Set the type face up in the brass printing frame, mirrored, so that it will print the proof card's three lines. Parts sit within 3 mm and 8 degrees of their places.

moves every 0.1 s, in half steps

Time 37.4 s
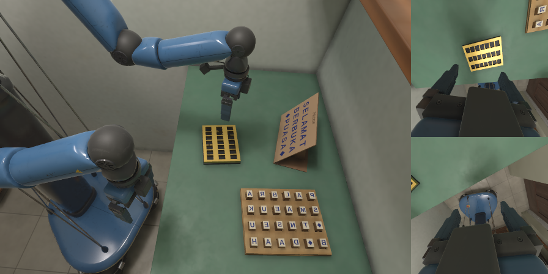C554 R460647310500600500462500407094e384614314 L522647388500600500462500407094e446605405

hold
R509498501499498497500 L489500498499500497500
R523498501499494494500 L474500493499500494500
R541498503497492493500 L454500490497500491500
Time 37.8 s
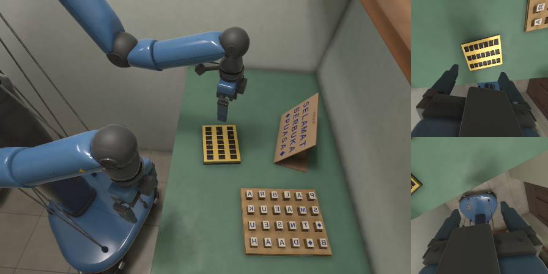C554 R464647310503600499465500406094e386614314 L519647387503600499462500407094e443607405

R560498503497490493500 L435500487494500487500
R571496505498490492500 L422502488493500486500
R573494504498490489500 L420502491493500486500
R574494503498490489500 L418502497494500487500
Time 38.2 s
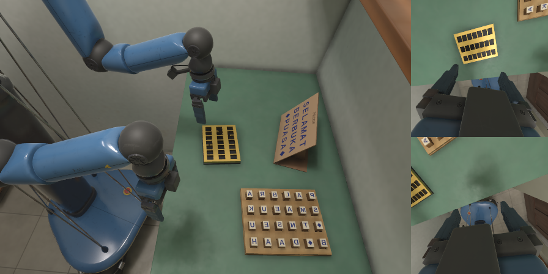C554 R480647311509600498472501404094e396610314 L502647384514599494463500407094e423614409

R576496504497490491500 L415504502494500487500
R576496504497490491500 L415504507496500488500
R575496506499490490500 L413504513495500490500
R575494506499490490500 L413504517495500492500
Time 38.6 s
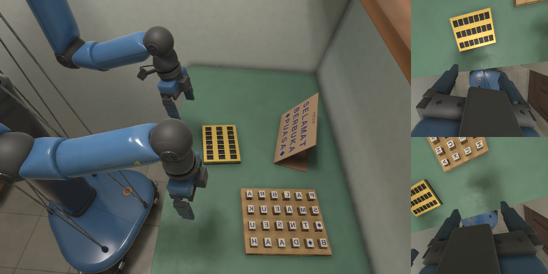C554 R496646312516599497480501402094e407605314 L482648386523597491463500407094e400617416

R575494506499490490500 L410504521495500492500
R575496506499490490500 L407506526497500493500
R575496506499488490500 L401510531
R575494506499490487500 L399510535
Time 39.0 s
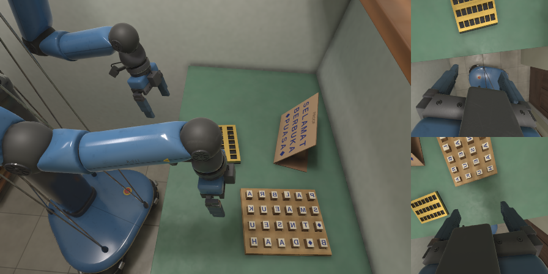C554 R513645313523597498488501401094e419597315 L461650392527596489463500407094e375612425

R573494504500490488500 L400510537
R569496504499490490500 L405512536
R562496504499490490500 L416512531500500500500
R547496504499490490500 L435508523
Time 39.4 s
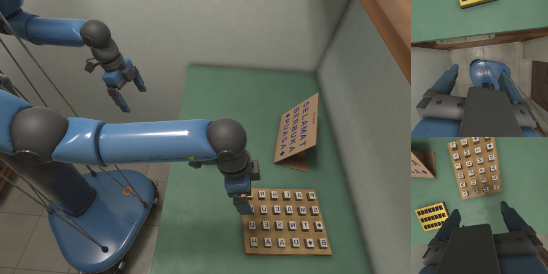C554 R528644314530595500496501400094e429587315 L442652400527596489463500407094e353600433

R532498502500494493500 L456504517
R519500500500496496500 L476504508
L492502502
hold
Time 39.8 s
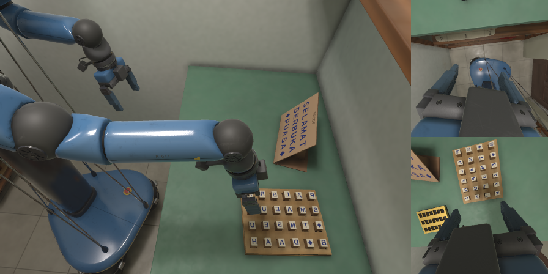C554 R531644314533595501499501400094e432584314 L437653401527596489463500407094e346595436

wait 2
R498498499
B500500501
R498500496500502500500 B500500502
R497500493 B501499503
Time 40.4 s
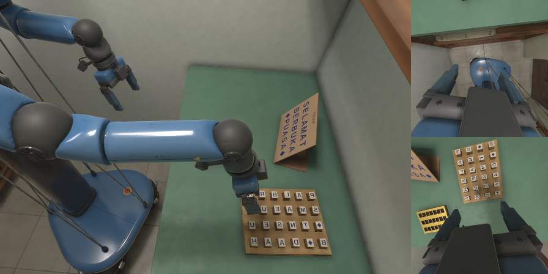C554 R531644314533594501498501400094e432584314 L437653402527596489463500407094e346595436

R495500492 B501499504
R495500490500502500500 B501499505
R494500487 B501499506
R491498487500504500500 B501498507
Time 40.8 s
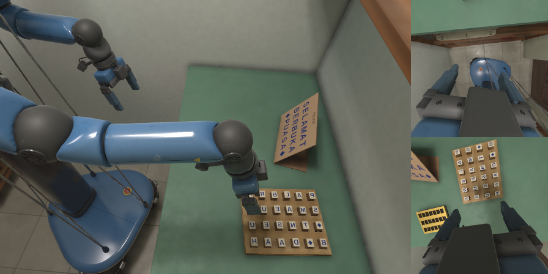C554 R531644314533594501499501400094e432585314 L437653402527596490464500407094e346595435

R490500486 B501498508
R489500484500504500500 B502498509
R491498480500504500500 B502498510
R490500479500504500500 B502498511
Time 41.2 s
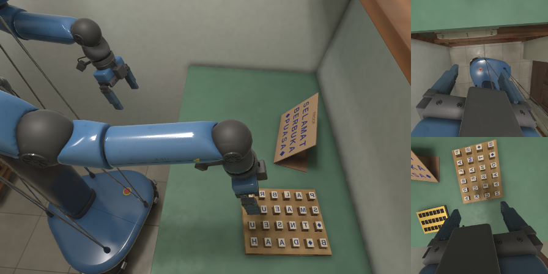C554 R531644314533594501498501400094e432588313 L436652403528596490467500406094e344595433

R488502478500504500500 B502498512
R486500477500506500500 B502498512
R486498477500506500500 B502497513
R483500475500506500500 B503497514
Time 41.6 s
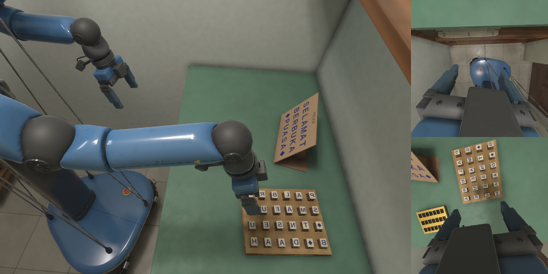C554 R531644314533594501498502400094e432591313 L436653404528596491470500404094e342595431

R482500472500506500500 B503497515
R485500469500506500500 B503497516
R485500469500506500500 B503497517
R482500469500508500500 B503496517
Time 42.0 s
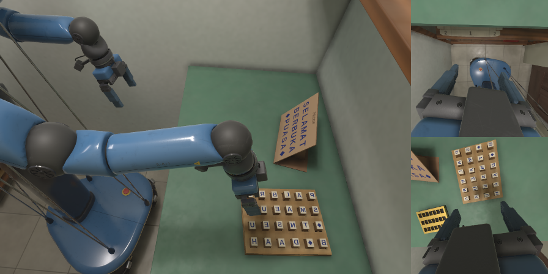C554 R531644313533594501498502400094e432594312 L435653406528596493475500403094e340595428

R480500468499508502500 B503496518
R480498465500508500500 B504496519
R480500465500508500500 B504496519
R481502464500508500500 B504496519
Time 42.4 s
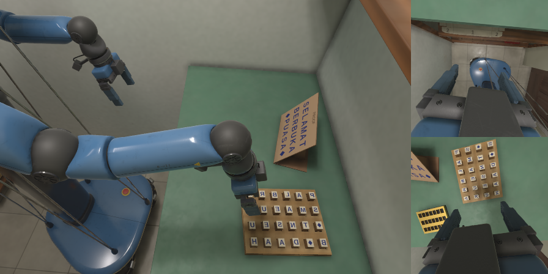C554 R531644313533594501498502400094e432597311 L433653408529596494481500402094e338595425

R479500463500508500500 B504496520
R477500461500508500500 B504496521
R476500460500508500500 B504496522
R476500460500510500500 B504496522
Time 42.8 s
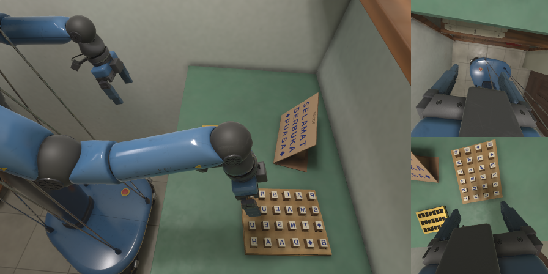C554 R531644313533594501498502400094e432601310 L432653410529596496487500401094e336595421

R477500459499510502500 B504495523
R477498459499510502500 B504495523
R475500458500510500500 B504495523
R474500455500510500500 B504496523
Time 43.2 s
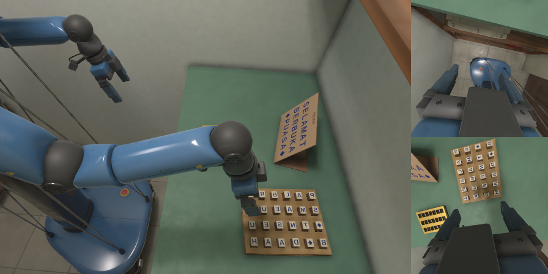C554 R531644313533594501497502400094e433604309 L430653412529596498494500400094e333595416

R475500458500508500500 B504496524
R475500458500510500500 L499500502 B505495524
R473500457500510500500 B505495525
R474500455500510500500 B505495525
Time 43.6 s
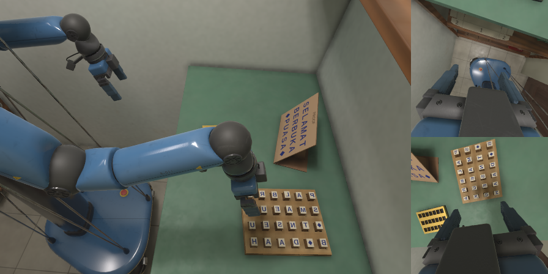C554 R531644313533594501498502400094e434607308 L428653415529596500502500400094e331595411

R474502455499510502500 B504495525
R474500455500510500500 B504495524
R473500454500510500500 B504495524
R472498455500510500500 B505495525
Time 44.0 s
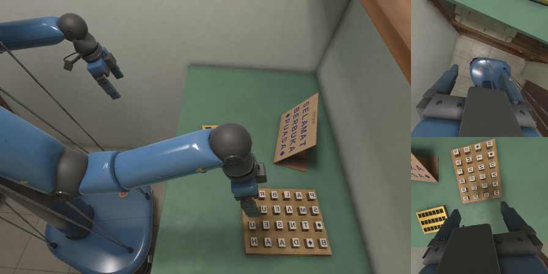C554 R530644313533594501498502400094e434610307 L426653416529596503509500400094e329595405

R473498457500510500500 B505495525
R476500456500510500500 B505495524
R474502455499510502500 B504495524
R474500455499510502500 B504495525
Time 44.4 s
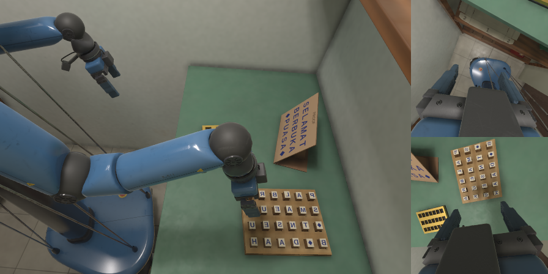C554 R531644312532595501497502400094e435612307 L423653418529596505517500401094e328595400

R473498457498510499500 B504495524
R473498457498510499500 B505495524
R475500458500510500500 B505496524
R477502459500510500500 B504496523
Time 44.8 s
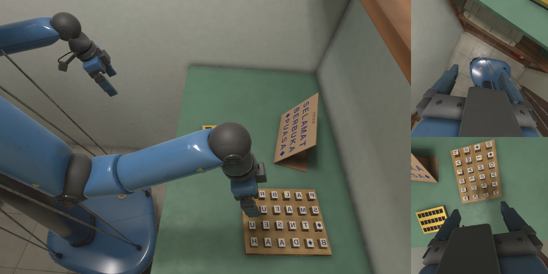C554 R530644312533594501497502400094e435613307 L421653420528596507523500403094e327595394

R477502459500510500500 B504495523
R474500459500508500500 B504495523
R475498458500508500500 B504495522
R477500459499510502500 B504496521
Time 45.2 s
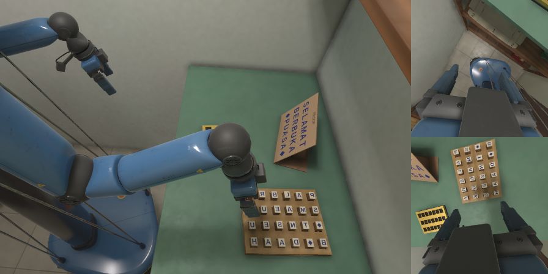C554 R530644313533594501498502400094e435615308 L419653421528596509530500405094e327595389

R479500463499510502500 B504496521
R480500465500508500500 B504496521
R478500467500508500500 B504496520
R478498464500508500500 B504496519
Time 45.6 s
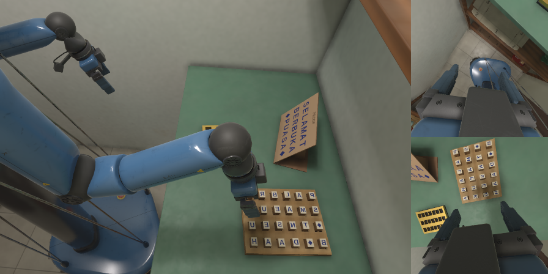C554 R530644313533594501497502400094e436616309 L416653422527596511537500407094e327595384

R480500465500508500500 B503496519
R481500466500508500500 B503496518
R481500466500506500500 B503497518
R482500469498506499500 B503497517
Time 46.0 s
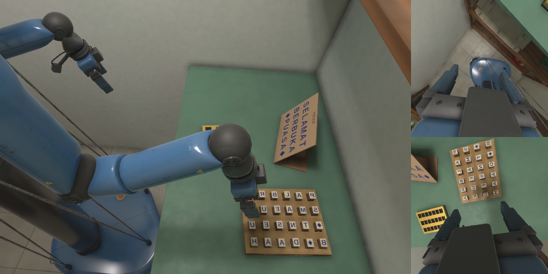C554 R530644312533594501497502400094e436616309 L414653423526596512542500409094e327595380

R484500473498506499500 B503497516
R483500475499506502500 B503497515
R486498474499506502500 B503497514
R487500475500506500500 B503497513
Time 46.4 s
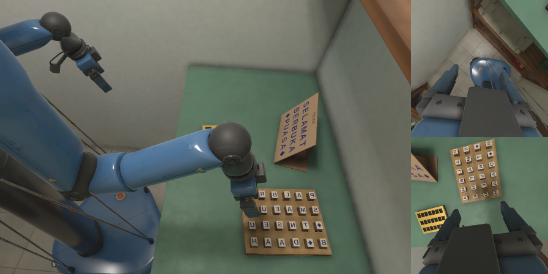C554 R530644312533595500497501400094e436617311 L412653424526596514547500411094e327595377

R486500477500506500500 B502497513
R485500479500506500500 B502497512
R487500480 B502498511
R490500482500504500500 B502498510
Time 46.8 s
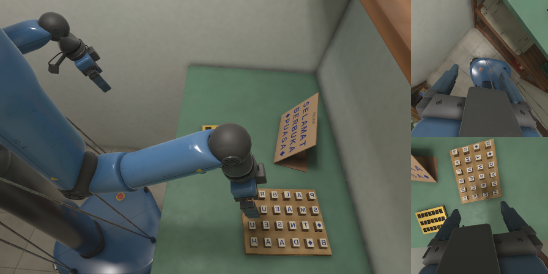C554 R530644312533594501497502400094e436617312 L411653424525596515550500413094e328595374

R491498485500504500500 B501498509
R491498485 B501498508
R493500486500502500500 B502499507
R493500488500504500500 B502499506
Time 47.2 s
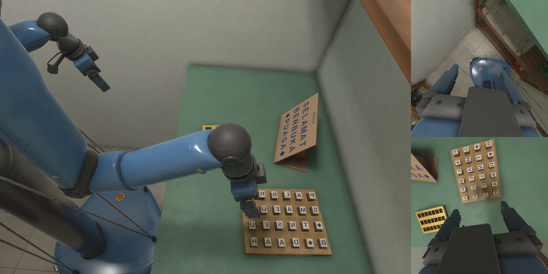C554 R530644312533594501498502400094e436617312 L410653424525596515552500415094e328595372

R494500491 B501499505
R495500492 B500499505
R497500493500502500500 B500499504
hold
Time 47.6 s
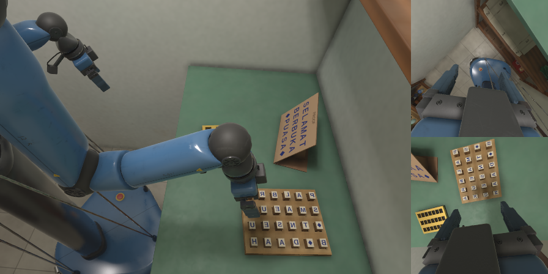C554 R530644312533594501497502400094e436617313 L409653425525596516553500415094e328595371

B501500501
R498500499
hold
hold
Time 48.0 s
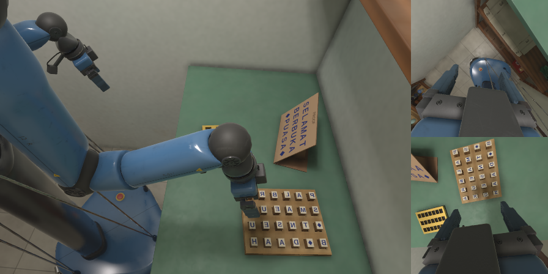C554 R530644312533594501497502400094e436617313 L409653425525596516553500415094e328595371

R500498500
hold
hold
hold
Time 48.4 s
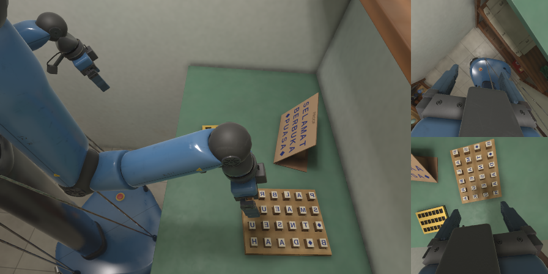C554 R530644312533594501497502400094e436617313 L409653425525596516553500415094e328595371

hold
R511502502499500509500
R524506504500500519500
R542510506499498523500
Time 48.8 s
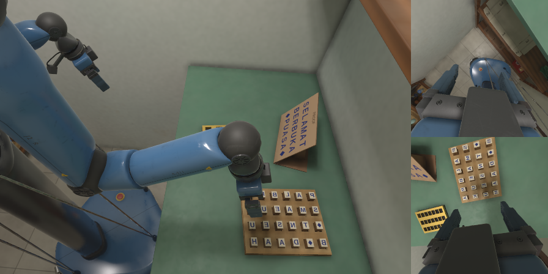C554 R533645313526596500497501400094e443617313 L409653425525596516553500415094e328595371

R552512508500498526500
R552510508500500526500
R543508507499500523500
R530504505499498521500
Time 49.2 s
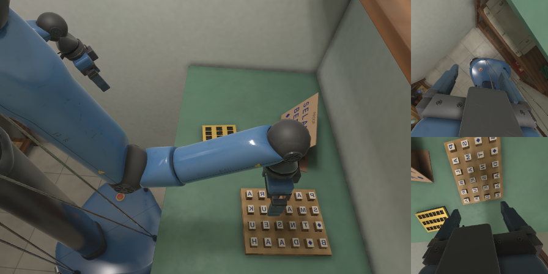C554 R543647314509600500497500400094e463613313 L409653425525596516553500415094e328595371

R518500502500498514500
R507498500500500507500
hold
R500500500
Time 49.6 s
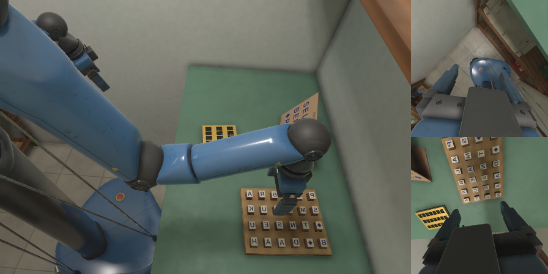C554 R546647314500600500498500400094e469610313 L409653425525596516553500415094e328595371

hold
R504502498500500500460
R524504482500500500460
R544504464500500500460
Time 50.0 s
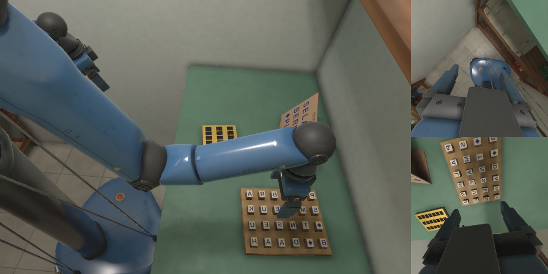C554 R550648312500600500498500400094e471610313 L409653425525596516553500415094e328595371

R547504461
R538504467
R521502483501502498460
R505498496500502500466
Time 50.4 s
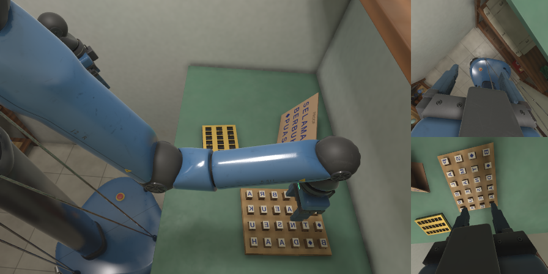C554 R556649306500600501497501400051e478606311 L409653425525596516553500415094e328595371

R500498500498500499500
hold
hold
hold
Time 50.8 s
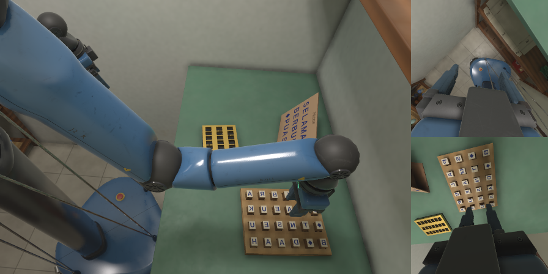C554 R556649306500600500497500400032e478606311 L409653425525596516553500415094e328595371

hold
R500502500 L500502500
R500512500e500512500 L500512500e500512500
R499526502e500528500 L500526500e500528500
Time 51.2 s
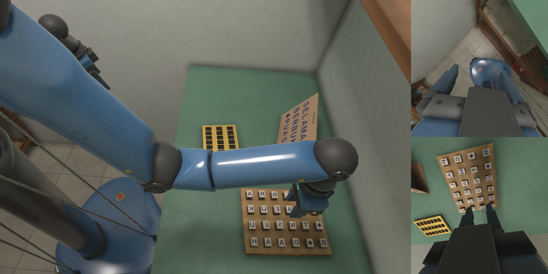C554 R556651306500600500497500400032e478607311 L409655425525596516553500415094e328596371

R499536502e500540500 L500538500e500538500
R500546500e498542499 L500548500e500542500
R501550498e498542499 L500550500e500542500
R500544500e500542500 L500544500e500540500
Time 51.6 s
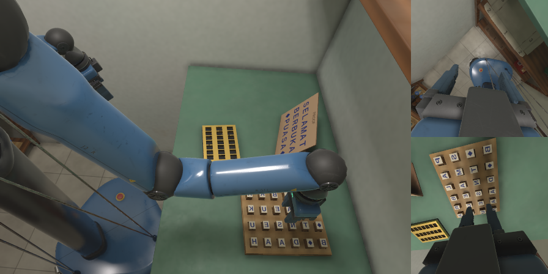C554 R556661306500600500497500400032e478616311 L409665425525596516553500415094e328604371

R500542500e500540500 L500540500e500540500
R498540499e500540500 L500540500e500540500
R498538499e500540500 L500540500e500540500
R500538500e500540500 L500538500e500540500
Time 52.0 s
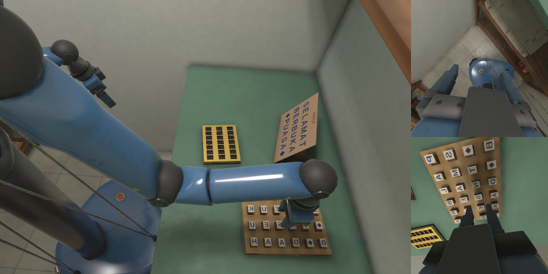C554 R556670306500600500497500400032e478625311 L409674425525596516553500415094e328613371

R500536500e500540500 L500536500e500540500
R500538500e500540500 L500538500e500540500
R500540500e500540500 L500540500e500540500
R500538500e500540500 L500538500e500540500
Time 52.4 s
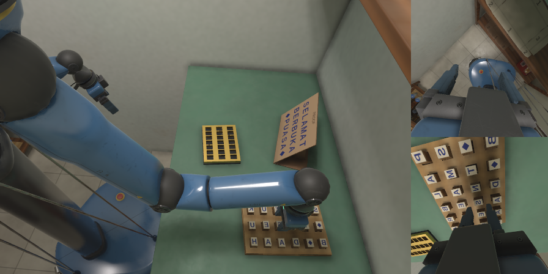C554 R556679306500600500497500400032e478634311 L409683425525596516553500415094e328622371

R500530500e503540499 L500530500e500540500
R500518500e503532499 L500518500e499532497
hold
L498502499
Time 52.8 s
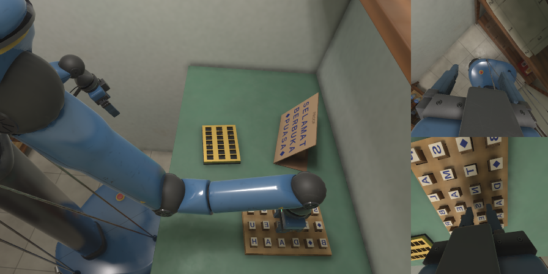C554 R556683306500600500497500400032e478640311 L409686425525596516553500415094e328629371

hold
hold
hold
R501514503
R501526506
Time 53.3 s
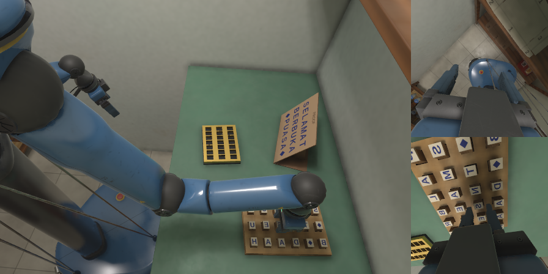C554 R557684306500600500497500400032e478640311 L409687425525596516553500415094e328629371

R501526503
R500520500500500500468
R500512500
R500506500
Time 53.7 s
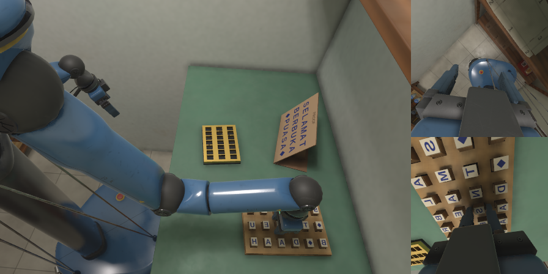C554 R557688307500600500497500400032e478640311 L409687425525596516553500415094e328629371

hold
hold
hold
hold
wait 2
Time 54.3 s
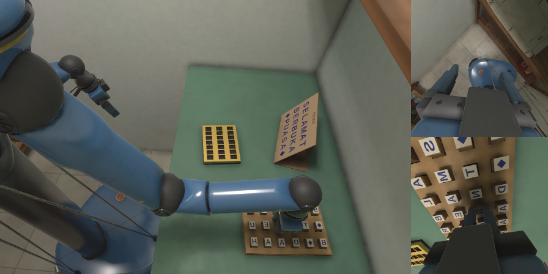C554 R557689307500600500497500400022e477640311 L409687425525596516553500415094e328629371

R500484500
R498468503500502500500
R492460516500514500500
R487462532500528500500
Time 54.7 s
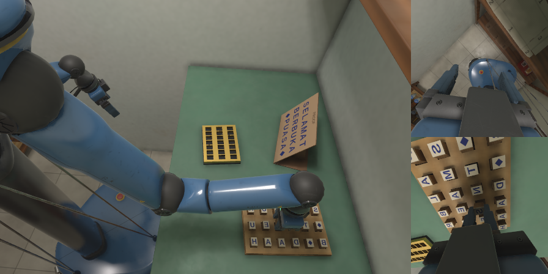C554 R556683308500600500493500400022e478640311 L409687425525596516553500415094e328629371

R477474554502542501500
R468486572502552501500
R461494582500554500500
R461496587501556498500
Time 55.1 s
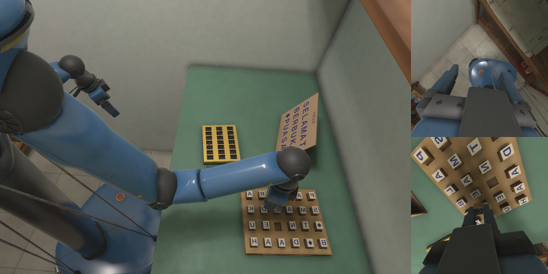C554 R549679323500600500458500409022e473643316 L409687425525596516553500415094e328629371

R461498587502558497500
R461500587504556498500
R461500589504556498500
R461500589504558498500
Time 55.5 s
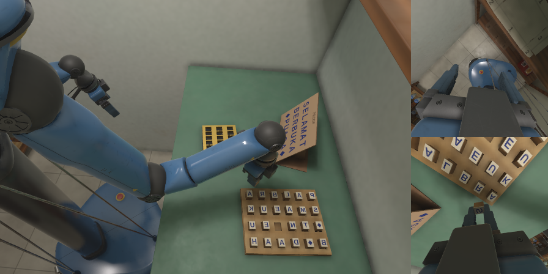C554 R542679340502600501427502431022e466645322 L409687425525596516553500415094e328629371

R460500588504558500500
R459502585503556502500
R464504577502556504500
R469508566501556506500
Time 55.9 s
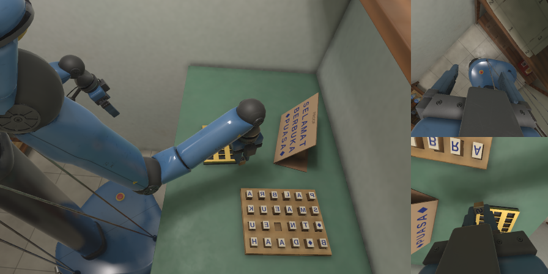C554 R532679361502600501404503473022e463646327 L409687425525596516553500415094e328629371

R478510548500544504500
R486510529498528503500
R494506513
R498502503502504501500
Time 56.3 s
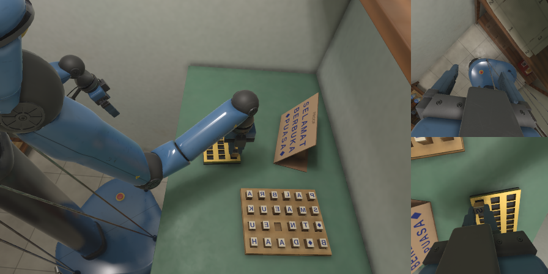C554 R529681368500600500400500496022e463645329 L409687425525596516553500415094e328629371

hold
hold
R500512500
R499524502
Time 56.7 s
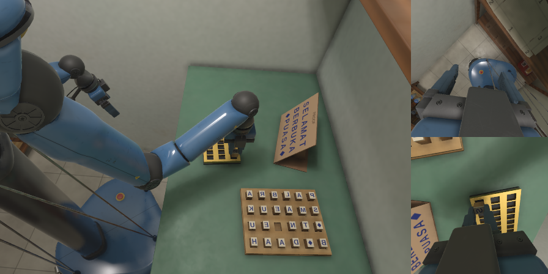C554 R528682369500600500400500497022e462645329 L409687425525596516553500415094e328629371

R497526501
R500522500
R500516500
R500512500
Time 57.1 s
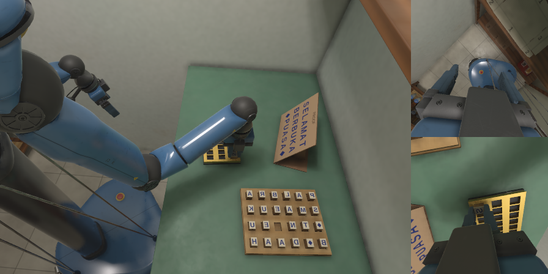C554 R528687369500600500400500497022e461646329 L409687425525596516553500415094e328629371

hold
hold
R500502500500500500510
hold
hold
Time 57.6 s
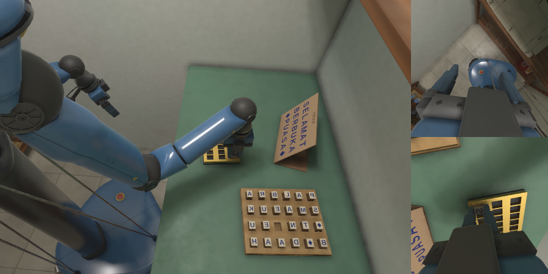C554 R528688369500600500400500497022e461646329 L409687425525596516553500415094e328629371

hold
hold
hold
R500496500
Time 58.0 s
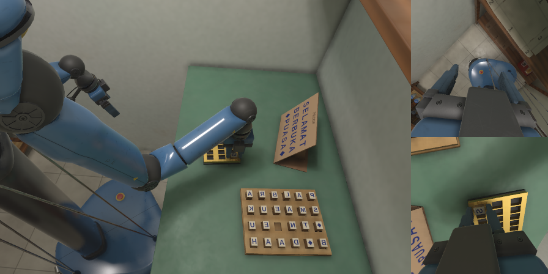C554 R528688369500600500400500497032e461646328 L409687425525596516553500415094e328629371

R500482500
R502468497500496500500
R508464484501484498500
R518468469499468497500
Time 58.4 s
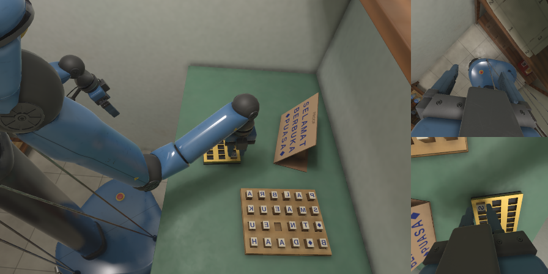C554 R530682366501600501401501488032e462645328 L409687425525596516553500415094e328629371

R528480449498452499500
R539492432500440500500
R544500421500434500500
R547500416499434502500
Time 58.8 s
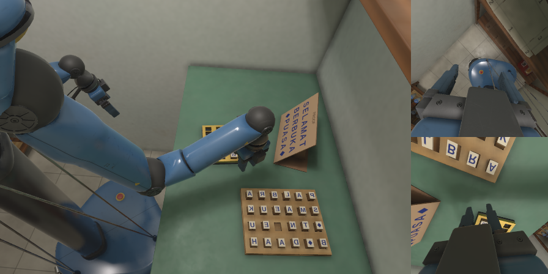C554 R538680351500600501416501446032e465645325 L409687425525596516553500415094e328629371

R548500414497434501500
R548500414498434499500
R548500414500432500500
R547500416500432500500
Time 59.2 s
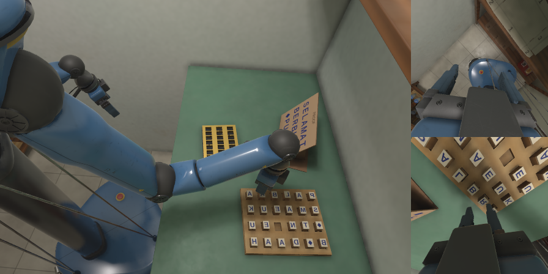C554 R548680334500600501448500415032e472643320 L409687425525596516553500415094e328629371

R542506425498434499500
R537510436498436499500
R527512455498450499500
R516512472498468499500
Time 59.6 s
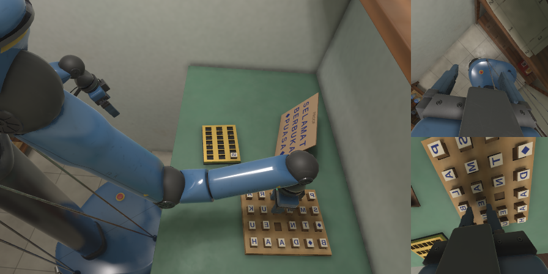C554 R556683320499600500493500400032e478640316 L409687424525596516553500415094e328629371

R507506485500484500500
hold
hold
R499500502
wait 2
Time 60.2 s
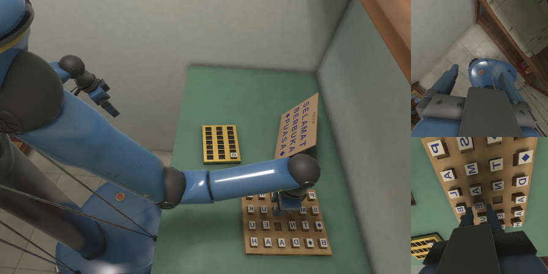C554 R557683319499600500497500400032e479640315 L409687425525596516553500415094e328629371

R502510501
R502520501
R502522501
R500518500500500500468
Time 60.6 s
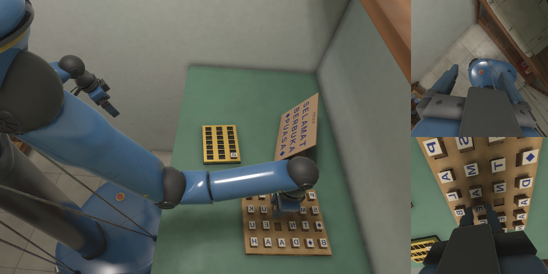C554 R557687319499600500497500400032e478640315 L409687425525596516553500415094e328629371

R500510500
R500506500
hold
hold
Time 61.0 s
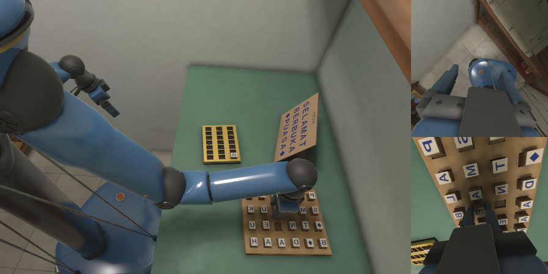C554 R557689319499600500497500400023e478640315 L409687425525596516553500415094e328629371

hold
hold
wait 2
R500482500
R498466503500502500500
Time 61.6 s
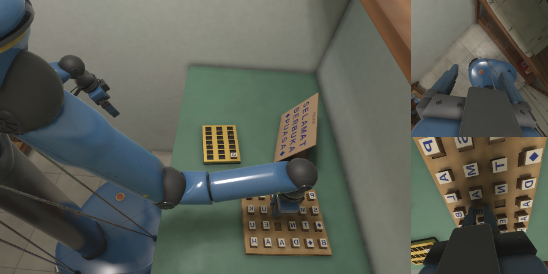C554 R557687319499600500497500400022e478640315 L409687425525596516553500415094e328629371

R492460516500516500500
R483464534500532500500
R470474557500548500500
R458484575500560500500
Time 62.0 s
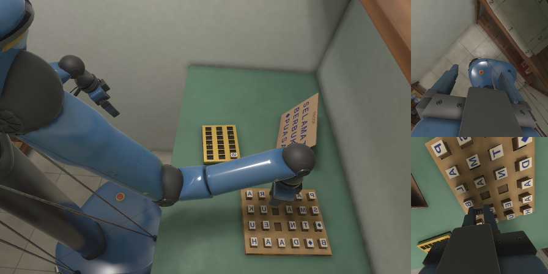C554 R553680326500600500475500403022e476641318 L409687425525596516553500415094e328629371

R454492587500564500500
R452498593501566498500
R451500594503568499500
R451500594503568499500
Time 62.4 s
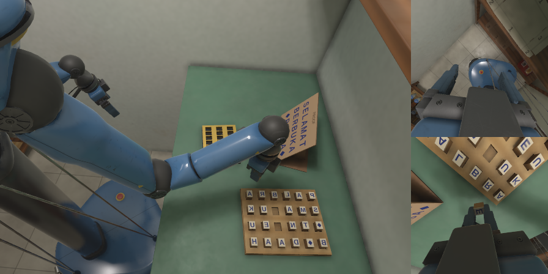C554 R543679346501600500431501427022e469644324 L409687425525596516553500415094e328629371

R452500593503566499500
R453500591503566499500
R456504583502566501500
R463508572502564504500
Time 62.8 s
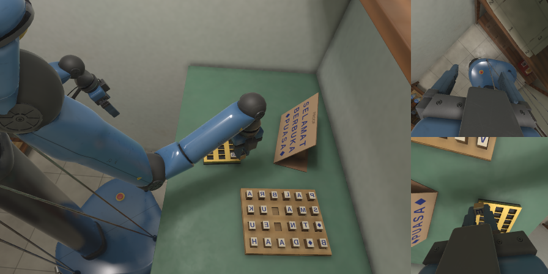C554 R532679366502600500405502470022e464644329 L409687425525596516553500415094e328629371

R475510550501550503500
R482510531501532503500
R490508515502516501500
R498502503500506500500
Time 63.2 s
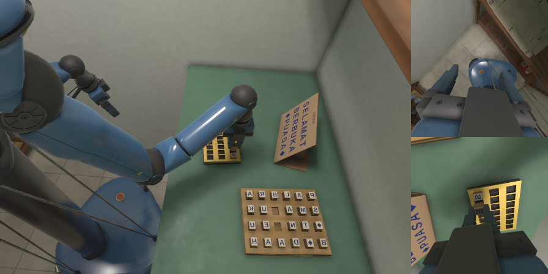C554 R528681374500600500400500496022e464644332 L409687425525596516553500415094e328629371

hold
hold
R500514500
R500528500
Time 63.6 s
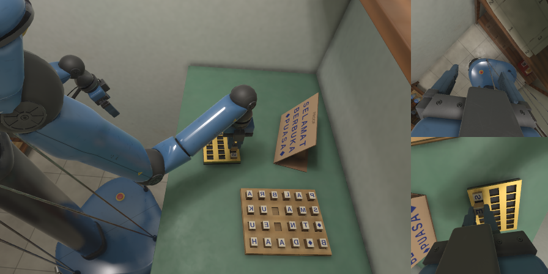C554 R528681374500600500400500497022e463644332 L409687425525596516553500415094e328629371

R500530500
R500524500
R500518500
R501514498
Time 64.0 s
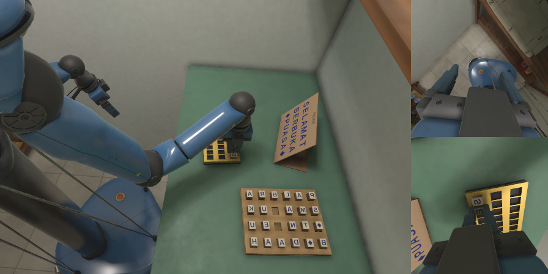C554 R528688374500600500400500497022e462645331 L409687425525596516553500415094e328629371

hold
R500502500
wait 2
R500502500500500500510
hold
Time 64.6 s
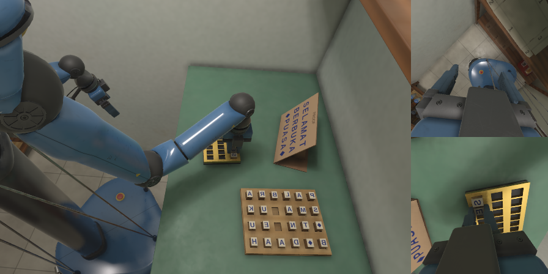C554 R528689374500600500400500497022e462645331 L409687425525596516553500415094e328629371

hold
hold
hold
hold
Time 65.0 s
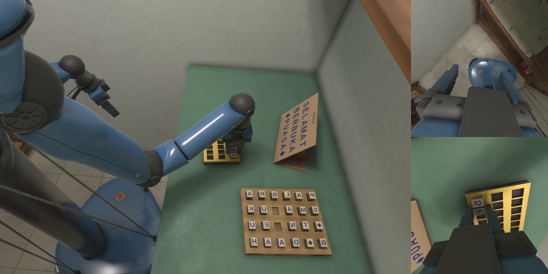C554 R528689374500600500400500497032e462645331 L409687425525596516553500415094e328629371

R500490500
R500474500
R507464493500492500500
R517460480500476500500
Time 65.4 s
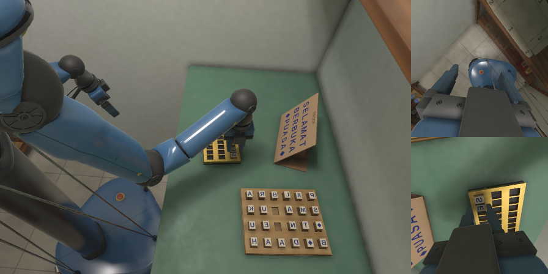C554 R529683373500600500400500492032e463644331 L409687425525596516553500415094e328629371

R531468463500460500500
R546484447500444500500
R558494435500436500500
R563498429500434500500
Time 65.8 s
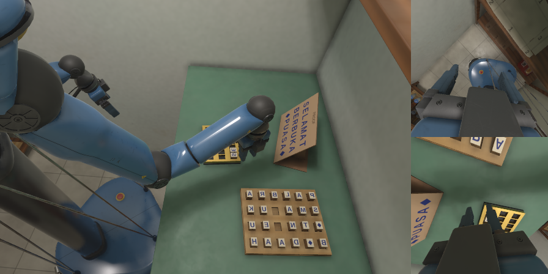C554 R540680361500600501413500451032e469643329 L409687425525596516553500415094e328629371

R565500425500434500500
R567500426498434499500
R567500426498432499500
R565500425498432499500
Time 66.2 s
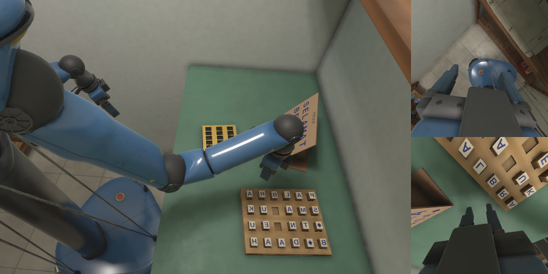C554 R555680344500600501448500415032e478639325 L409687425525596516553500415094e328629371

R562502430498434499500
R555508438500434500500
R543512452500442500500
R528512468499458497500
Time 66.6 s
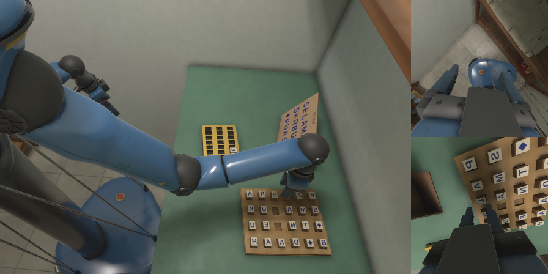C554 R566682332499600500491500400032e487634321 L409687424525596516553500415094e328629371

R515508484499476497500
R506504494
hold
hold
hold
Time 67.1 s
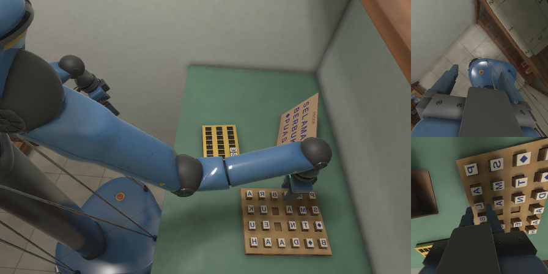C554 R567683330500600500497500400032e488634320 L409687425525596516553500415094e328629371

R500510500
R501522503
R499524502
R500518500500500500468
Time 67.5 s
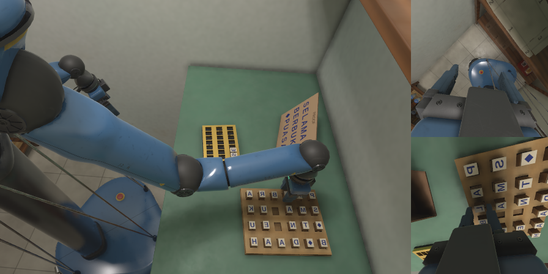C554 R567687331500600500497500400032e488634320 L409687425525596516553500415094e328629371

R500510500
R500504500
R500502500
hold
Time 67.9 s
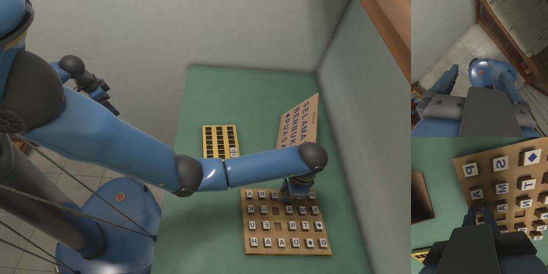C554 R567688331500600500497500400022e488634320 L409687425525596516553500415094e328629371

hold
hold
hold
R500484500
R499466502500502500500
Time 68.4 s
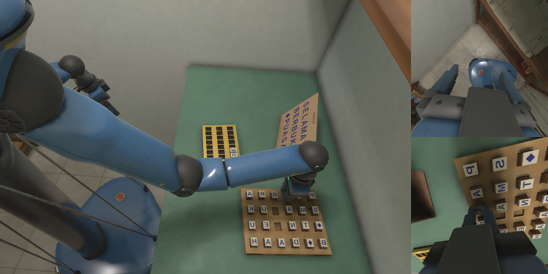C554 R567686331500600500497500400022e488634320 L409687425525596516553500415094e328629371

R489460514500514500500
R475462531500532500500
R459472552499548502500
R447484568501560503500
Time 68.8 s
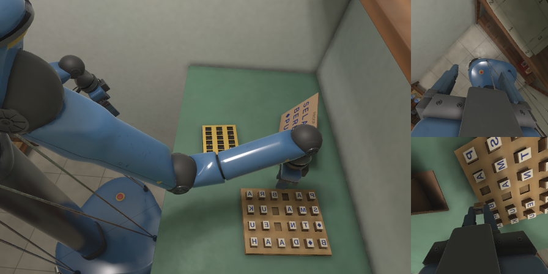C554 R560679339500600500469500405022e485636323 L409687425525596516553500415094e328629371

R438494577502566501500
R433500581500566500500
R432500583500566500500
R434500584502568501500
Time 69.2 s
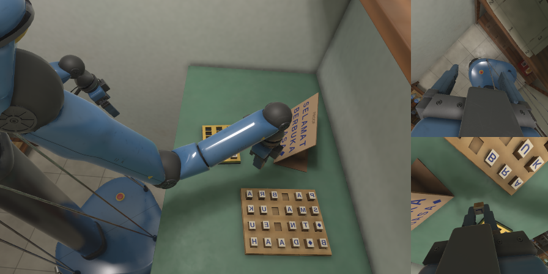C554 R548679355500600500431500427022e475640328 L409687425525596516553500415094e328629371

R434500584502568501500
R435500582502566501500
R441504574502566501500
R451508561500564500500
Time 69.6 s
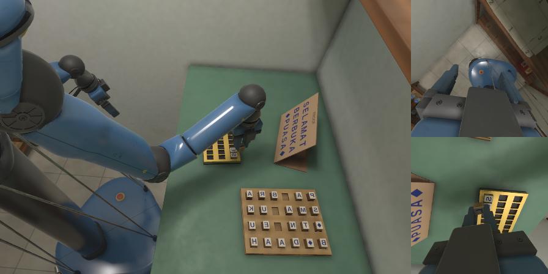C554 R532679374500600500403500476022e468643333 L409687425525596516553500415094e328629371

R465510544500550500500
R477510528502532501500
R489508514502516501500
R498502503
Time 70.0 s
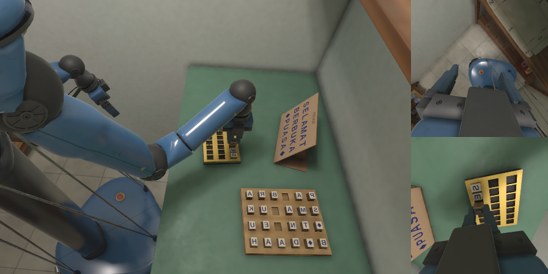C554 R528681380500600500400500497022e465643334 L409687425525596516553500415094e328629371

hold
hold
R500514500
R500526500
R500528500
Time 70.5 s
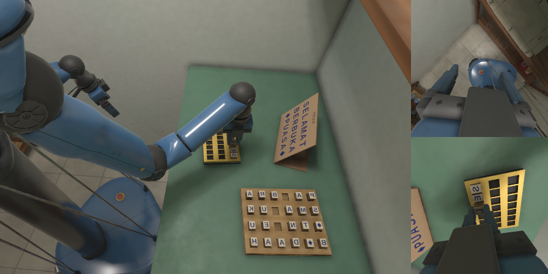C554 R528684380500600500400500497022e465643334 L409687425525596516553500415094e328629371

R500524500
R500518500
R500514500
hold
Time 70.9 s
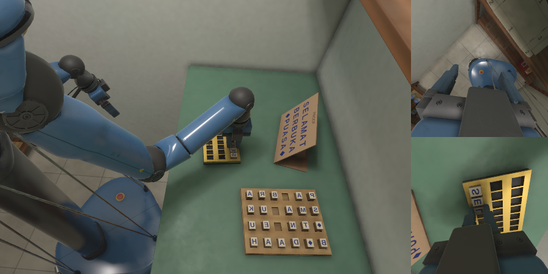C554 R528688380500600500400500497022e464644334 L409687425525596516553500415094e328629371

R500502500
hold
hold
R500502500500500500510
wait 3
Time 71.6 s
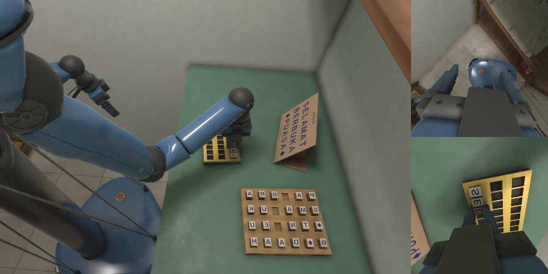C554 R528689380500600500400500497023e464644334 L409687425525596516553500415094e328629371

hold
hold
R500490500
R500474500
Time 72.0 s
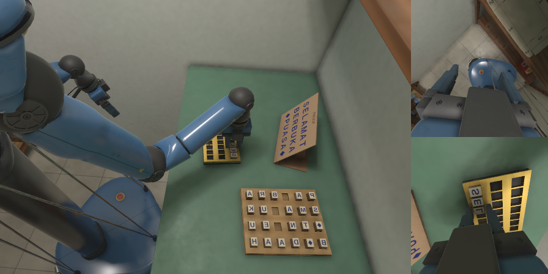C554 R528687380500600500400500497032e464644334 L409687425525596516553500415094e328629371

R501462491500490500500
R505460474500472500500
R509470449500452500500
R514484426501434498500
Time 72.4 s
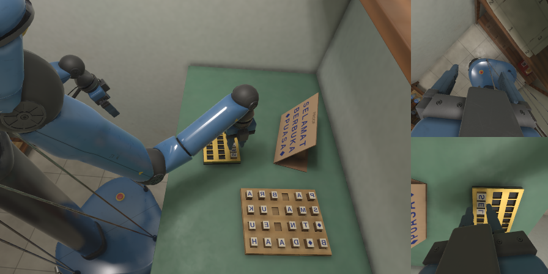C554 R530680372500600501405501470032e464644332 L409687425525596516553500415094e328629371

R517496411500424496500
R518500402499420494500
R519500398498420496500
R519500398498420496500
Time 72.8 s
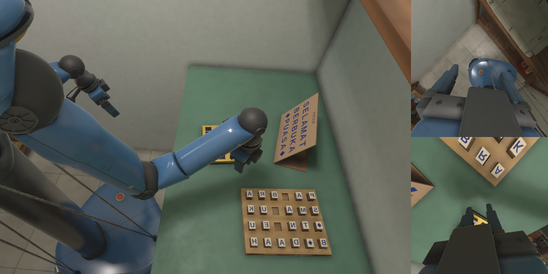C554 R534680350503600502439503421032e461646323 L409687425525596516553500415094e328629371

R518504407497420498500
R515508417494420501500
R512512434495430504500
R508514455497450505500
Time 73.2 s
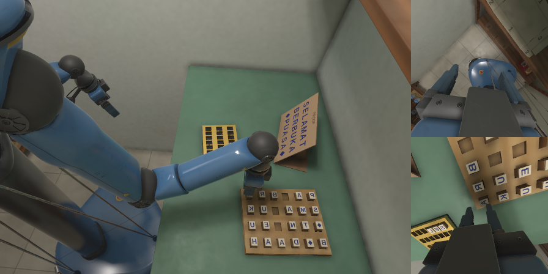C554 R537682333501600501489501401032e461647318 L409687425525596516553500415094e328629371

R503510473498470503500
R501504491
hold
hold
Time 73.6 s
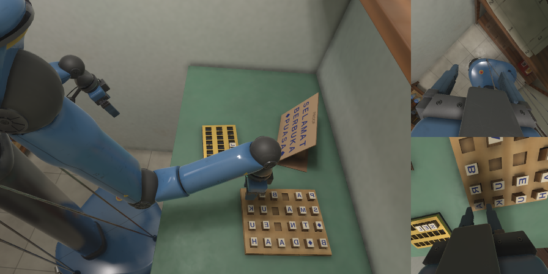C554 R537683331500600501498501400032e462647318 L409687425525596516553500415094e328629371

hold
R500512500
R502522501
R502524501
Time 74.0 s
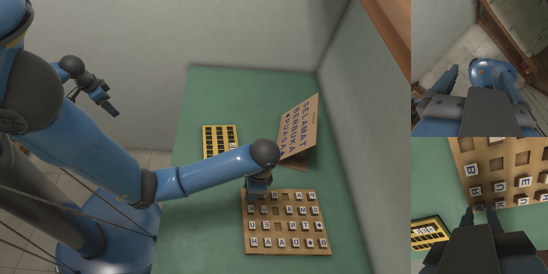C554 R537686331500600501497501400032e461647318 L409687425525596516553500415094e328629371

R500518500500500500468
R498512499
R500506500
hold
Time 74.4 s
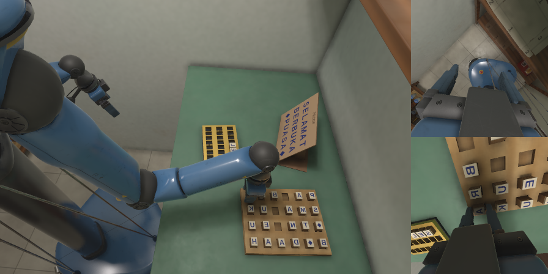C554 R537689331500600501497501400032e461647317 L409687425525596516553500415094e328629371

hold
hold
hold
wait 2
R500482500
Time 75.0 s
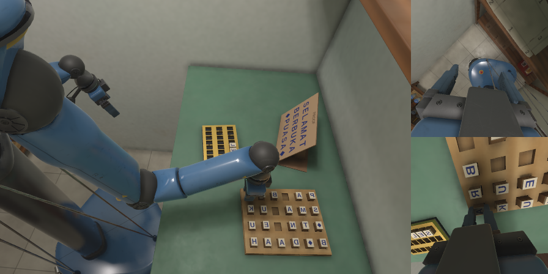C554 R537688331499600501497500400022e460647317 L409687425525596516553500415094e328629371

R501466503498502499500
R499460516500516496500
R494464534503532492500
R490474556504548493500
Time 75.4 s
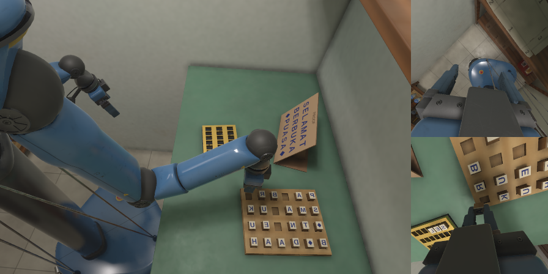C554 R536680336504600501480502402022e461647319 L409687425525596516553500415094e328629371

R488484573505560496500
R486492584504564500500
R485498590505566503500
R485500593504568505500
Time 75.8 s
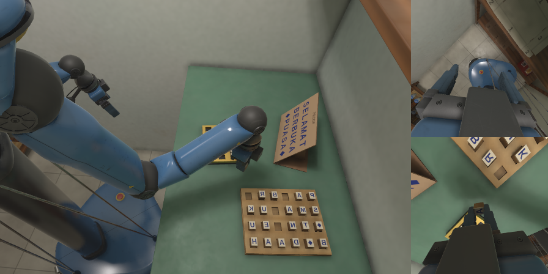C554 R533679355504600502436504423022e461646324 L409687425525596516553500415094e328629371

R485498593502568504500
R482498591501566506500
R483500589501566506500
R487504580500566504500
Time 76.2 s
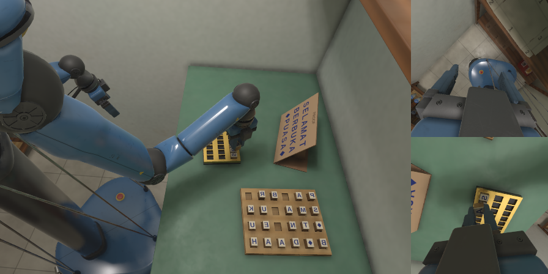C554 R530679375501600500407501464022e465644332 L409687425525596516553500415094e328629371

R488508566501564503500
R490510548502550501500
R494510532500532500500
R497506515500516500500
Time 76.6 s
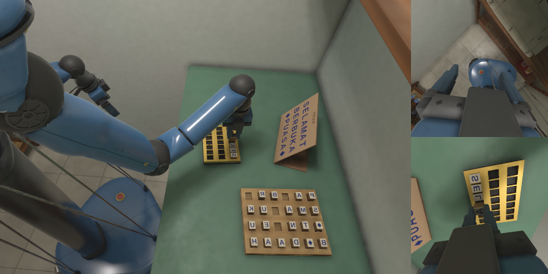C554 R528681385500600500400500496022e467642337 L409687425525596516553500415094e328629371

hold
hold
hold
R499514497
R499526497
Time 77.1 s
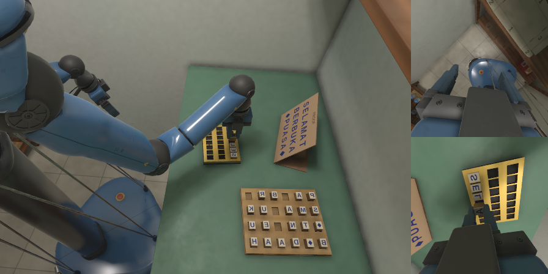C554 R528682385500600500400500497022e466642337 L409687425525596516553500415094e328629371

R498528499
R498524499
R500518500
R500514500
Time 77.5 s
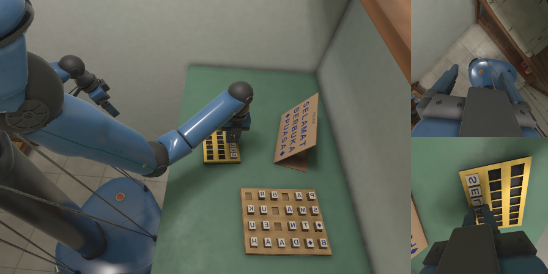C554 R528688385500600500400500497022e465642336 L409687425525596516553500415094e328629371

R500508500
hold
hold
R500502500500500500510
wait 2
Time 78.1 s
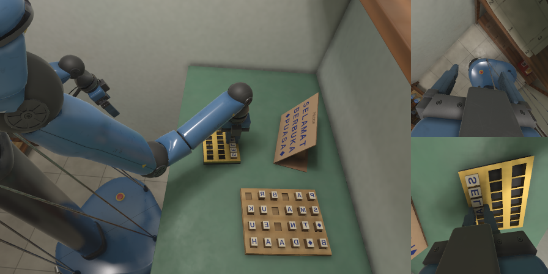C554 R528689385500600500400500497022e465642336 L409687425525596516553500415094e328629371

hold
hold
R500498500
R500488500
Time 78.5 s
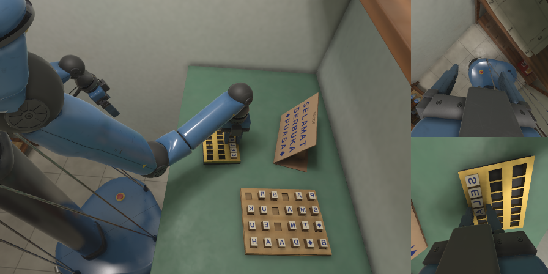C554 R528689385500600500400500497032e465643336 L409687425525596516553500415094e328629371

R500474500
R505464492500494500500
R517462478500484500500
R530470460500470500500
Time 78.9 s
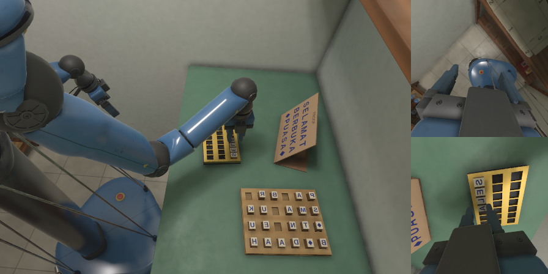C554 R530681381500600500401500488032e467642336 L409687425525596516553500415094e328629371

R542484442500458500500
R551494428500452500500
R558498421500450500500
R560500418500450500500
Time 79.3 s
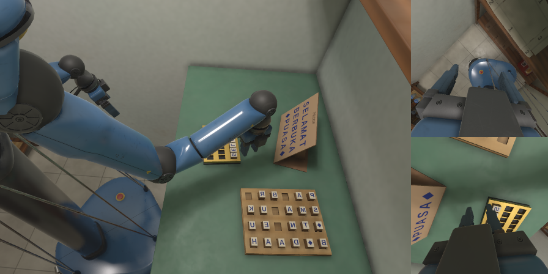C554 R540680368500600501410500457032e472641332 L409687425525596516553500415094e328629371

R560500418500450500500
R559500417498450499500
R560500418498450499500
R560500418498452499500
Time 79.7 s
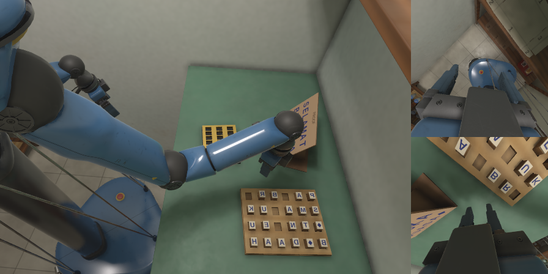C554 R555680347499600500435500424032e479638326 L409687425525596516553500415094e328629371

R560500418500450500500
R560500418500450500500
R560498418499450497500
R557502423499450497500
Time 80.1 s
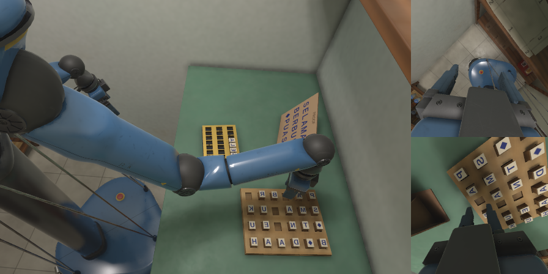C554 R569680329500600501468501405032e489633320 L409687425525596516553500415094e328629371

R549508432498450499500
R538510448498458499500
R526512464500470500500
R515510481500482500500
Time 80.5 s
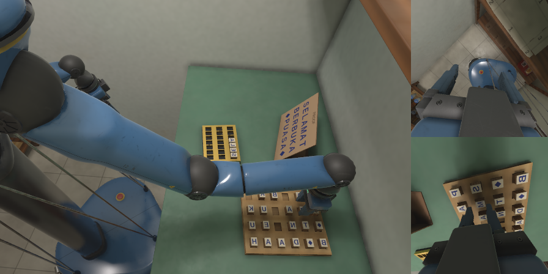C554 R576683319499600500494500400032e496627315 L409687425525596516553500415094e328629371

R504504493
R501498498
hold
hold
R500512500
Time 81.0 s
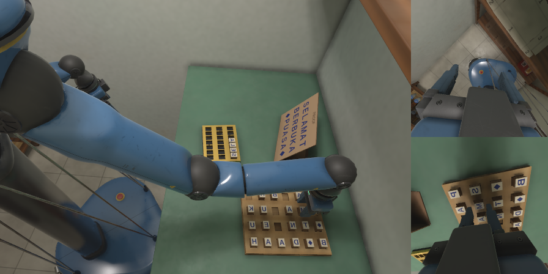C554 R577683318500600500497500400032e497626315 L409687425525596516553500415094e328629371

R502522501
R502524501
R500518500500500500468
R500512500
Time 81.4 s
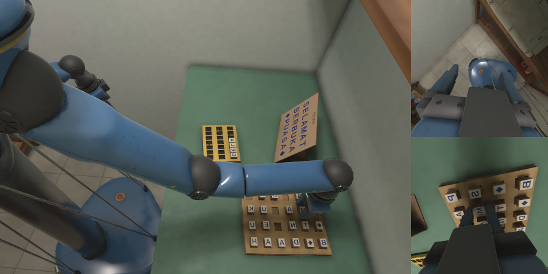C554 R577688318499600500497500400032e497626315 L409687425525596516553500415094e328629371

hold
hold
hold
hold
hold
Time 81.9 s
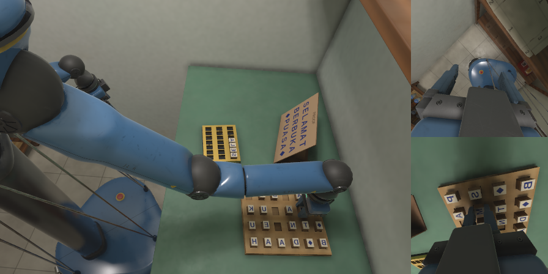C554 R577688318499600500497500400022e498626315 L409687425525596516553500415094e328629371

R498484499
R496468502
R489460517500510500500
R478462534500524500500
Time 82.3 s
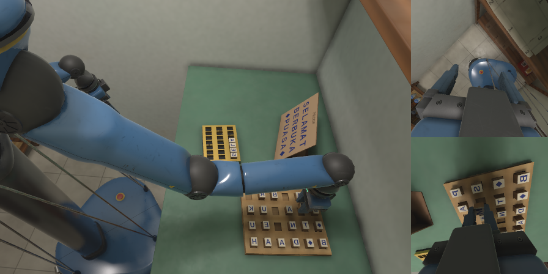C554 R575682320500600500492500400022e496627316 L409687424525596516553500415094e328629371

R464472553500538500500
R452484571500546500500
R444492583500548500500
R439498587500548500500
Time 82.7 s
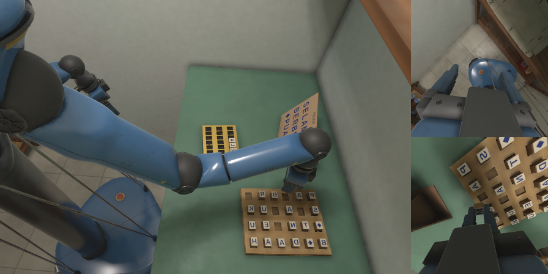C554 R564678336500600500458500409022e488633322 L409687425525596516553500415094e328629371

R438500589502550501500
R440500590502550501500
R440500590502550501500
R440500590502550501500
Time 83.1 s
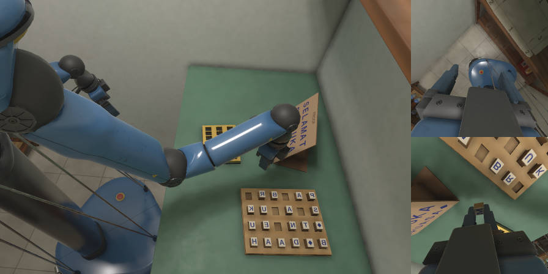C554 R551679356500600500427500431022e479638328 L409687425525596516553500415094e328629371

R438500589502550501500
R440498590500550500500
R438500589499550502500
R441500588502550501500
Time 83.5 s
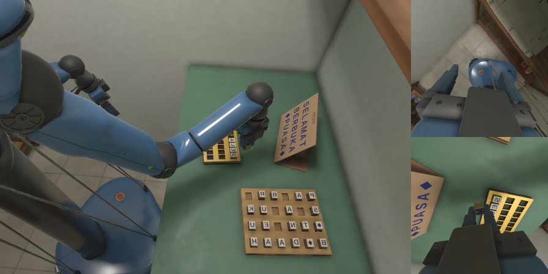C554 R537678376500600500407500463022e472640335 L409687425525596516553500415094e328629371

R447504578502550501500
R455508566502548501500
R467510548500538500500
R479510529500524500500
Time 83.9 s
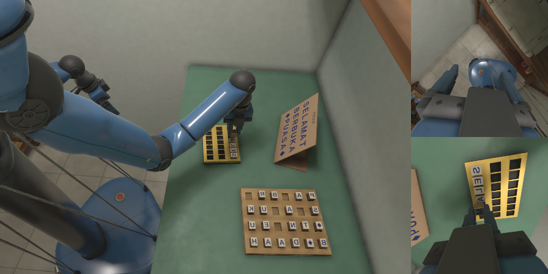C554 R528680389500600500400500494022e468640340 L409687425525596516553500415094e328629371

R491506513502512501500
hold
hold
hold
hold
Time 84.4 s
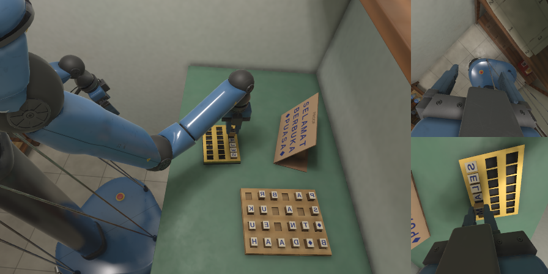C554 R528681390499600500400500497022e468640340 L409687425525596516553500415094e328629371

R500514500
R500528500
R500530500
R500522500
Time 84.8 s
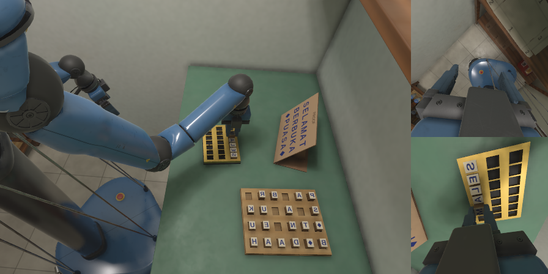C554 R528685390499600500400499497022e467641340 L409687425525596516553500415094e328629371

R498518499
R500514500
R500508500
hold
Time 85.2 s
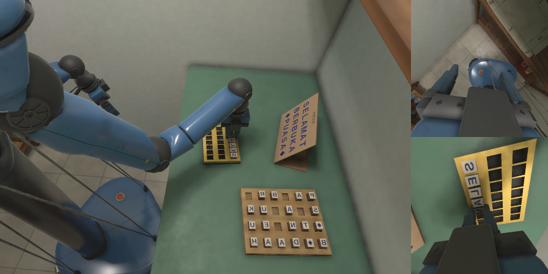C554 R528688390499600500400500497022e467641339 L409687425525596516553500415094e328629371

hold
R500500500500500500510
hold
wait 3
R500500500
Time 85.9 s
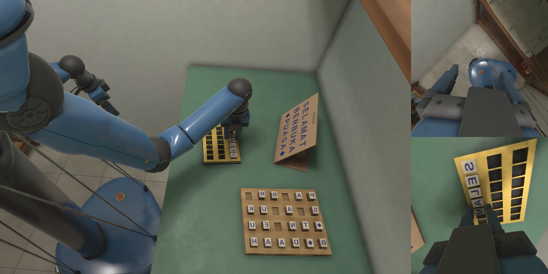C554 R528689390500600500400500497032e467641339 L409687425525596516553500415094e328629371

R500492500
R500476500
R507462493500492500500
R519460479500480500500
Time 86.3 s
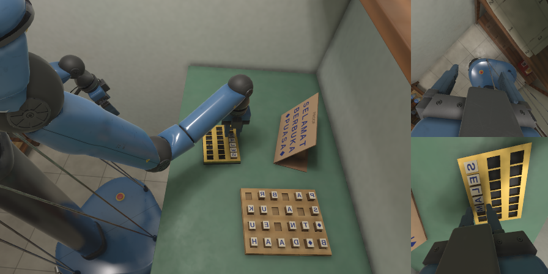C554 R528684389500600500400500495032e468641340 L409687425525596516553500415094e328629371

R534470458500466500500
R549484439500452500500
R561494425500446500500
R568500417500444500500
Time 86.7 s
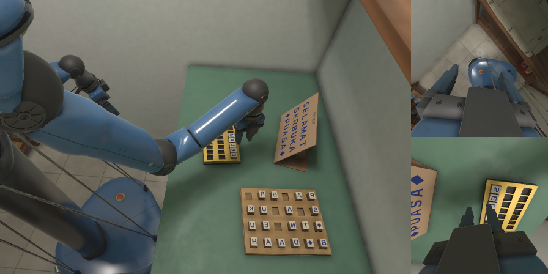C554 R538680377500600501407500462032e472640336 L409687425525596516553500415094e328629371

R570500414498442499500
R571500412498442499500
R571500415500444500500
R570500414500444500500
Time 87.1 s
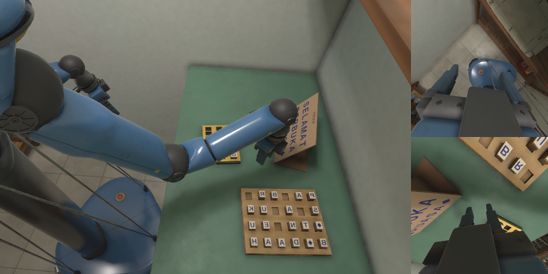C554 R554680358499600501432500427032e481637330 L409687425525596516553500415094e328629371

R570498414499442497500
R570498414499442497500
R565502421498442499500
R557508430500442500500
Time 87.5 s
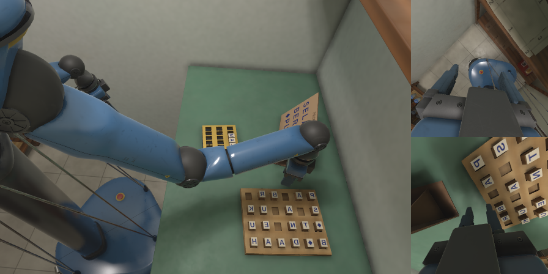C554 R569680339500600500470500405032e492630324 L409687425525596516553500415094e328629371

R545512446500452500500
R531512463498466499500
R517510480498480499500
R507504493
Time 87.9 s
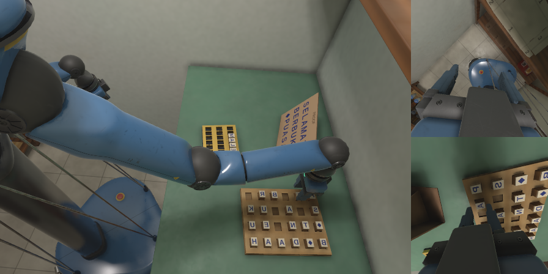C554 R577683330499600500497500400032e498625321 L409687425525596516553500415094e328629371

R500500500501498498500
hold
hold
R498512499
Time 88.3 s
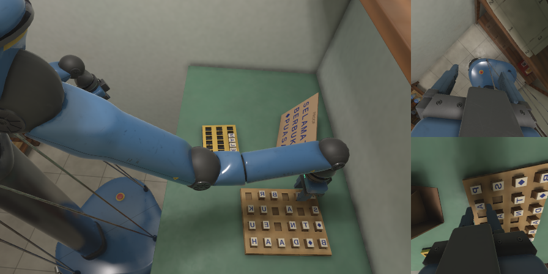C554 R577683330500600501498501400032e498626320 L409687425525596516553500415094e328629371

R497522498
R497524498
R498520499500500500468
R500512500
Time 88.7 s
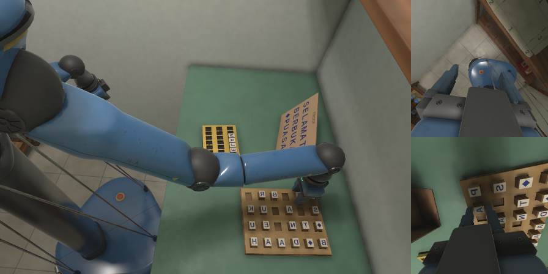C554 R577688330500600501498501400032e497626320 L409687425525596516553500415094e328629371

hold
R500500500
hold
hold
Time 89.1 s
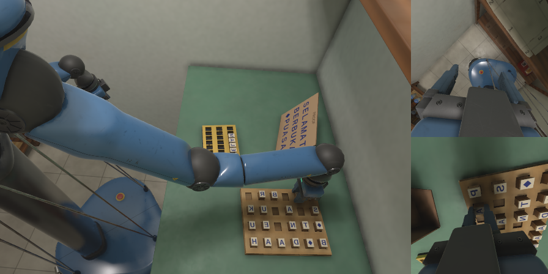C554 R577688330500600501498501400022e497626320 L409687425525596516553500415094e328629371

hold
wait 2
R499484502
R498468503500502500500
R489460514500512500500
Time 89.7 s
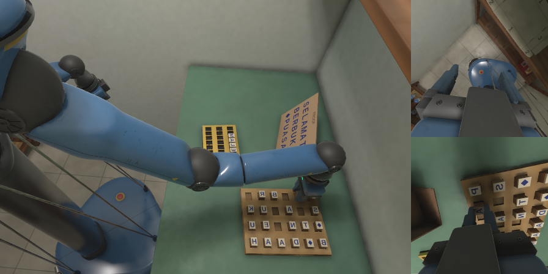C554 R576685330500600501497501400022e497626320 L409687425525596516553500415094e328629371

R477462528499524502500
R464472548499536502500
R452484567500544500500
R444492576500548500500
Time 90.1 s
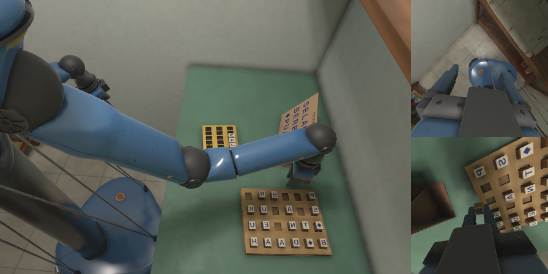C554 R569679340500600500472500404022e491631324 L409687425525596516553500415094e328629371

R439498580502550501500
R439500580502550501500
R441500581500550500500
R440500582499550502500
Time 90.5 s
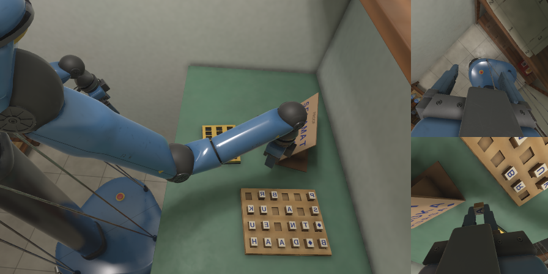C554 R556679358500600500438500422022e482636331 L409687425525596516553500415094e328629371

R440500582502550501500
R439500580502550501500
R439500580502550501500
R440500582500550500500
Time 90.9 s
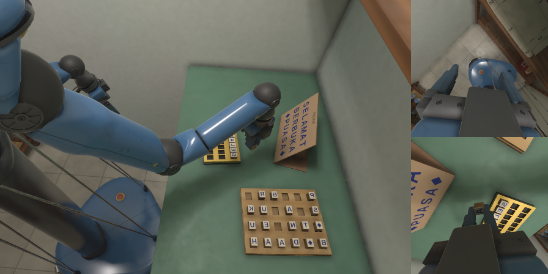C554 R542679376500600500413500450022e475638336 L409687425525596516553500415094e328629371

R441500581500550500500
R446502572502550501500
R455508559502548501500
R467510543500536500500
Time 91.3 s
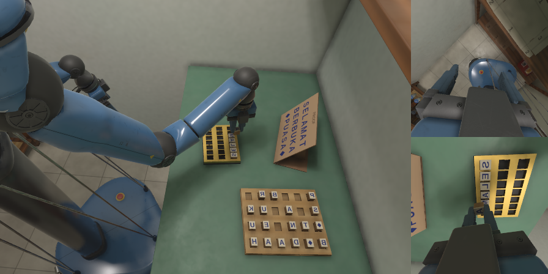C554 R531679390500600500402500481022e470639342 L409687425525596516553500415094e328629371

R480510527500524500500
R491506513502512501500
hold
hold
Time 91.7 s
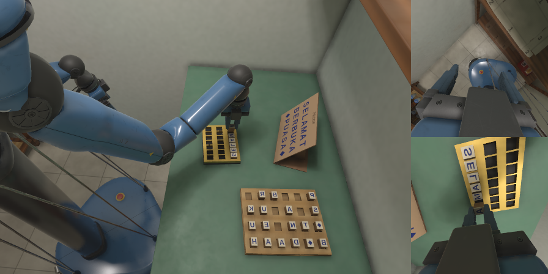C554 R527681396500600500400500497022e469639343 L409687425525596516553500415094e328629371

hold
hold
R500514500
R500528500
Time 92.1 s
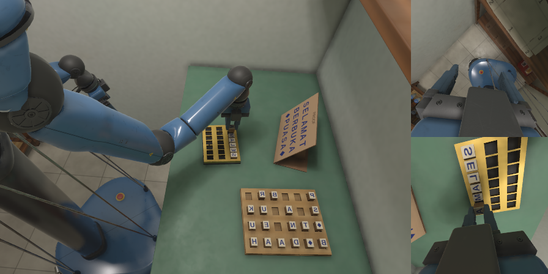C554 R527683396500600500400500497022e469639343 L409687425525596516553500415094e328629371

R498528499
R500522500
R500518500
R500514500
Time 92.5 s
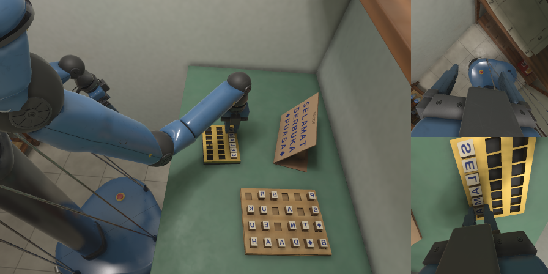C554 R527688396500600500400500496022e468639343 L409687425525596516553500415094e328629371

R498508499
hold
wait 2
R500502500500500500510
hold
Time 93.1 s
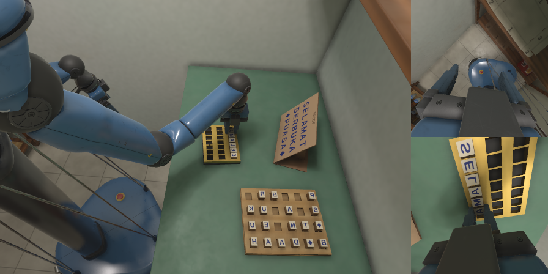C554 R527688396500600500400500496022e468639343 L409687425525596516553500415094e328629371

hold
hold
hold
hold
R500490500
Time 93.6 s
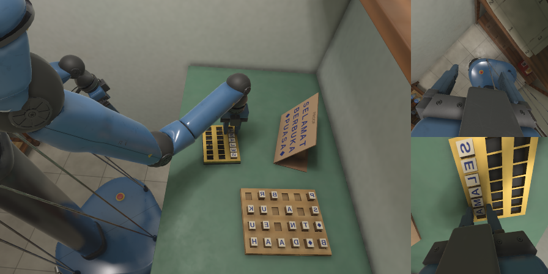C554 R527689396500600500400500496032e468639343 L409687425525596516553500415094e328629371

R500474500
R505462489500496500500
R515460474500486500500
R526470452500472500500
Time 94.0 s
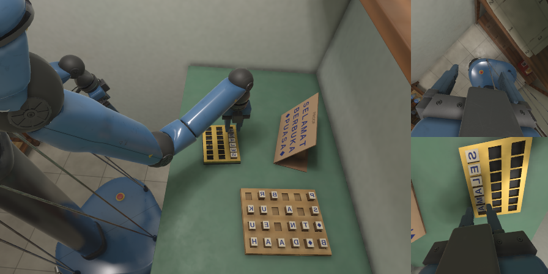C554 R528683394500600501400500494032e469639342 L409687425525596516553500415094e328629371

R537486431500462500500
R545496415499458502500
R551498407500456500500
R552500405498456499500
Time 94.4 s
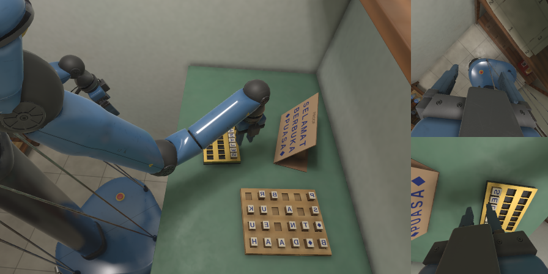C554 R538680375500600501408500462032e472640335 L409687425525596516553500415094e328629371

R553500403498456499500
R553500403500456500500
R553500403500456500500
R553500403498456499500
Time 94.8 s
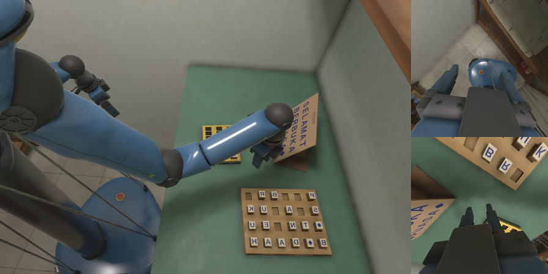C554 R550680354499600501426500433032e477639328 L409687425525596516553500415094e328629371

R553500403498456499500
R553500403498456499500
R553498403500454500500
R553498403500454500500
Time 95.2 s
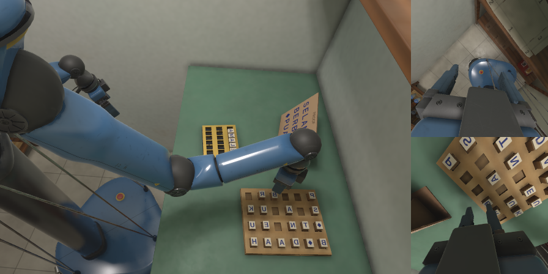C554 R562680332499600501452500412032e485636320 L409687425525596516553500415094e328629371

R551500402498456499500
R550504408499456497500
R544508421501456498500
R533510438498462499500
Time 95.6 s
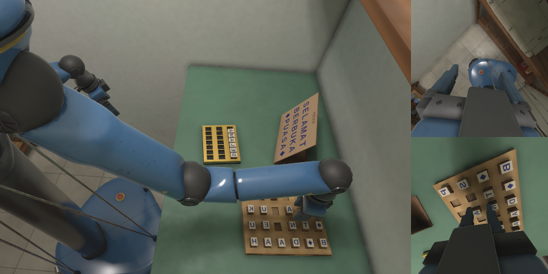C554 R573681312500600501484501401032e494630313 L409687425525596516553500415094e328629371

R523512458498474499500
R512510477498484499500
R504504493
hold
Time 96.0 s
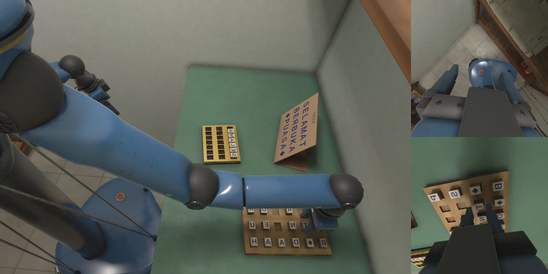C554 R576683306500600500498500400032e497627310 L409687425525596516553500415094e328629371

hold
hold
R499510502
R499522502
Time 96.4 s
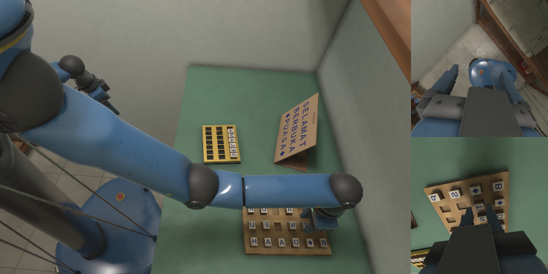C554 R576684306500600500498500400032e496627310 L409687425525596516553500415094e328629371

R497524501
R500518500500500500468
R500510500
R500504500
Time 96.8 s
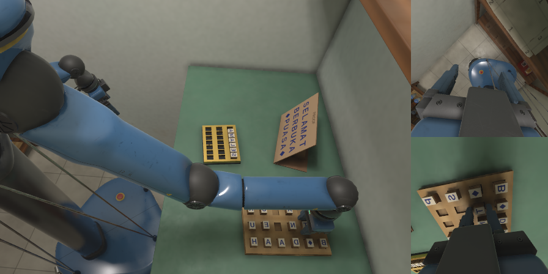C554 R576688306500600500498500400030e496627310 L409687425525596516553500415094e328629371

hold
hold
hold
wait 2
R500486500
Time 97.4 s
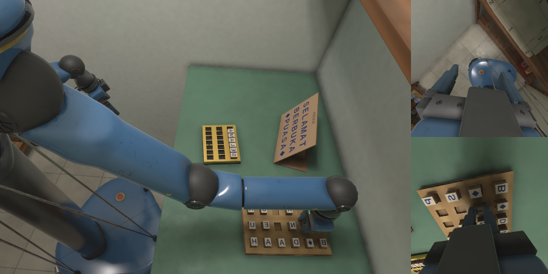C554 R576688306500600500498500400022e496627310 L409687425525596516553500415094e328629371

R498468503
R492460516500510500500
R483462534500520500500
R471470555500528500500
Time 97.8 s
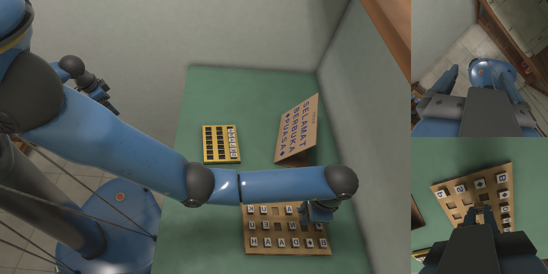C554 R573680312500600500487500401022e494629312 L409687424525596516553500415094e328629371

R463482572502536501500
R456492583502540501500
R453498591500540500500
R452500593500540500500
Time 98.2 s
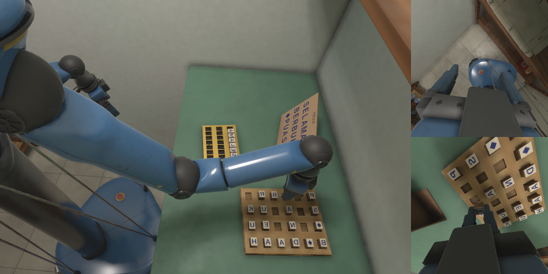C554 R564678331500600500459500409022e487635319 L409687425525596516553500415094e328629371

R453500591502540501500
R453500591502538501500
R453500591502538501500
R453498591500540500500
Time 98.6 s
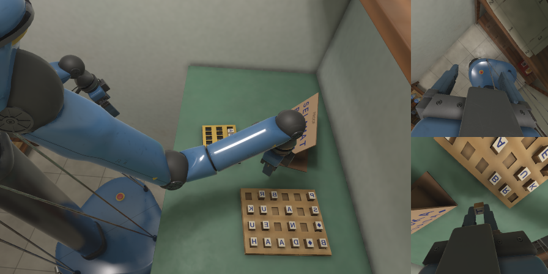C554 R553678351500600500434500425022e480638326 L409687425525596516553500415094e328629371

R453500591500540500500
R453500591502540501500
R453498591502540501500
R453498591500540500500
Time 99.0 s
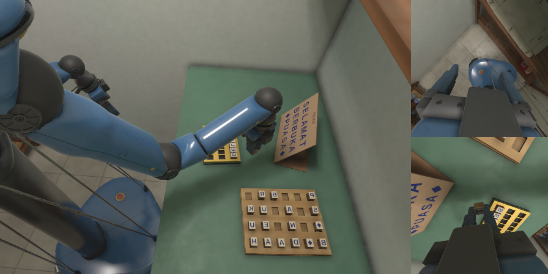C554 R543678371500600500414500449022e475639333 L409687425525596516553500415094e328629371

R453500591500540500500
R453500591502540501500
R453500591502540501500
R458502583502540501500
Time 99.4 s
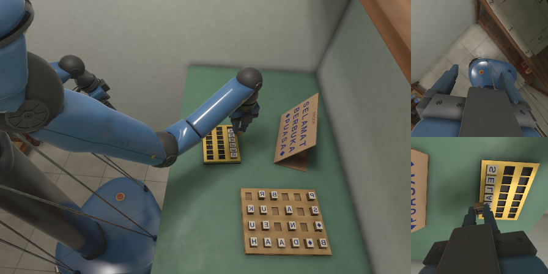C554 R532678391500600500403500477022e472638341 L409687425525596516553500415094e328629371

R465508568500538500500
R474510548500530500500
R485510531502518501500
R493506515503508499500
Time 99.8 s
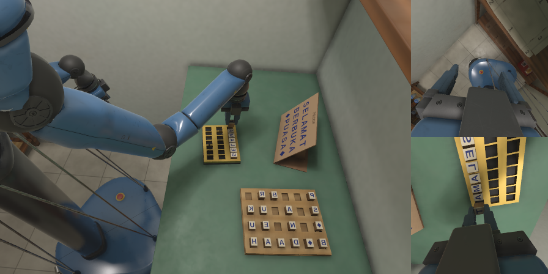C554 R527681401500600500400500496022e471637347 L409687425525596516553500415094e328629371

hold
hold
hold
R500514500
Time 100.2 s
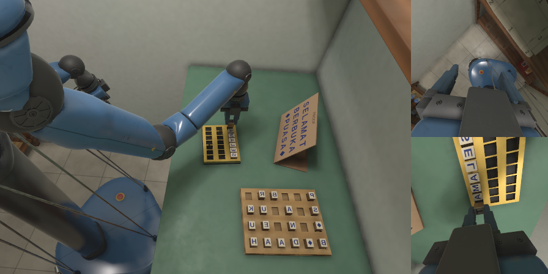C554 R527681401500600501400500496022e470637346 L409687425525596516553500415094e328629371

R500528500
R500530500
R500522500
R500518500
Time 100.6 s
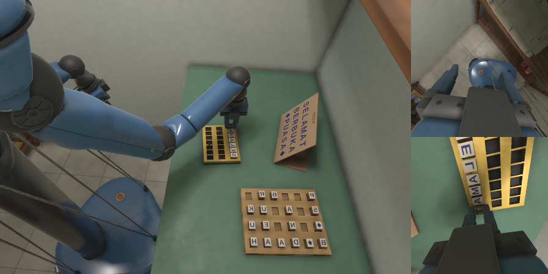C554 R527687401500600501400500496022e470637346 L409687425525596516553500415094e328629371

R500514500
hold
R500502500
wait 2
R500502500500502500510
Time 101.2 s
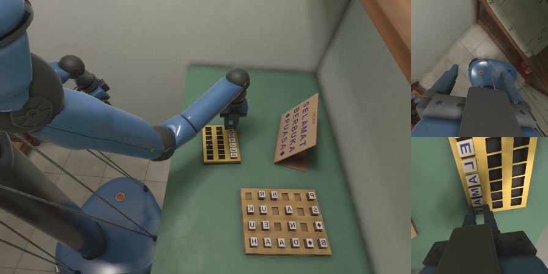C554 R527688401500600501400500496022e470637346 L409687425525596516553500415094e328629371

hold
hold
hold
hold
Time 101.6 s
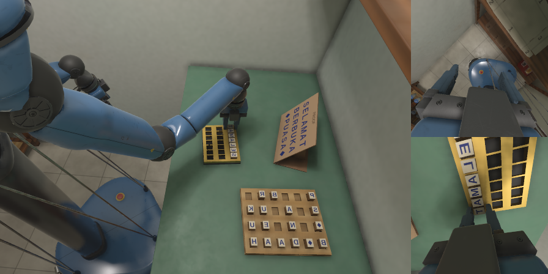C554 R527688401500600500400500497032e470637346 L409687425525596516553500415094e328629371

hold
R501490498
R501474498
R504462491500492500500
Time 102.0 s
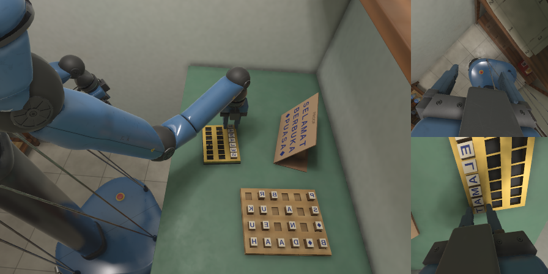C554 R527686401500600501400500497032e470637346 L409687425525596516553500415094e328629371

R509460475500478500500
R520470451500466500500
R529486429500454500500
R538496412499446502500
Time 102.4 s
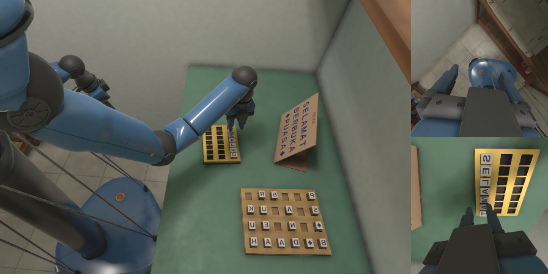C554 R531680391500600501404500473032e471639341 L409687425525596516553500415094e328629371

R541500403497442501500
R542500398498442499500
R542500398500442500500
R541500400500442500500
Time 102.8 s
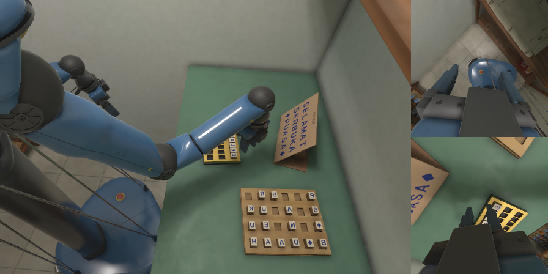C554 R541680369500600501425500434032e472641333 L409687425525596516553500415094e328629371

R541500400498444499500
R542500398498444499500
R543500400500442500500
R539504406500442500500
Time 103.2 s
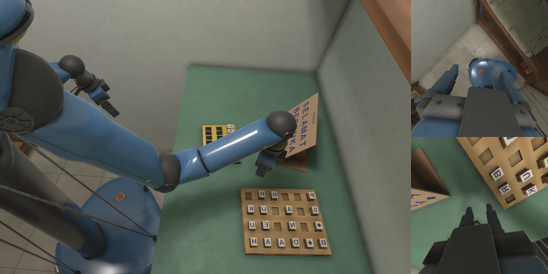C554 R550680346500600501459501409032e476640325 L409687425525596516553500415094e328629371

R534508417498442499500
R527510436498450499500
R518512457498466499500
R511510476498480499500
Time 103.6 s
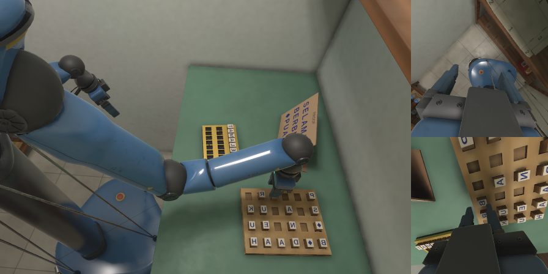C554 R556682333500600501492501400032e479639320 L409687424525596516553500415094e328629371

hold
R500500500
R499500502500500500500
hold
R500506500
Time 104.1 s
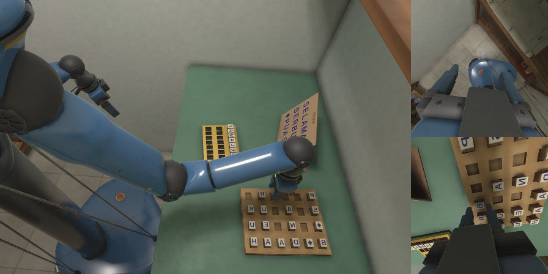C554 R557683331500600500498500400032e479639319 L409687425525596516553500415094e328629371

R500518500
R498524499
R498522499
R500516500500500500468
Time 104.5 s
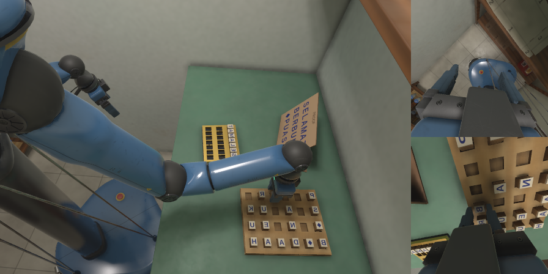C554 R557687331500600500498500400032e478640319 L409687425525596516553500415094e328629371

R500510500
hold
R500500500
hold
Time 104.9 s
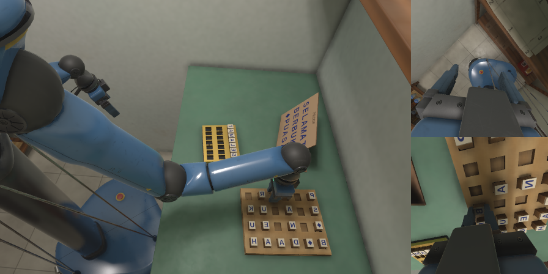C554 R557689331500600500498500400022e478640319 L409687425525596516553500415094e328629371

hold
hold
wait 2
R500482500
R499466502500504500500
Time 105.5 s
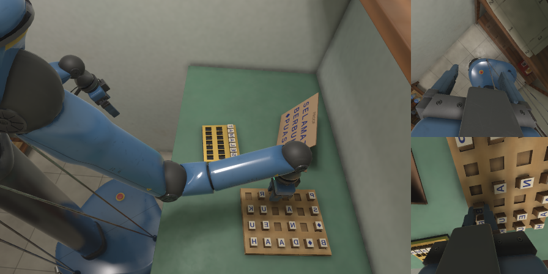C554 R557686331500600500498500400022e478640319 L409687425525596516553500415094e328629371

R488460511500516500500
R475464524500532500500
R461474539500548500500
R447484552502560501500
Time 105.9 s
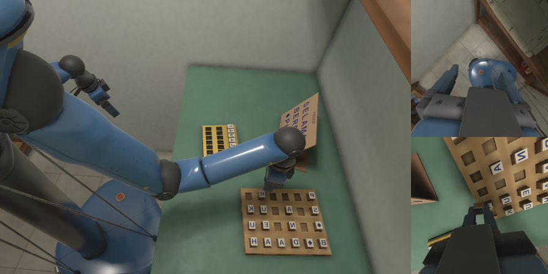C554 R550679337500600500469500405022e476641321 L409687425525596516553500415094e328629371

R438494560503566499500
R435498563502566497500
R434500565503566495500
R435500568505566496500
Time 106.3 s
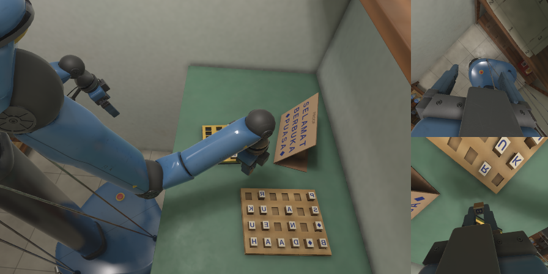C554 R536679351504600501427504432022e464645323 L409687425525596516553500415094e328629371

R435500568506566499500
R435500563507568500500
R441504557506568502500
R451508550505564503500
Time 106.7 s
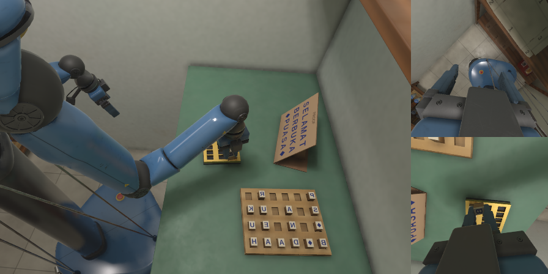C554 R522679365505600503403505476022e455648325 L409687425525596516553500415094e328629371

R464510534502550504500
R477512521500532504500
R489508510500516504500
hold
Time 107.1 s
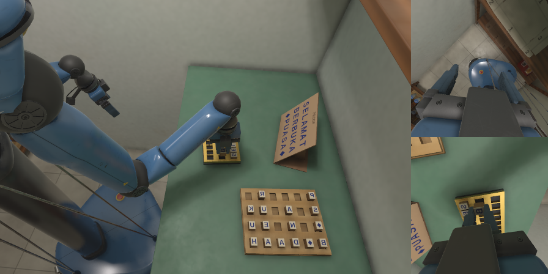C554 R518681369503600502400503497022e453648325 L409687425525596516553500415094e328629371

hold
R500512500499500502500
R498526499497500505500
R498528499
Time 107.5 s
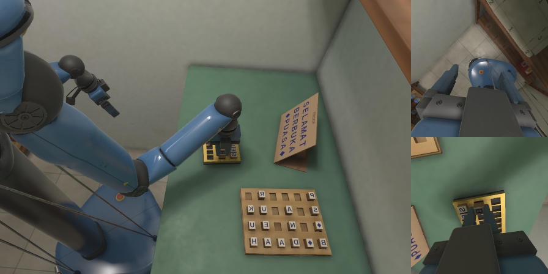C554 R518685369500600500400500497022e454648325 L409687425525596516553500415094e328629371

R500524500
R500518500
R500512500
R500506500
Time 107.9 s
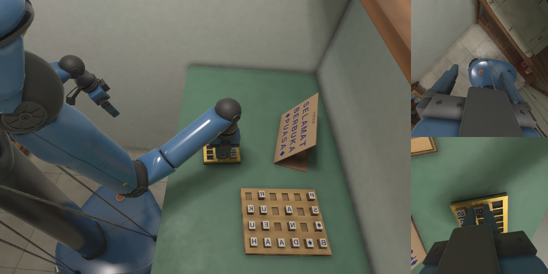C554 R518689369500600500400500497022e453648325 L409687425525596516553500415094e328629371

R500502500
hold
hold
R500502500500500500510
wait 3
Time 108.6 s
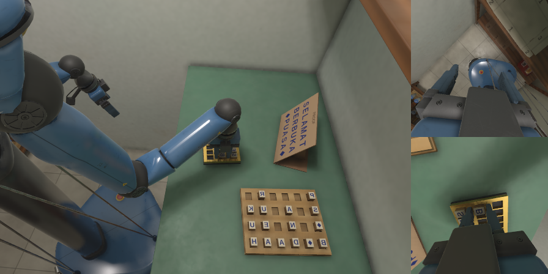C554 R518689369500600500400500497032e453648325 L409687425525596516553500415094e328629371

hold
R500498500
R500490500
R500474500
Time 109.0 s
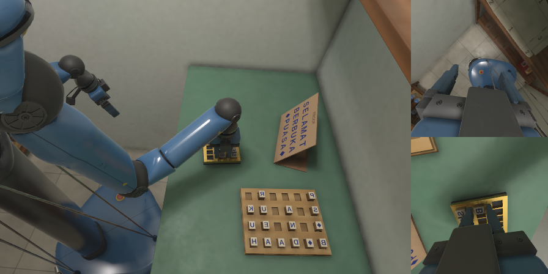C554 R518688369500600500400500497032e453648325 L409687425525596516553500415094e328629371

R505464492501492498500
R512460477504480493500
R520468458503466492500
R529484437499452494500
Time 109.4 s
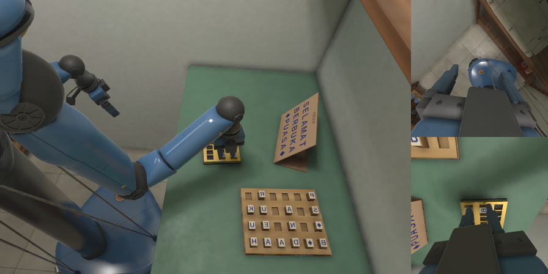C554 R520680364504600503402504482032e453648324 L409687425525596516553500415094e328629371

R537496421498446496500
R541500415497444498500
R540500412495444497500
R540500412494442498500
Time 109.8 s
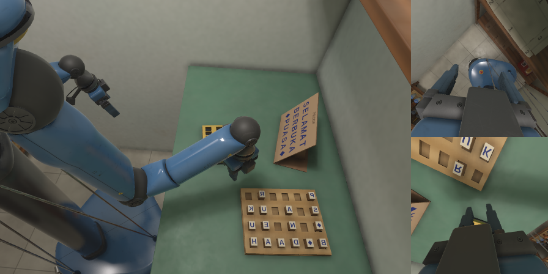C554 R530680343505600503421506439032e455648320 L409687425525596516553500415094e328629371

R539500411494442501500
R541500410494444501500
R541500410494444501500
R540500412494442501500
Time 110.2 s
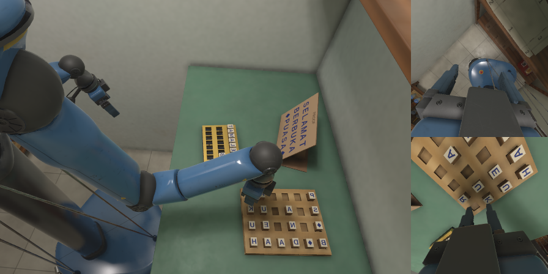C554 R539680323503600501454502411032e461647316 L409687425525596516553500415094e328629371

R537502417496442502500
R531508427497442505500
R522512443498450503500
R518514461499466502500
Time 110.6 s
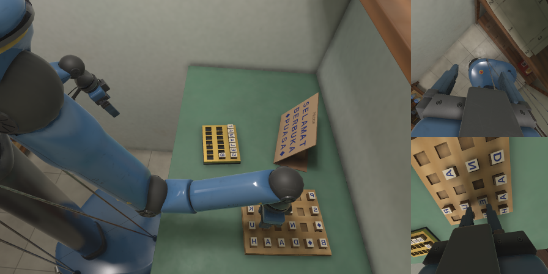C554 R545682309500600501489501401032e468645312 L409687425525596516553500415094e328629371

R511510479499480502500
hold
hold
hold
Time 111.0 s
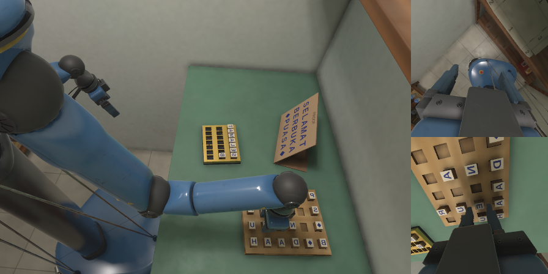C554 R546683307499600500498500400032e469644311 L409687425525596516553500415094e328629371

hold
R500512500
R500522500
R500524500
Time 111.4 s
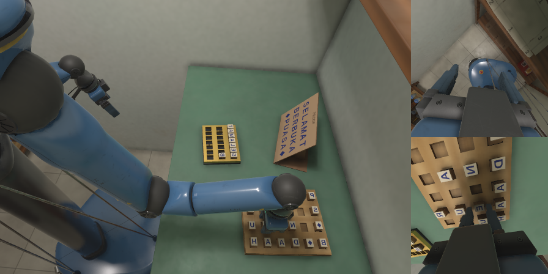C554 R546686307499600500498500400032e469644311 L409687425525596516553500415094e328629371

R500518500501500498468
R500510500
R501504498
hold
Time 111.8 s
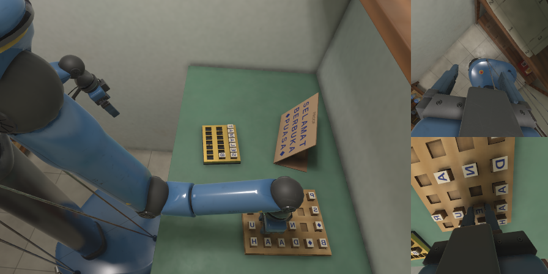C554 R546689307500600501498501400023e468645311 L409687425525596516553500415094e328629371

R500500500
hold
hold
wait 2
R500484500
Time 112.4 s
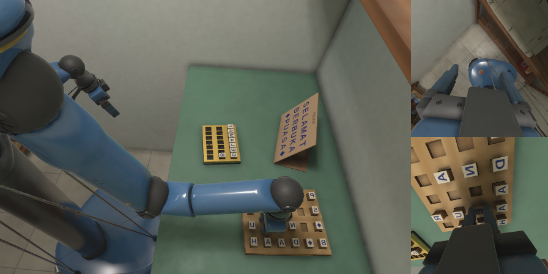C554 R546688307500600501498501400022e468645311 L409687425525596516553500415094e328629371

R498466503500502500500
R494460517498514499500
R486464533499526497500
R476472559502540494500
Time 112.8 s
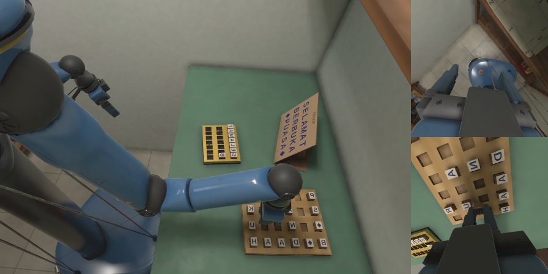C554 R544680312502600500483500401022e467645312 L409687425525596516553500415094e328629371

R469482578503552492500
R463492590503556495500
R461498594507556497500
R460500595508558498500
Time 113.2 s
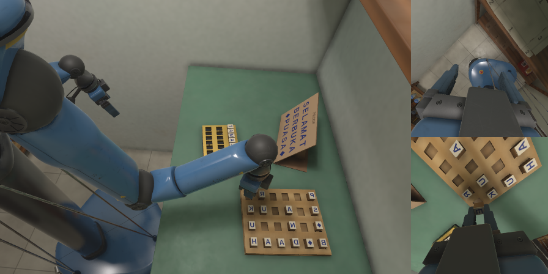C554 R537678329506600501449504414022e460647317 L409687425525596516553500415094e328629371

R460500598507558500500
R460500598506556502500
R460500595508556503500
R459500597508558503500
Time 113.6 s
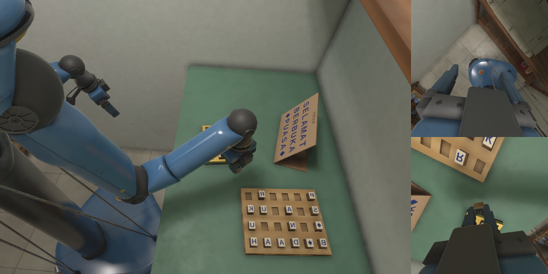C554 R527679353506600503414507449022e455648321 L409687425525596516553500415094e328629371

R460500595508558503500
R464504586504556505500
R469508573503554507500
R478510552501542506500
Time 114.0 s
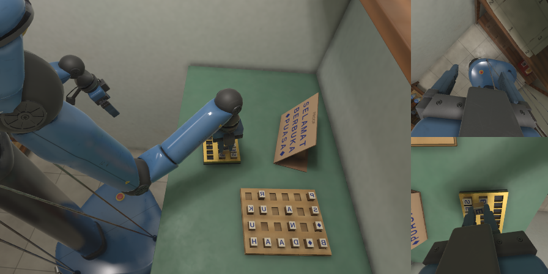C554 R519680371504600503401504487022e455648326 L409687425525596516553500415094e328629371

R485512531500528504500
R493506515500514504500
hold
hold
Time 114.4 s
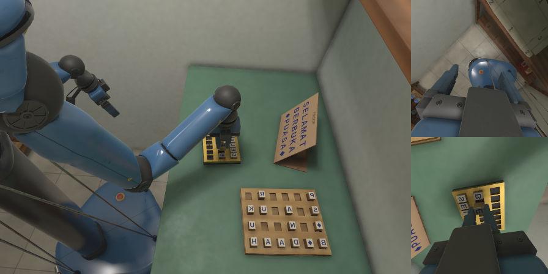C554 R518681374502600502400502497022e456647328 L409687425525596516553500415094e328629371

hold
R499514497499500502500
R498528496496500502500
R497530498
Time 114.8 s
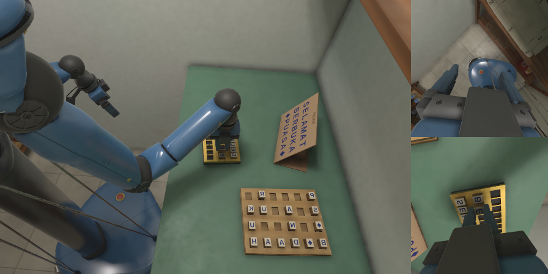C554 R518685374501600500400501497022e455647328 L409687425525596516553500415094e328629371

R500524500
R500518500
R500514500
R500508500
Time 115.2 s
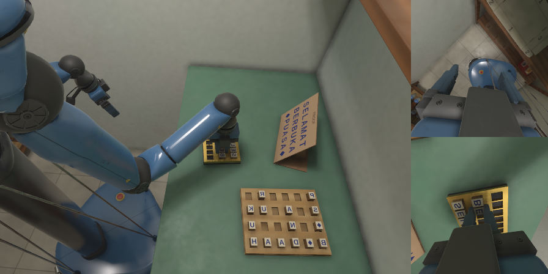C554 R518688374501600500400501497022e454648327 L409687425525596516553500415094e328629371

hold
hold
R498502499499500502510
hold
hold
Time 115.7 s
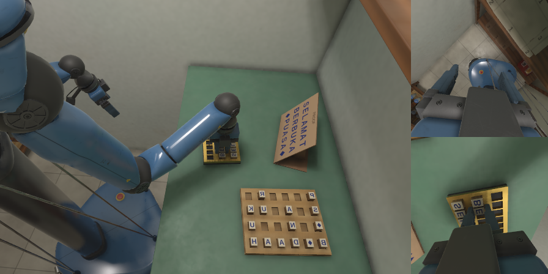C554 R517689374500600500400500497032e455648327 L409687425525596516553500415094e328629371

hold
hold
hold
R500490500
R500474500
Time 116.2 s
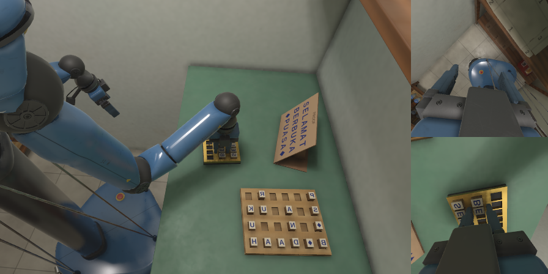C554 R517687374500600500400500497032e455648327 L409687425525596516553500415094e328629371

R508464491501490498500
R520462477503472495500
R532470458504452493500
R543484437500434496500
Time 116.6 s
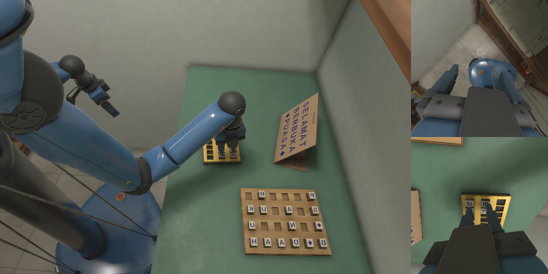C554 R523680367504600503405504470032e456647326 L409687425525596516553500415094e328629371

R554494420497424498500
R559498412496420500500
R560500410494420501500
R559500409494420501500
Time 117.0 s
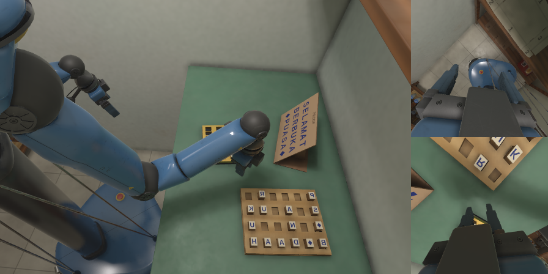C554 R536680348502600502439502421032e461646323 L409687425525596516553500415094e328629371

R555502414496418502500
R549508424496418502500
R540512442497430501500
R528514461497450501500
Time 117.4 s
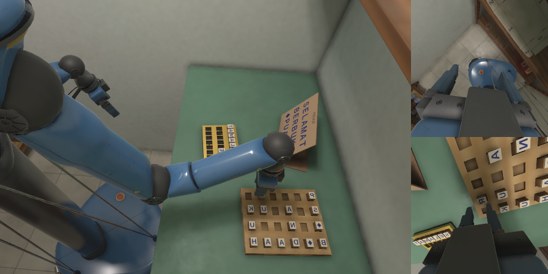C554 R546682332500600501489501401032e469644319 L409687424525596516553500415094e328629371

R514512478498472499500
R505504492500490500500
R500500500500498500500
R499498502
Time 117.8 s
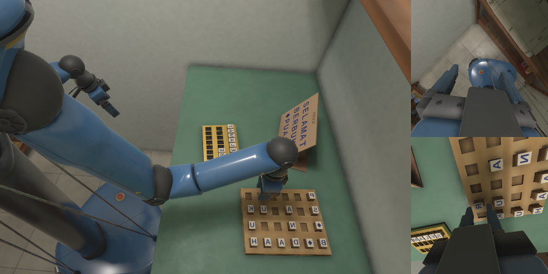C554 R547683331500600500498500400032e470644318 L409687425525596516553500415094e328629371

hold
R500506500
R501518503
R501522503
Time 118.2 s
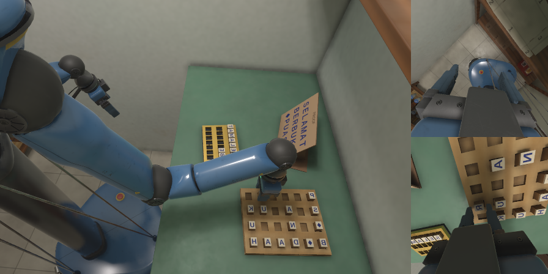C554 R547686331500600500498500400032e470644319 L409687425525596516553500415094e328629371

R501520503
R500514500500500500468
R500508500
R500504500
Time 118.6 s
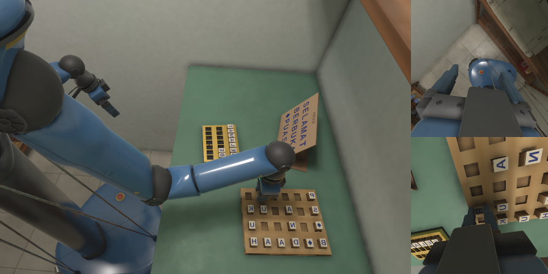C554 R547688331500600500498500400022e469644319 L409687425525596516553500415094e328629371

hold
hold
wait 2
R500484500
R498468503500502500500
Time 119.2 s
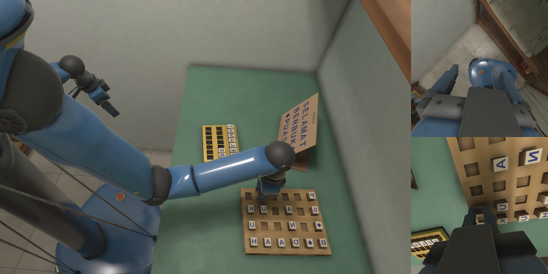C554 R547687331500600500498500400022e470644319 L409687425525596516553500415094e328629371

R491460513500516500500
R482462529500532500500
R470472550502548497500
R462484566503560495500
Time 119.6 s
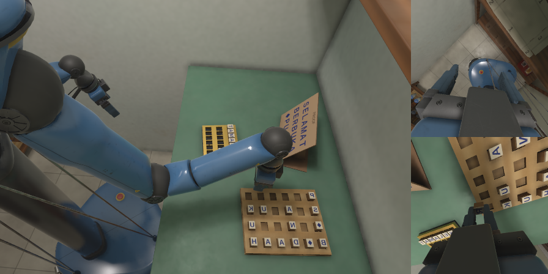C554 R543679338501600501475501403022e468644320 L409687425525596516553500415094e328629371

R456492576503566495500
R452498581504566498500
R450500582506566499500
R450500582507566500500
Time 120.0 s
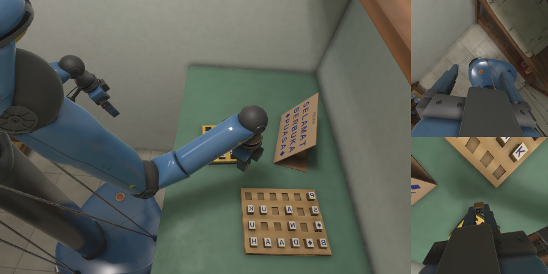C554 R533678355505600501432504427022e461646324 L409687425525596516553500415094e328629371

R450500582506568502500
R452500581505568503500
R455504573504566505500
R461508560501564506500
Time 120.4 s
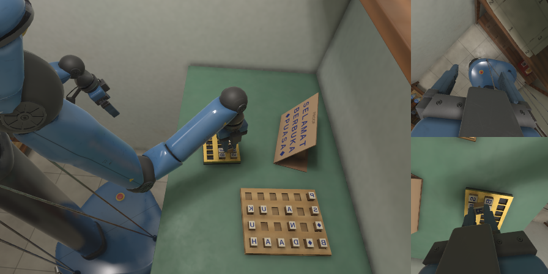C554 R523679371504600502407505464022e457647328 L409687425525596516553500415094e328629371

R472510544501550506500
R483510527500532504500
R492506512500516504500
hold
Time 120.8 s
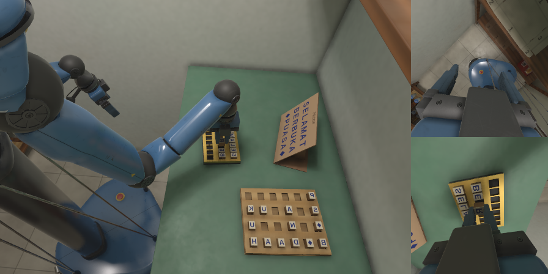C554 R517681379501600501400501497022e457646331 L409687425525596516553500415094e328629371

R500500500500500500500
hold
R498502499
R498514499
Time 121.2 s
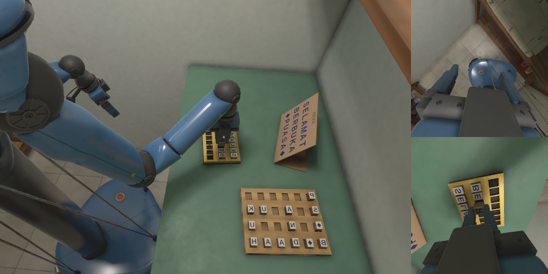C554 R517681379501600501400501497022e457646331 L409687425525596516553500415094e328629371

R500526500497500501500
R500526500
R500522500
R500518500
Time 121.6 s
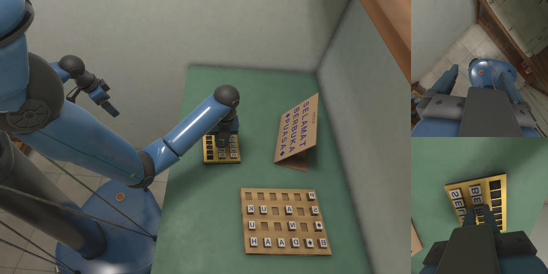C554 R517687379500600500400500497022e457647330 L409687425525596516553500415094e328629371

R500514500
hold
R500502500
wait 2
R500502500500500500510
hold
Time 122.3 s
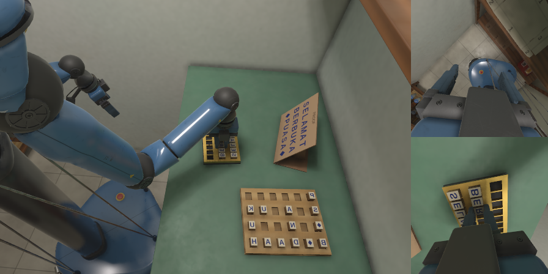C554 R517688379501600500400501497022e456647330 L409687425525596516553500415094e328629371

hold
hold
hold
hold
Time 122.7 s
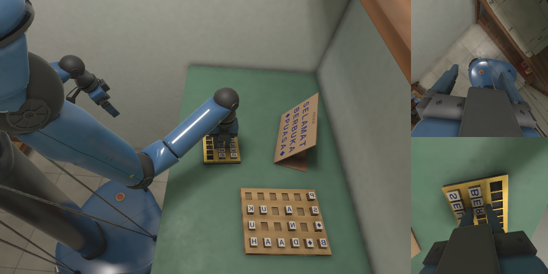C554 R517689379501600500400501497032e456647330 L409687425525596516553500415094e328629371

R500490500
R500474500
R507462493501496498500
R519462479502486497500
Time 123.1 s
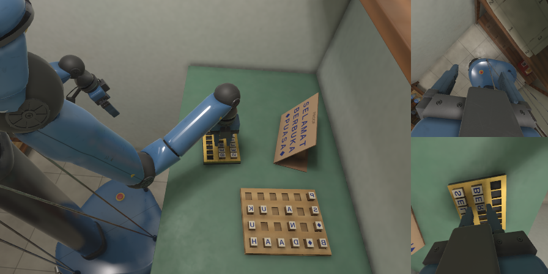C554 R518684379501600500400501495032e457646330 L409687425525596516553500415094e328629371

R533470460502476497500
R548484441500468500500
R557496427497462501500
R563500421497460501500
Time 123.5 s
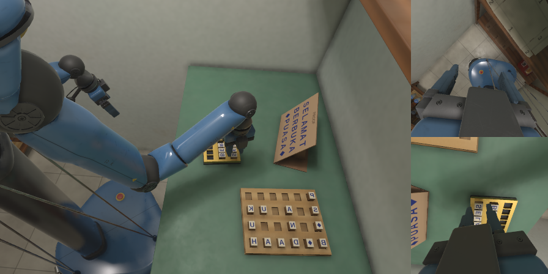C554 R529680364502600501405502469032e461646328 L409687425525596516553500415094e328629371

R565500418499460502500
R566500416499460502500
R566500416497460501500
R566500416497460501500
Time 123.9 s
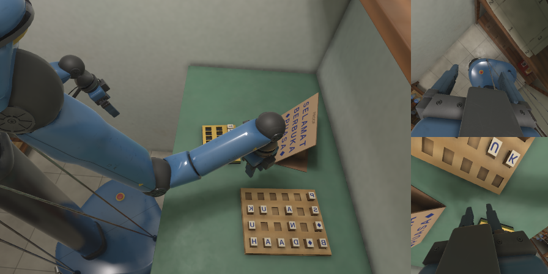C554 R544680346500600501419500442032e469644324 L409687425525596516553500415094e328629371

R566500416498460499500
R565500418498460499500
R565498418500460500500
R566498416500460500500
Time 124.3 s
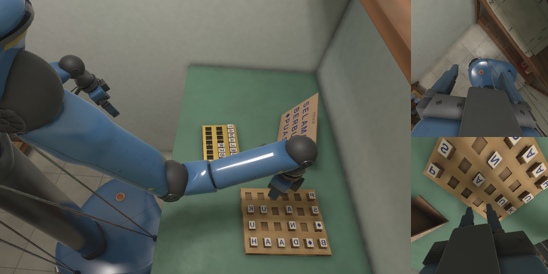C554 R559680327499600501440500420032e480639319 L409687425525596516553500415094e328629371

R568500417498460499500
R568500417498460499500
R565498418501460498500
R565498418501460498500
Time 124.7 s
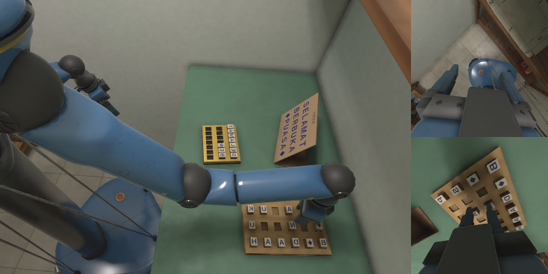C554 R573680309499600501467501406032e493630312 L409687425525596516553500415094e328629371

R562502423498460499500
R554506430498460499500
R544512447498466499500
R529512466498476499500
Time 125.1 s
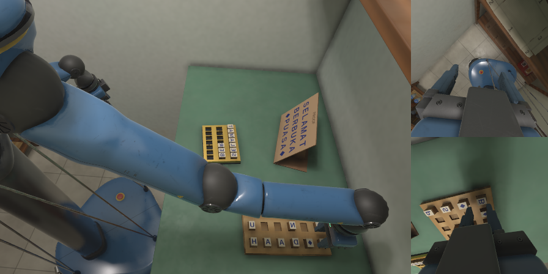C554 R585682295499600500494500400032e505618305 L409687424525596516553500415094e328629371

R516510482499486497500
hold
R500500500
hold
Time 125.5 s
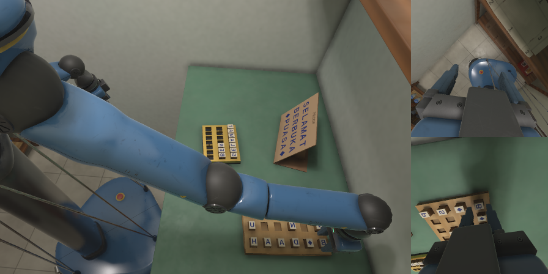C554 R586683294500600500498500400032e507615304 L409687425525596516553500415094e328629371

hold
R501512503
R501522503
R499522502
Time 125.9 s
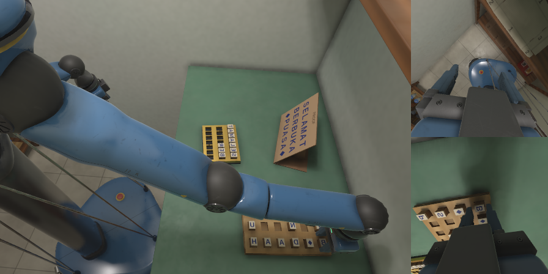C554 R586686294500600500498500400032e507615304 L409687425525596516553500415094e328629371

R500518500500500500468
R500512500
R500504500
hold
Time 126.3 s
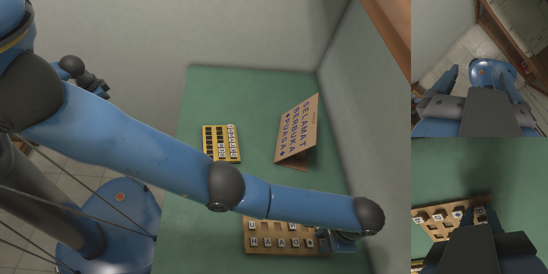C554 R586689294500600500498500400032e508614304 L409687425525596516553500415094e328629371

R500500500
hold
hold
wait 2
R500484500
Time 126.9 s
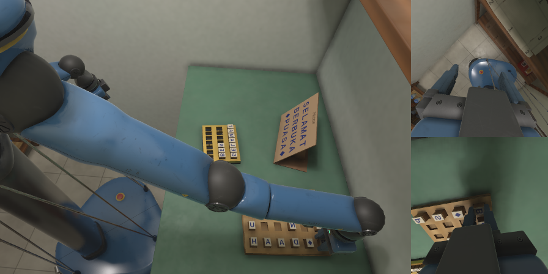C554 R586688294500600500498500400022e508614304 L409687425525596516553500415094e328629371

R498468503500502500500
R487460516500510500500
R475462531499518502500
R459472552499528502500
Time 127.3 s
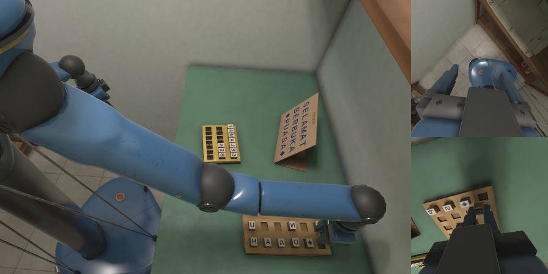C554 R582680299500600500488500401022e504619306 L409687424525596516553500415094e328629371

R447484571502536501500
R438494581502540501500
R434498588500540500500
R432502590500540500500
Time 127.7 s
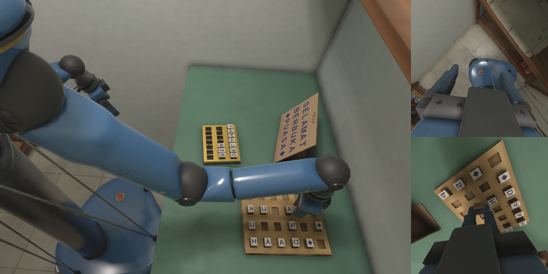C554 R568679317501600500459500409022e491632314 L409687425525596516553500415094e328629371

R432502590502540501500
R434500588501540503500
R434500588501540503500
R434502588502540501500
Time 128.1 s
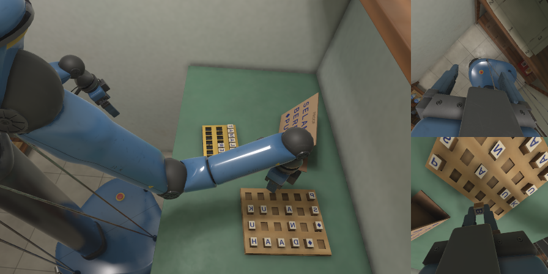C554 R554679336500600500433500426022e479639321 L409687425525596516553500415094e328629371

R434500588502538501500
R434500588501538498500
R434500588501540498500
R434500588503540499500
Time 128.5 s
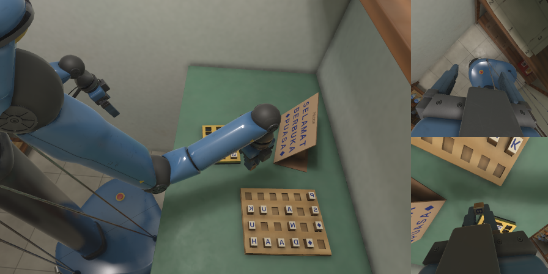C554 R539679356501600500414501449022e469643326 L409687425525596516553500415094e328629371

R434500588504540498500
R435500589504540498500
R436500587504540500500
R443504577503540502500
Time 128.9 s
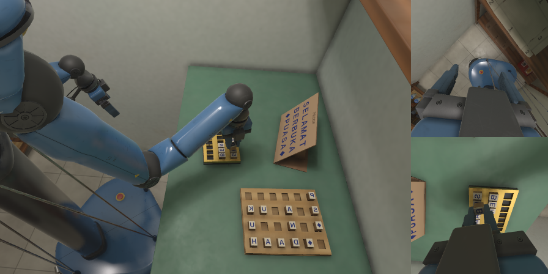C554 R524679375503600502403503477022e461645330 L409687425525596516553500415094e328629371

R450508563501538503500
R463510545500530504500
R476510530498520506500
R489506514
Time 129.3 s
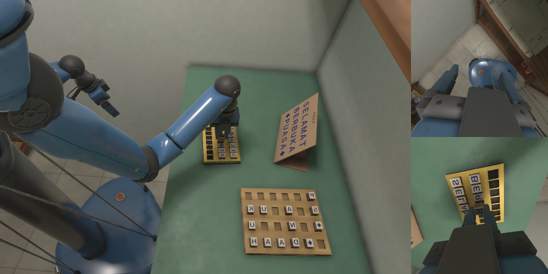C554 R517681384500600500400500496022e459645334 L409687425525596516553500415094e328629371

R498502503500502500500
hold
hold
R500514500
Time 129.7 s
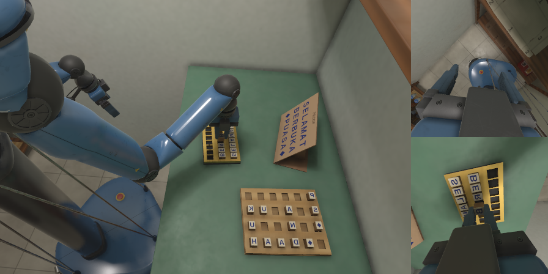C554 R517681384500600501400500497022e459645334 L409687425525596516553500415094e328629371

R500528500
R500528500
R500522500
R500518500
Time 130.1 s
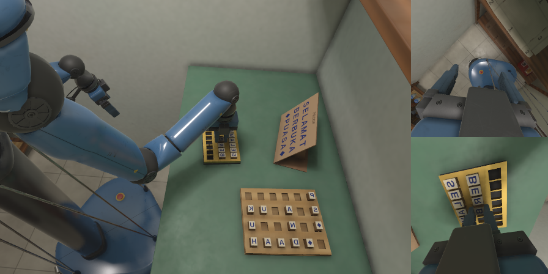C554 R517687384500600500400500497022e458645333 L409687425525596516553500415094e328629371

R500514500
hold
hold
R500502500500500500510
hold
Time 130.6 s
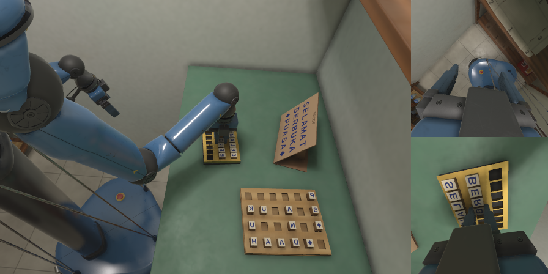C554 R517689384500600500400500497022e458646333 L409687425525596516553500415094e328629371

hold
hold
R500500500
hold
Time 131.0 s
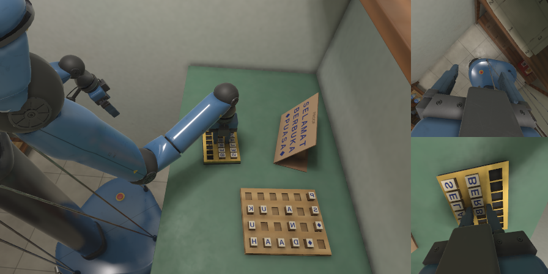C554 R517689384500600500400500497032e458646333 L409687425525596516553500415094e328629371

R500496500
R500482500
R501468498500498500500
R508462484501486498500
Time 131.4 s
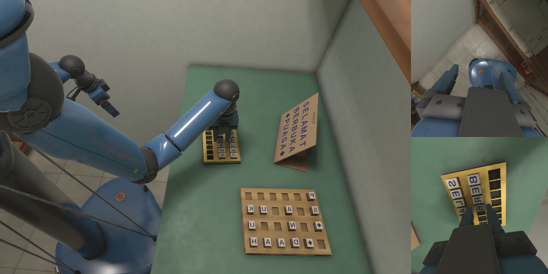C554 R518684384500600500400500495032e459645333 L409687425525596516553500415094e328629371

R516464465501472498500
R525476442502460497500
R533490426500450496500
R539498413499444494500
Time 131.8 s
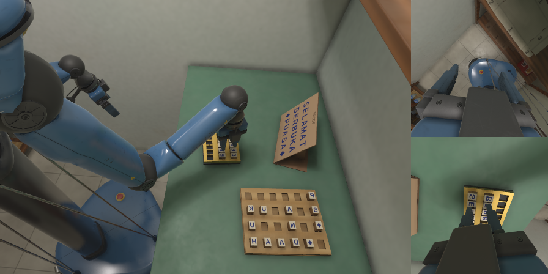C554 R524680370503600502407503462032e459646329 L409687425525596516553500415094e328629371

R543500408498442496500
R544500407497442498500
R542500406496444500500
R542500406496444500500
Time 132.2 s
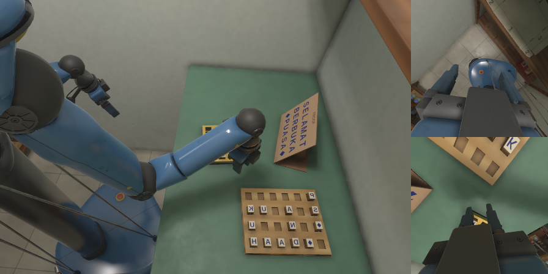C554 R533680350503600502432504427032e460647323 L409687425525596516553500415094e328629371

R542500406496442500500
R542500406496442500500
R541500407496442502500
R534506417498444503500
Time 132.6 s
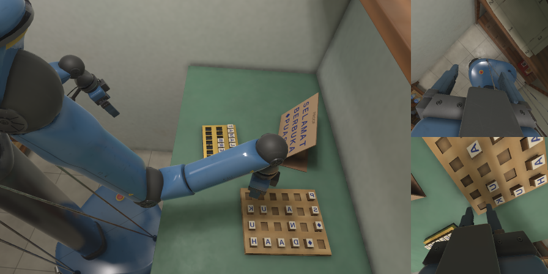C554 R542680329501600501469502405032e465646318 L409687425525596516553500415094e328629371

R530510431498446503500
R521512449496458502500
R513512468497472501500
R507508485500486500500
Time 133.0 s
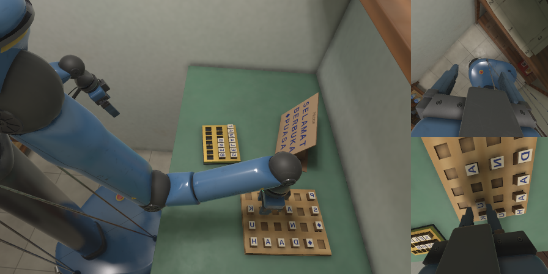C554 R546683319500600500497500400032e469644315 L409687425525596516553500415094e328629371

hold
hold
hold
hold
R498512499
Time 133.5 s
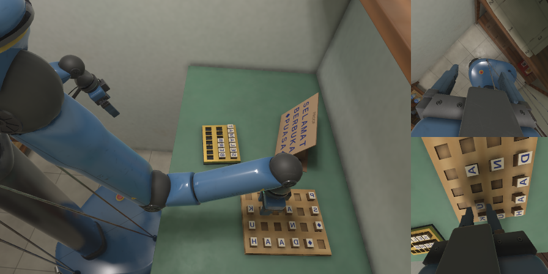C554 R547683319500600500497500400032e469644315 L409687425525596516553500415094e328629371

R499522497
R499524497
R500518500500500500468
R500512500
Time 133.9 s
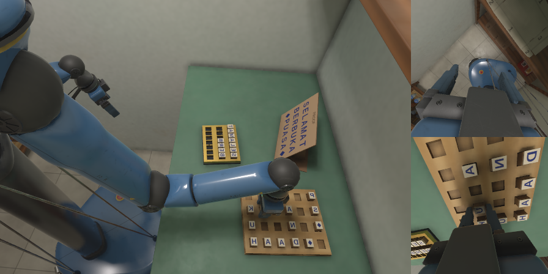C554 R547688319499600500497500400032e468645315 L409687425525596516553500415094e328629371

R500506500
hold
hold
hold
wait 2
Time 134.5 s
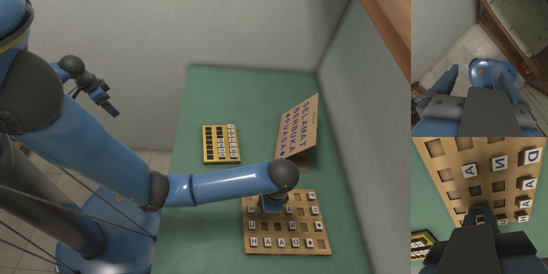C554 R546689319500600500497500400022e468645315 L409687425525596516553500415094e328629371

R500482500
R499466502498502499500
R494460517499514497500
R485464538501526498500
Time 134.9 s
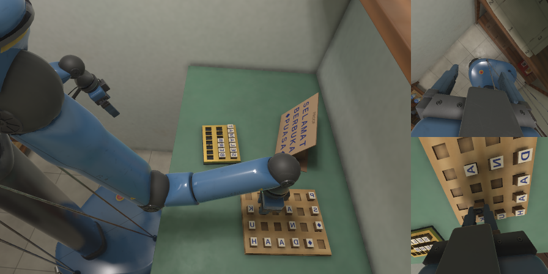C554 R546683320501600500493500400022e468645315 L409687425525596516553500415094e328629371

R476474563502540497500
R468484582503552495500
R463492595503556495500
R458498602504556498500
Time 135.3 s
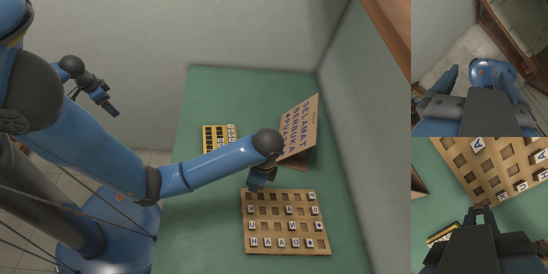C554 R539679337504600500458502409022e463646320 L409687425525596516553500415094e328629371

R457500603507558500500
R458500602506558502500
R460500603505556503500
R459500604505556503500
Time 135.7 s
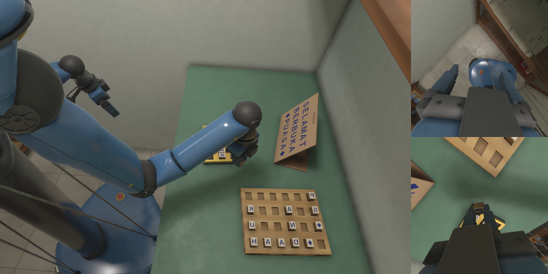C554 R530679360504600502424504435022e460647325 L409687425525596516553500415094e328629371

R457500603505558503500
R458500599502558504500
R461504589498556506500
R467508576497554508500
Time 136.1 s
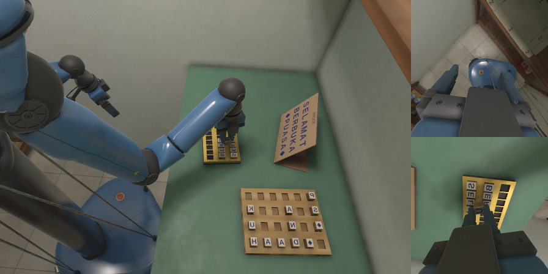C554 R521679382502600501404502474022e460645333 L409687425525596516553500415094e328629371

R477510554500544504500
R487510535502528501500
R495506516502514501500
hold
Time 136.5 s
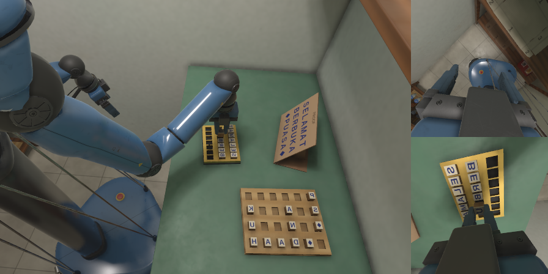C554 R517681390500600500400500497022e461644337 L409687425525596516553500415094e328629371

hold
hold
R498512499
R498526499
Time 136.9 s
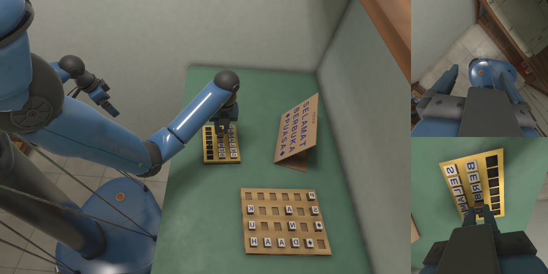C554 R517682390500600500400500497022e461644337 L409687425525596516553500415094e328629371

R498526499
R500520500
R500516500
R500514500
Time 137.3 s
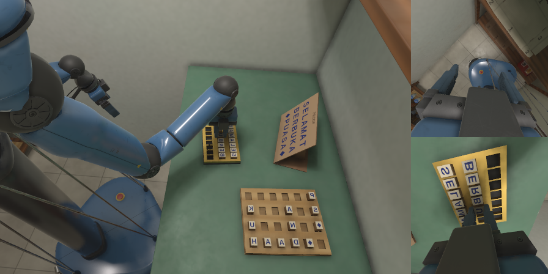C554 R517687390500600500400500497022e460644336 L409687425525596516553500415094e328629371

hold
R498502499
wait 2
R500502500500500500510
hold
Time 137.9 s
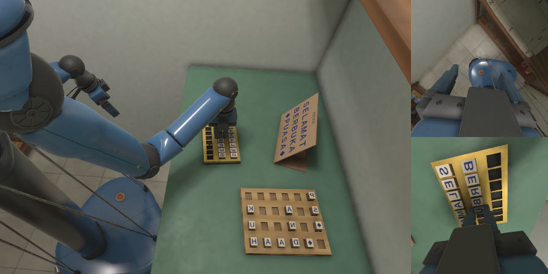C554 R517688390500600500400500497022e460644336 L409687425525596516553500415094e328629371

hold
hold
hold
hold
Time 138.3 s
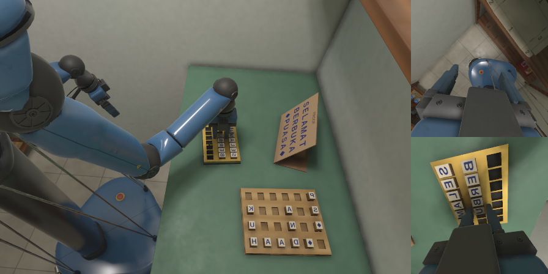C554 R517688390500600500400500497032e460644336 L409687425525596516553500415094e328629371

R498490499
R500474500
R504464491500492500500
R507462474500480500500
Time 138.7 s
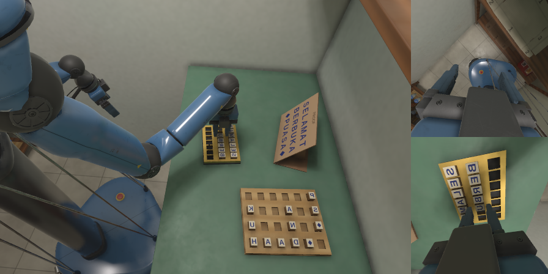C554 R518683388500600501400500492032e460644336 L409687425525596516553500415094e328629371

R513472451501466498500
R521486428500452496500
R526496412502446494500
R527500403500444496500
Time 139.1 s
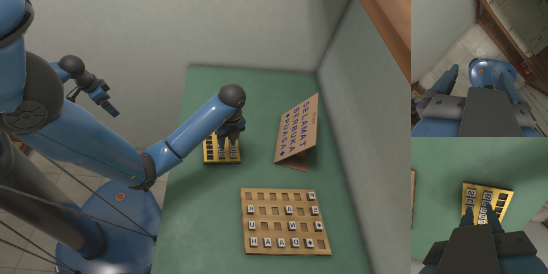C554 R522680372503600503410504458032e458646329 L409687425525596516553500415094e328629371

R529500400499442494500
R530500398496442495500
R528502397495444497500
R527502399495444497500
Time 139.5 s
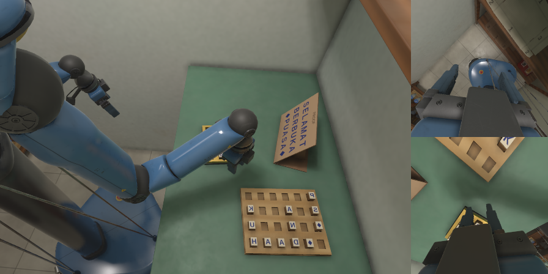C554 R529680349505600503436505423032e456648322 L409687425525596516553500415094e328629371

R528500397495442497500
R528498397494442498500
R526502405494444501500
R523508417493444503500
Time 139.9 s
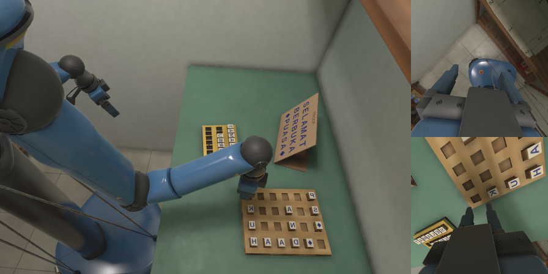C554 R534680328504600502474503403032e457648317 L409687425525596516553500415094e328629371

R519512434495450504500
R512514455497464505500
R505510474497480505500
R502504489
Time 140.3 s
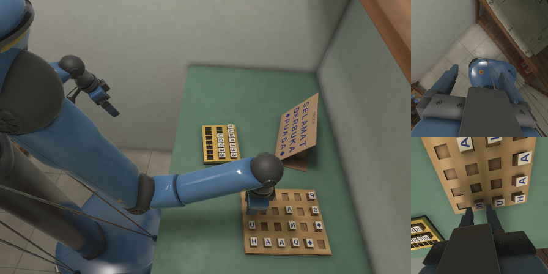C554 R536683319501600500497500400032e460647314 L409687425525596516553500415094e328629371

R501500498500498500500
hold
hold
R499512502
R501522503
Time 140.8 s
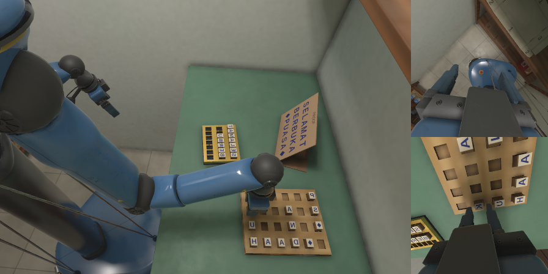C554 R537684319501600500498500400032e460648314 L409687425525596516553500415094e328629371

R501524503499500502500
R499518502499500502468
R500510500
R500506500
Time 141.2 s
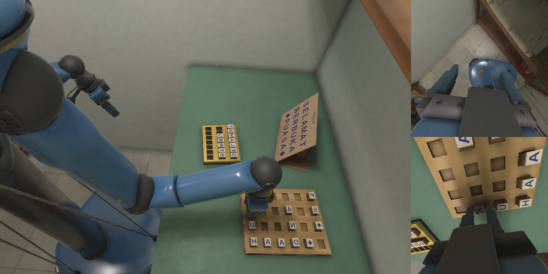C554 R537688319500600500498500400024e459648315 L409687425525596516553500415094e328629371

hold
hold
hold
hold
R500486500
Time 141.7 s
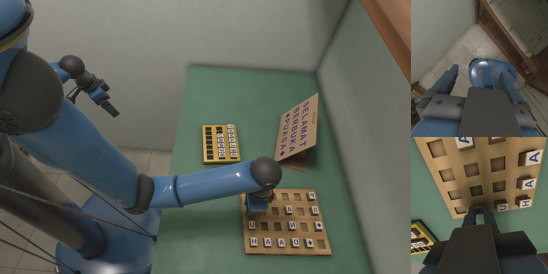C554 R536688319500600500498500400022e459648314 L409687425525596516553500415094e328629371

R499470502501502498500
R497460515502512494500
R493462533502524489500
R486470558504536491500
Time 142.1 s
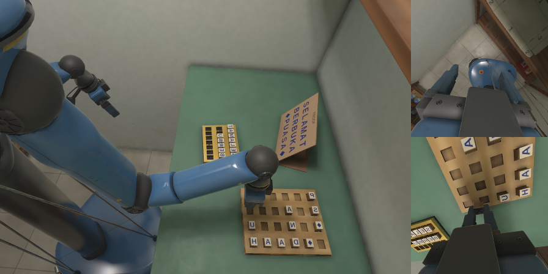C554 R536681323504600501488501401022e458648315 L409687425525596516553500415094e328629371

R482482576506544494500
R479492589506548499500
R478498593506550502500
R477498595506550502500
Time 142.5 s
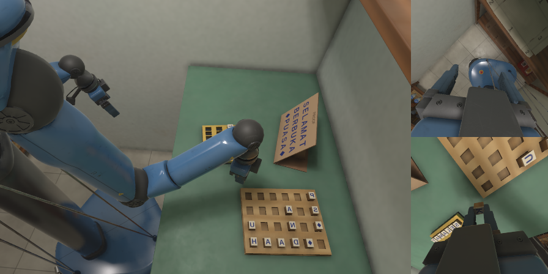C554 R531678344507600502450505414022e456648319 L409687425525596516553500415094e328629371

R475498594506550502500
R475500594507550504500
R474500595507550504500
R474500595504550505500
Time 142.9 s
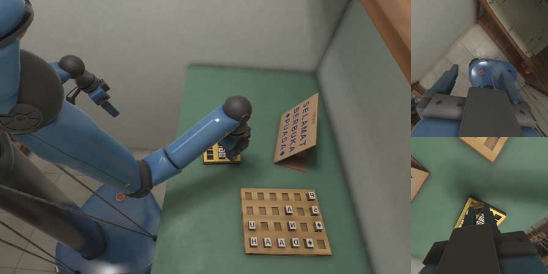C554 R525678365506600503421506439022e457648325 L409687425525596516553500415094e328629371

R475500594503550507500
R475498594501550506500
R475498591501548506500
R477504580498550506500
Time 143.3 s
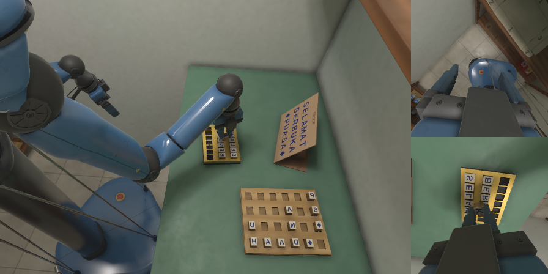C554 R520678383503600502406503467022e460645334 L409687425525596516553500415094e328629371

R480508568498548506500
R486510551500536504500
R491510532500524500500
R496506514500512500500
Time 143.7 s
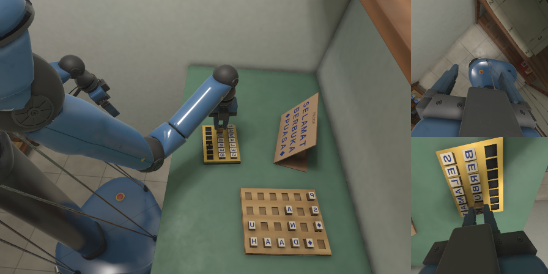C554 R517681395500600500400500496022e462642340 L409687425525596516553500415094e328629371

hold
hold
hold
R502514501
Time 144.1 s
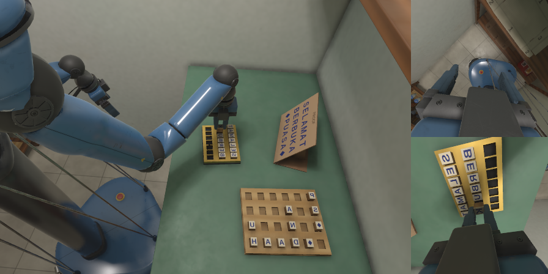C554 R517681395500600500400500496022e462642340 L409687425525596516553500415094e328629371

R502528501
R500528500
R500522500
R500518500
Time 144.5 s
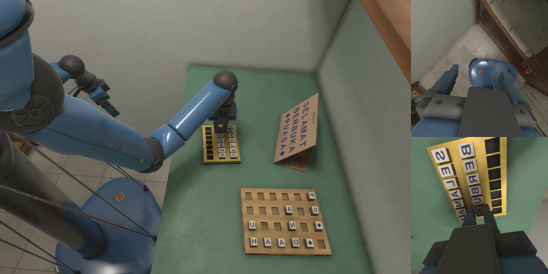C554 R517687395500600500400500496022e462643340 L409687425525596516553500415094e328629371

R500514500
R500508500
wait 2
R500502500500500500510
hold
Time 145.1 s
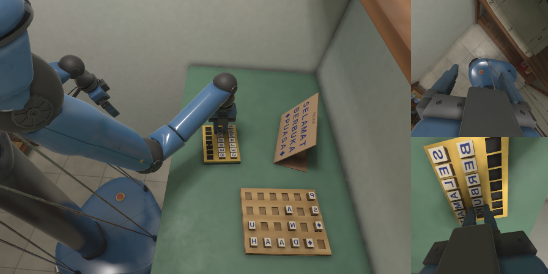C554 R517688395500600500400500496022e461643339 L409687425525596516553500415094e328629371

hold
hold
hold
hold
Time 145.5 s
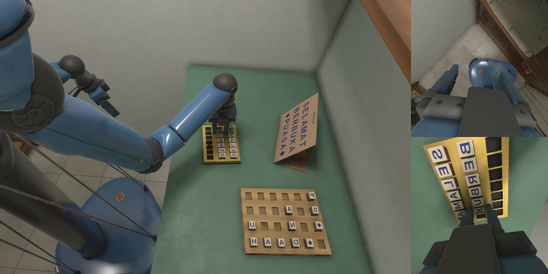C554 R517689395500600500400500496032e461643339 L409687425525596516553500415094e328629371

R498490499
R500474500
R505464492500496500500
R514460478500486500500
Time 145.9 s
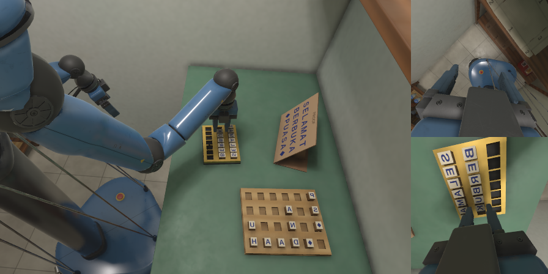C554 R518683394500600500400500494032e462643340 L409687425525596516553500415094e328629371

R526470460500472500500
R538486441500462500500
R548498426500458500500
R552500419500456500500
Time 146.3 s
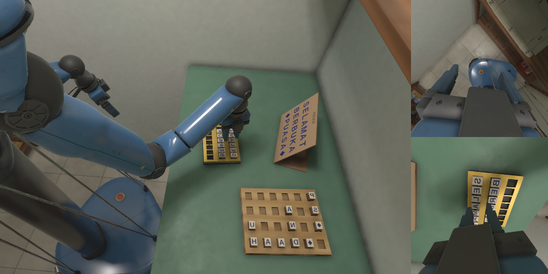C554 R527680380500600501406500465032e464643335 L409687425525596516553500415094e328629371

R552500417500456500500
R553500415498456499500
R554500416498456499500
R553500418498456499500
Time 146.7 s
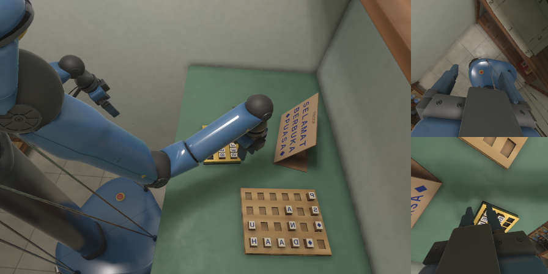C554 R539680362500600501423500436032e468643329 L409687425525596516553500415094e328629371

R553500418498456499500
R554500416500456500500
R554500416500456500500
R553500418498456499500
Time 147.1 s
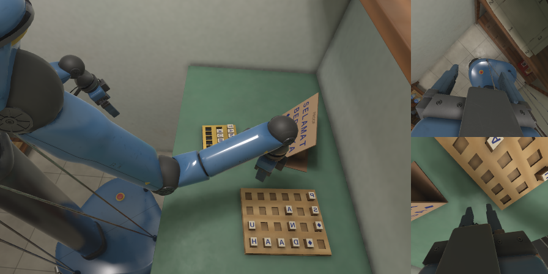C554 R551680343500600501448500414032e475641324 L409687425525596516553500415094e328629371

R553498418498456499500
R554498416500456500500
R551502421500456500500
R545508431498456499500
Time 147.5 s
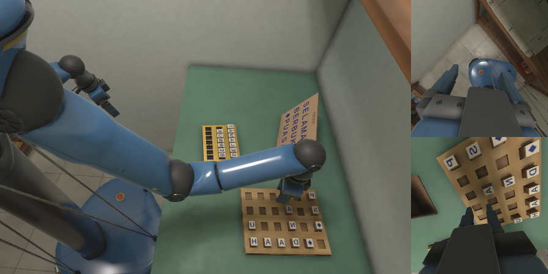C554 R562681325499600501479500402032e483637318 L409687425525596516553500415094e328629371

R534512448499462497500
R523512465499472497500
R513508480498484499500
R504504493500494500500
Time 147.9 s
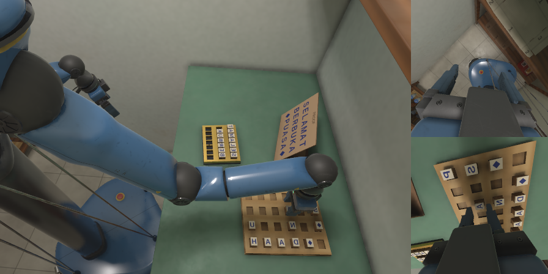C554 R567683318500600500497500400032e487634315 L409687425525596516553500415094e328629371

hold
hold
R498510499
R497522501
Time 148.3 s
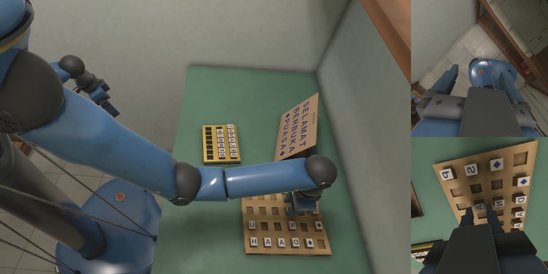C554 R566685318500600501497501400032e487634315 L409687425525596516553500415094e328629371

R497524501
R500518500500500500468
R500512500
hold
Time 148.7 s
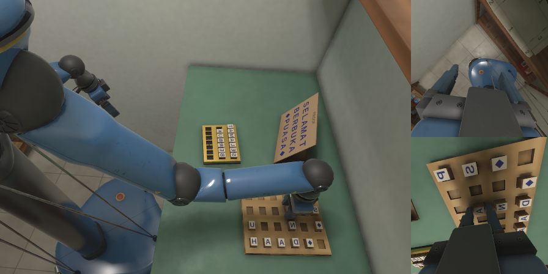C554 R566688318500600501497501400031e487635315 L409687425525596516553500415094e328629371

R500502500
hold
hold
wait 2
R500484500
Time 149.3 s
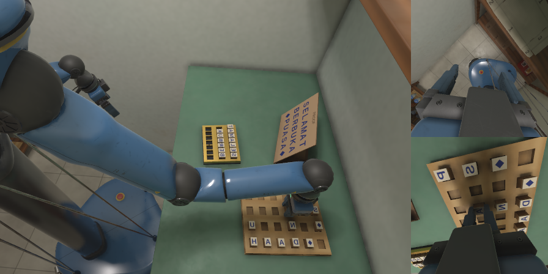C554 R566688318500600501497501400022e487635315 L409687425525596516553500415094e328629371

R498468503
R492460516500510500500
R479462532500522500500
R467472555500532500500
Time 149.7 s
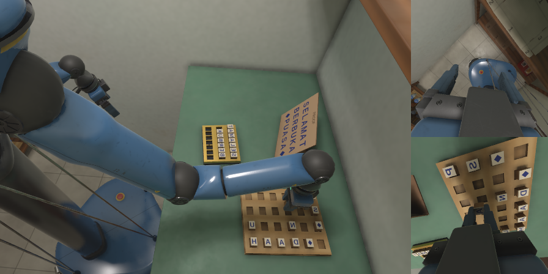C554 R565682321500600501492501400022e485636316 L409687425525596516553500415094e328629371

R458482573500540500500
R450492582499544502500
R446498587499544502500
R447500590502544501500
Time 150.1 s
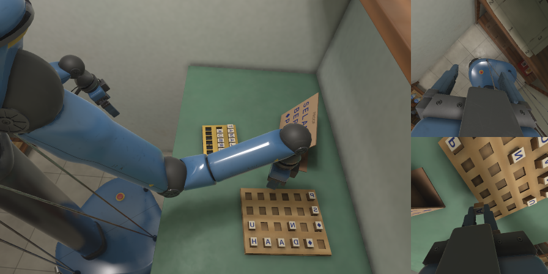C554 R554678339500600499458499409022e478640323 L409687425525596516553500415094e328629371

R447500590502544501500
R447500590502544501500
R447500590500544500500
R447498590500544500500
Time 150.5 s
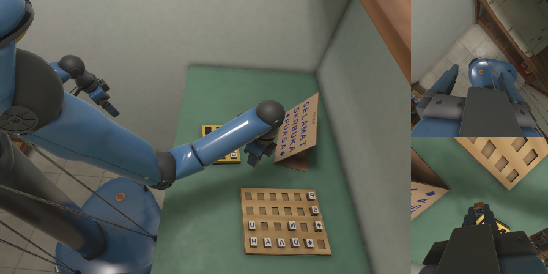C554 R543679357500600500434500425022e471642329 L409687425525596516553500415094e328629371

R445500588502544501500
R445500588502544501500
R447500590502544501500
R447498590500544500500
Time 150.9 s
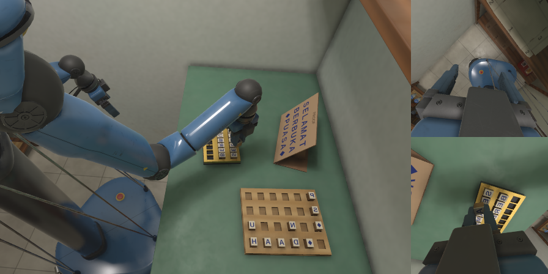C554 R530679379500600500411500455022e467642335 L409687425525596516553500415094e328629371

R448500588500544500500
R453504579502544501500
R459508567503542499500
R471510548501534498500
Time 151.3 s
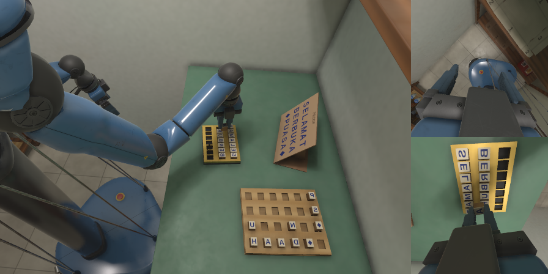C554 R519679397500600500401500486022e464641342 L409687425525596516553500415094e328629371

R483510530500522500500
R491506513502510501500
hold
hold
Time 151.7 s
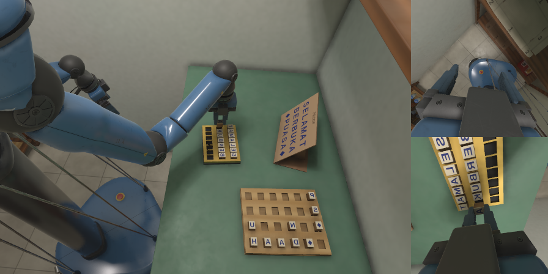C554 R517681401500600500400500496022e464641344 L409687425525596516553500415094e328629371

hold
R500514500
R501528498
R499528497
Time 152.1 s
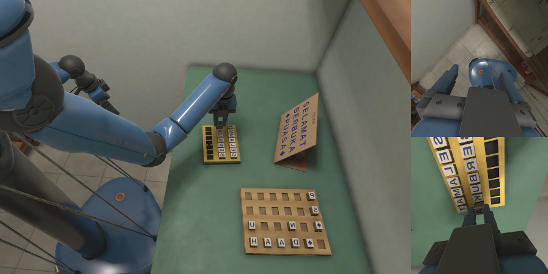C554 R517684401500600500400500496022e463641343 L409687425525596516553500415094e328629371

R500522500
R500518500
R500514500
hold
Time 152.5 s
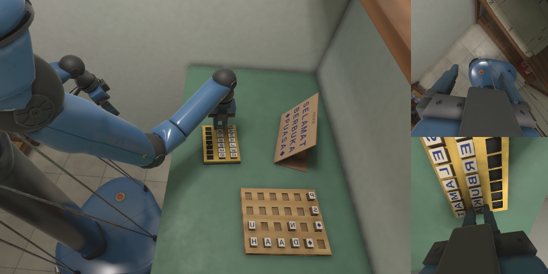C554 R517688400500600500400500496022e463641343 L409687425525596516553500415094e328629371

hold
R500502500500500500510
hold
hold
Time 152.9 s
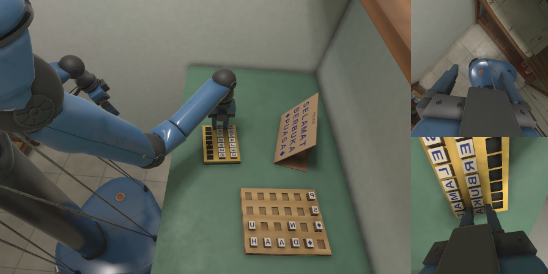C554 R517689400500600500400500496032e463641343 L409687425525596516553500415094e328629371

hold
R500496500
R500482500
R502466497
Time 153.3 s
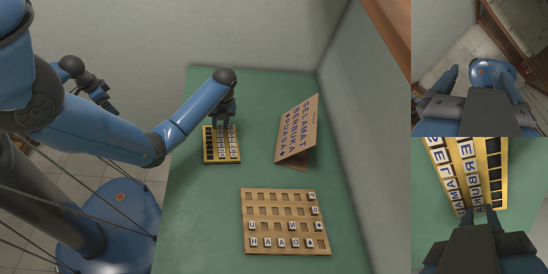C554 R517687401500600500400500496032e463641343 L409687425525596516553500415094e328629371

R508460484500492500500
R517464466500482500500
R531478444500474500500
R542492425500468500500
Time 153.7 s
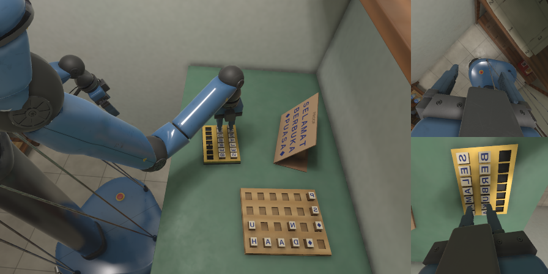C554 R521680393500600501401500484032e464642340 L409687425525596516553500415094e328629371

R546500413499464502500
R550500408497464501500
R552500408498464499500
R551500407500464500500
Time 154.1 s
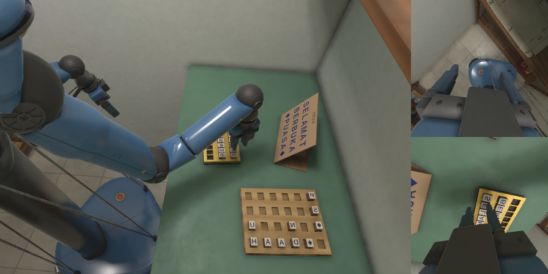C554 R533680371500600501411500455032e467643333 L409687425525596516553500415094e328629371

R551500407500464500500
R551500407498464499500
R551500407498464499500
R552500408498464499500
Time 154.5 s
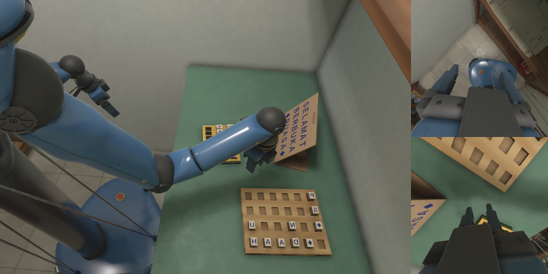C554 R545680350499600500426500432032e471642326 L409687425525596516553500415094e328629371

R552500408498464499500
R551500407500464500500
R551498407500464500500
R552498408498464499500
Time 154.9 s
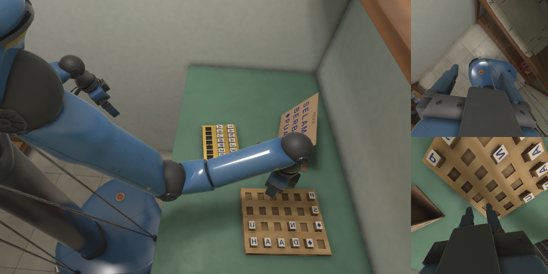C554 R556680329499600500448500415032e478640320 L409687425525596516553500415094e328629371

R552500408498464499500
R551500407500464500500
R551500407501464498500
R550500408499464497500
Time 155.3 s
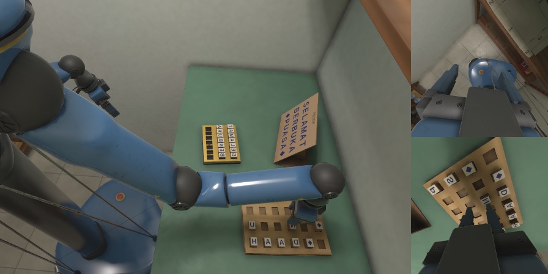C554 R568680309500600501473501404032e488634312 L409687425525596516553500415094e328629371

R546504418498464499500
R537508431498466499500
R527512451498472499500
R518512469498482499500
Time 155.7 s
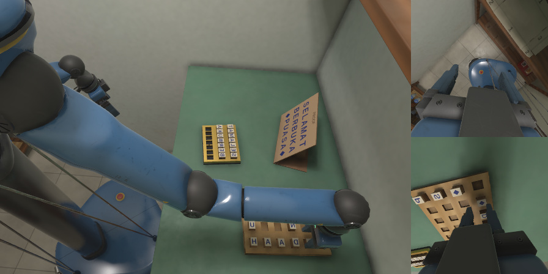C554 R575683295500600500496500400032e496627306 L409687424525596516553500415094e328629371

R507506485500492500500
R502502497
hold
hold
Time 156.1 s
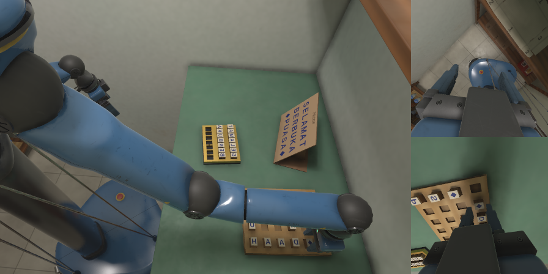C554 R576683294500600500498500400032e497626305 L409687425525596516553500415094e328629371

R499510502
R502522501
R502522501
R500516500500500500468
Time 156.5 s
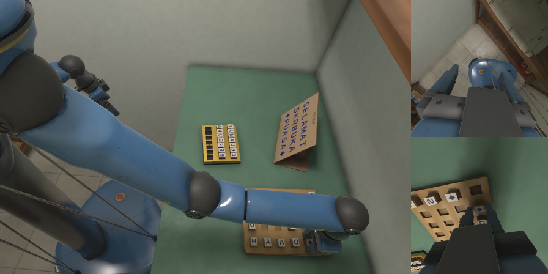C554 R576687294500600500498500400032e497626305 L409687425525596516553500415094e328629371

R500512500
R500506500
hold
hold
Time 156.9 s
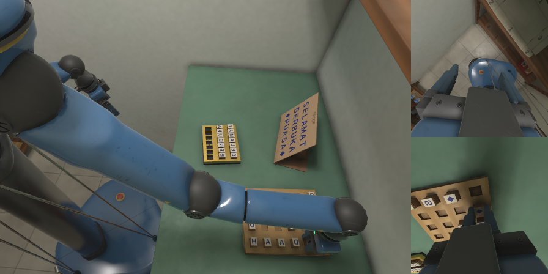C554 R576688294500600500498500400022e497626305 L409687425525596516553500415094e328629371

hold
hold
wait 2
R500484500
R496466502500502500500
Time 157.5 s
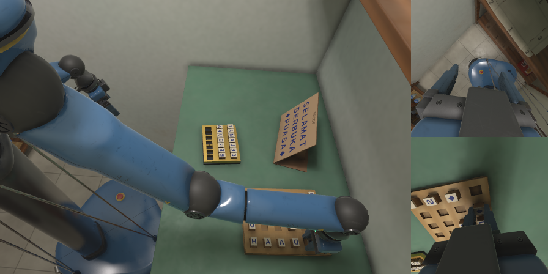C554 R576686294500600500497500400022e497626305 L409687425525596516553500415094e328629371

R486460515500510500500
R472464529500522500500
R454472549500532500500
R440484564500540500500
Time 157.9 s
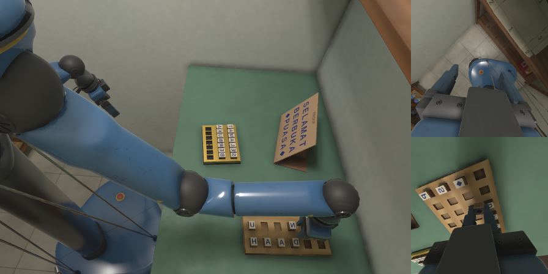C554 R570679300500600500482500402022e491631308 L409687425525596516553500415094e328629371

R431494574499544502500
R426498581501544503500
R426500581502544501500
R426502581503544499500
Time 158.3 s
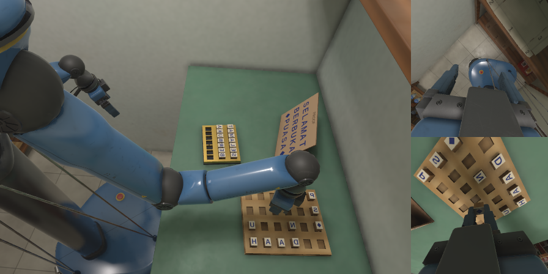C554 R552678319500600500447500415022e477641315 L409687425525596516553500415094e328629371

R425502583502544497500
R425500583503544492500
R426500581504544493500
R428500582506544494500
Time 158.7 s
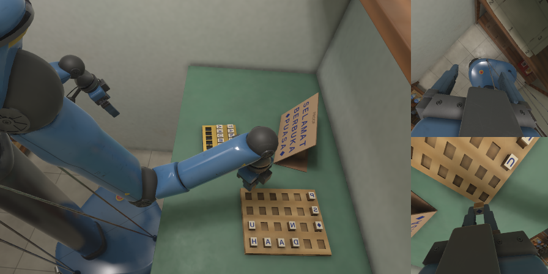C554 R536678338506600501422505437022e461647319 L409687425525596516553500415094e328629371

R428500582507544497500
R428500582508544498500
R428500582510544499500
R427502579509544501500
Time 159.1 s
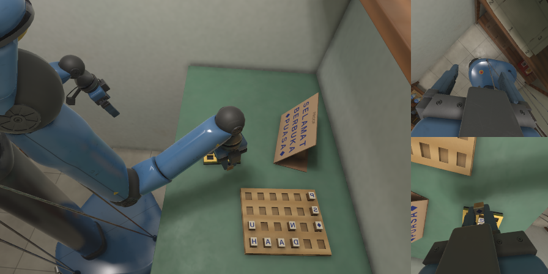C554 R520678355509600504406509467022e450649320 L409687425525596516553500415094e328629371

R434506572507544504500
R444510561506542506500
R459510545503532507500
R474512529500520504500
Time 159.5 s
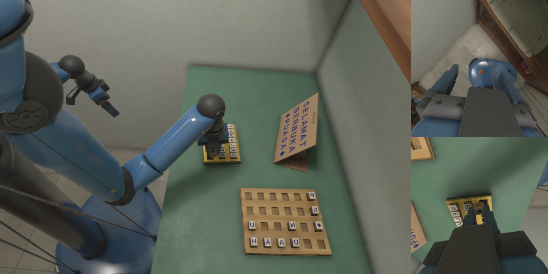C554 R509680366507600505401507493022e445650320 L409687425525596516553500415094e328629371

R489508514500510504500
hold
hold
hold
R498502499
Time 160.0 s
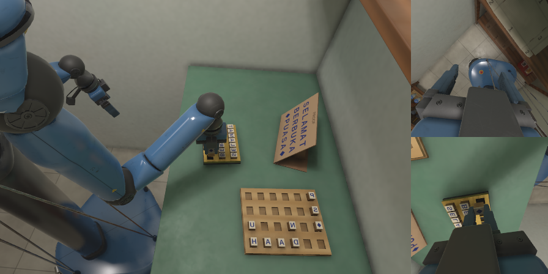C554 R508681368505600504400505497022e445650321 L409687425525596516553500415094e328629371

R498514499496500502500
R497526498493500507500
R498528499495500508500
R500524500
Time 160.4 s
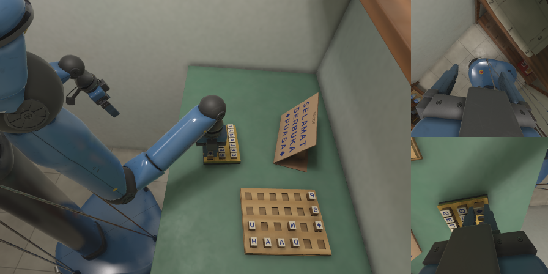C554 R507686368501600501400501497022e446650321 L409687425525596516553500415094e328629371

R500518500499500502500
R498512499
R500506500
R500502500
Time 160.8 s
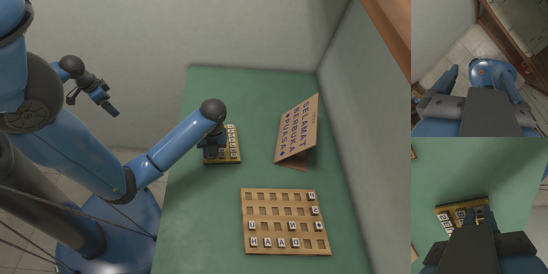C554 R507688368500600500400500497022e446650321 L409687425525596516553500415094e328629371

hold
hold
R500502500500500500510
hold
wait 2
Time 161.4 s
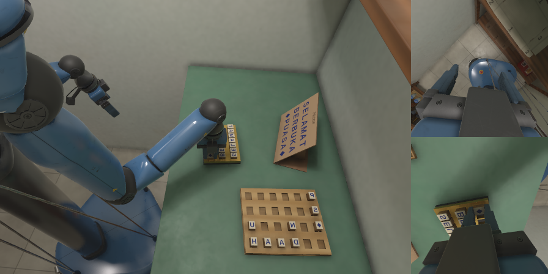C554 R507689368500600500400500497031e446650321 L409687425525596516553500415094e328629371

hold
hold
R500490500
R500474500501500498500
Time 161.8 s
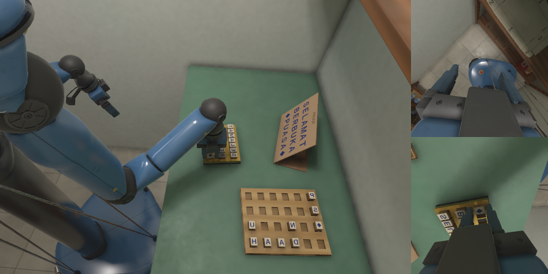C554 R507687368500600500400500497032e446650321 L409687425525596516553500415094e328629371

R509464497503494495500
R528462490507482490500
R550468478504470491500
R571482467499458494500
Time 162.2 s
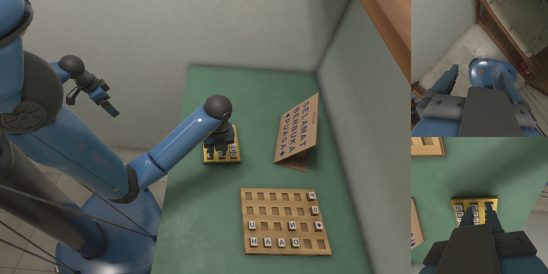C554 R515680365506600504402506480032e448650322 L409687425525596516553500415094e328629371

R586494458494452501500
R594500454493452503500
R595500452494450506500
R595500452496450507500
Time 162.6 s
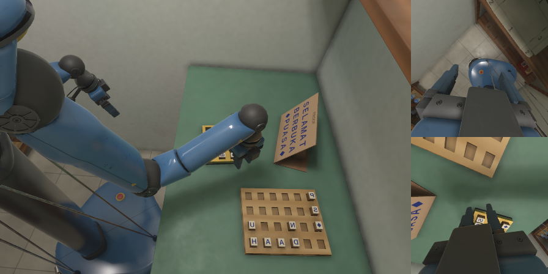C554 R536680354501600501416502445032e462646325 L409687425525596516553500415094e328629371

R598500451498450503500
R598500451497450501500
R597498453498450499500
R599498454499450497500
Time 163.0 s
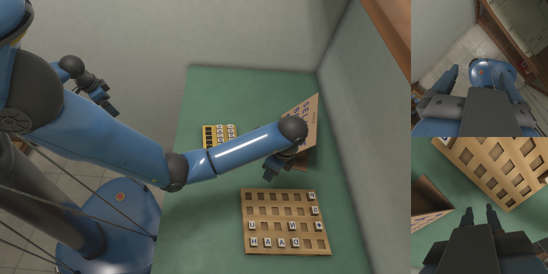C554 R558680344499600501443500418032e480638325 L409687425525596516553500415094e328629371

R599500454499450497500
R599500454498450499500
R593502455500450500500
R583508461501450498500
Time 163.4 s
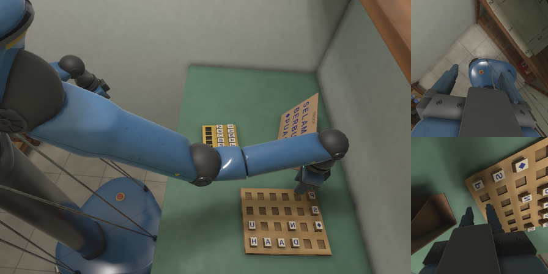C554 R579680334499600501478500403032e498625323 L409687425525596516553500415094e328629371

R564512470499458497500
R542512482499470497500
R523508491499482497500
R508504498
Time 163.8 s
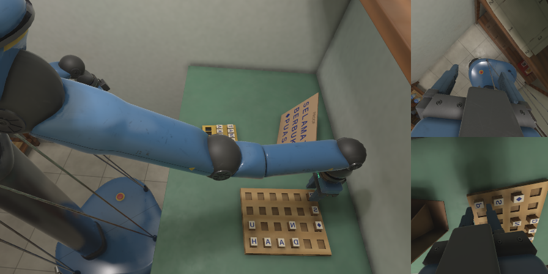C554 R587683330500600500497500400032e508614321 L409687425525596516553500415094e328629371

hold
R500500500500500500500
R500500500
hold
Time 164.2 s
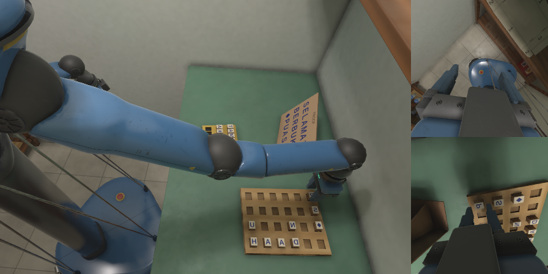C554 R587683330500600500498500400032e508614321 L409687425525596516553500415094e328629371

R502506501
R502518501
R500524500
R499522502
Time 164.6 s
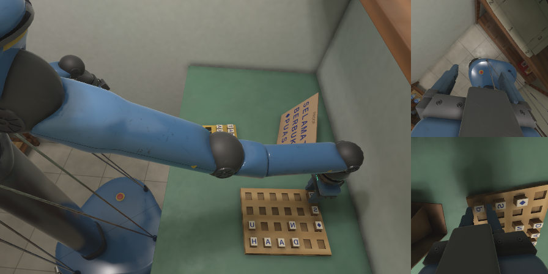C554 R587687330500600500498500400032e509612321 L409687425525596516553500415094e328629371

R500514500500500500468
R500508500
hold
hold
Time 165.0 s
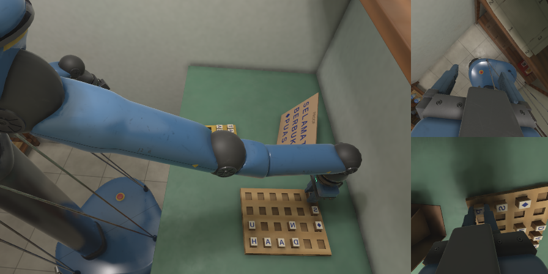C554 R587688330500600500498500400022e510611321 L409687425525596516553500415094e328629371

hold
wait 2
R500484500
R497466501500502500500
R486460507500510500500
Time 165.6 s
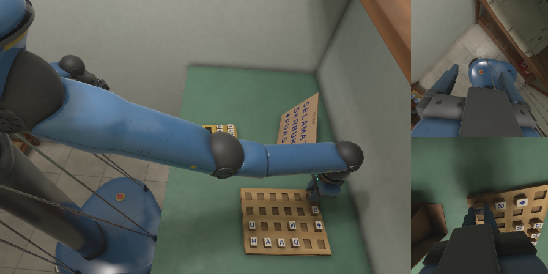C554 R587685330500600500497500400022e509613321 L409687425525596516553500415094e328629371

R468464517500520500500
R445472529500532500500
R430484538500542500500
R419494545501544503500
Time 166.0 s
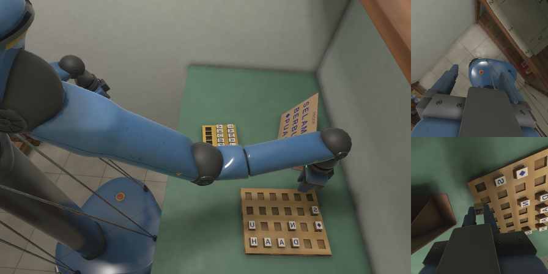C554 R579679335501600500479500402022e497626323 L409687425525596516553500415094e328629371

R412498548501544503500
R412500548500544500500
R412502548500546500500
R412502548501546503500
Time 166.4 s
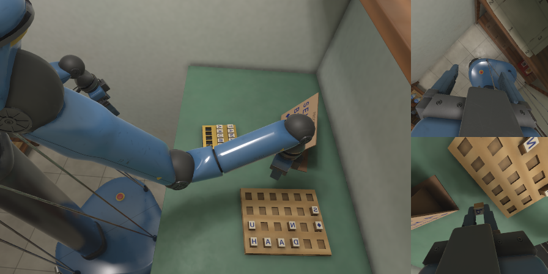C554 R557678346501600500444501417022e481637326 L409687425525596516553500415094e328629371

R412502548501544503500
R412500548503544499500
R412500548503544495500
R414500549505544496500
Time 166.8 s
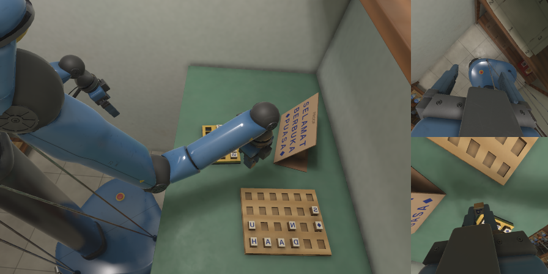C554 R538678357503600501420503441022e466644326 L409687425525596516553500415094e328629371

R415500547506544494500
R415500547508544495500
R416502548507544500500
R424506544505544503500
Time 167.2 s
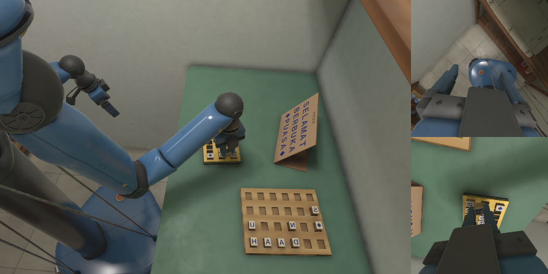C554 R519679367507600504405507471022e453648324 L409687425525596516553500415094e328629371

R437508535505542503500
R453510525502534504500
R469512515498522506500
R486508507500510504500
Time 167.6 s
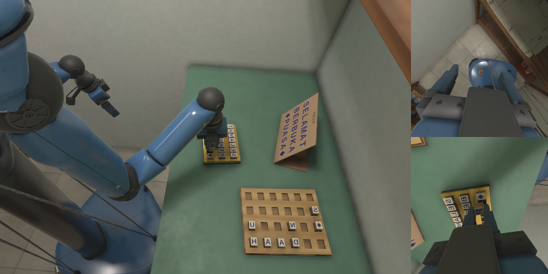C554 R508681373505600504400505496022e447649323 L409687425525596516553500415094e328629371

hold
hold
hold
R500502500498500499500
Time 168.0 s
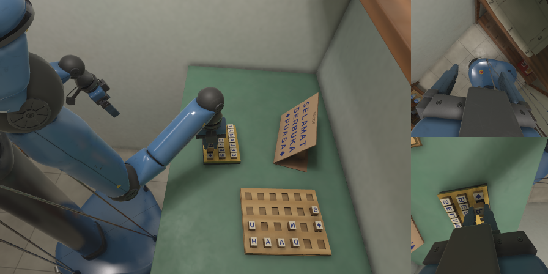C554 R507681373504600504400504497022e447649323 L409687425525596516553500415094e328629371

R500514500495500504500
R498526499493500507500
R498526499496500507500
R498524499
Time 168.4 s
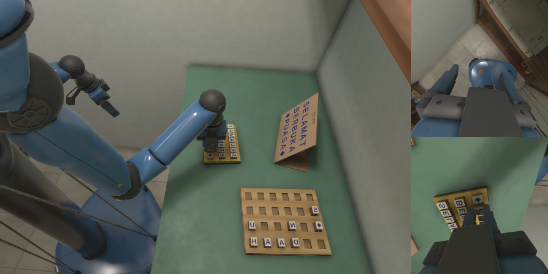C554 R507686373500600500400500497022e448649324 L409687425525596516553500415094e328629371

R500518500
R500514500
R500508500
hold
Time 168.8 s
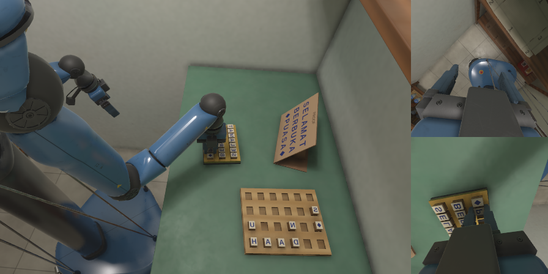C554 R507689373500600500400500497022e448649323 L409687425525596516553500415094e328629371

hold
R500502500500500500510
hold
hold
hold
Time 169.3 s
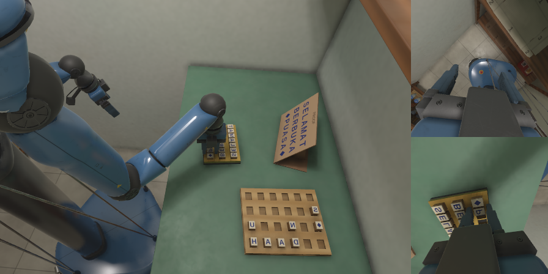C554 R507689373500600500400500497032e448649323 L409687425525596516553500415094e328629371

R500490500
R500474500
R505462492503492495500
R514460475507480490500
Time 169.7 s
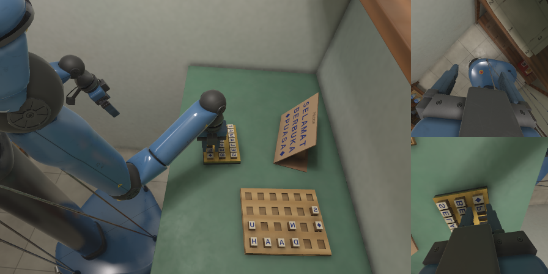C554 R507685373501600501400501496032e448649323 L409687425525596516553500415094e328629371

R522470455504466491500
R531484434500452493500
R536496418497446493500
R541500410494444494500
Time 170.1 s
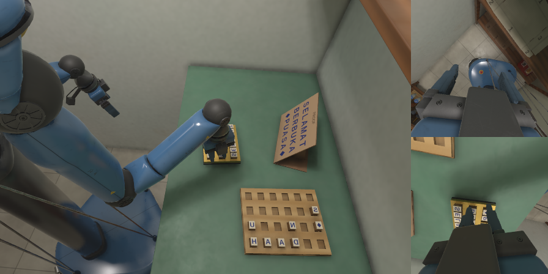C554 R514680359507600504408508463032e446650319 L409687425525596516553500415094e328629371

R542500406492444497500
R541500403491444499500
R543500404491442499500
R542500406492442497500
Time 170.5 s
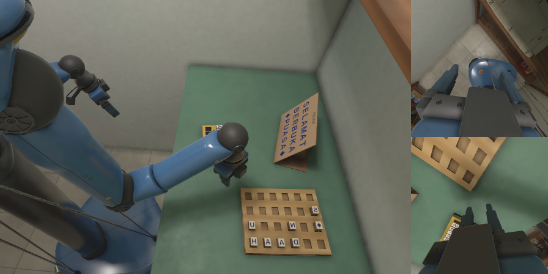C554 R522680341507600503428507431032e448650316 L409687425525596516553500415094e328629371

R542500406494444498500
R541500403493444500500
R540504409492442502500
R535508420494442506500
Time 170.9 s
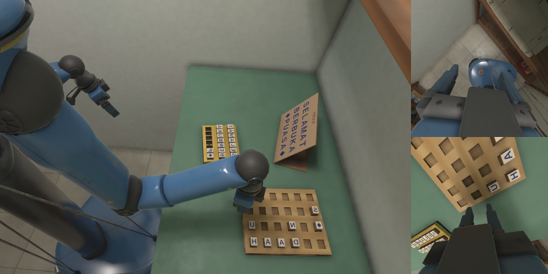C554 R532680318506600501470503405032e454649314 L409687425525596516553500415094e328629371

R526512438496452507500
R517514459497466508500
R510510478497480505500
R504504491499492502500
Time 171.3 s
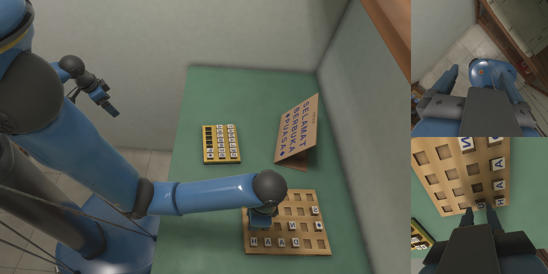C554 R536683308501600501497501400032e460647312 L409687425525596516553500415094e328629371

hold
hold
hold
R498512499499500502500
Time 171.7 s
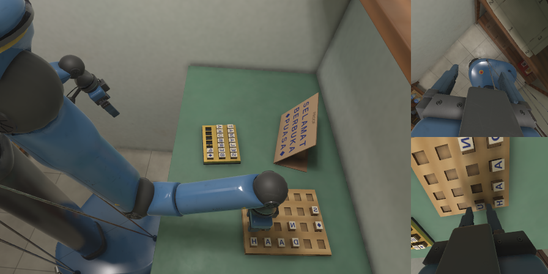C554 R537683307501600501497501400032e460647311 L409687425525596516553500415094e328629371

R497524498
R497524498
R498518499500500500468
R500512500
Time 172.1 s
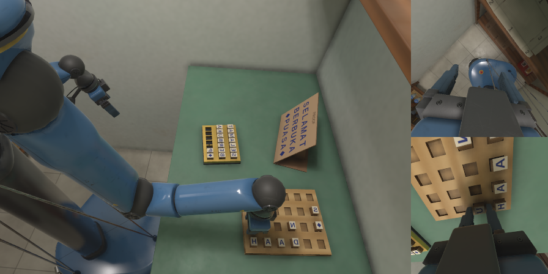C554 R536688307500600500498500400032e459648312 L409687425525596516553500415094e328629371

R500506500
hold
hold
hold
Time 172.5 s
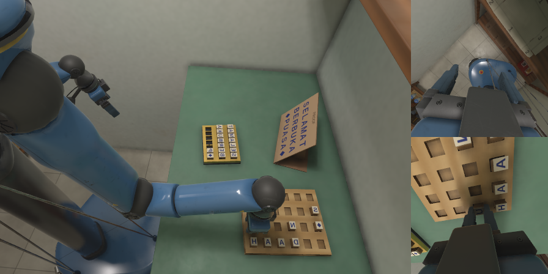C554 R536689307500600500498500400022e459648312 L409687425525596516553500415094e328629371

hold
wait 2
R500482500
R498466503501502498500
R495460518500514493500
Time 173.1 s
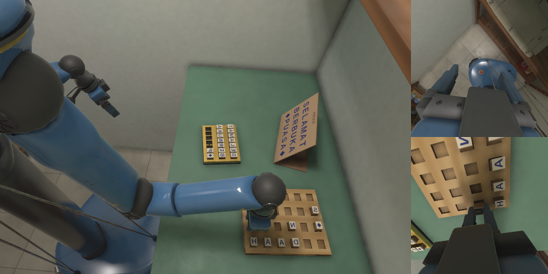C554 R536685307500600501497501400022e459648312 L409687425525596516553500415094e328629371

R488464537500528488500
R477474561502540489500
R468484582504550493500
R463492598507556497500
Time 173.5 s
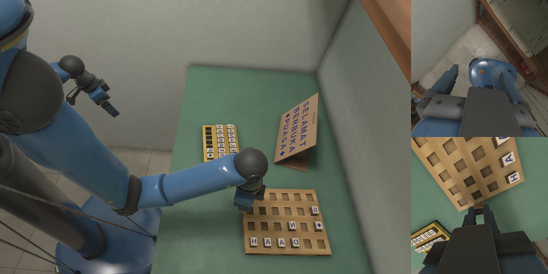C554 R530679323508600500463503407022e452649314 L409687425525596516553500415094e328629371

R460498603510558499500
R460500603512556500500
R459500604511556502500
R458500606509556504500
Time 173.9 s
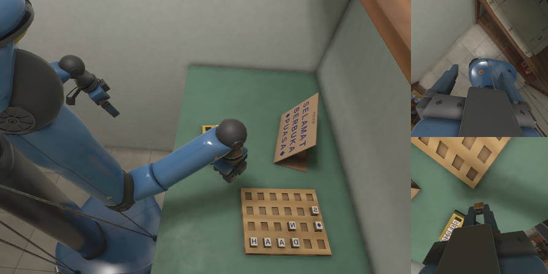C554 R522679343509600503431508428022e447650317 L409687425525596516553500415094e328629371

R458500606509556504500
R459500604509558504500
R460502603508558505500
R464506593505556508500
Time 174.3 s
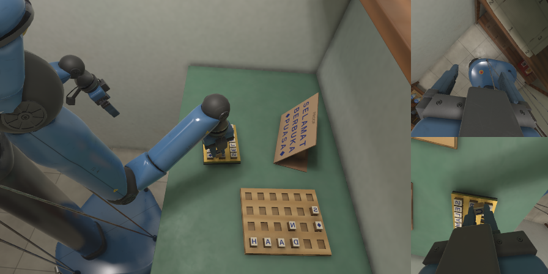C554 R512679368507600505405508469022e447650321 L409687425525596516553500415094e328629371

R469508578503554509500
R476510556502542508500
R486510536498528506500
R494506517
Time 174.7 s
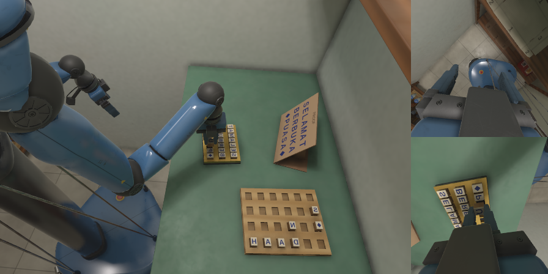C554 R507681379503600503400503497022e450649326 L409687425525596516553500415094e328629371

R500502504502504501500
hold
hold
R498514499496500502500
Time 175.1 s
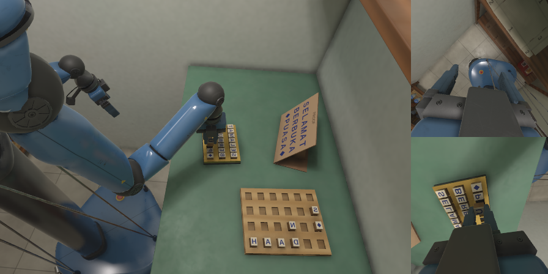C554 R507682379503600503400503497022e450649326 L409687425525596516553500415094e328629371

R496526500492500505500
R496528500495498504500
R498524499
R501518498
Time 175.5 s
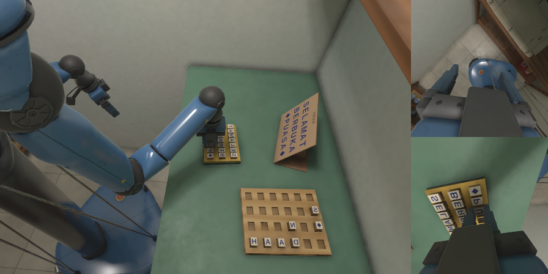C554 R507687379500600500400500496022e450649326 L409687425525596516553500415094e328629371

R500512500
R500506500
hold
hold
R500502500499500502510
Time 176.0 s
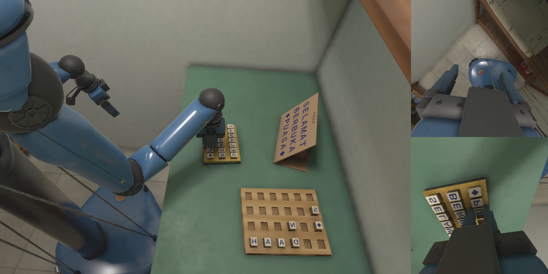C554 R507689379501600500400501496022e449649326 L409687425525596516553500415094e328629371

hold
hold
R500500500
R500490500
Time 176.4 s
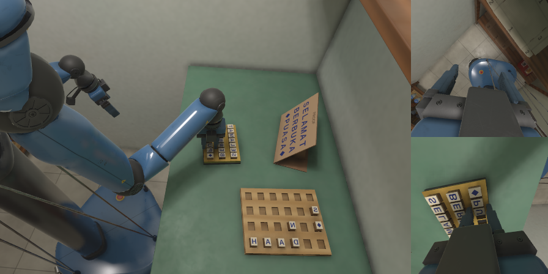C554 R507689379500600500400500496032e450649326 L409687425525596516553500415094e328629371

R500474500
R505464492502496497500
R512460477505486492500
R521470456507474490500
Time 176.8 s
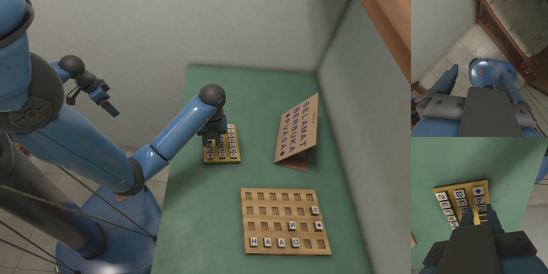C554 R508682376503600502400503492032e449649325 L409687425525596516553500415094e328629371

R531484437503462492500
R538494420499456494500
R542498413496456495500
R544500409495458497500
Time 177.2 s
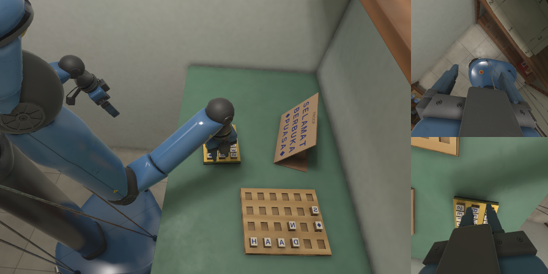C554 R516680360507600504408508462032e448650320 L409687425525596516553500415094e328629371

R543502408494456498500
R541500407494456498500
R543500408494456498500
R543500408494456498500
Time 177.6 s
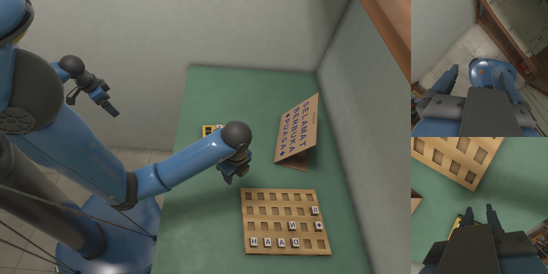C554 R525680340507600503426507433032e450650317 L409687425525596516553500415094e328629371

R544500407493456500500
R544500407493456500500
R543500408494456501500
R543500408493456503500
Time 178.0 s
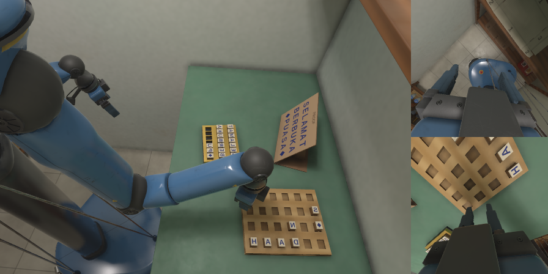C554 R534680322506600502449504414032e457648314 L409687425525596516553500415094e328629371

R541500407495456504500
R538502415497456505500
R534508425498456506500
R526512441498462506500
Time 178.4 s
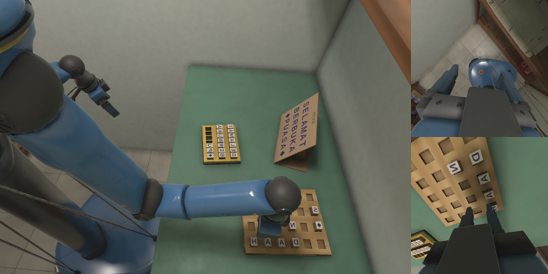C554 R543681301501600501484501401032e467645309 L409687425525596516553500415094e328629371

R518512461499472502500
R510508478498484499500
R504504491
hold
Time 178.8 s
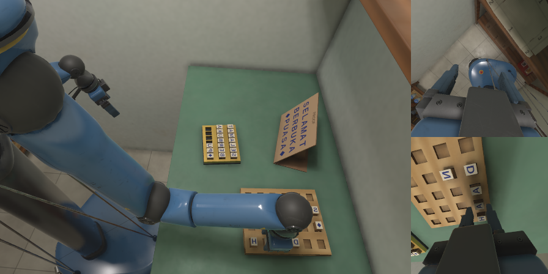C554 R546683295500600500498500400032e470644307 L409687425525596516553500415094e328629371

hold
hold
R499512502
R499522502
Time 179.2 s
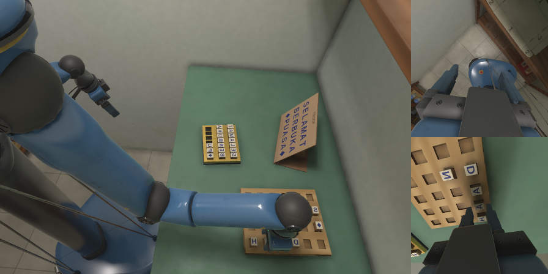C554 R546684295500600500497500400032e469644307 L409687425525596516553500415094e328629371

R499522502
R500518500500500500468
R500512500
R500506500
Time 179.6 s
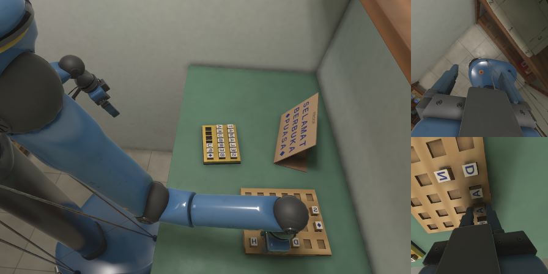C554 R546688295500600500497500400031e468644308 L409687425525596516553500415094e328629371

hold
hold
hold
hold
R500486500
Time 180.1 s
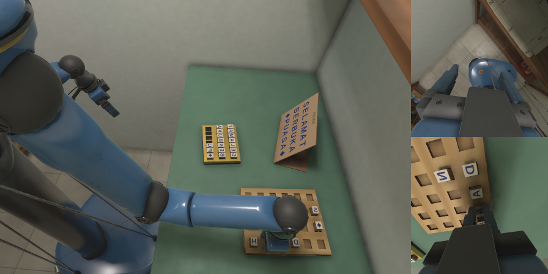C554 R546688295500600500497500400022e468644308 L409687425525596516553500415094e328629371

R499468502500502500500
R494460517500510500500
R484462535501520498500
R475472558500532493500
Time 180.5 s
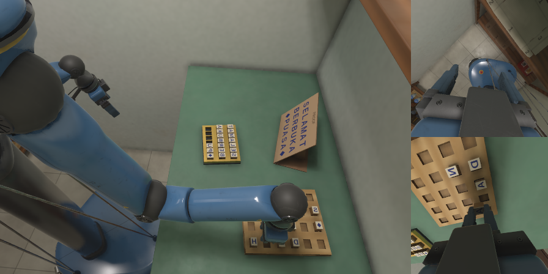C554 R544681299501600500489500401022e468645309 L409687424525596516553500415094e328629371

R469482578501540491500
R463492590503544492500
R460496595506544494500
R459500597507544497500
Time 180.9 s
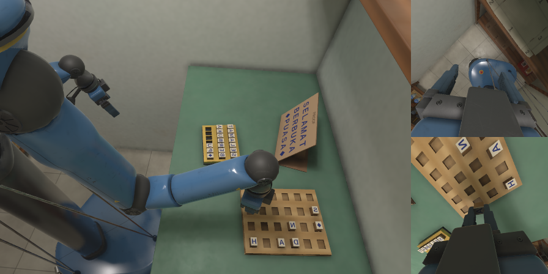C554 R535678320508600500455504411022e458648314 L409687425525596516553500415094e328629371

R459500597507544497500
R458500599507544500500
R458500599509544501500
R458500599509544501500
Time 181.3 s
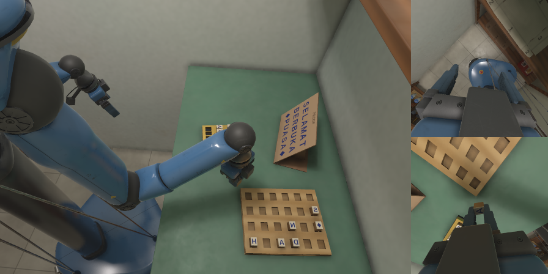C554 R526678342509600502428508431022e451649317 L409687425525596516553500415094e328629371

R459500600508544503500
R458500599507542504500
R458500599507544504500
R458500599507544504500
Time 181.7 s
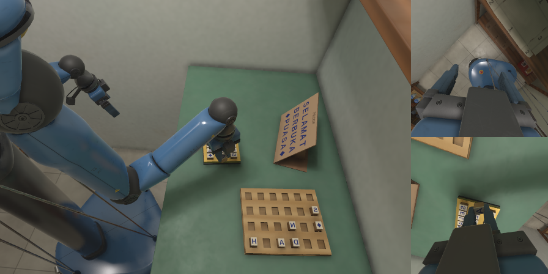C554 R516678364507600504409508459022e449649321 L409687425525596516553500415094e328629371

R459500597507544504500
R464504586504544505500
R469508573502542508500
R477510554500532507500
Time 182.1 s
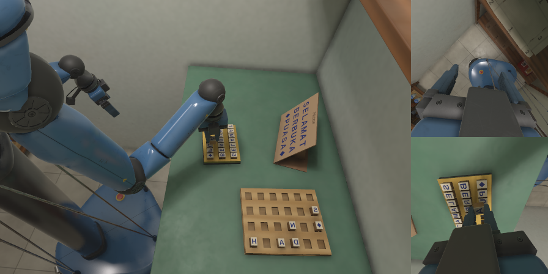C554 R508679381504600504401505490022e451648327 L409687425525596516553500415094e328629371

R486510533500522504500
R495506516
R498502503501502503500
hold
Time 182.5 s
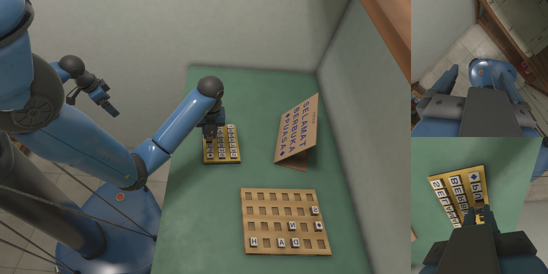C554 R507681384502600503400502497022e452648329 L409687425525596516553500415094e328629371

R500500500500500500500
R500502500
R498514499496500502500
R499526497492500505500
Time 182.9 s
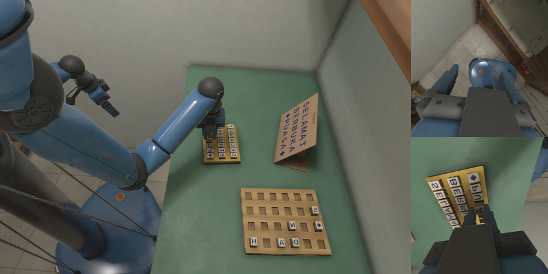C554 R507682384502600502400502497022e452648329 L409687425525596516553500415094e328629371

R498526499
R500522500
R500518500
R500514500
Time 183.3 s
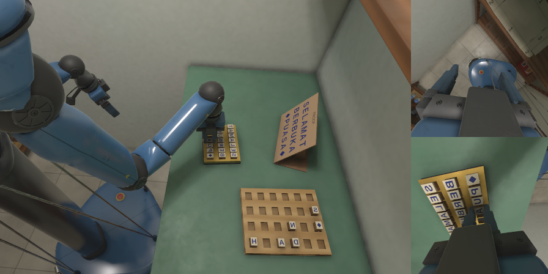C554 R507688384501600500400500497022e452648329 L409687425525596516553500415094e328629371

R500508500
hold
hold
R500502500500500500510
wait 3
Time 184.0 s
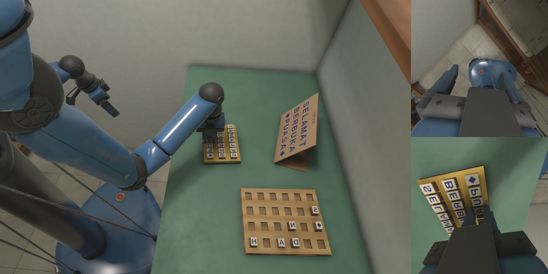C554 R507688384501600500400501497022e451648329 L409687425525596516553500415094e328629371

hold
hold
R500490500
R499474497
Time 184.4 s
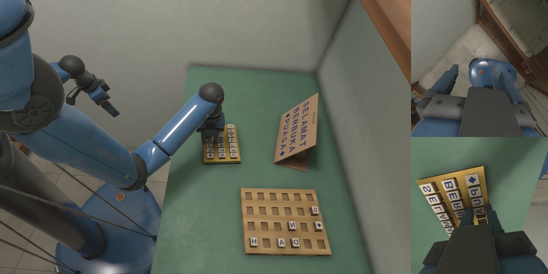C554 R507688384500600500400500497032e451648329 L409687425525596516553500415094e328629371

R509462494501496498500
R521460485505486496500
R538470470506476494500
R555486455500468496500
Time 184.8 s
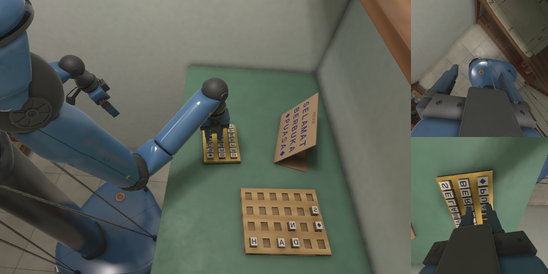C554 R511680381503600503401503487032e453648329 L409687425525596516553500415094e328629371

R567496444497462498500
R573500438496460502500
R576500435496460502500
R577500436496460502500
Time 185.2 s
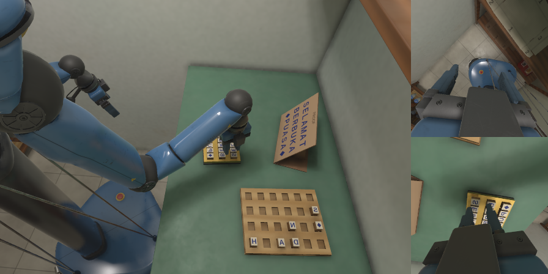C554 R527680367502600502409502458032e461646328 L409687425525596516553500415094e328629371

R577500436496460502500
R576498435497460501500
R576500435500460500500
R577500436500460500500
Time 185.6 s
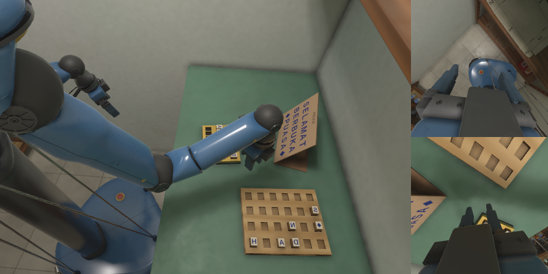C554 R544680353500600501426500433032e472642326 L409687425525596516553500415094e328629371

R577498436498460499500
R576498437498460499500
R576500437498460499500
R577500436500460500500
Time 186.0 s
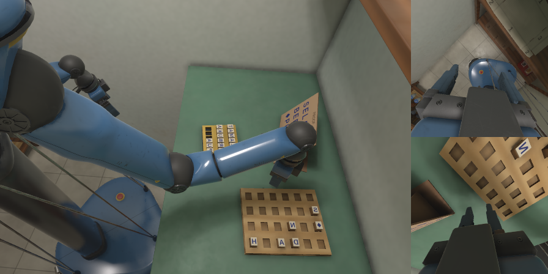C554 R561680339500600500450500414032e485636323 L409687425525596516553500415094e328629371

R577498436500460500500
R577498436499462497500
R572502440499462497500
R562506448500460500500
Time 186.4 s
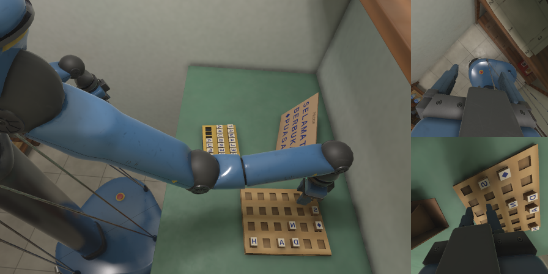C554 R578680324500600500477500403032e499625318 L409687425525596516553500415094e328629371

R549510460500464500500
R533512474499476497500
R519510486499486497500
hold
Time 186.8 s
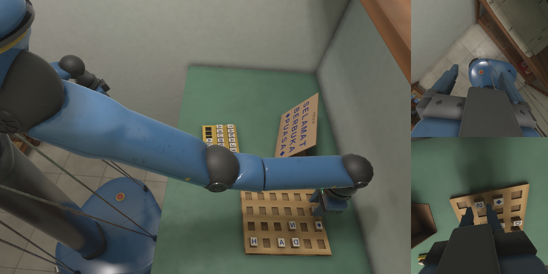C554 R586683318500600500497500400032e507616315 L409687425525596516553500415094e328629371

hold
hold
hold
R502512501
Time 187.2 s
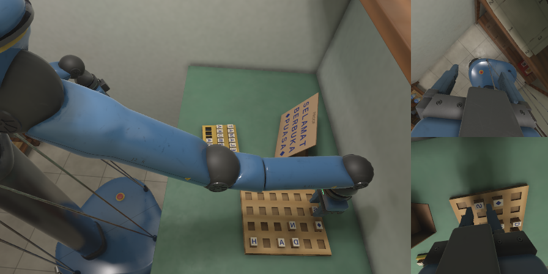C554 R586683318500600500498500400032e507616315 L409687425525596516553500415094e328629371

R502524501
R499524502
R499518502500500500468
R500512500
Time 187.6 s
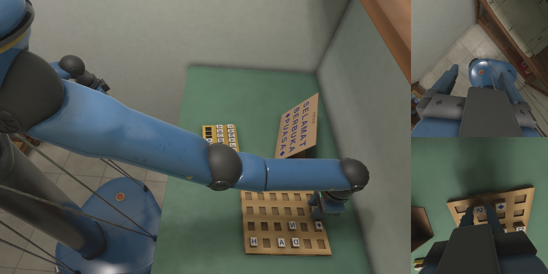C554 R586688318500600500498500400032e508614315 L409687425525596516553500415094e328629371

R500506500
hold
hold
hold
hold
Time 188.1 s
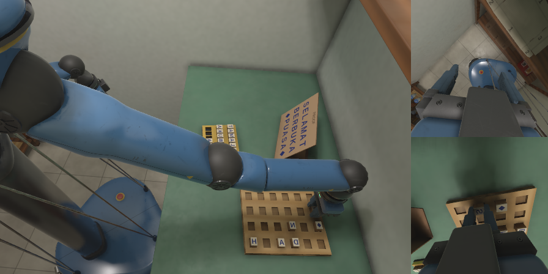C554 R586689318500600500498500400022e508614315 L409687425525596516553500415094e328629371

R500484500
R499466502500502500500
R486460510500510500500
R470464524500518500500
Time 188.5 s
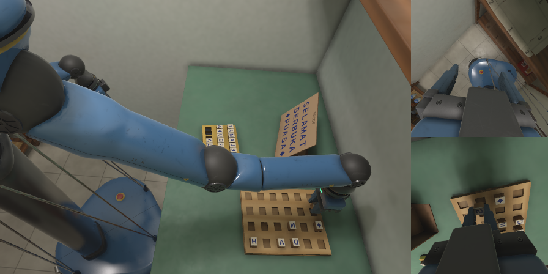C554 R585682320500600500492500400022e506617316 L409687425525596516553500415094e328629371

R451472542500528500500
R437484557499536502500
R427494565501540503500
R424498570502540501500
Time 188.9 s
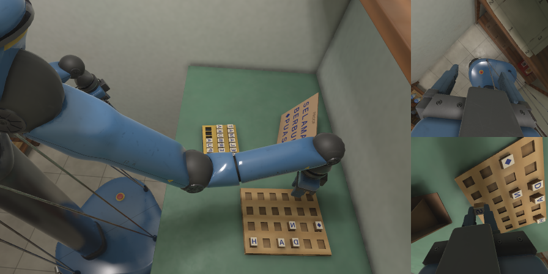C554 R573679330500600500469500405022e494629320 L409687425525596516553500415094e328629371

R423500572500540500500
R421502570499540502500
R421502570502540501500
R422500569502538501500
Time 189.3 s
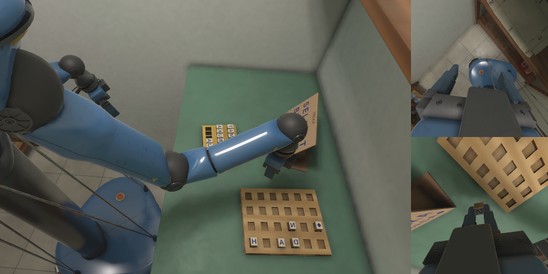C554 R553679348500600500439500421022e480638325 L409687425525596516553500415094e328629371

R422500569502538501500
R421500570502540501500
R423500572503540499500
R424500570501540498500
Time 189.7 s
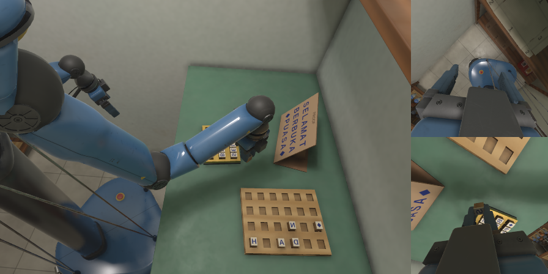C554 R536679363501600501418502442022e468643329 L409687425525596516553500415094e328629371

R424500570504540498500
R424500570505540496500
R424500570506540499500
R425500568504540500500
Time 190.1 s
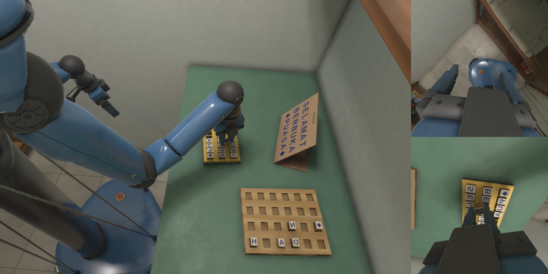C554 R519679379504600503405505470022e458646330 L409687425525596516553500415094e328629371

R432504561502540504500
R443508551501538506500
R459510538500530504500
R473512523498520503500
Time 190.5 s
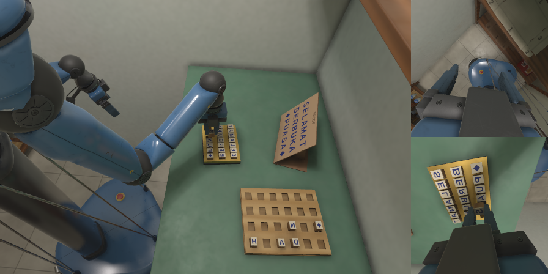C554 R508681389502600502400502495022e454647333 L409687425525596516553500415094e328629371

R486508510
hold
hold
hold
hold
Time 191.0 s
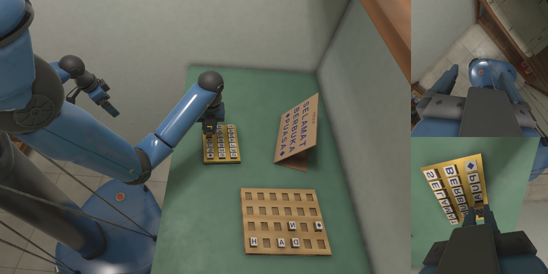C554 R506681390501600501400501497022e454647333 L409687425525596516553500415094e328629371

R500512500499500502500
R500526500498500503500
R501528498498500503500
R503522499
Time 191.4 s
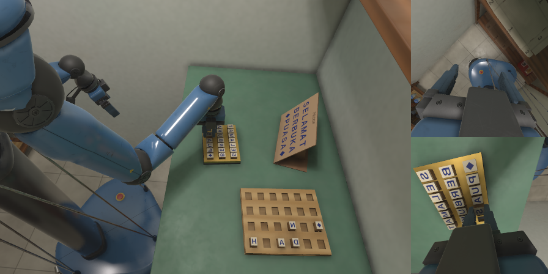C554 R507686390499600500400499497022e454647333 L409687425525596516553500415094e328629371

R500518500
R500514500
hold
hold
R500500500
hold
R500500500500500500510
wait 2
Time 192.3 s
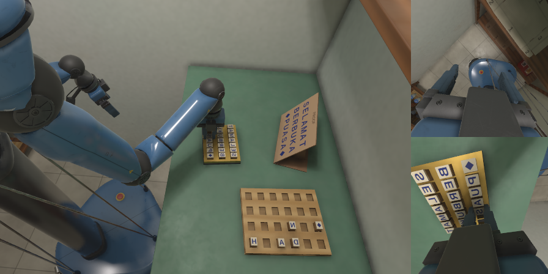C554 R507689390499600500400499497022e454647333 L409687425525596516553500415094e328629371

hold
hold
hold
R500496500
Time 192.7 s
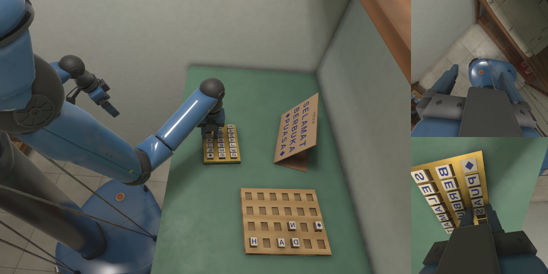C554 R507689390499600500400499497032e454647333 L409687425525596516553500415094e328629371

R500484500
R501468498
R508462484502492497500
R519464467504480493500
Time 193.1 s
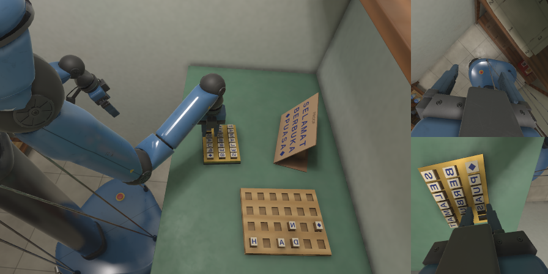C554 R507683388500600501400500494032e454647332 L409687425525596516553500415094e328629371

R530478446504470493500
R538490427502464494500
R544498414500462496500
R547500409498460496500
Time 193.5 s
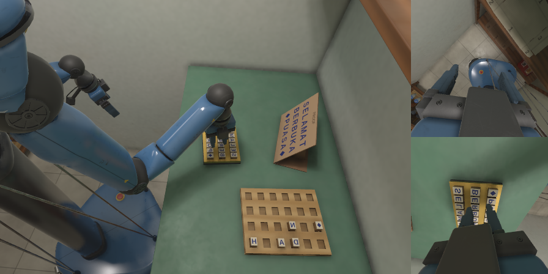C554 R514680376504600504404505472032e453648326 L409687425525596516553500415094e328629371

R549500410495460497500
R549500410495460497500
R548502407496460500500
R546502406496460500500
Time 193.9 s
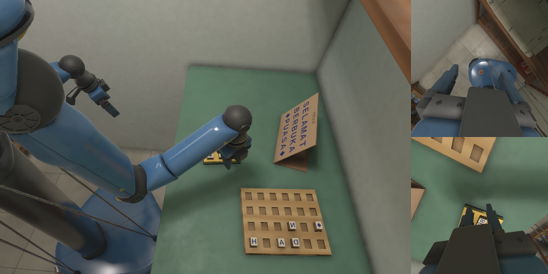C554 R525680356505600503417506445032e454648321 L409687425525596516553500415094e328629371

R548500407496460500500
R548498407494460501500
R548498407494460501500
R547500409494460501500
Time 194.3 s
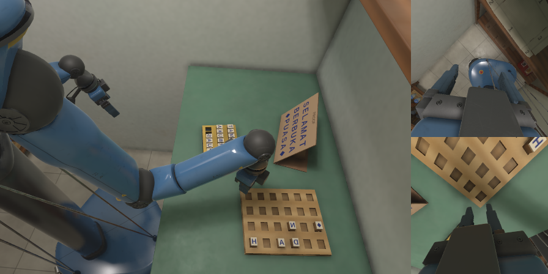C554 R537680332503600502440503420032e460647318 L409687425525596516553500415094e328629371

R547500409496460502500
R547500409497460505500
R547500409498460503500
R546500411499462502500
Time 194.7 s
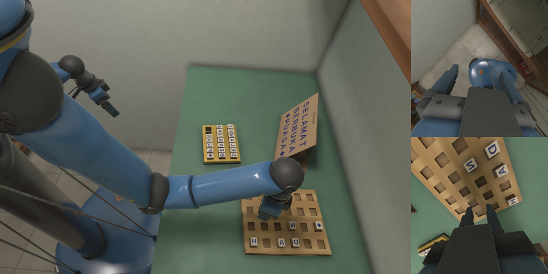C554 R547680312500600501467501405032e470644313 L409687425525596516553500415094e328629371

R540504419499462502500
R535510432498462499500
R527512451498470499500
R518512469498480499500
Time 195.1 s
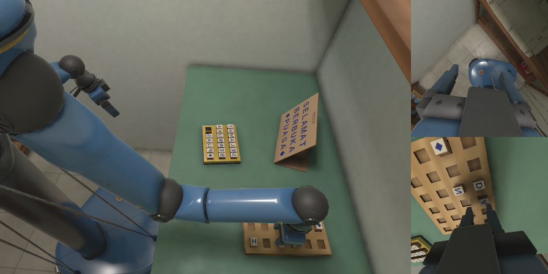C554 R555682297499600500493500400032e478640307 L409687424525596516553500415094e328629371

R507506485500490500500
hold
hold
hold
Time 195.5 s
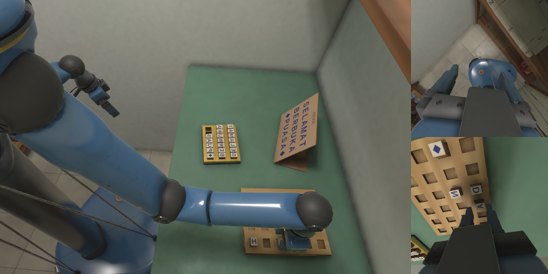C554 R556683295499600500498500400032e479639306 L409687425525596516553500415094e328629371

R498512499
R499524497
R499524497
R500518500498500499468
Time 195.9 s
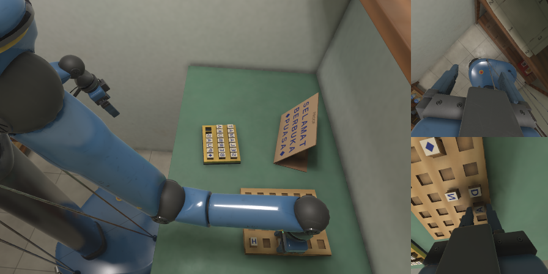C554 R556687294499600500498500400032e478640306 L409687425525596516553500415094e328629371

R499512502
R500506500
hold
hold
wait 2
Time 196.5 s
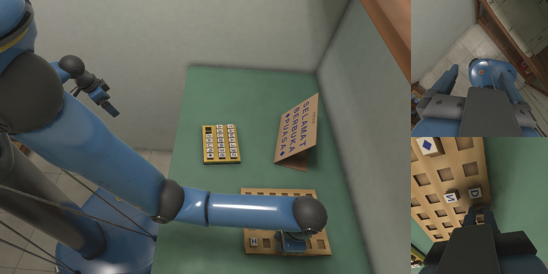C554 R556689294500600500498500400022e478640307 L409687425525596516553500415094e328629371

R500484500
R498468503500502500500
R492460516500510500500
R482462536502518501500
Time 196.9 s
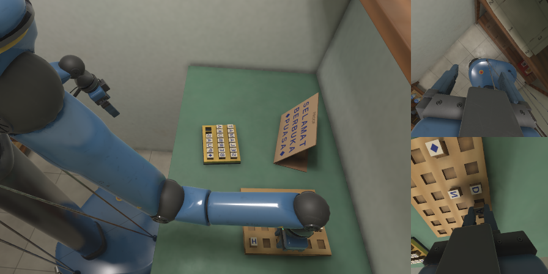C554 R555683296500600500494500400022e477640307 L409687425525596516553500415094e328629371

R471472560502528501500
R462484578500536500500
R457492592500540496500
R454498597503540492500
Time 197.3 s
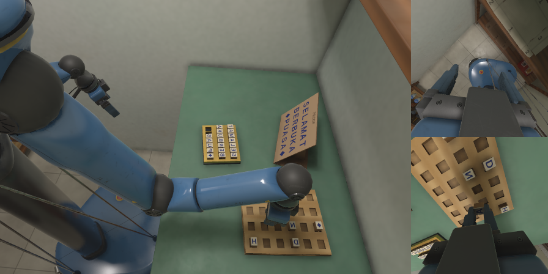C554 R549679309501600500473500404022e470644313 L409687425525596516553500415094e328629371

R454500597504538493500
R454500597505538496500
R453500598504540498500
R453500598506540499500
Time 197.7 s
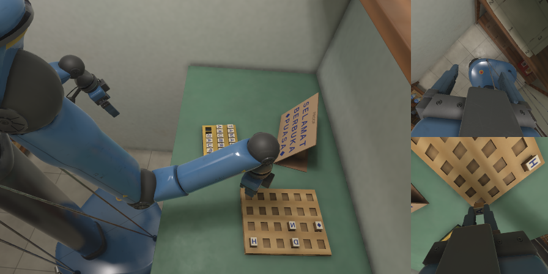C554 R537679334506600501442504418022e460647318 L409687425525596516553500415094e328629371

R453500598507540500500
R453500598507540500500
R453500598506540502500
R453500598505540503500
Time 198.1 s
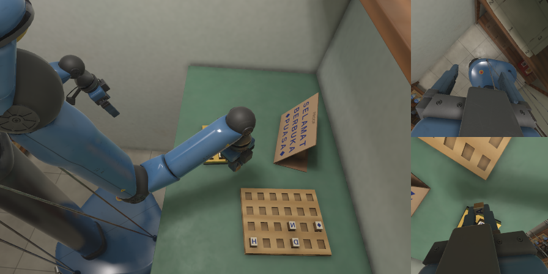C554 R526679355507600503421507440022e455648322 L409687425525596516553500415094e328629371

R453500598505540503500
R453500598505538503500
R453498598504538505500
R454500597503540507500
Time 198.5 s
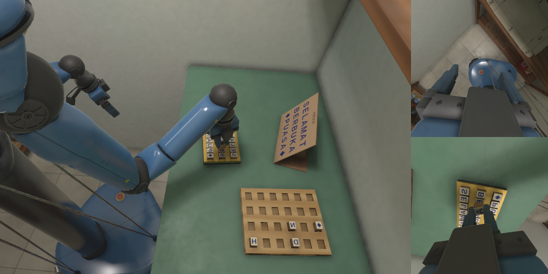C554 R516679377505600504406506466022e454648328 L409687425525596516553500415094e328629371

R458504587500540507500
R462506573498538506500
R474510552497530505500
R484510532497520505500
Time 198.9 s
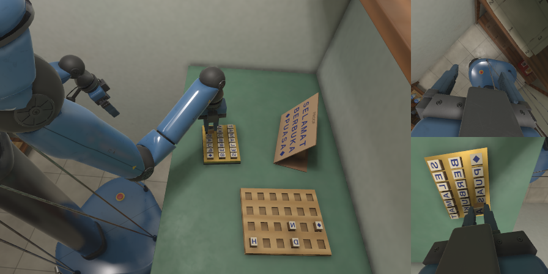C554 R507680393501600501400501492022e456646336 L409687425525596516553500415094e328629371

R493506515
R498502503
hold
hold
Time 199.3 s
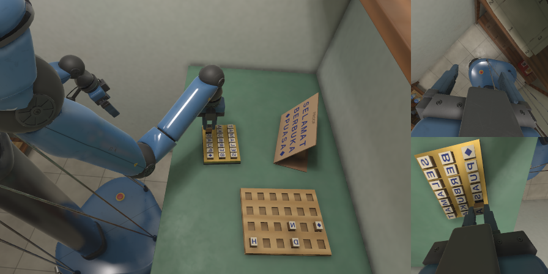C554 R506681395500600500400500496022e456645337 L409687425525596516553500415094e328629371

R499514497
R498528499
R500528500
R500522500
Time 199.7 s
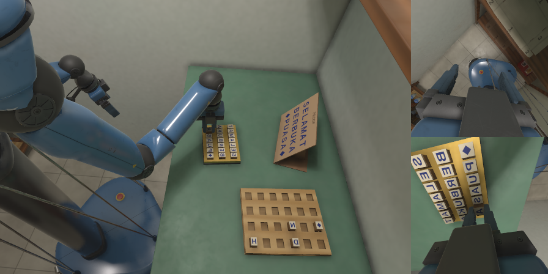C554 R506686395500600500400500496022e455646336 L409687425525596516553500415094e328629371

R501518498500502500500
R500514500
R500508500
hold
hold
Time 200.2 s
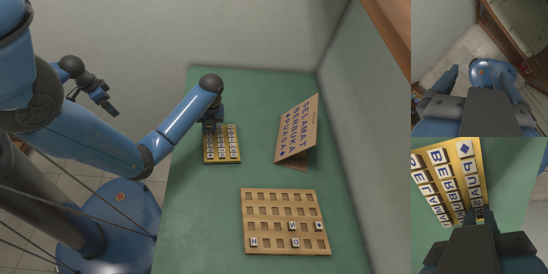C554 R506689395500600500400500497022e455646336 L409687425525596516553500415094e328629371

R500500500500500500510
hold
hold
hold
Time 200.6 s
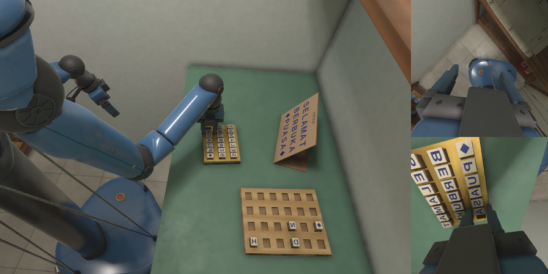C554 R506689395500600500400500497032e455646336 L409687425525596516553500415094e328629371

R500492500
R500476500
R507464493501494498500
R519460479501486498500
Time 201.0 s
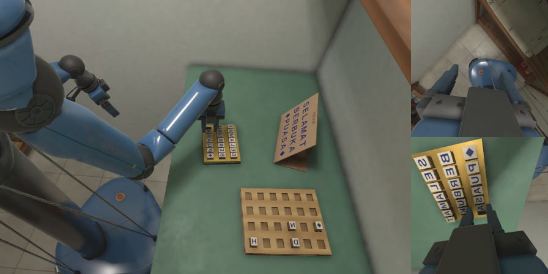C554 R507683394501600501400501494032e455646336 L409687425525596516553500415094e328629371

R534470462501478498500
R549484446501470498500
R561494432500466500500
R568498425498464499500
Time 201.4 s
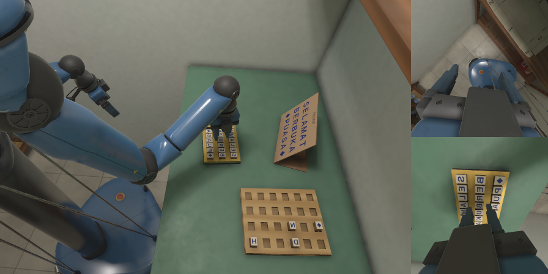C554 R519680381501600502404501471032e459646333 L409687425525596516553500415094e328629371

R569500423498464499500
R569502423497464501500
R570500421497464501500
R570500421497464501500
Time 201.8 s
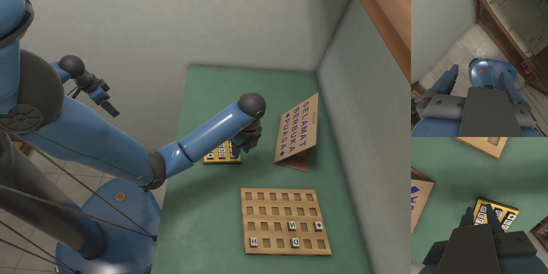C554 R535680364500600501416500446032e465644329 L409687425525596516553500415094e328629371

R567500422497464501500
R569500423500464500500
R570500421500464500500
R570498421498464499500
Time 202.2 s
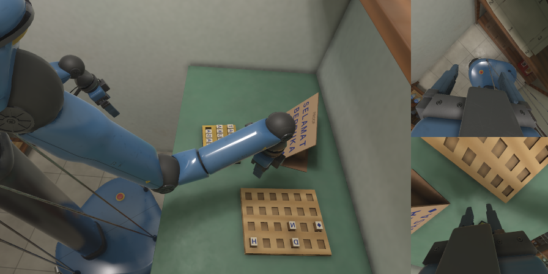C554 R550680346499600500434500425032e474641325 L409687425525596516553500415094e328629371

R569498423499464497500
R569500423501464498500
R569500423500464500500
R570498421498464499500
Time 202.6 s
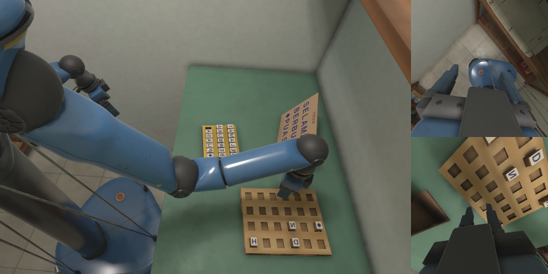C554 R565680329499600501457500410032e486635320 L409687425525596516553500415094e328629371

R569498423498464499500
R569500423498464499500
R566502428499464497500
R557506437501464498500
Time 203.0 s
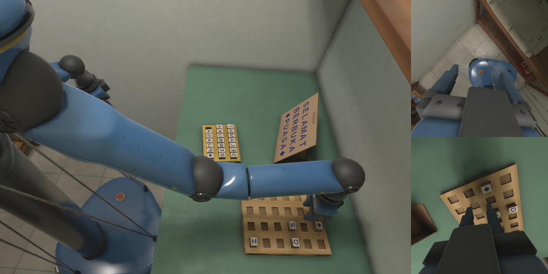C554 R580681312500600500483500401032e499625313 L409687425525596516553500415094e328629371

R544510450500468500500
R531512467498478499500
R516510482498488499500
R506504494
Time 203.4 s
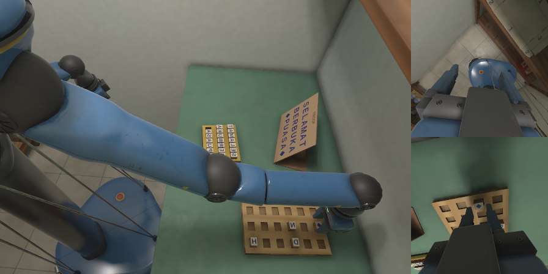C554 R586683306499600500497500400032e507616310 L409687425525596516553500415094e328629371

R503498499501498498500
hold
hold
R499512502
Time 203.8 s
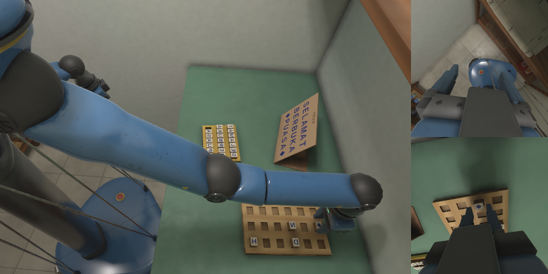C554 R586683306500600501498501400032e507616310 L409687425525596516553500415094e328629371

R500524504
R501524503
R500518500500500500468
R500512500
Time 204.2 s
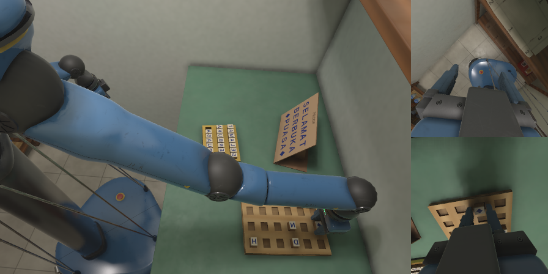C554 R586688306500600501498501400032e508615310 L409687425525596516553500415094e328629371

hold
R500500500
hold
hold
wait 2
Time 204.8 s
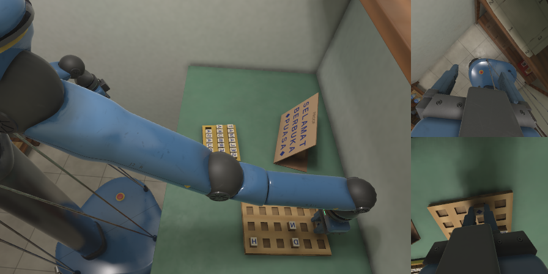C554 R586689306500600501498501400022e508614310 L409687425525596516553500415094e328629371

R500484500
R498466503500502500500
R486460515500510500500
R473464530500518500500
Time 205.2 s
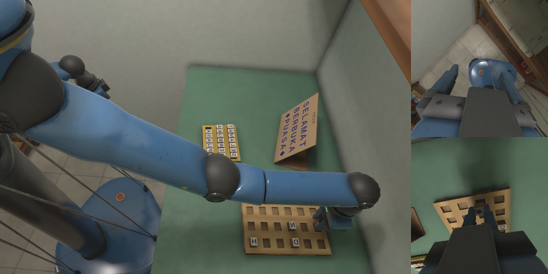C554 R585683308500600501495501400022e505618310 L409687425525596516553500415094e328629371

R457474551499526502500
R443484566499532502500
R434494576500536500500
R431498581502536501500
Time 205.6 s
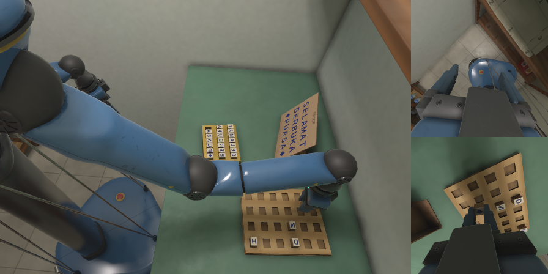C554 R574679321501600500472500404022e494629316 L409687425525596516553500415094e328629371

R430500583502536501500
R430502583500536500500
R428502582499536502500
R428500582501536503500
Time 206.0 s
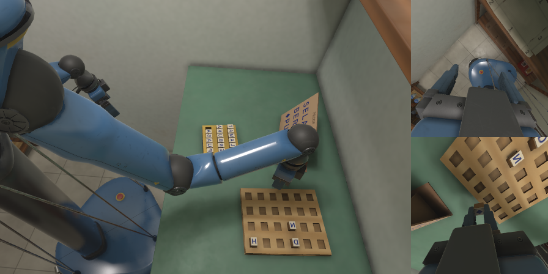C554 R558679339500600500447500415022e482638323 L409687425525596516553500415094e328629371

R431500581502536501500
R432500583502536501500
R431500581502536501500
R430500583500536500500
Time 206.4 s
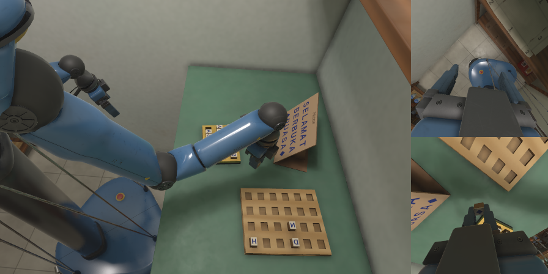C554 R543679357500600500426500433022e471642328 L409687425525596516553500415094e328629371

R430500583501536498500
R431500581503536499500
R431500581503536499500
R432498583503536499500
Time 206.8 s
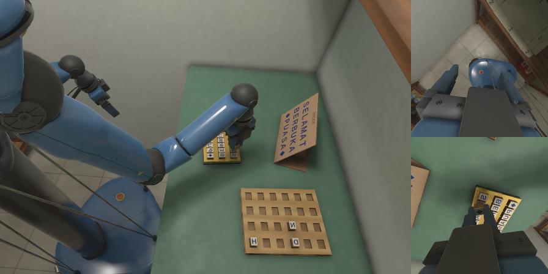C554 R527679376502600500410502456022e463644332 L409687425525596516553500415094e328629371

R431500581503536502500
R432500580503536502500
R439504572501536503500
R447508561498534503500
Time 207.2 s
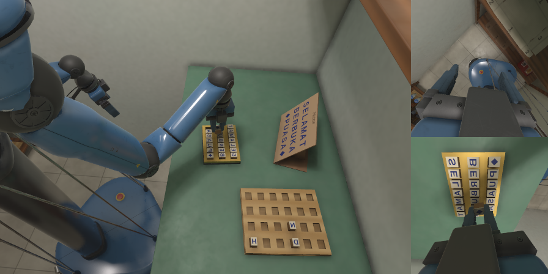C554 R512679393501600501402501482022e459644337 L409687425525596516553500415094e328629371

R462510544498528503500
R477510528500518500500
R490506512502508501500
hold
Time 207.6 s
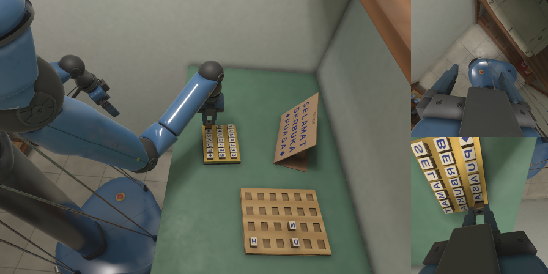C554 R506681400500600500400500496022e457644340 L409687425525596516553500415094e328629371

hold
hold
hold
R499514502
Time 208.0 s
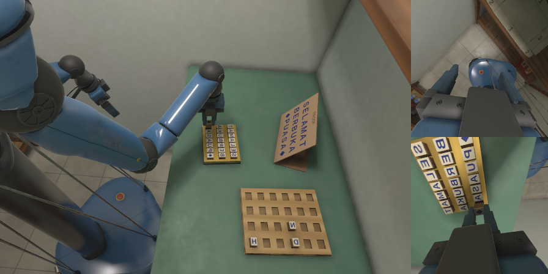C554 R506681400499600500400500496022e458644340 L409687425525596516553500415094e328629371

R499528502
R500528500
R500522500
R500518500
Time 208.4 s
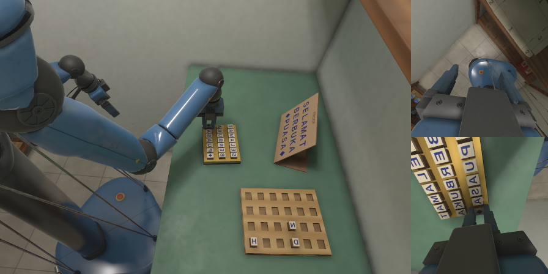C554 R506687400499600500400499496022e457644339 L409687425525596516553500415094e328629371

R500514500
R500508500
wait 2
R498502499500500500510
hold
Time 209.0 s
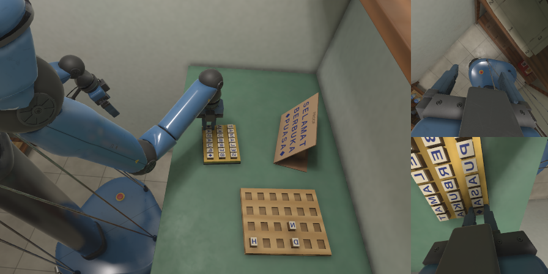C554 R506689400500600500400500496022e456644339 L409687425525596516553500415094e328629371

hold
hold
hold
hold
R500500500
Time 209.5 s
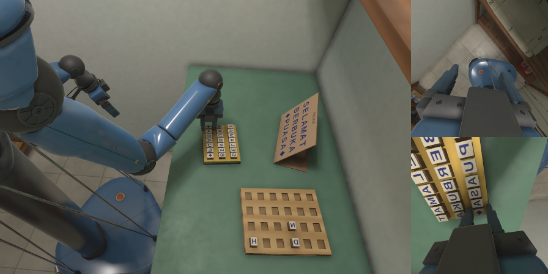C554 R506689400500600500400500496032e456644339 L409687425525596516553500415094e328629371

hold
R500490500
R500474500
R506454499502500497540
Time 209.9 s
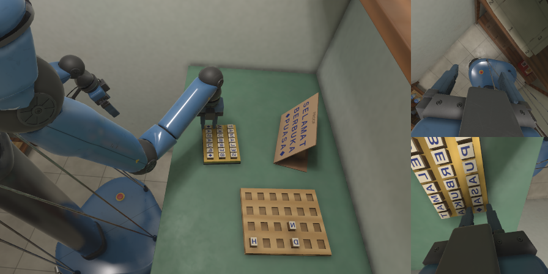C554 R506685400500600501400500496032e457644339 L409687425525596516553500415094e328629371

R512436496506500494540
R524428489511500490540
R539428484514500485540
R545436479515500484540
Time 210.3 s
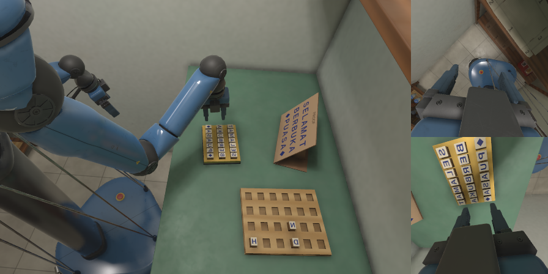C554 R513669397509599510400509497056e458644338 L409687425525596516553500415094e328629371

R545446479513500487540
R537462483508500491531
R524476489504502493500
R512488496
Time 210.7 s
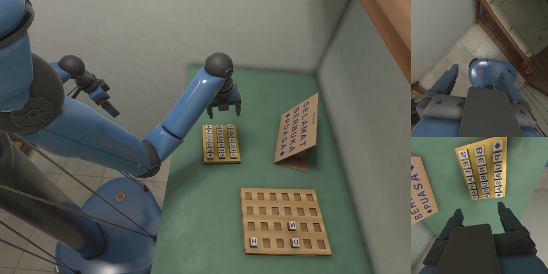C554 R520662394515598516401516498089e460644337 L409687425525596516553500415094e328629371

R504494498499500497500
hold
R500500500
hold
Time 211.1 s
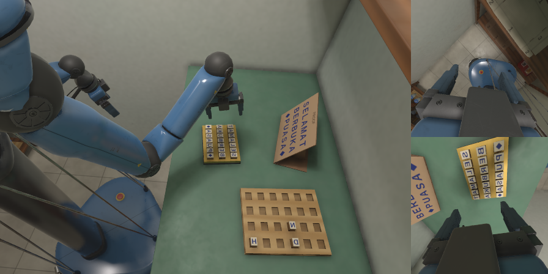C554 R520662394516597515401517498094e460644337 L409687425525596516553500415094e328629371

hold
hold
hold
hold
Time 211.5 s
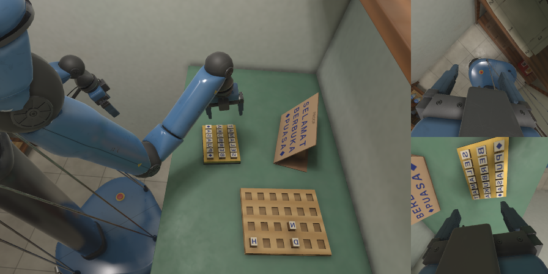C554 R520662394516597515401517498094e460644337 L409687425525596516553500415094e328629371

hold
hold
hold
hold
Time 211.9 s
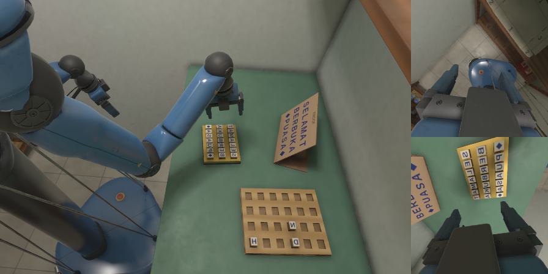C554 R520662394516597515401517498094e460644337 L409687425525596516553500415094e328629371

done
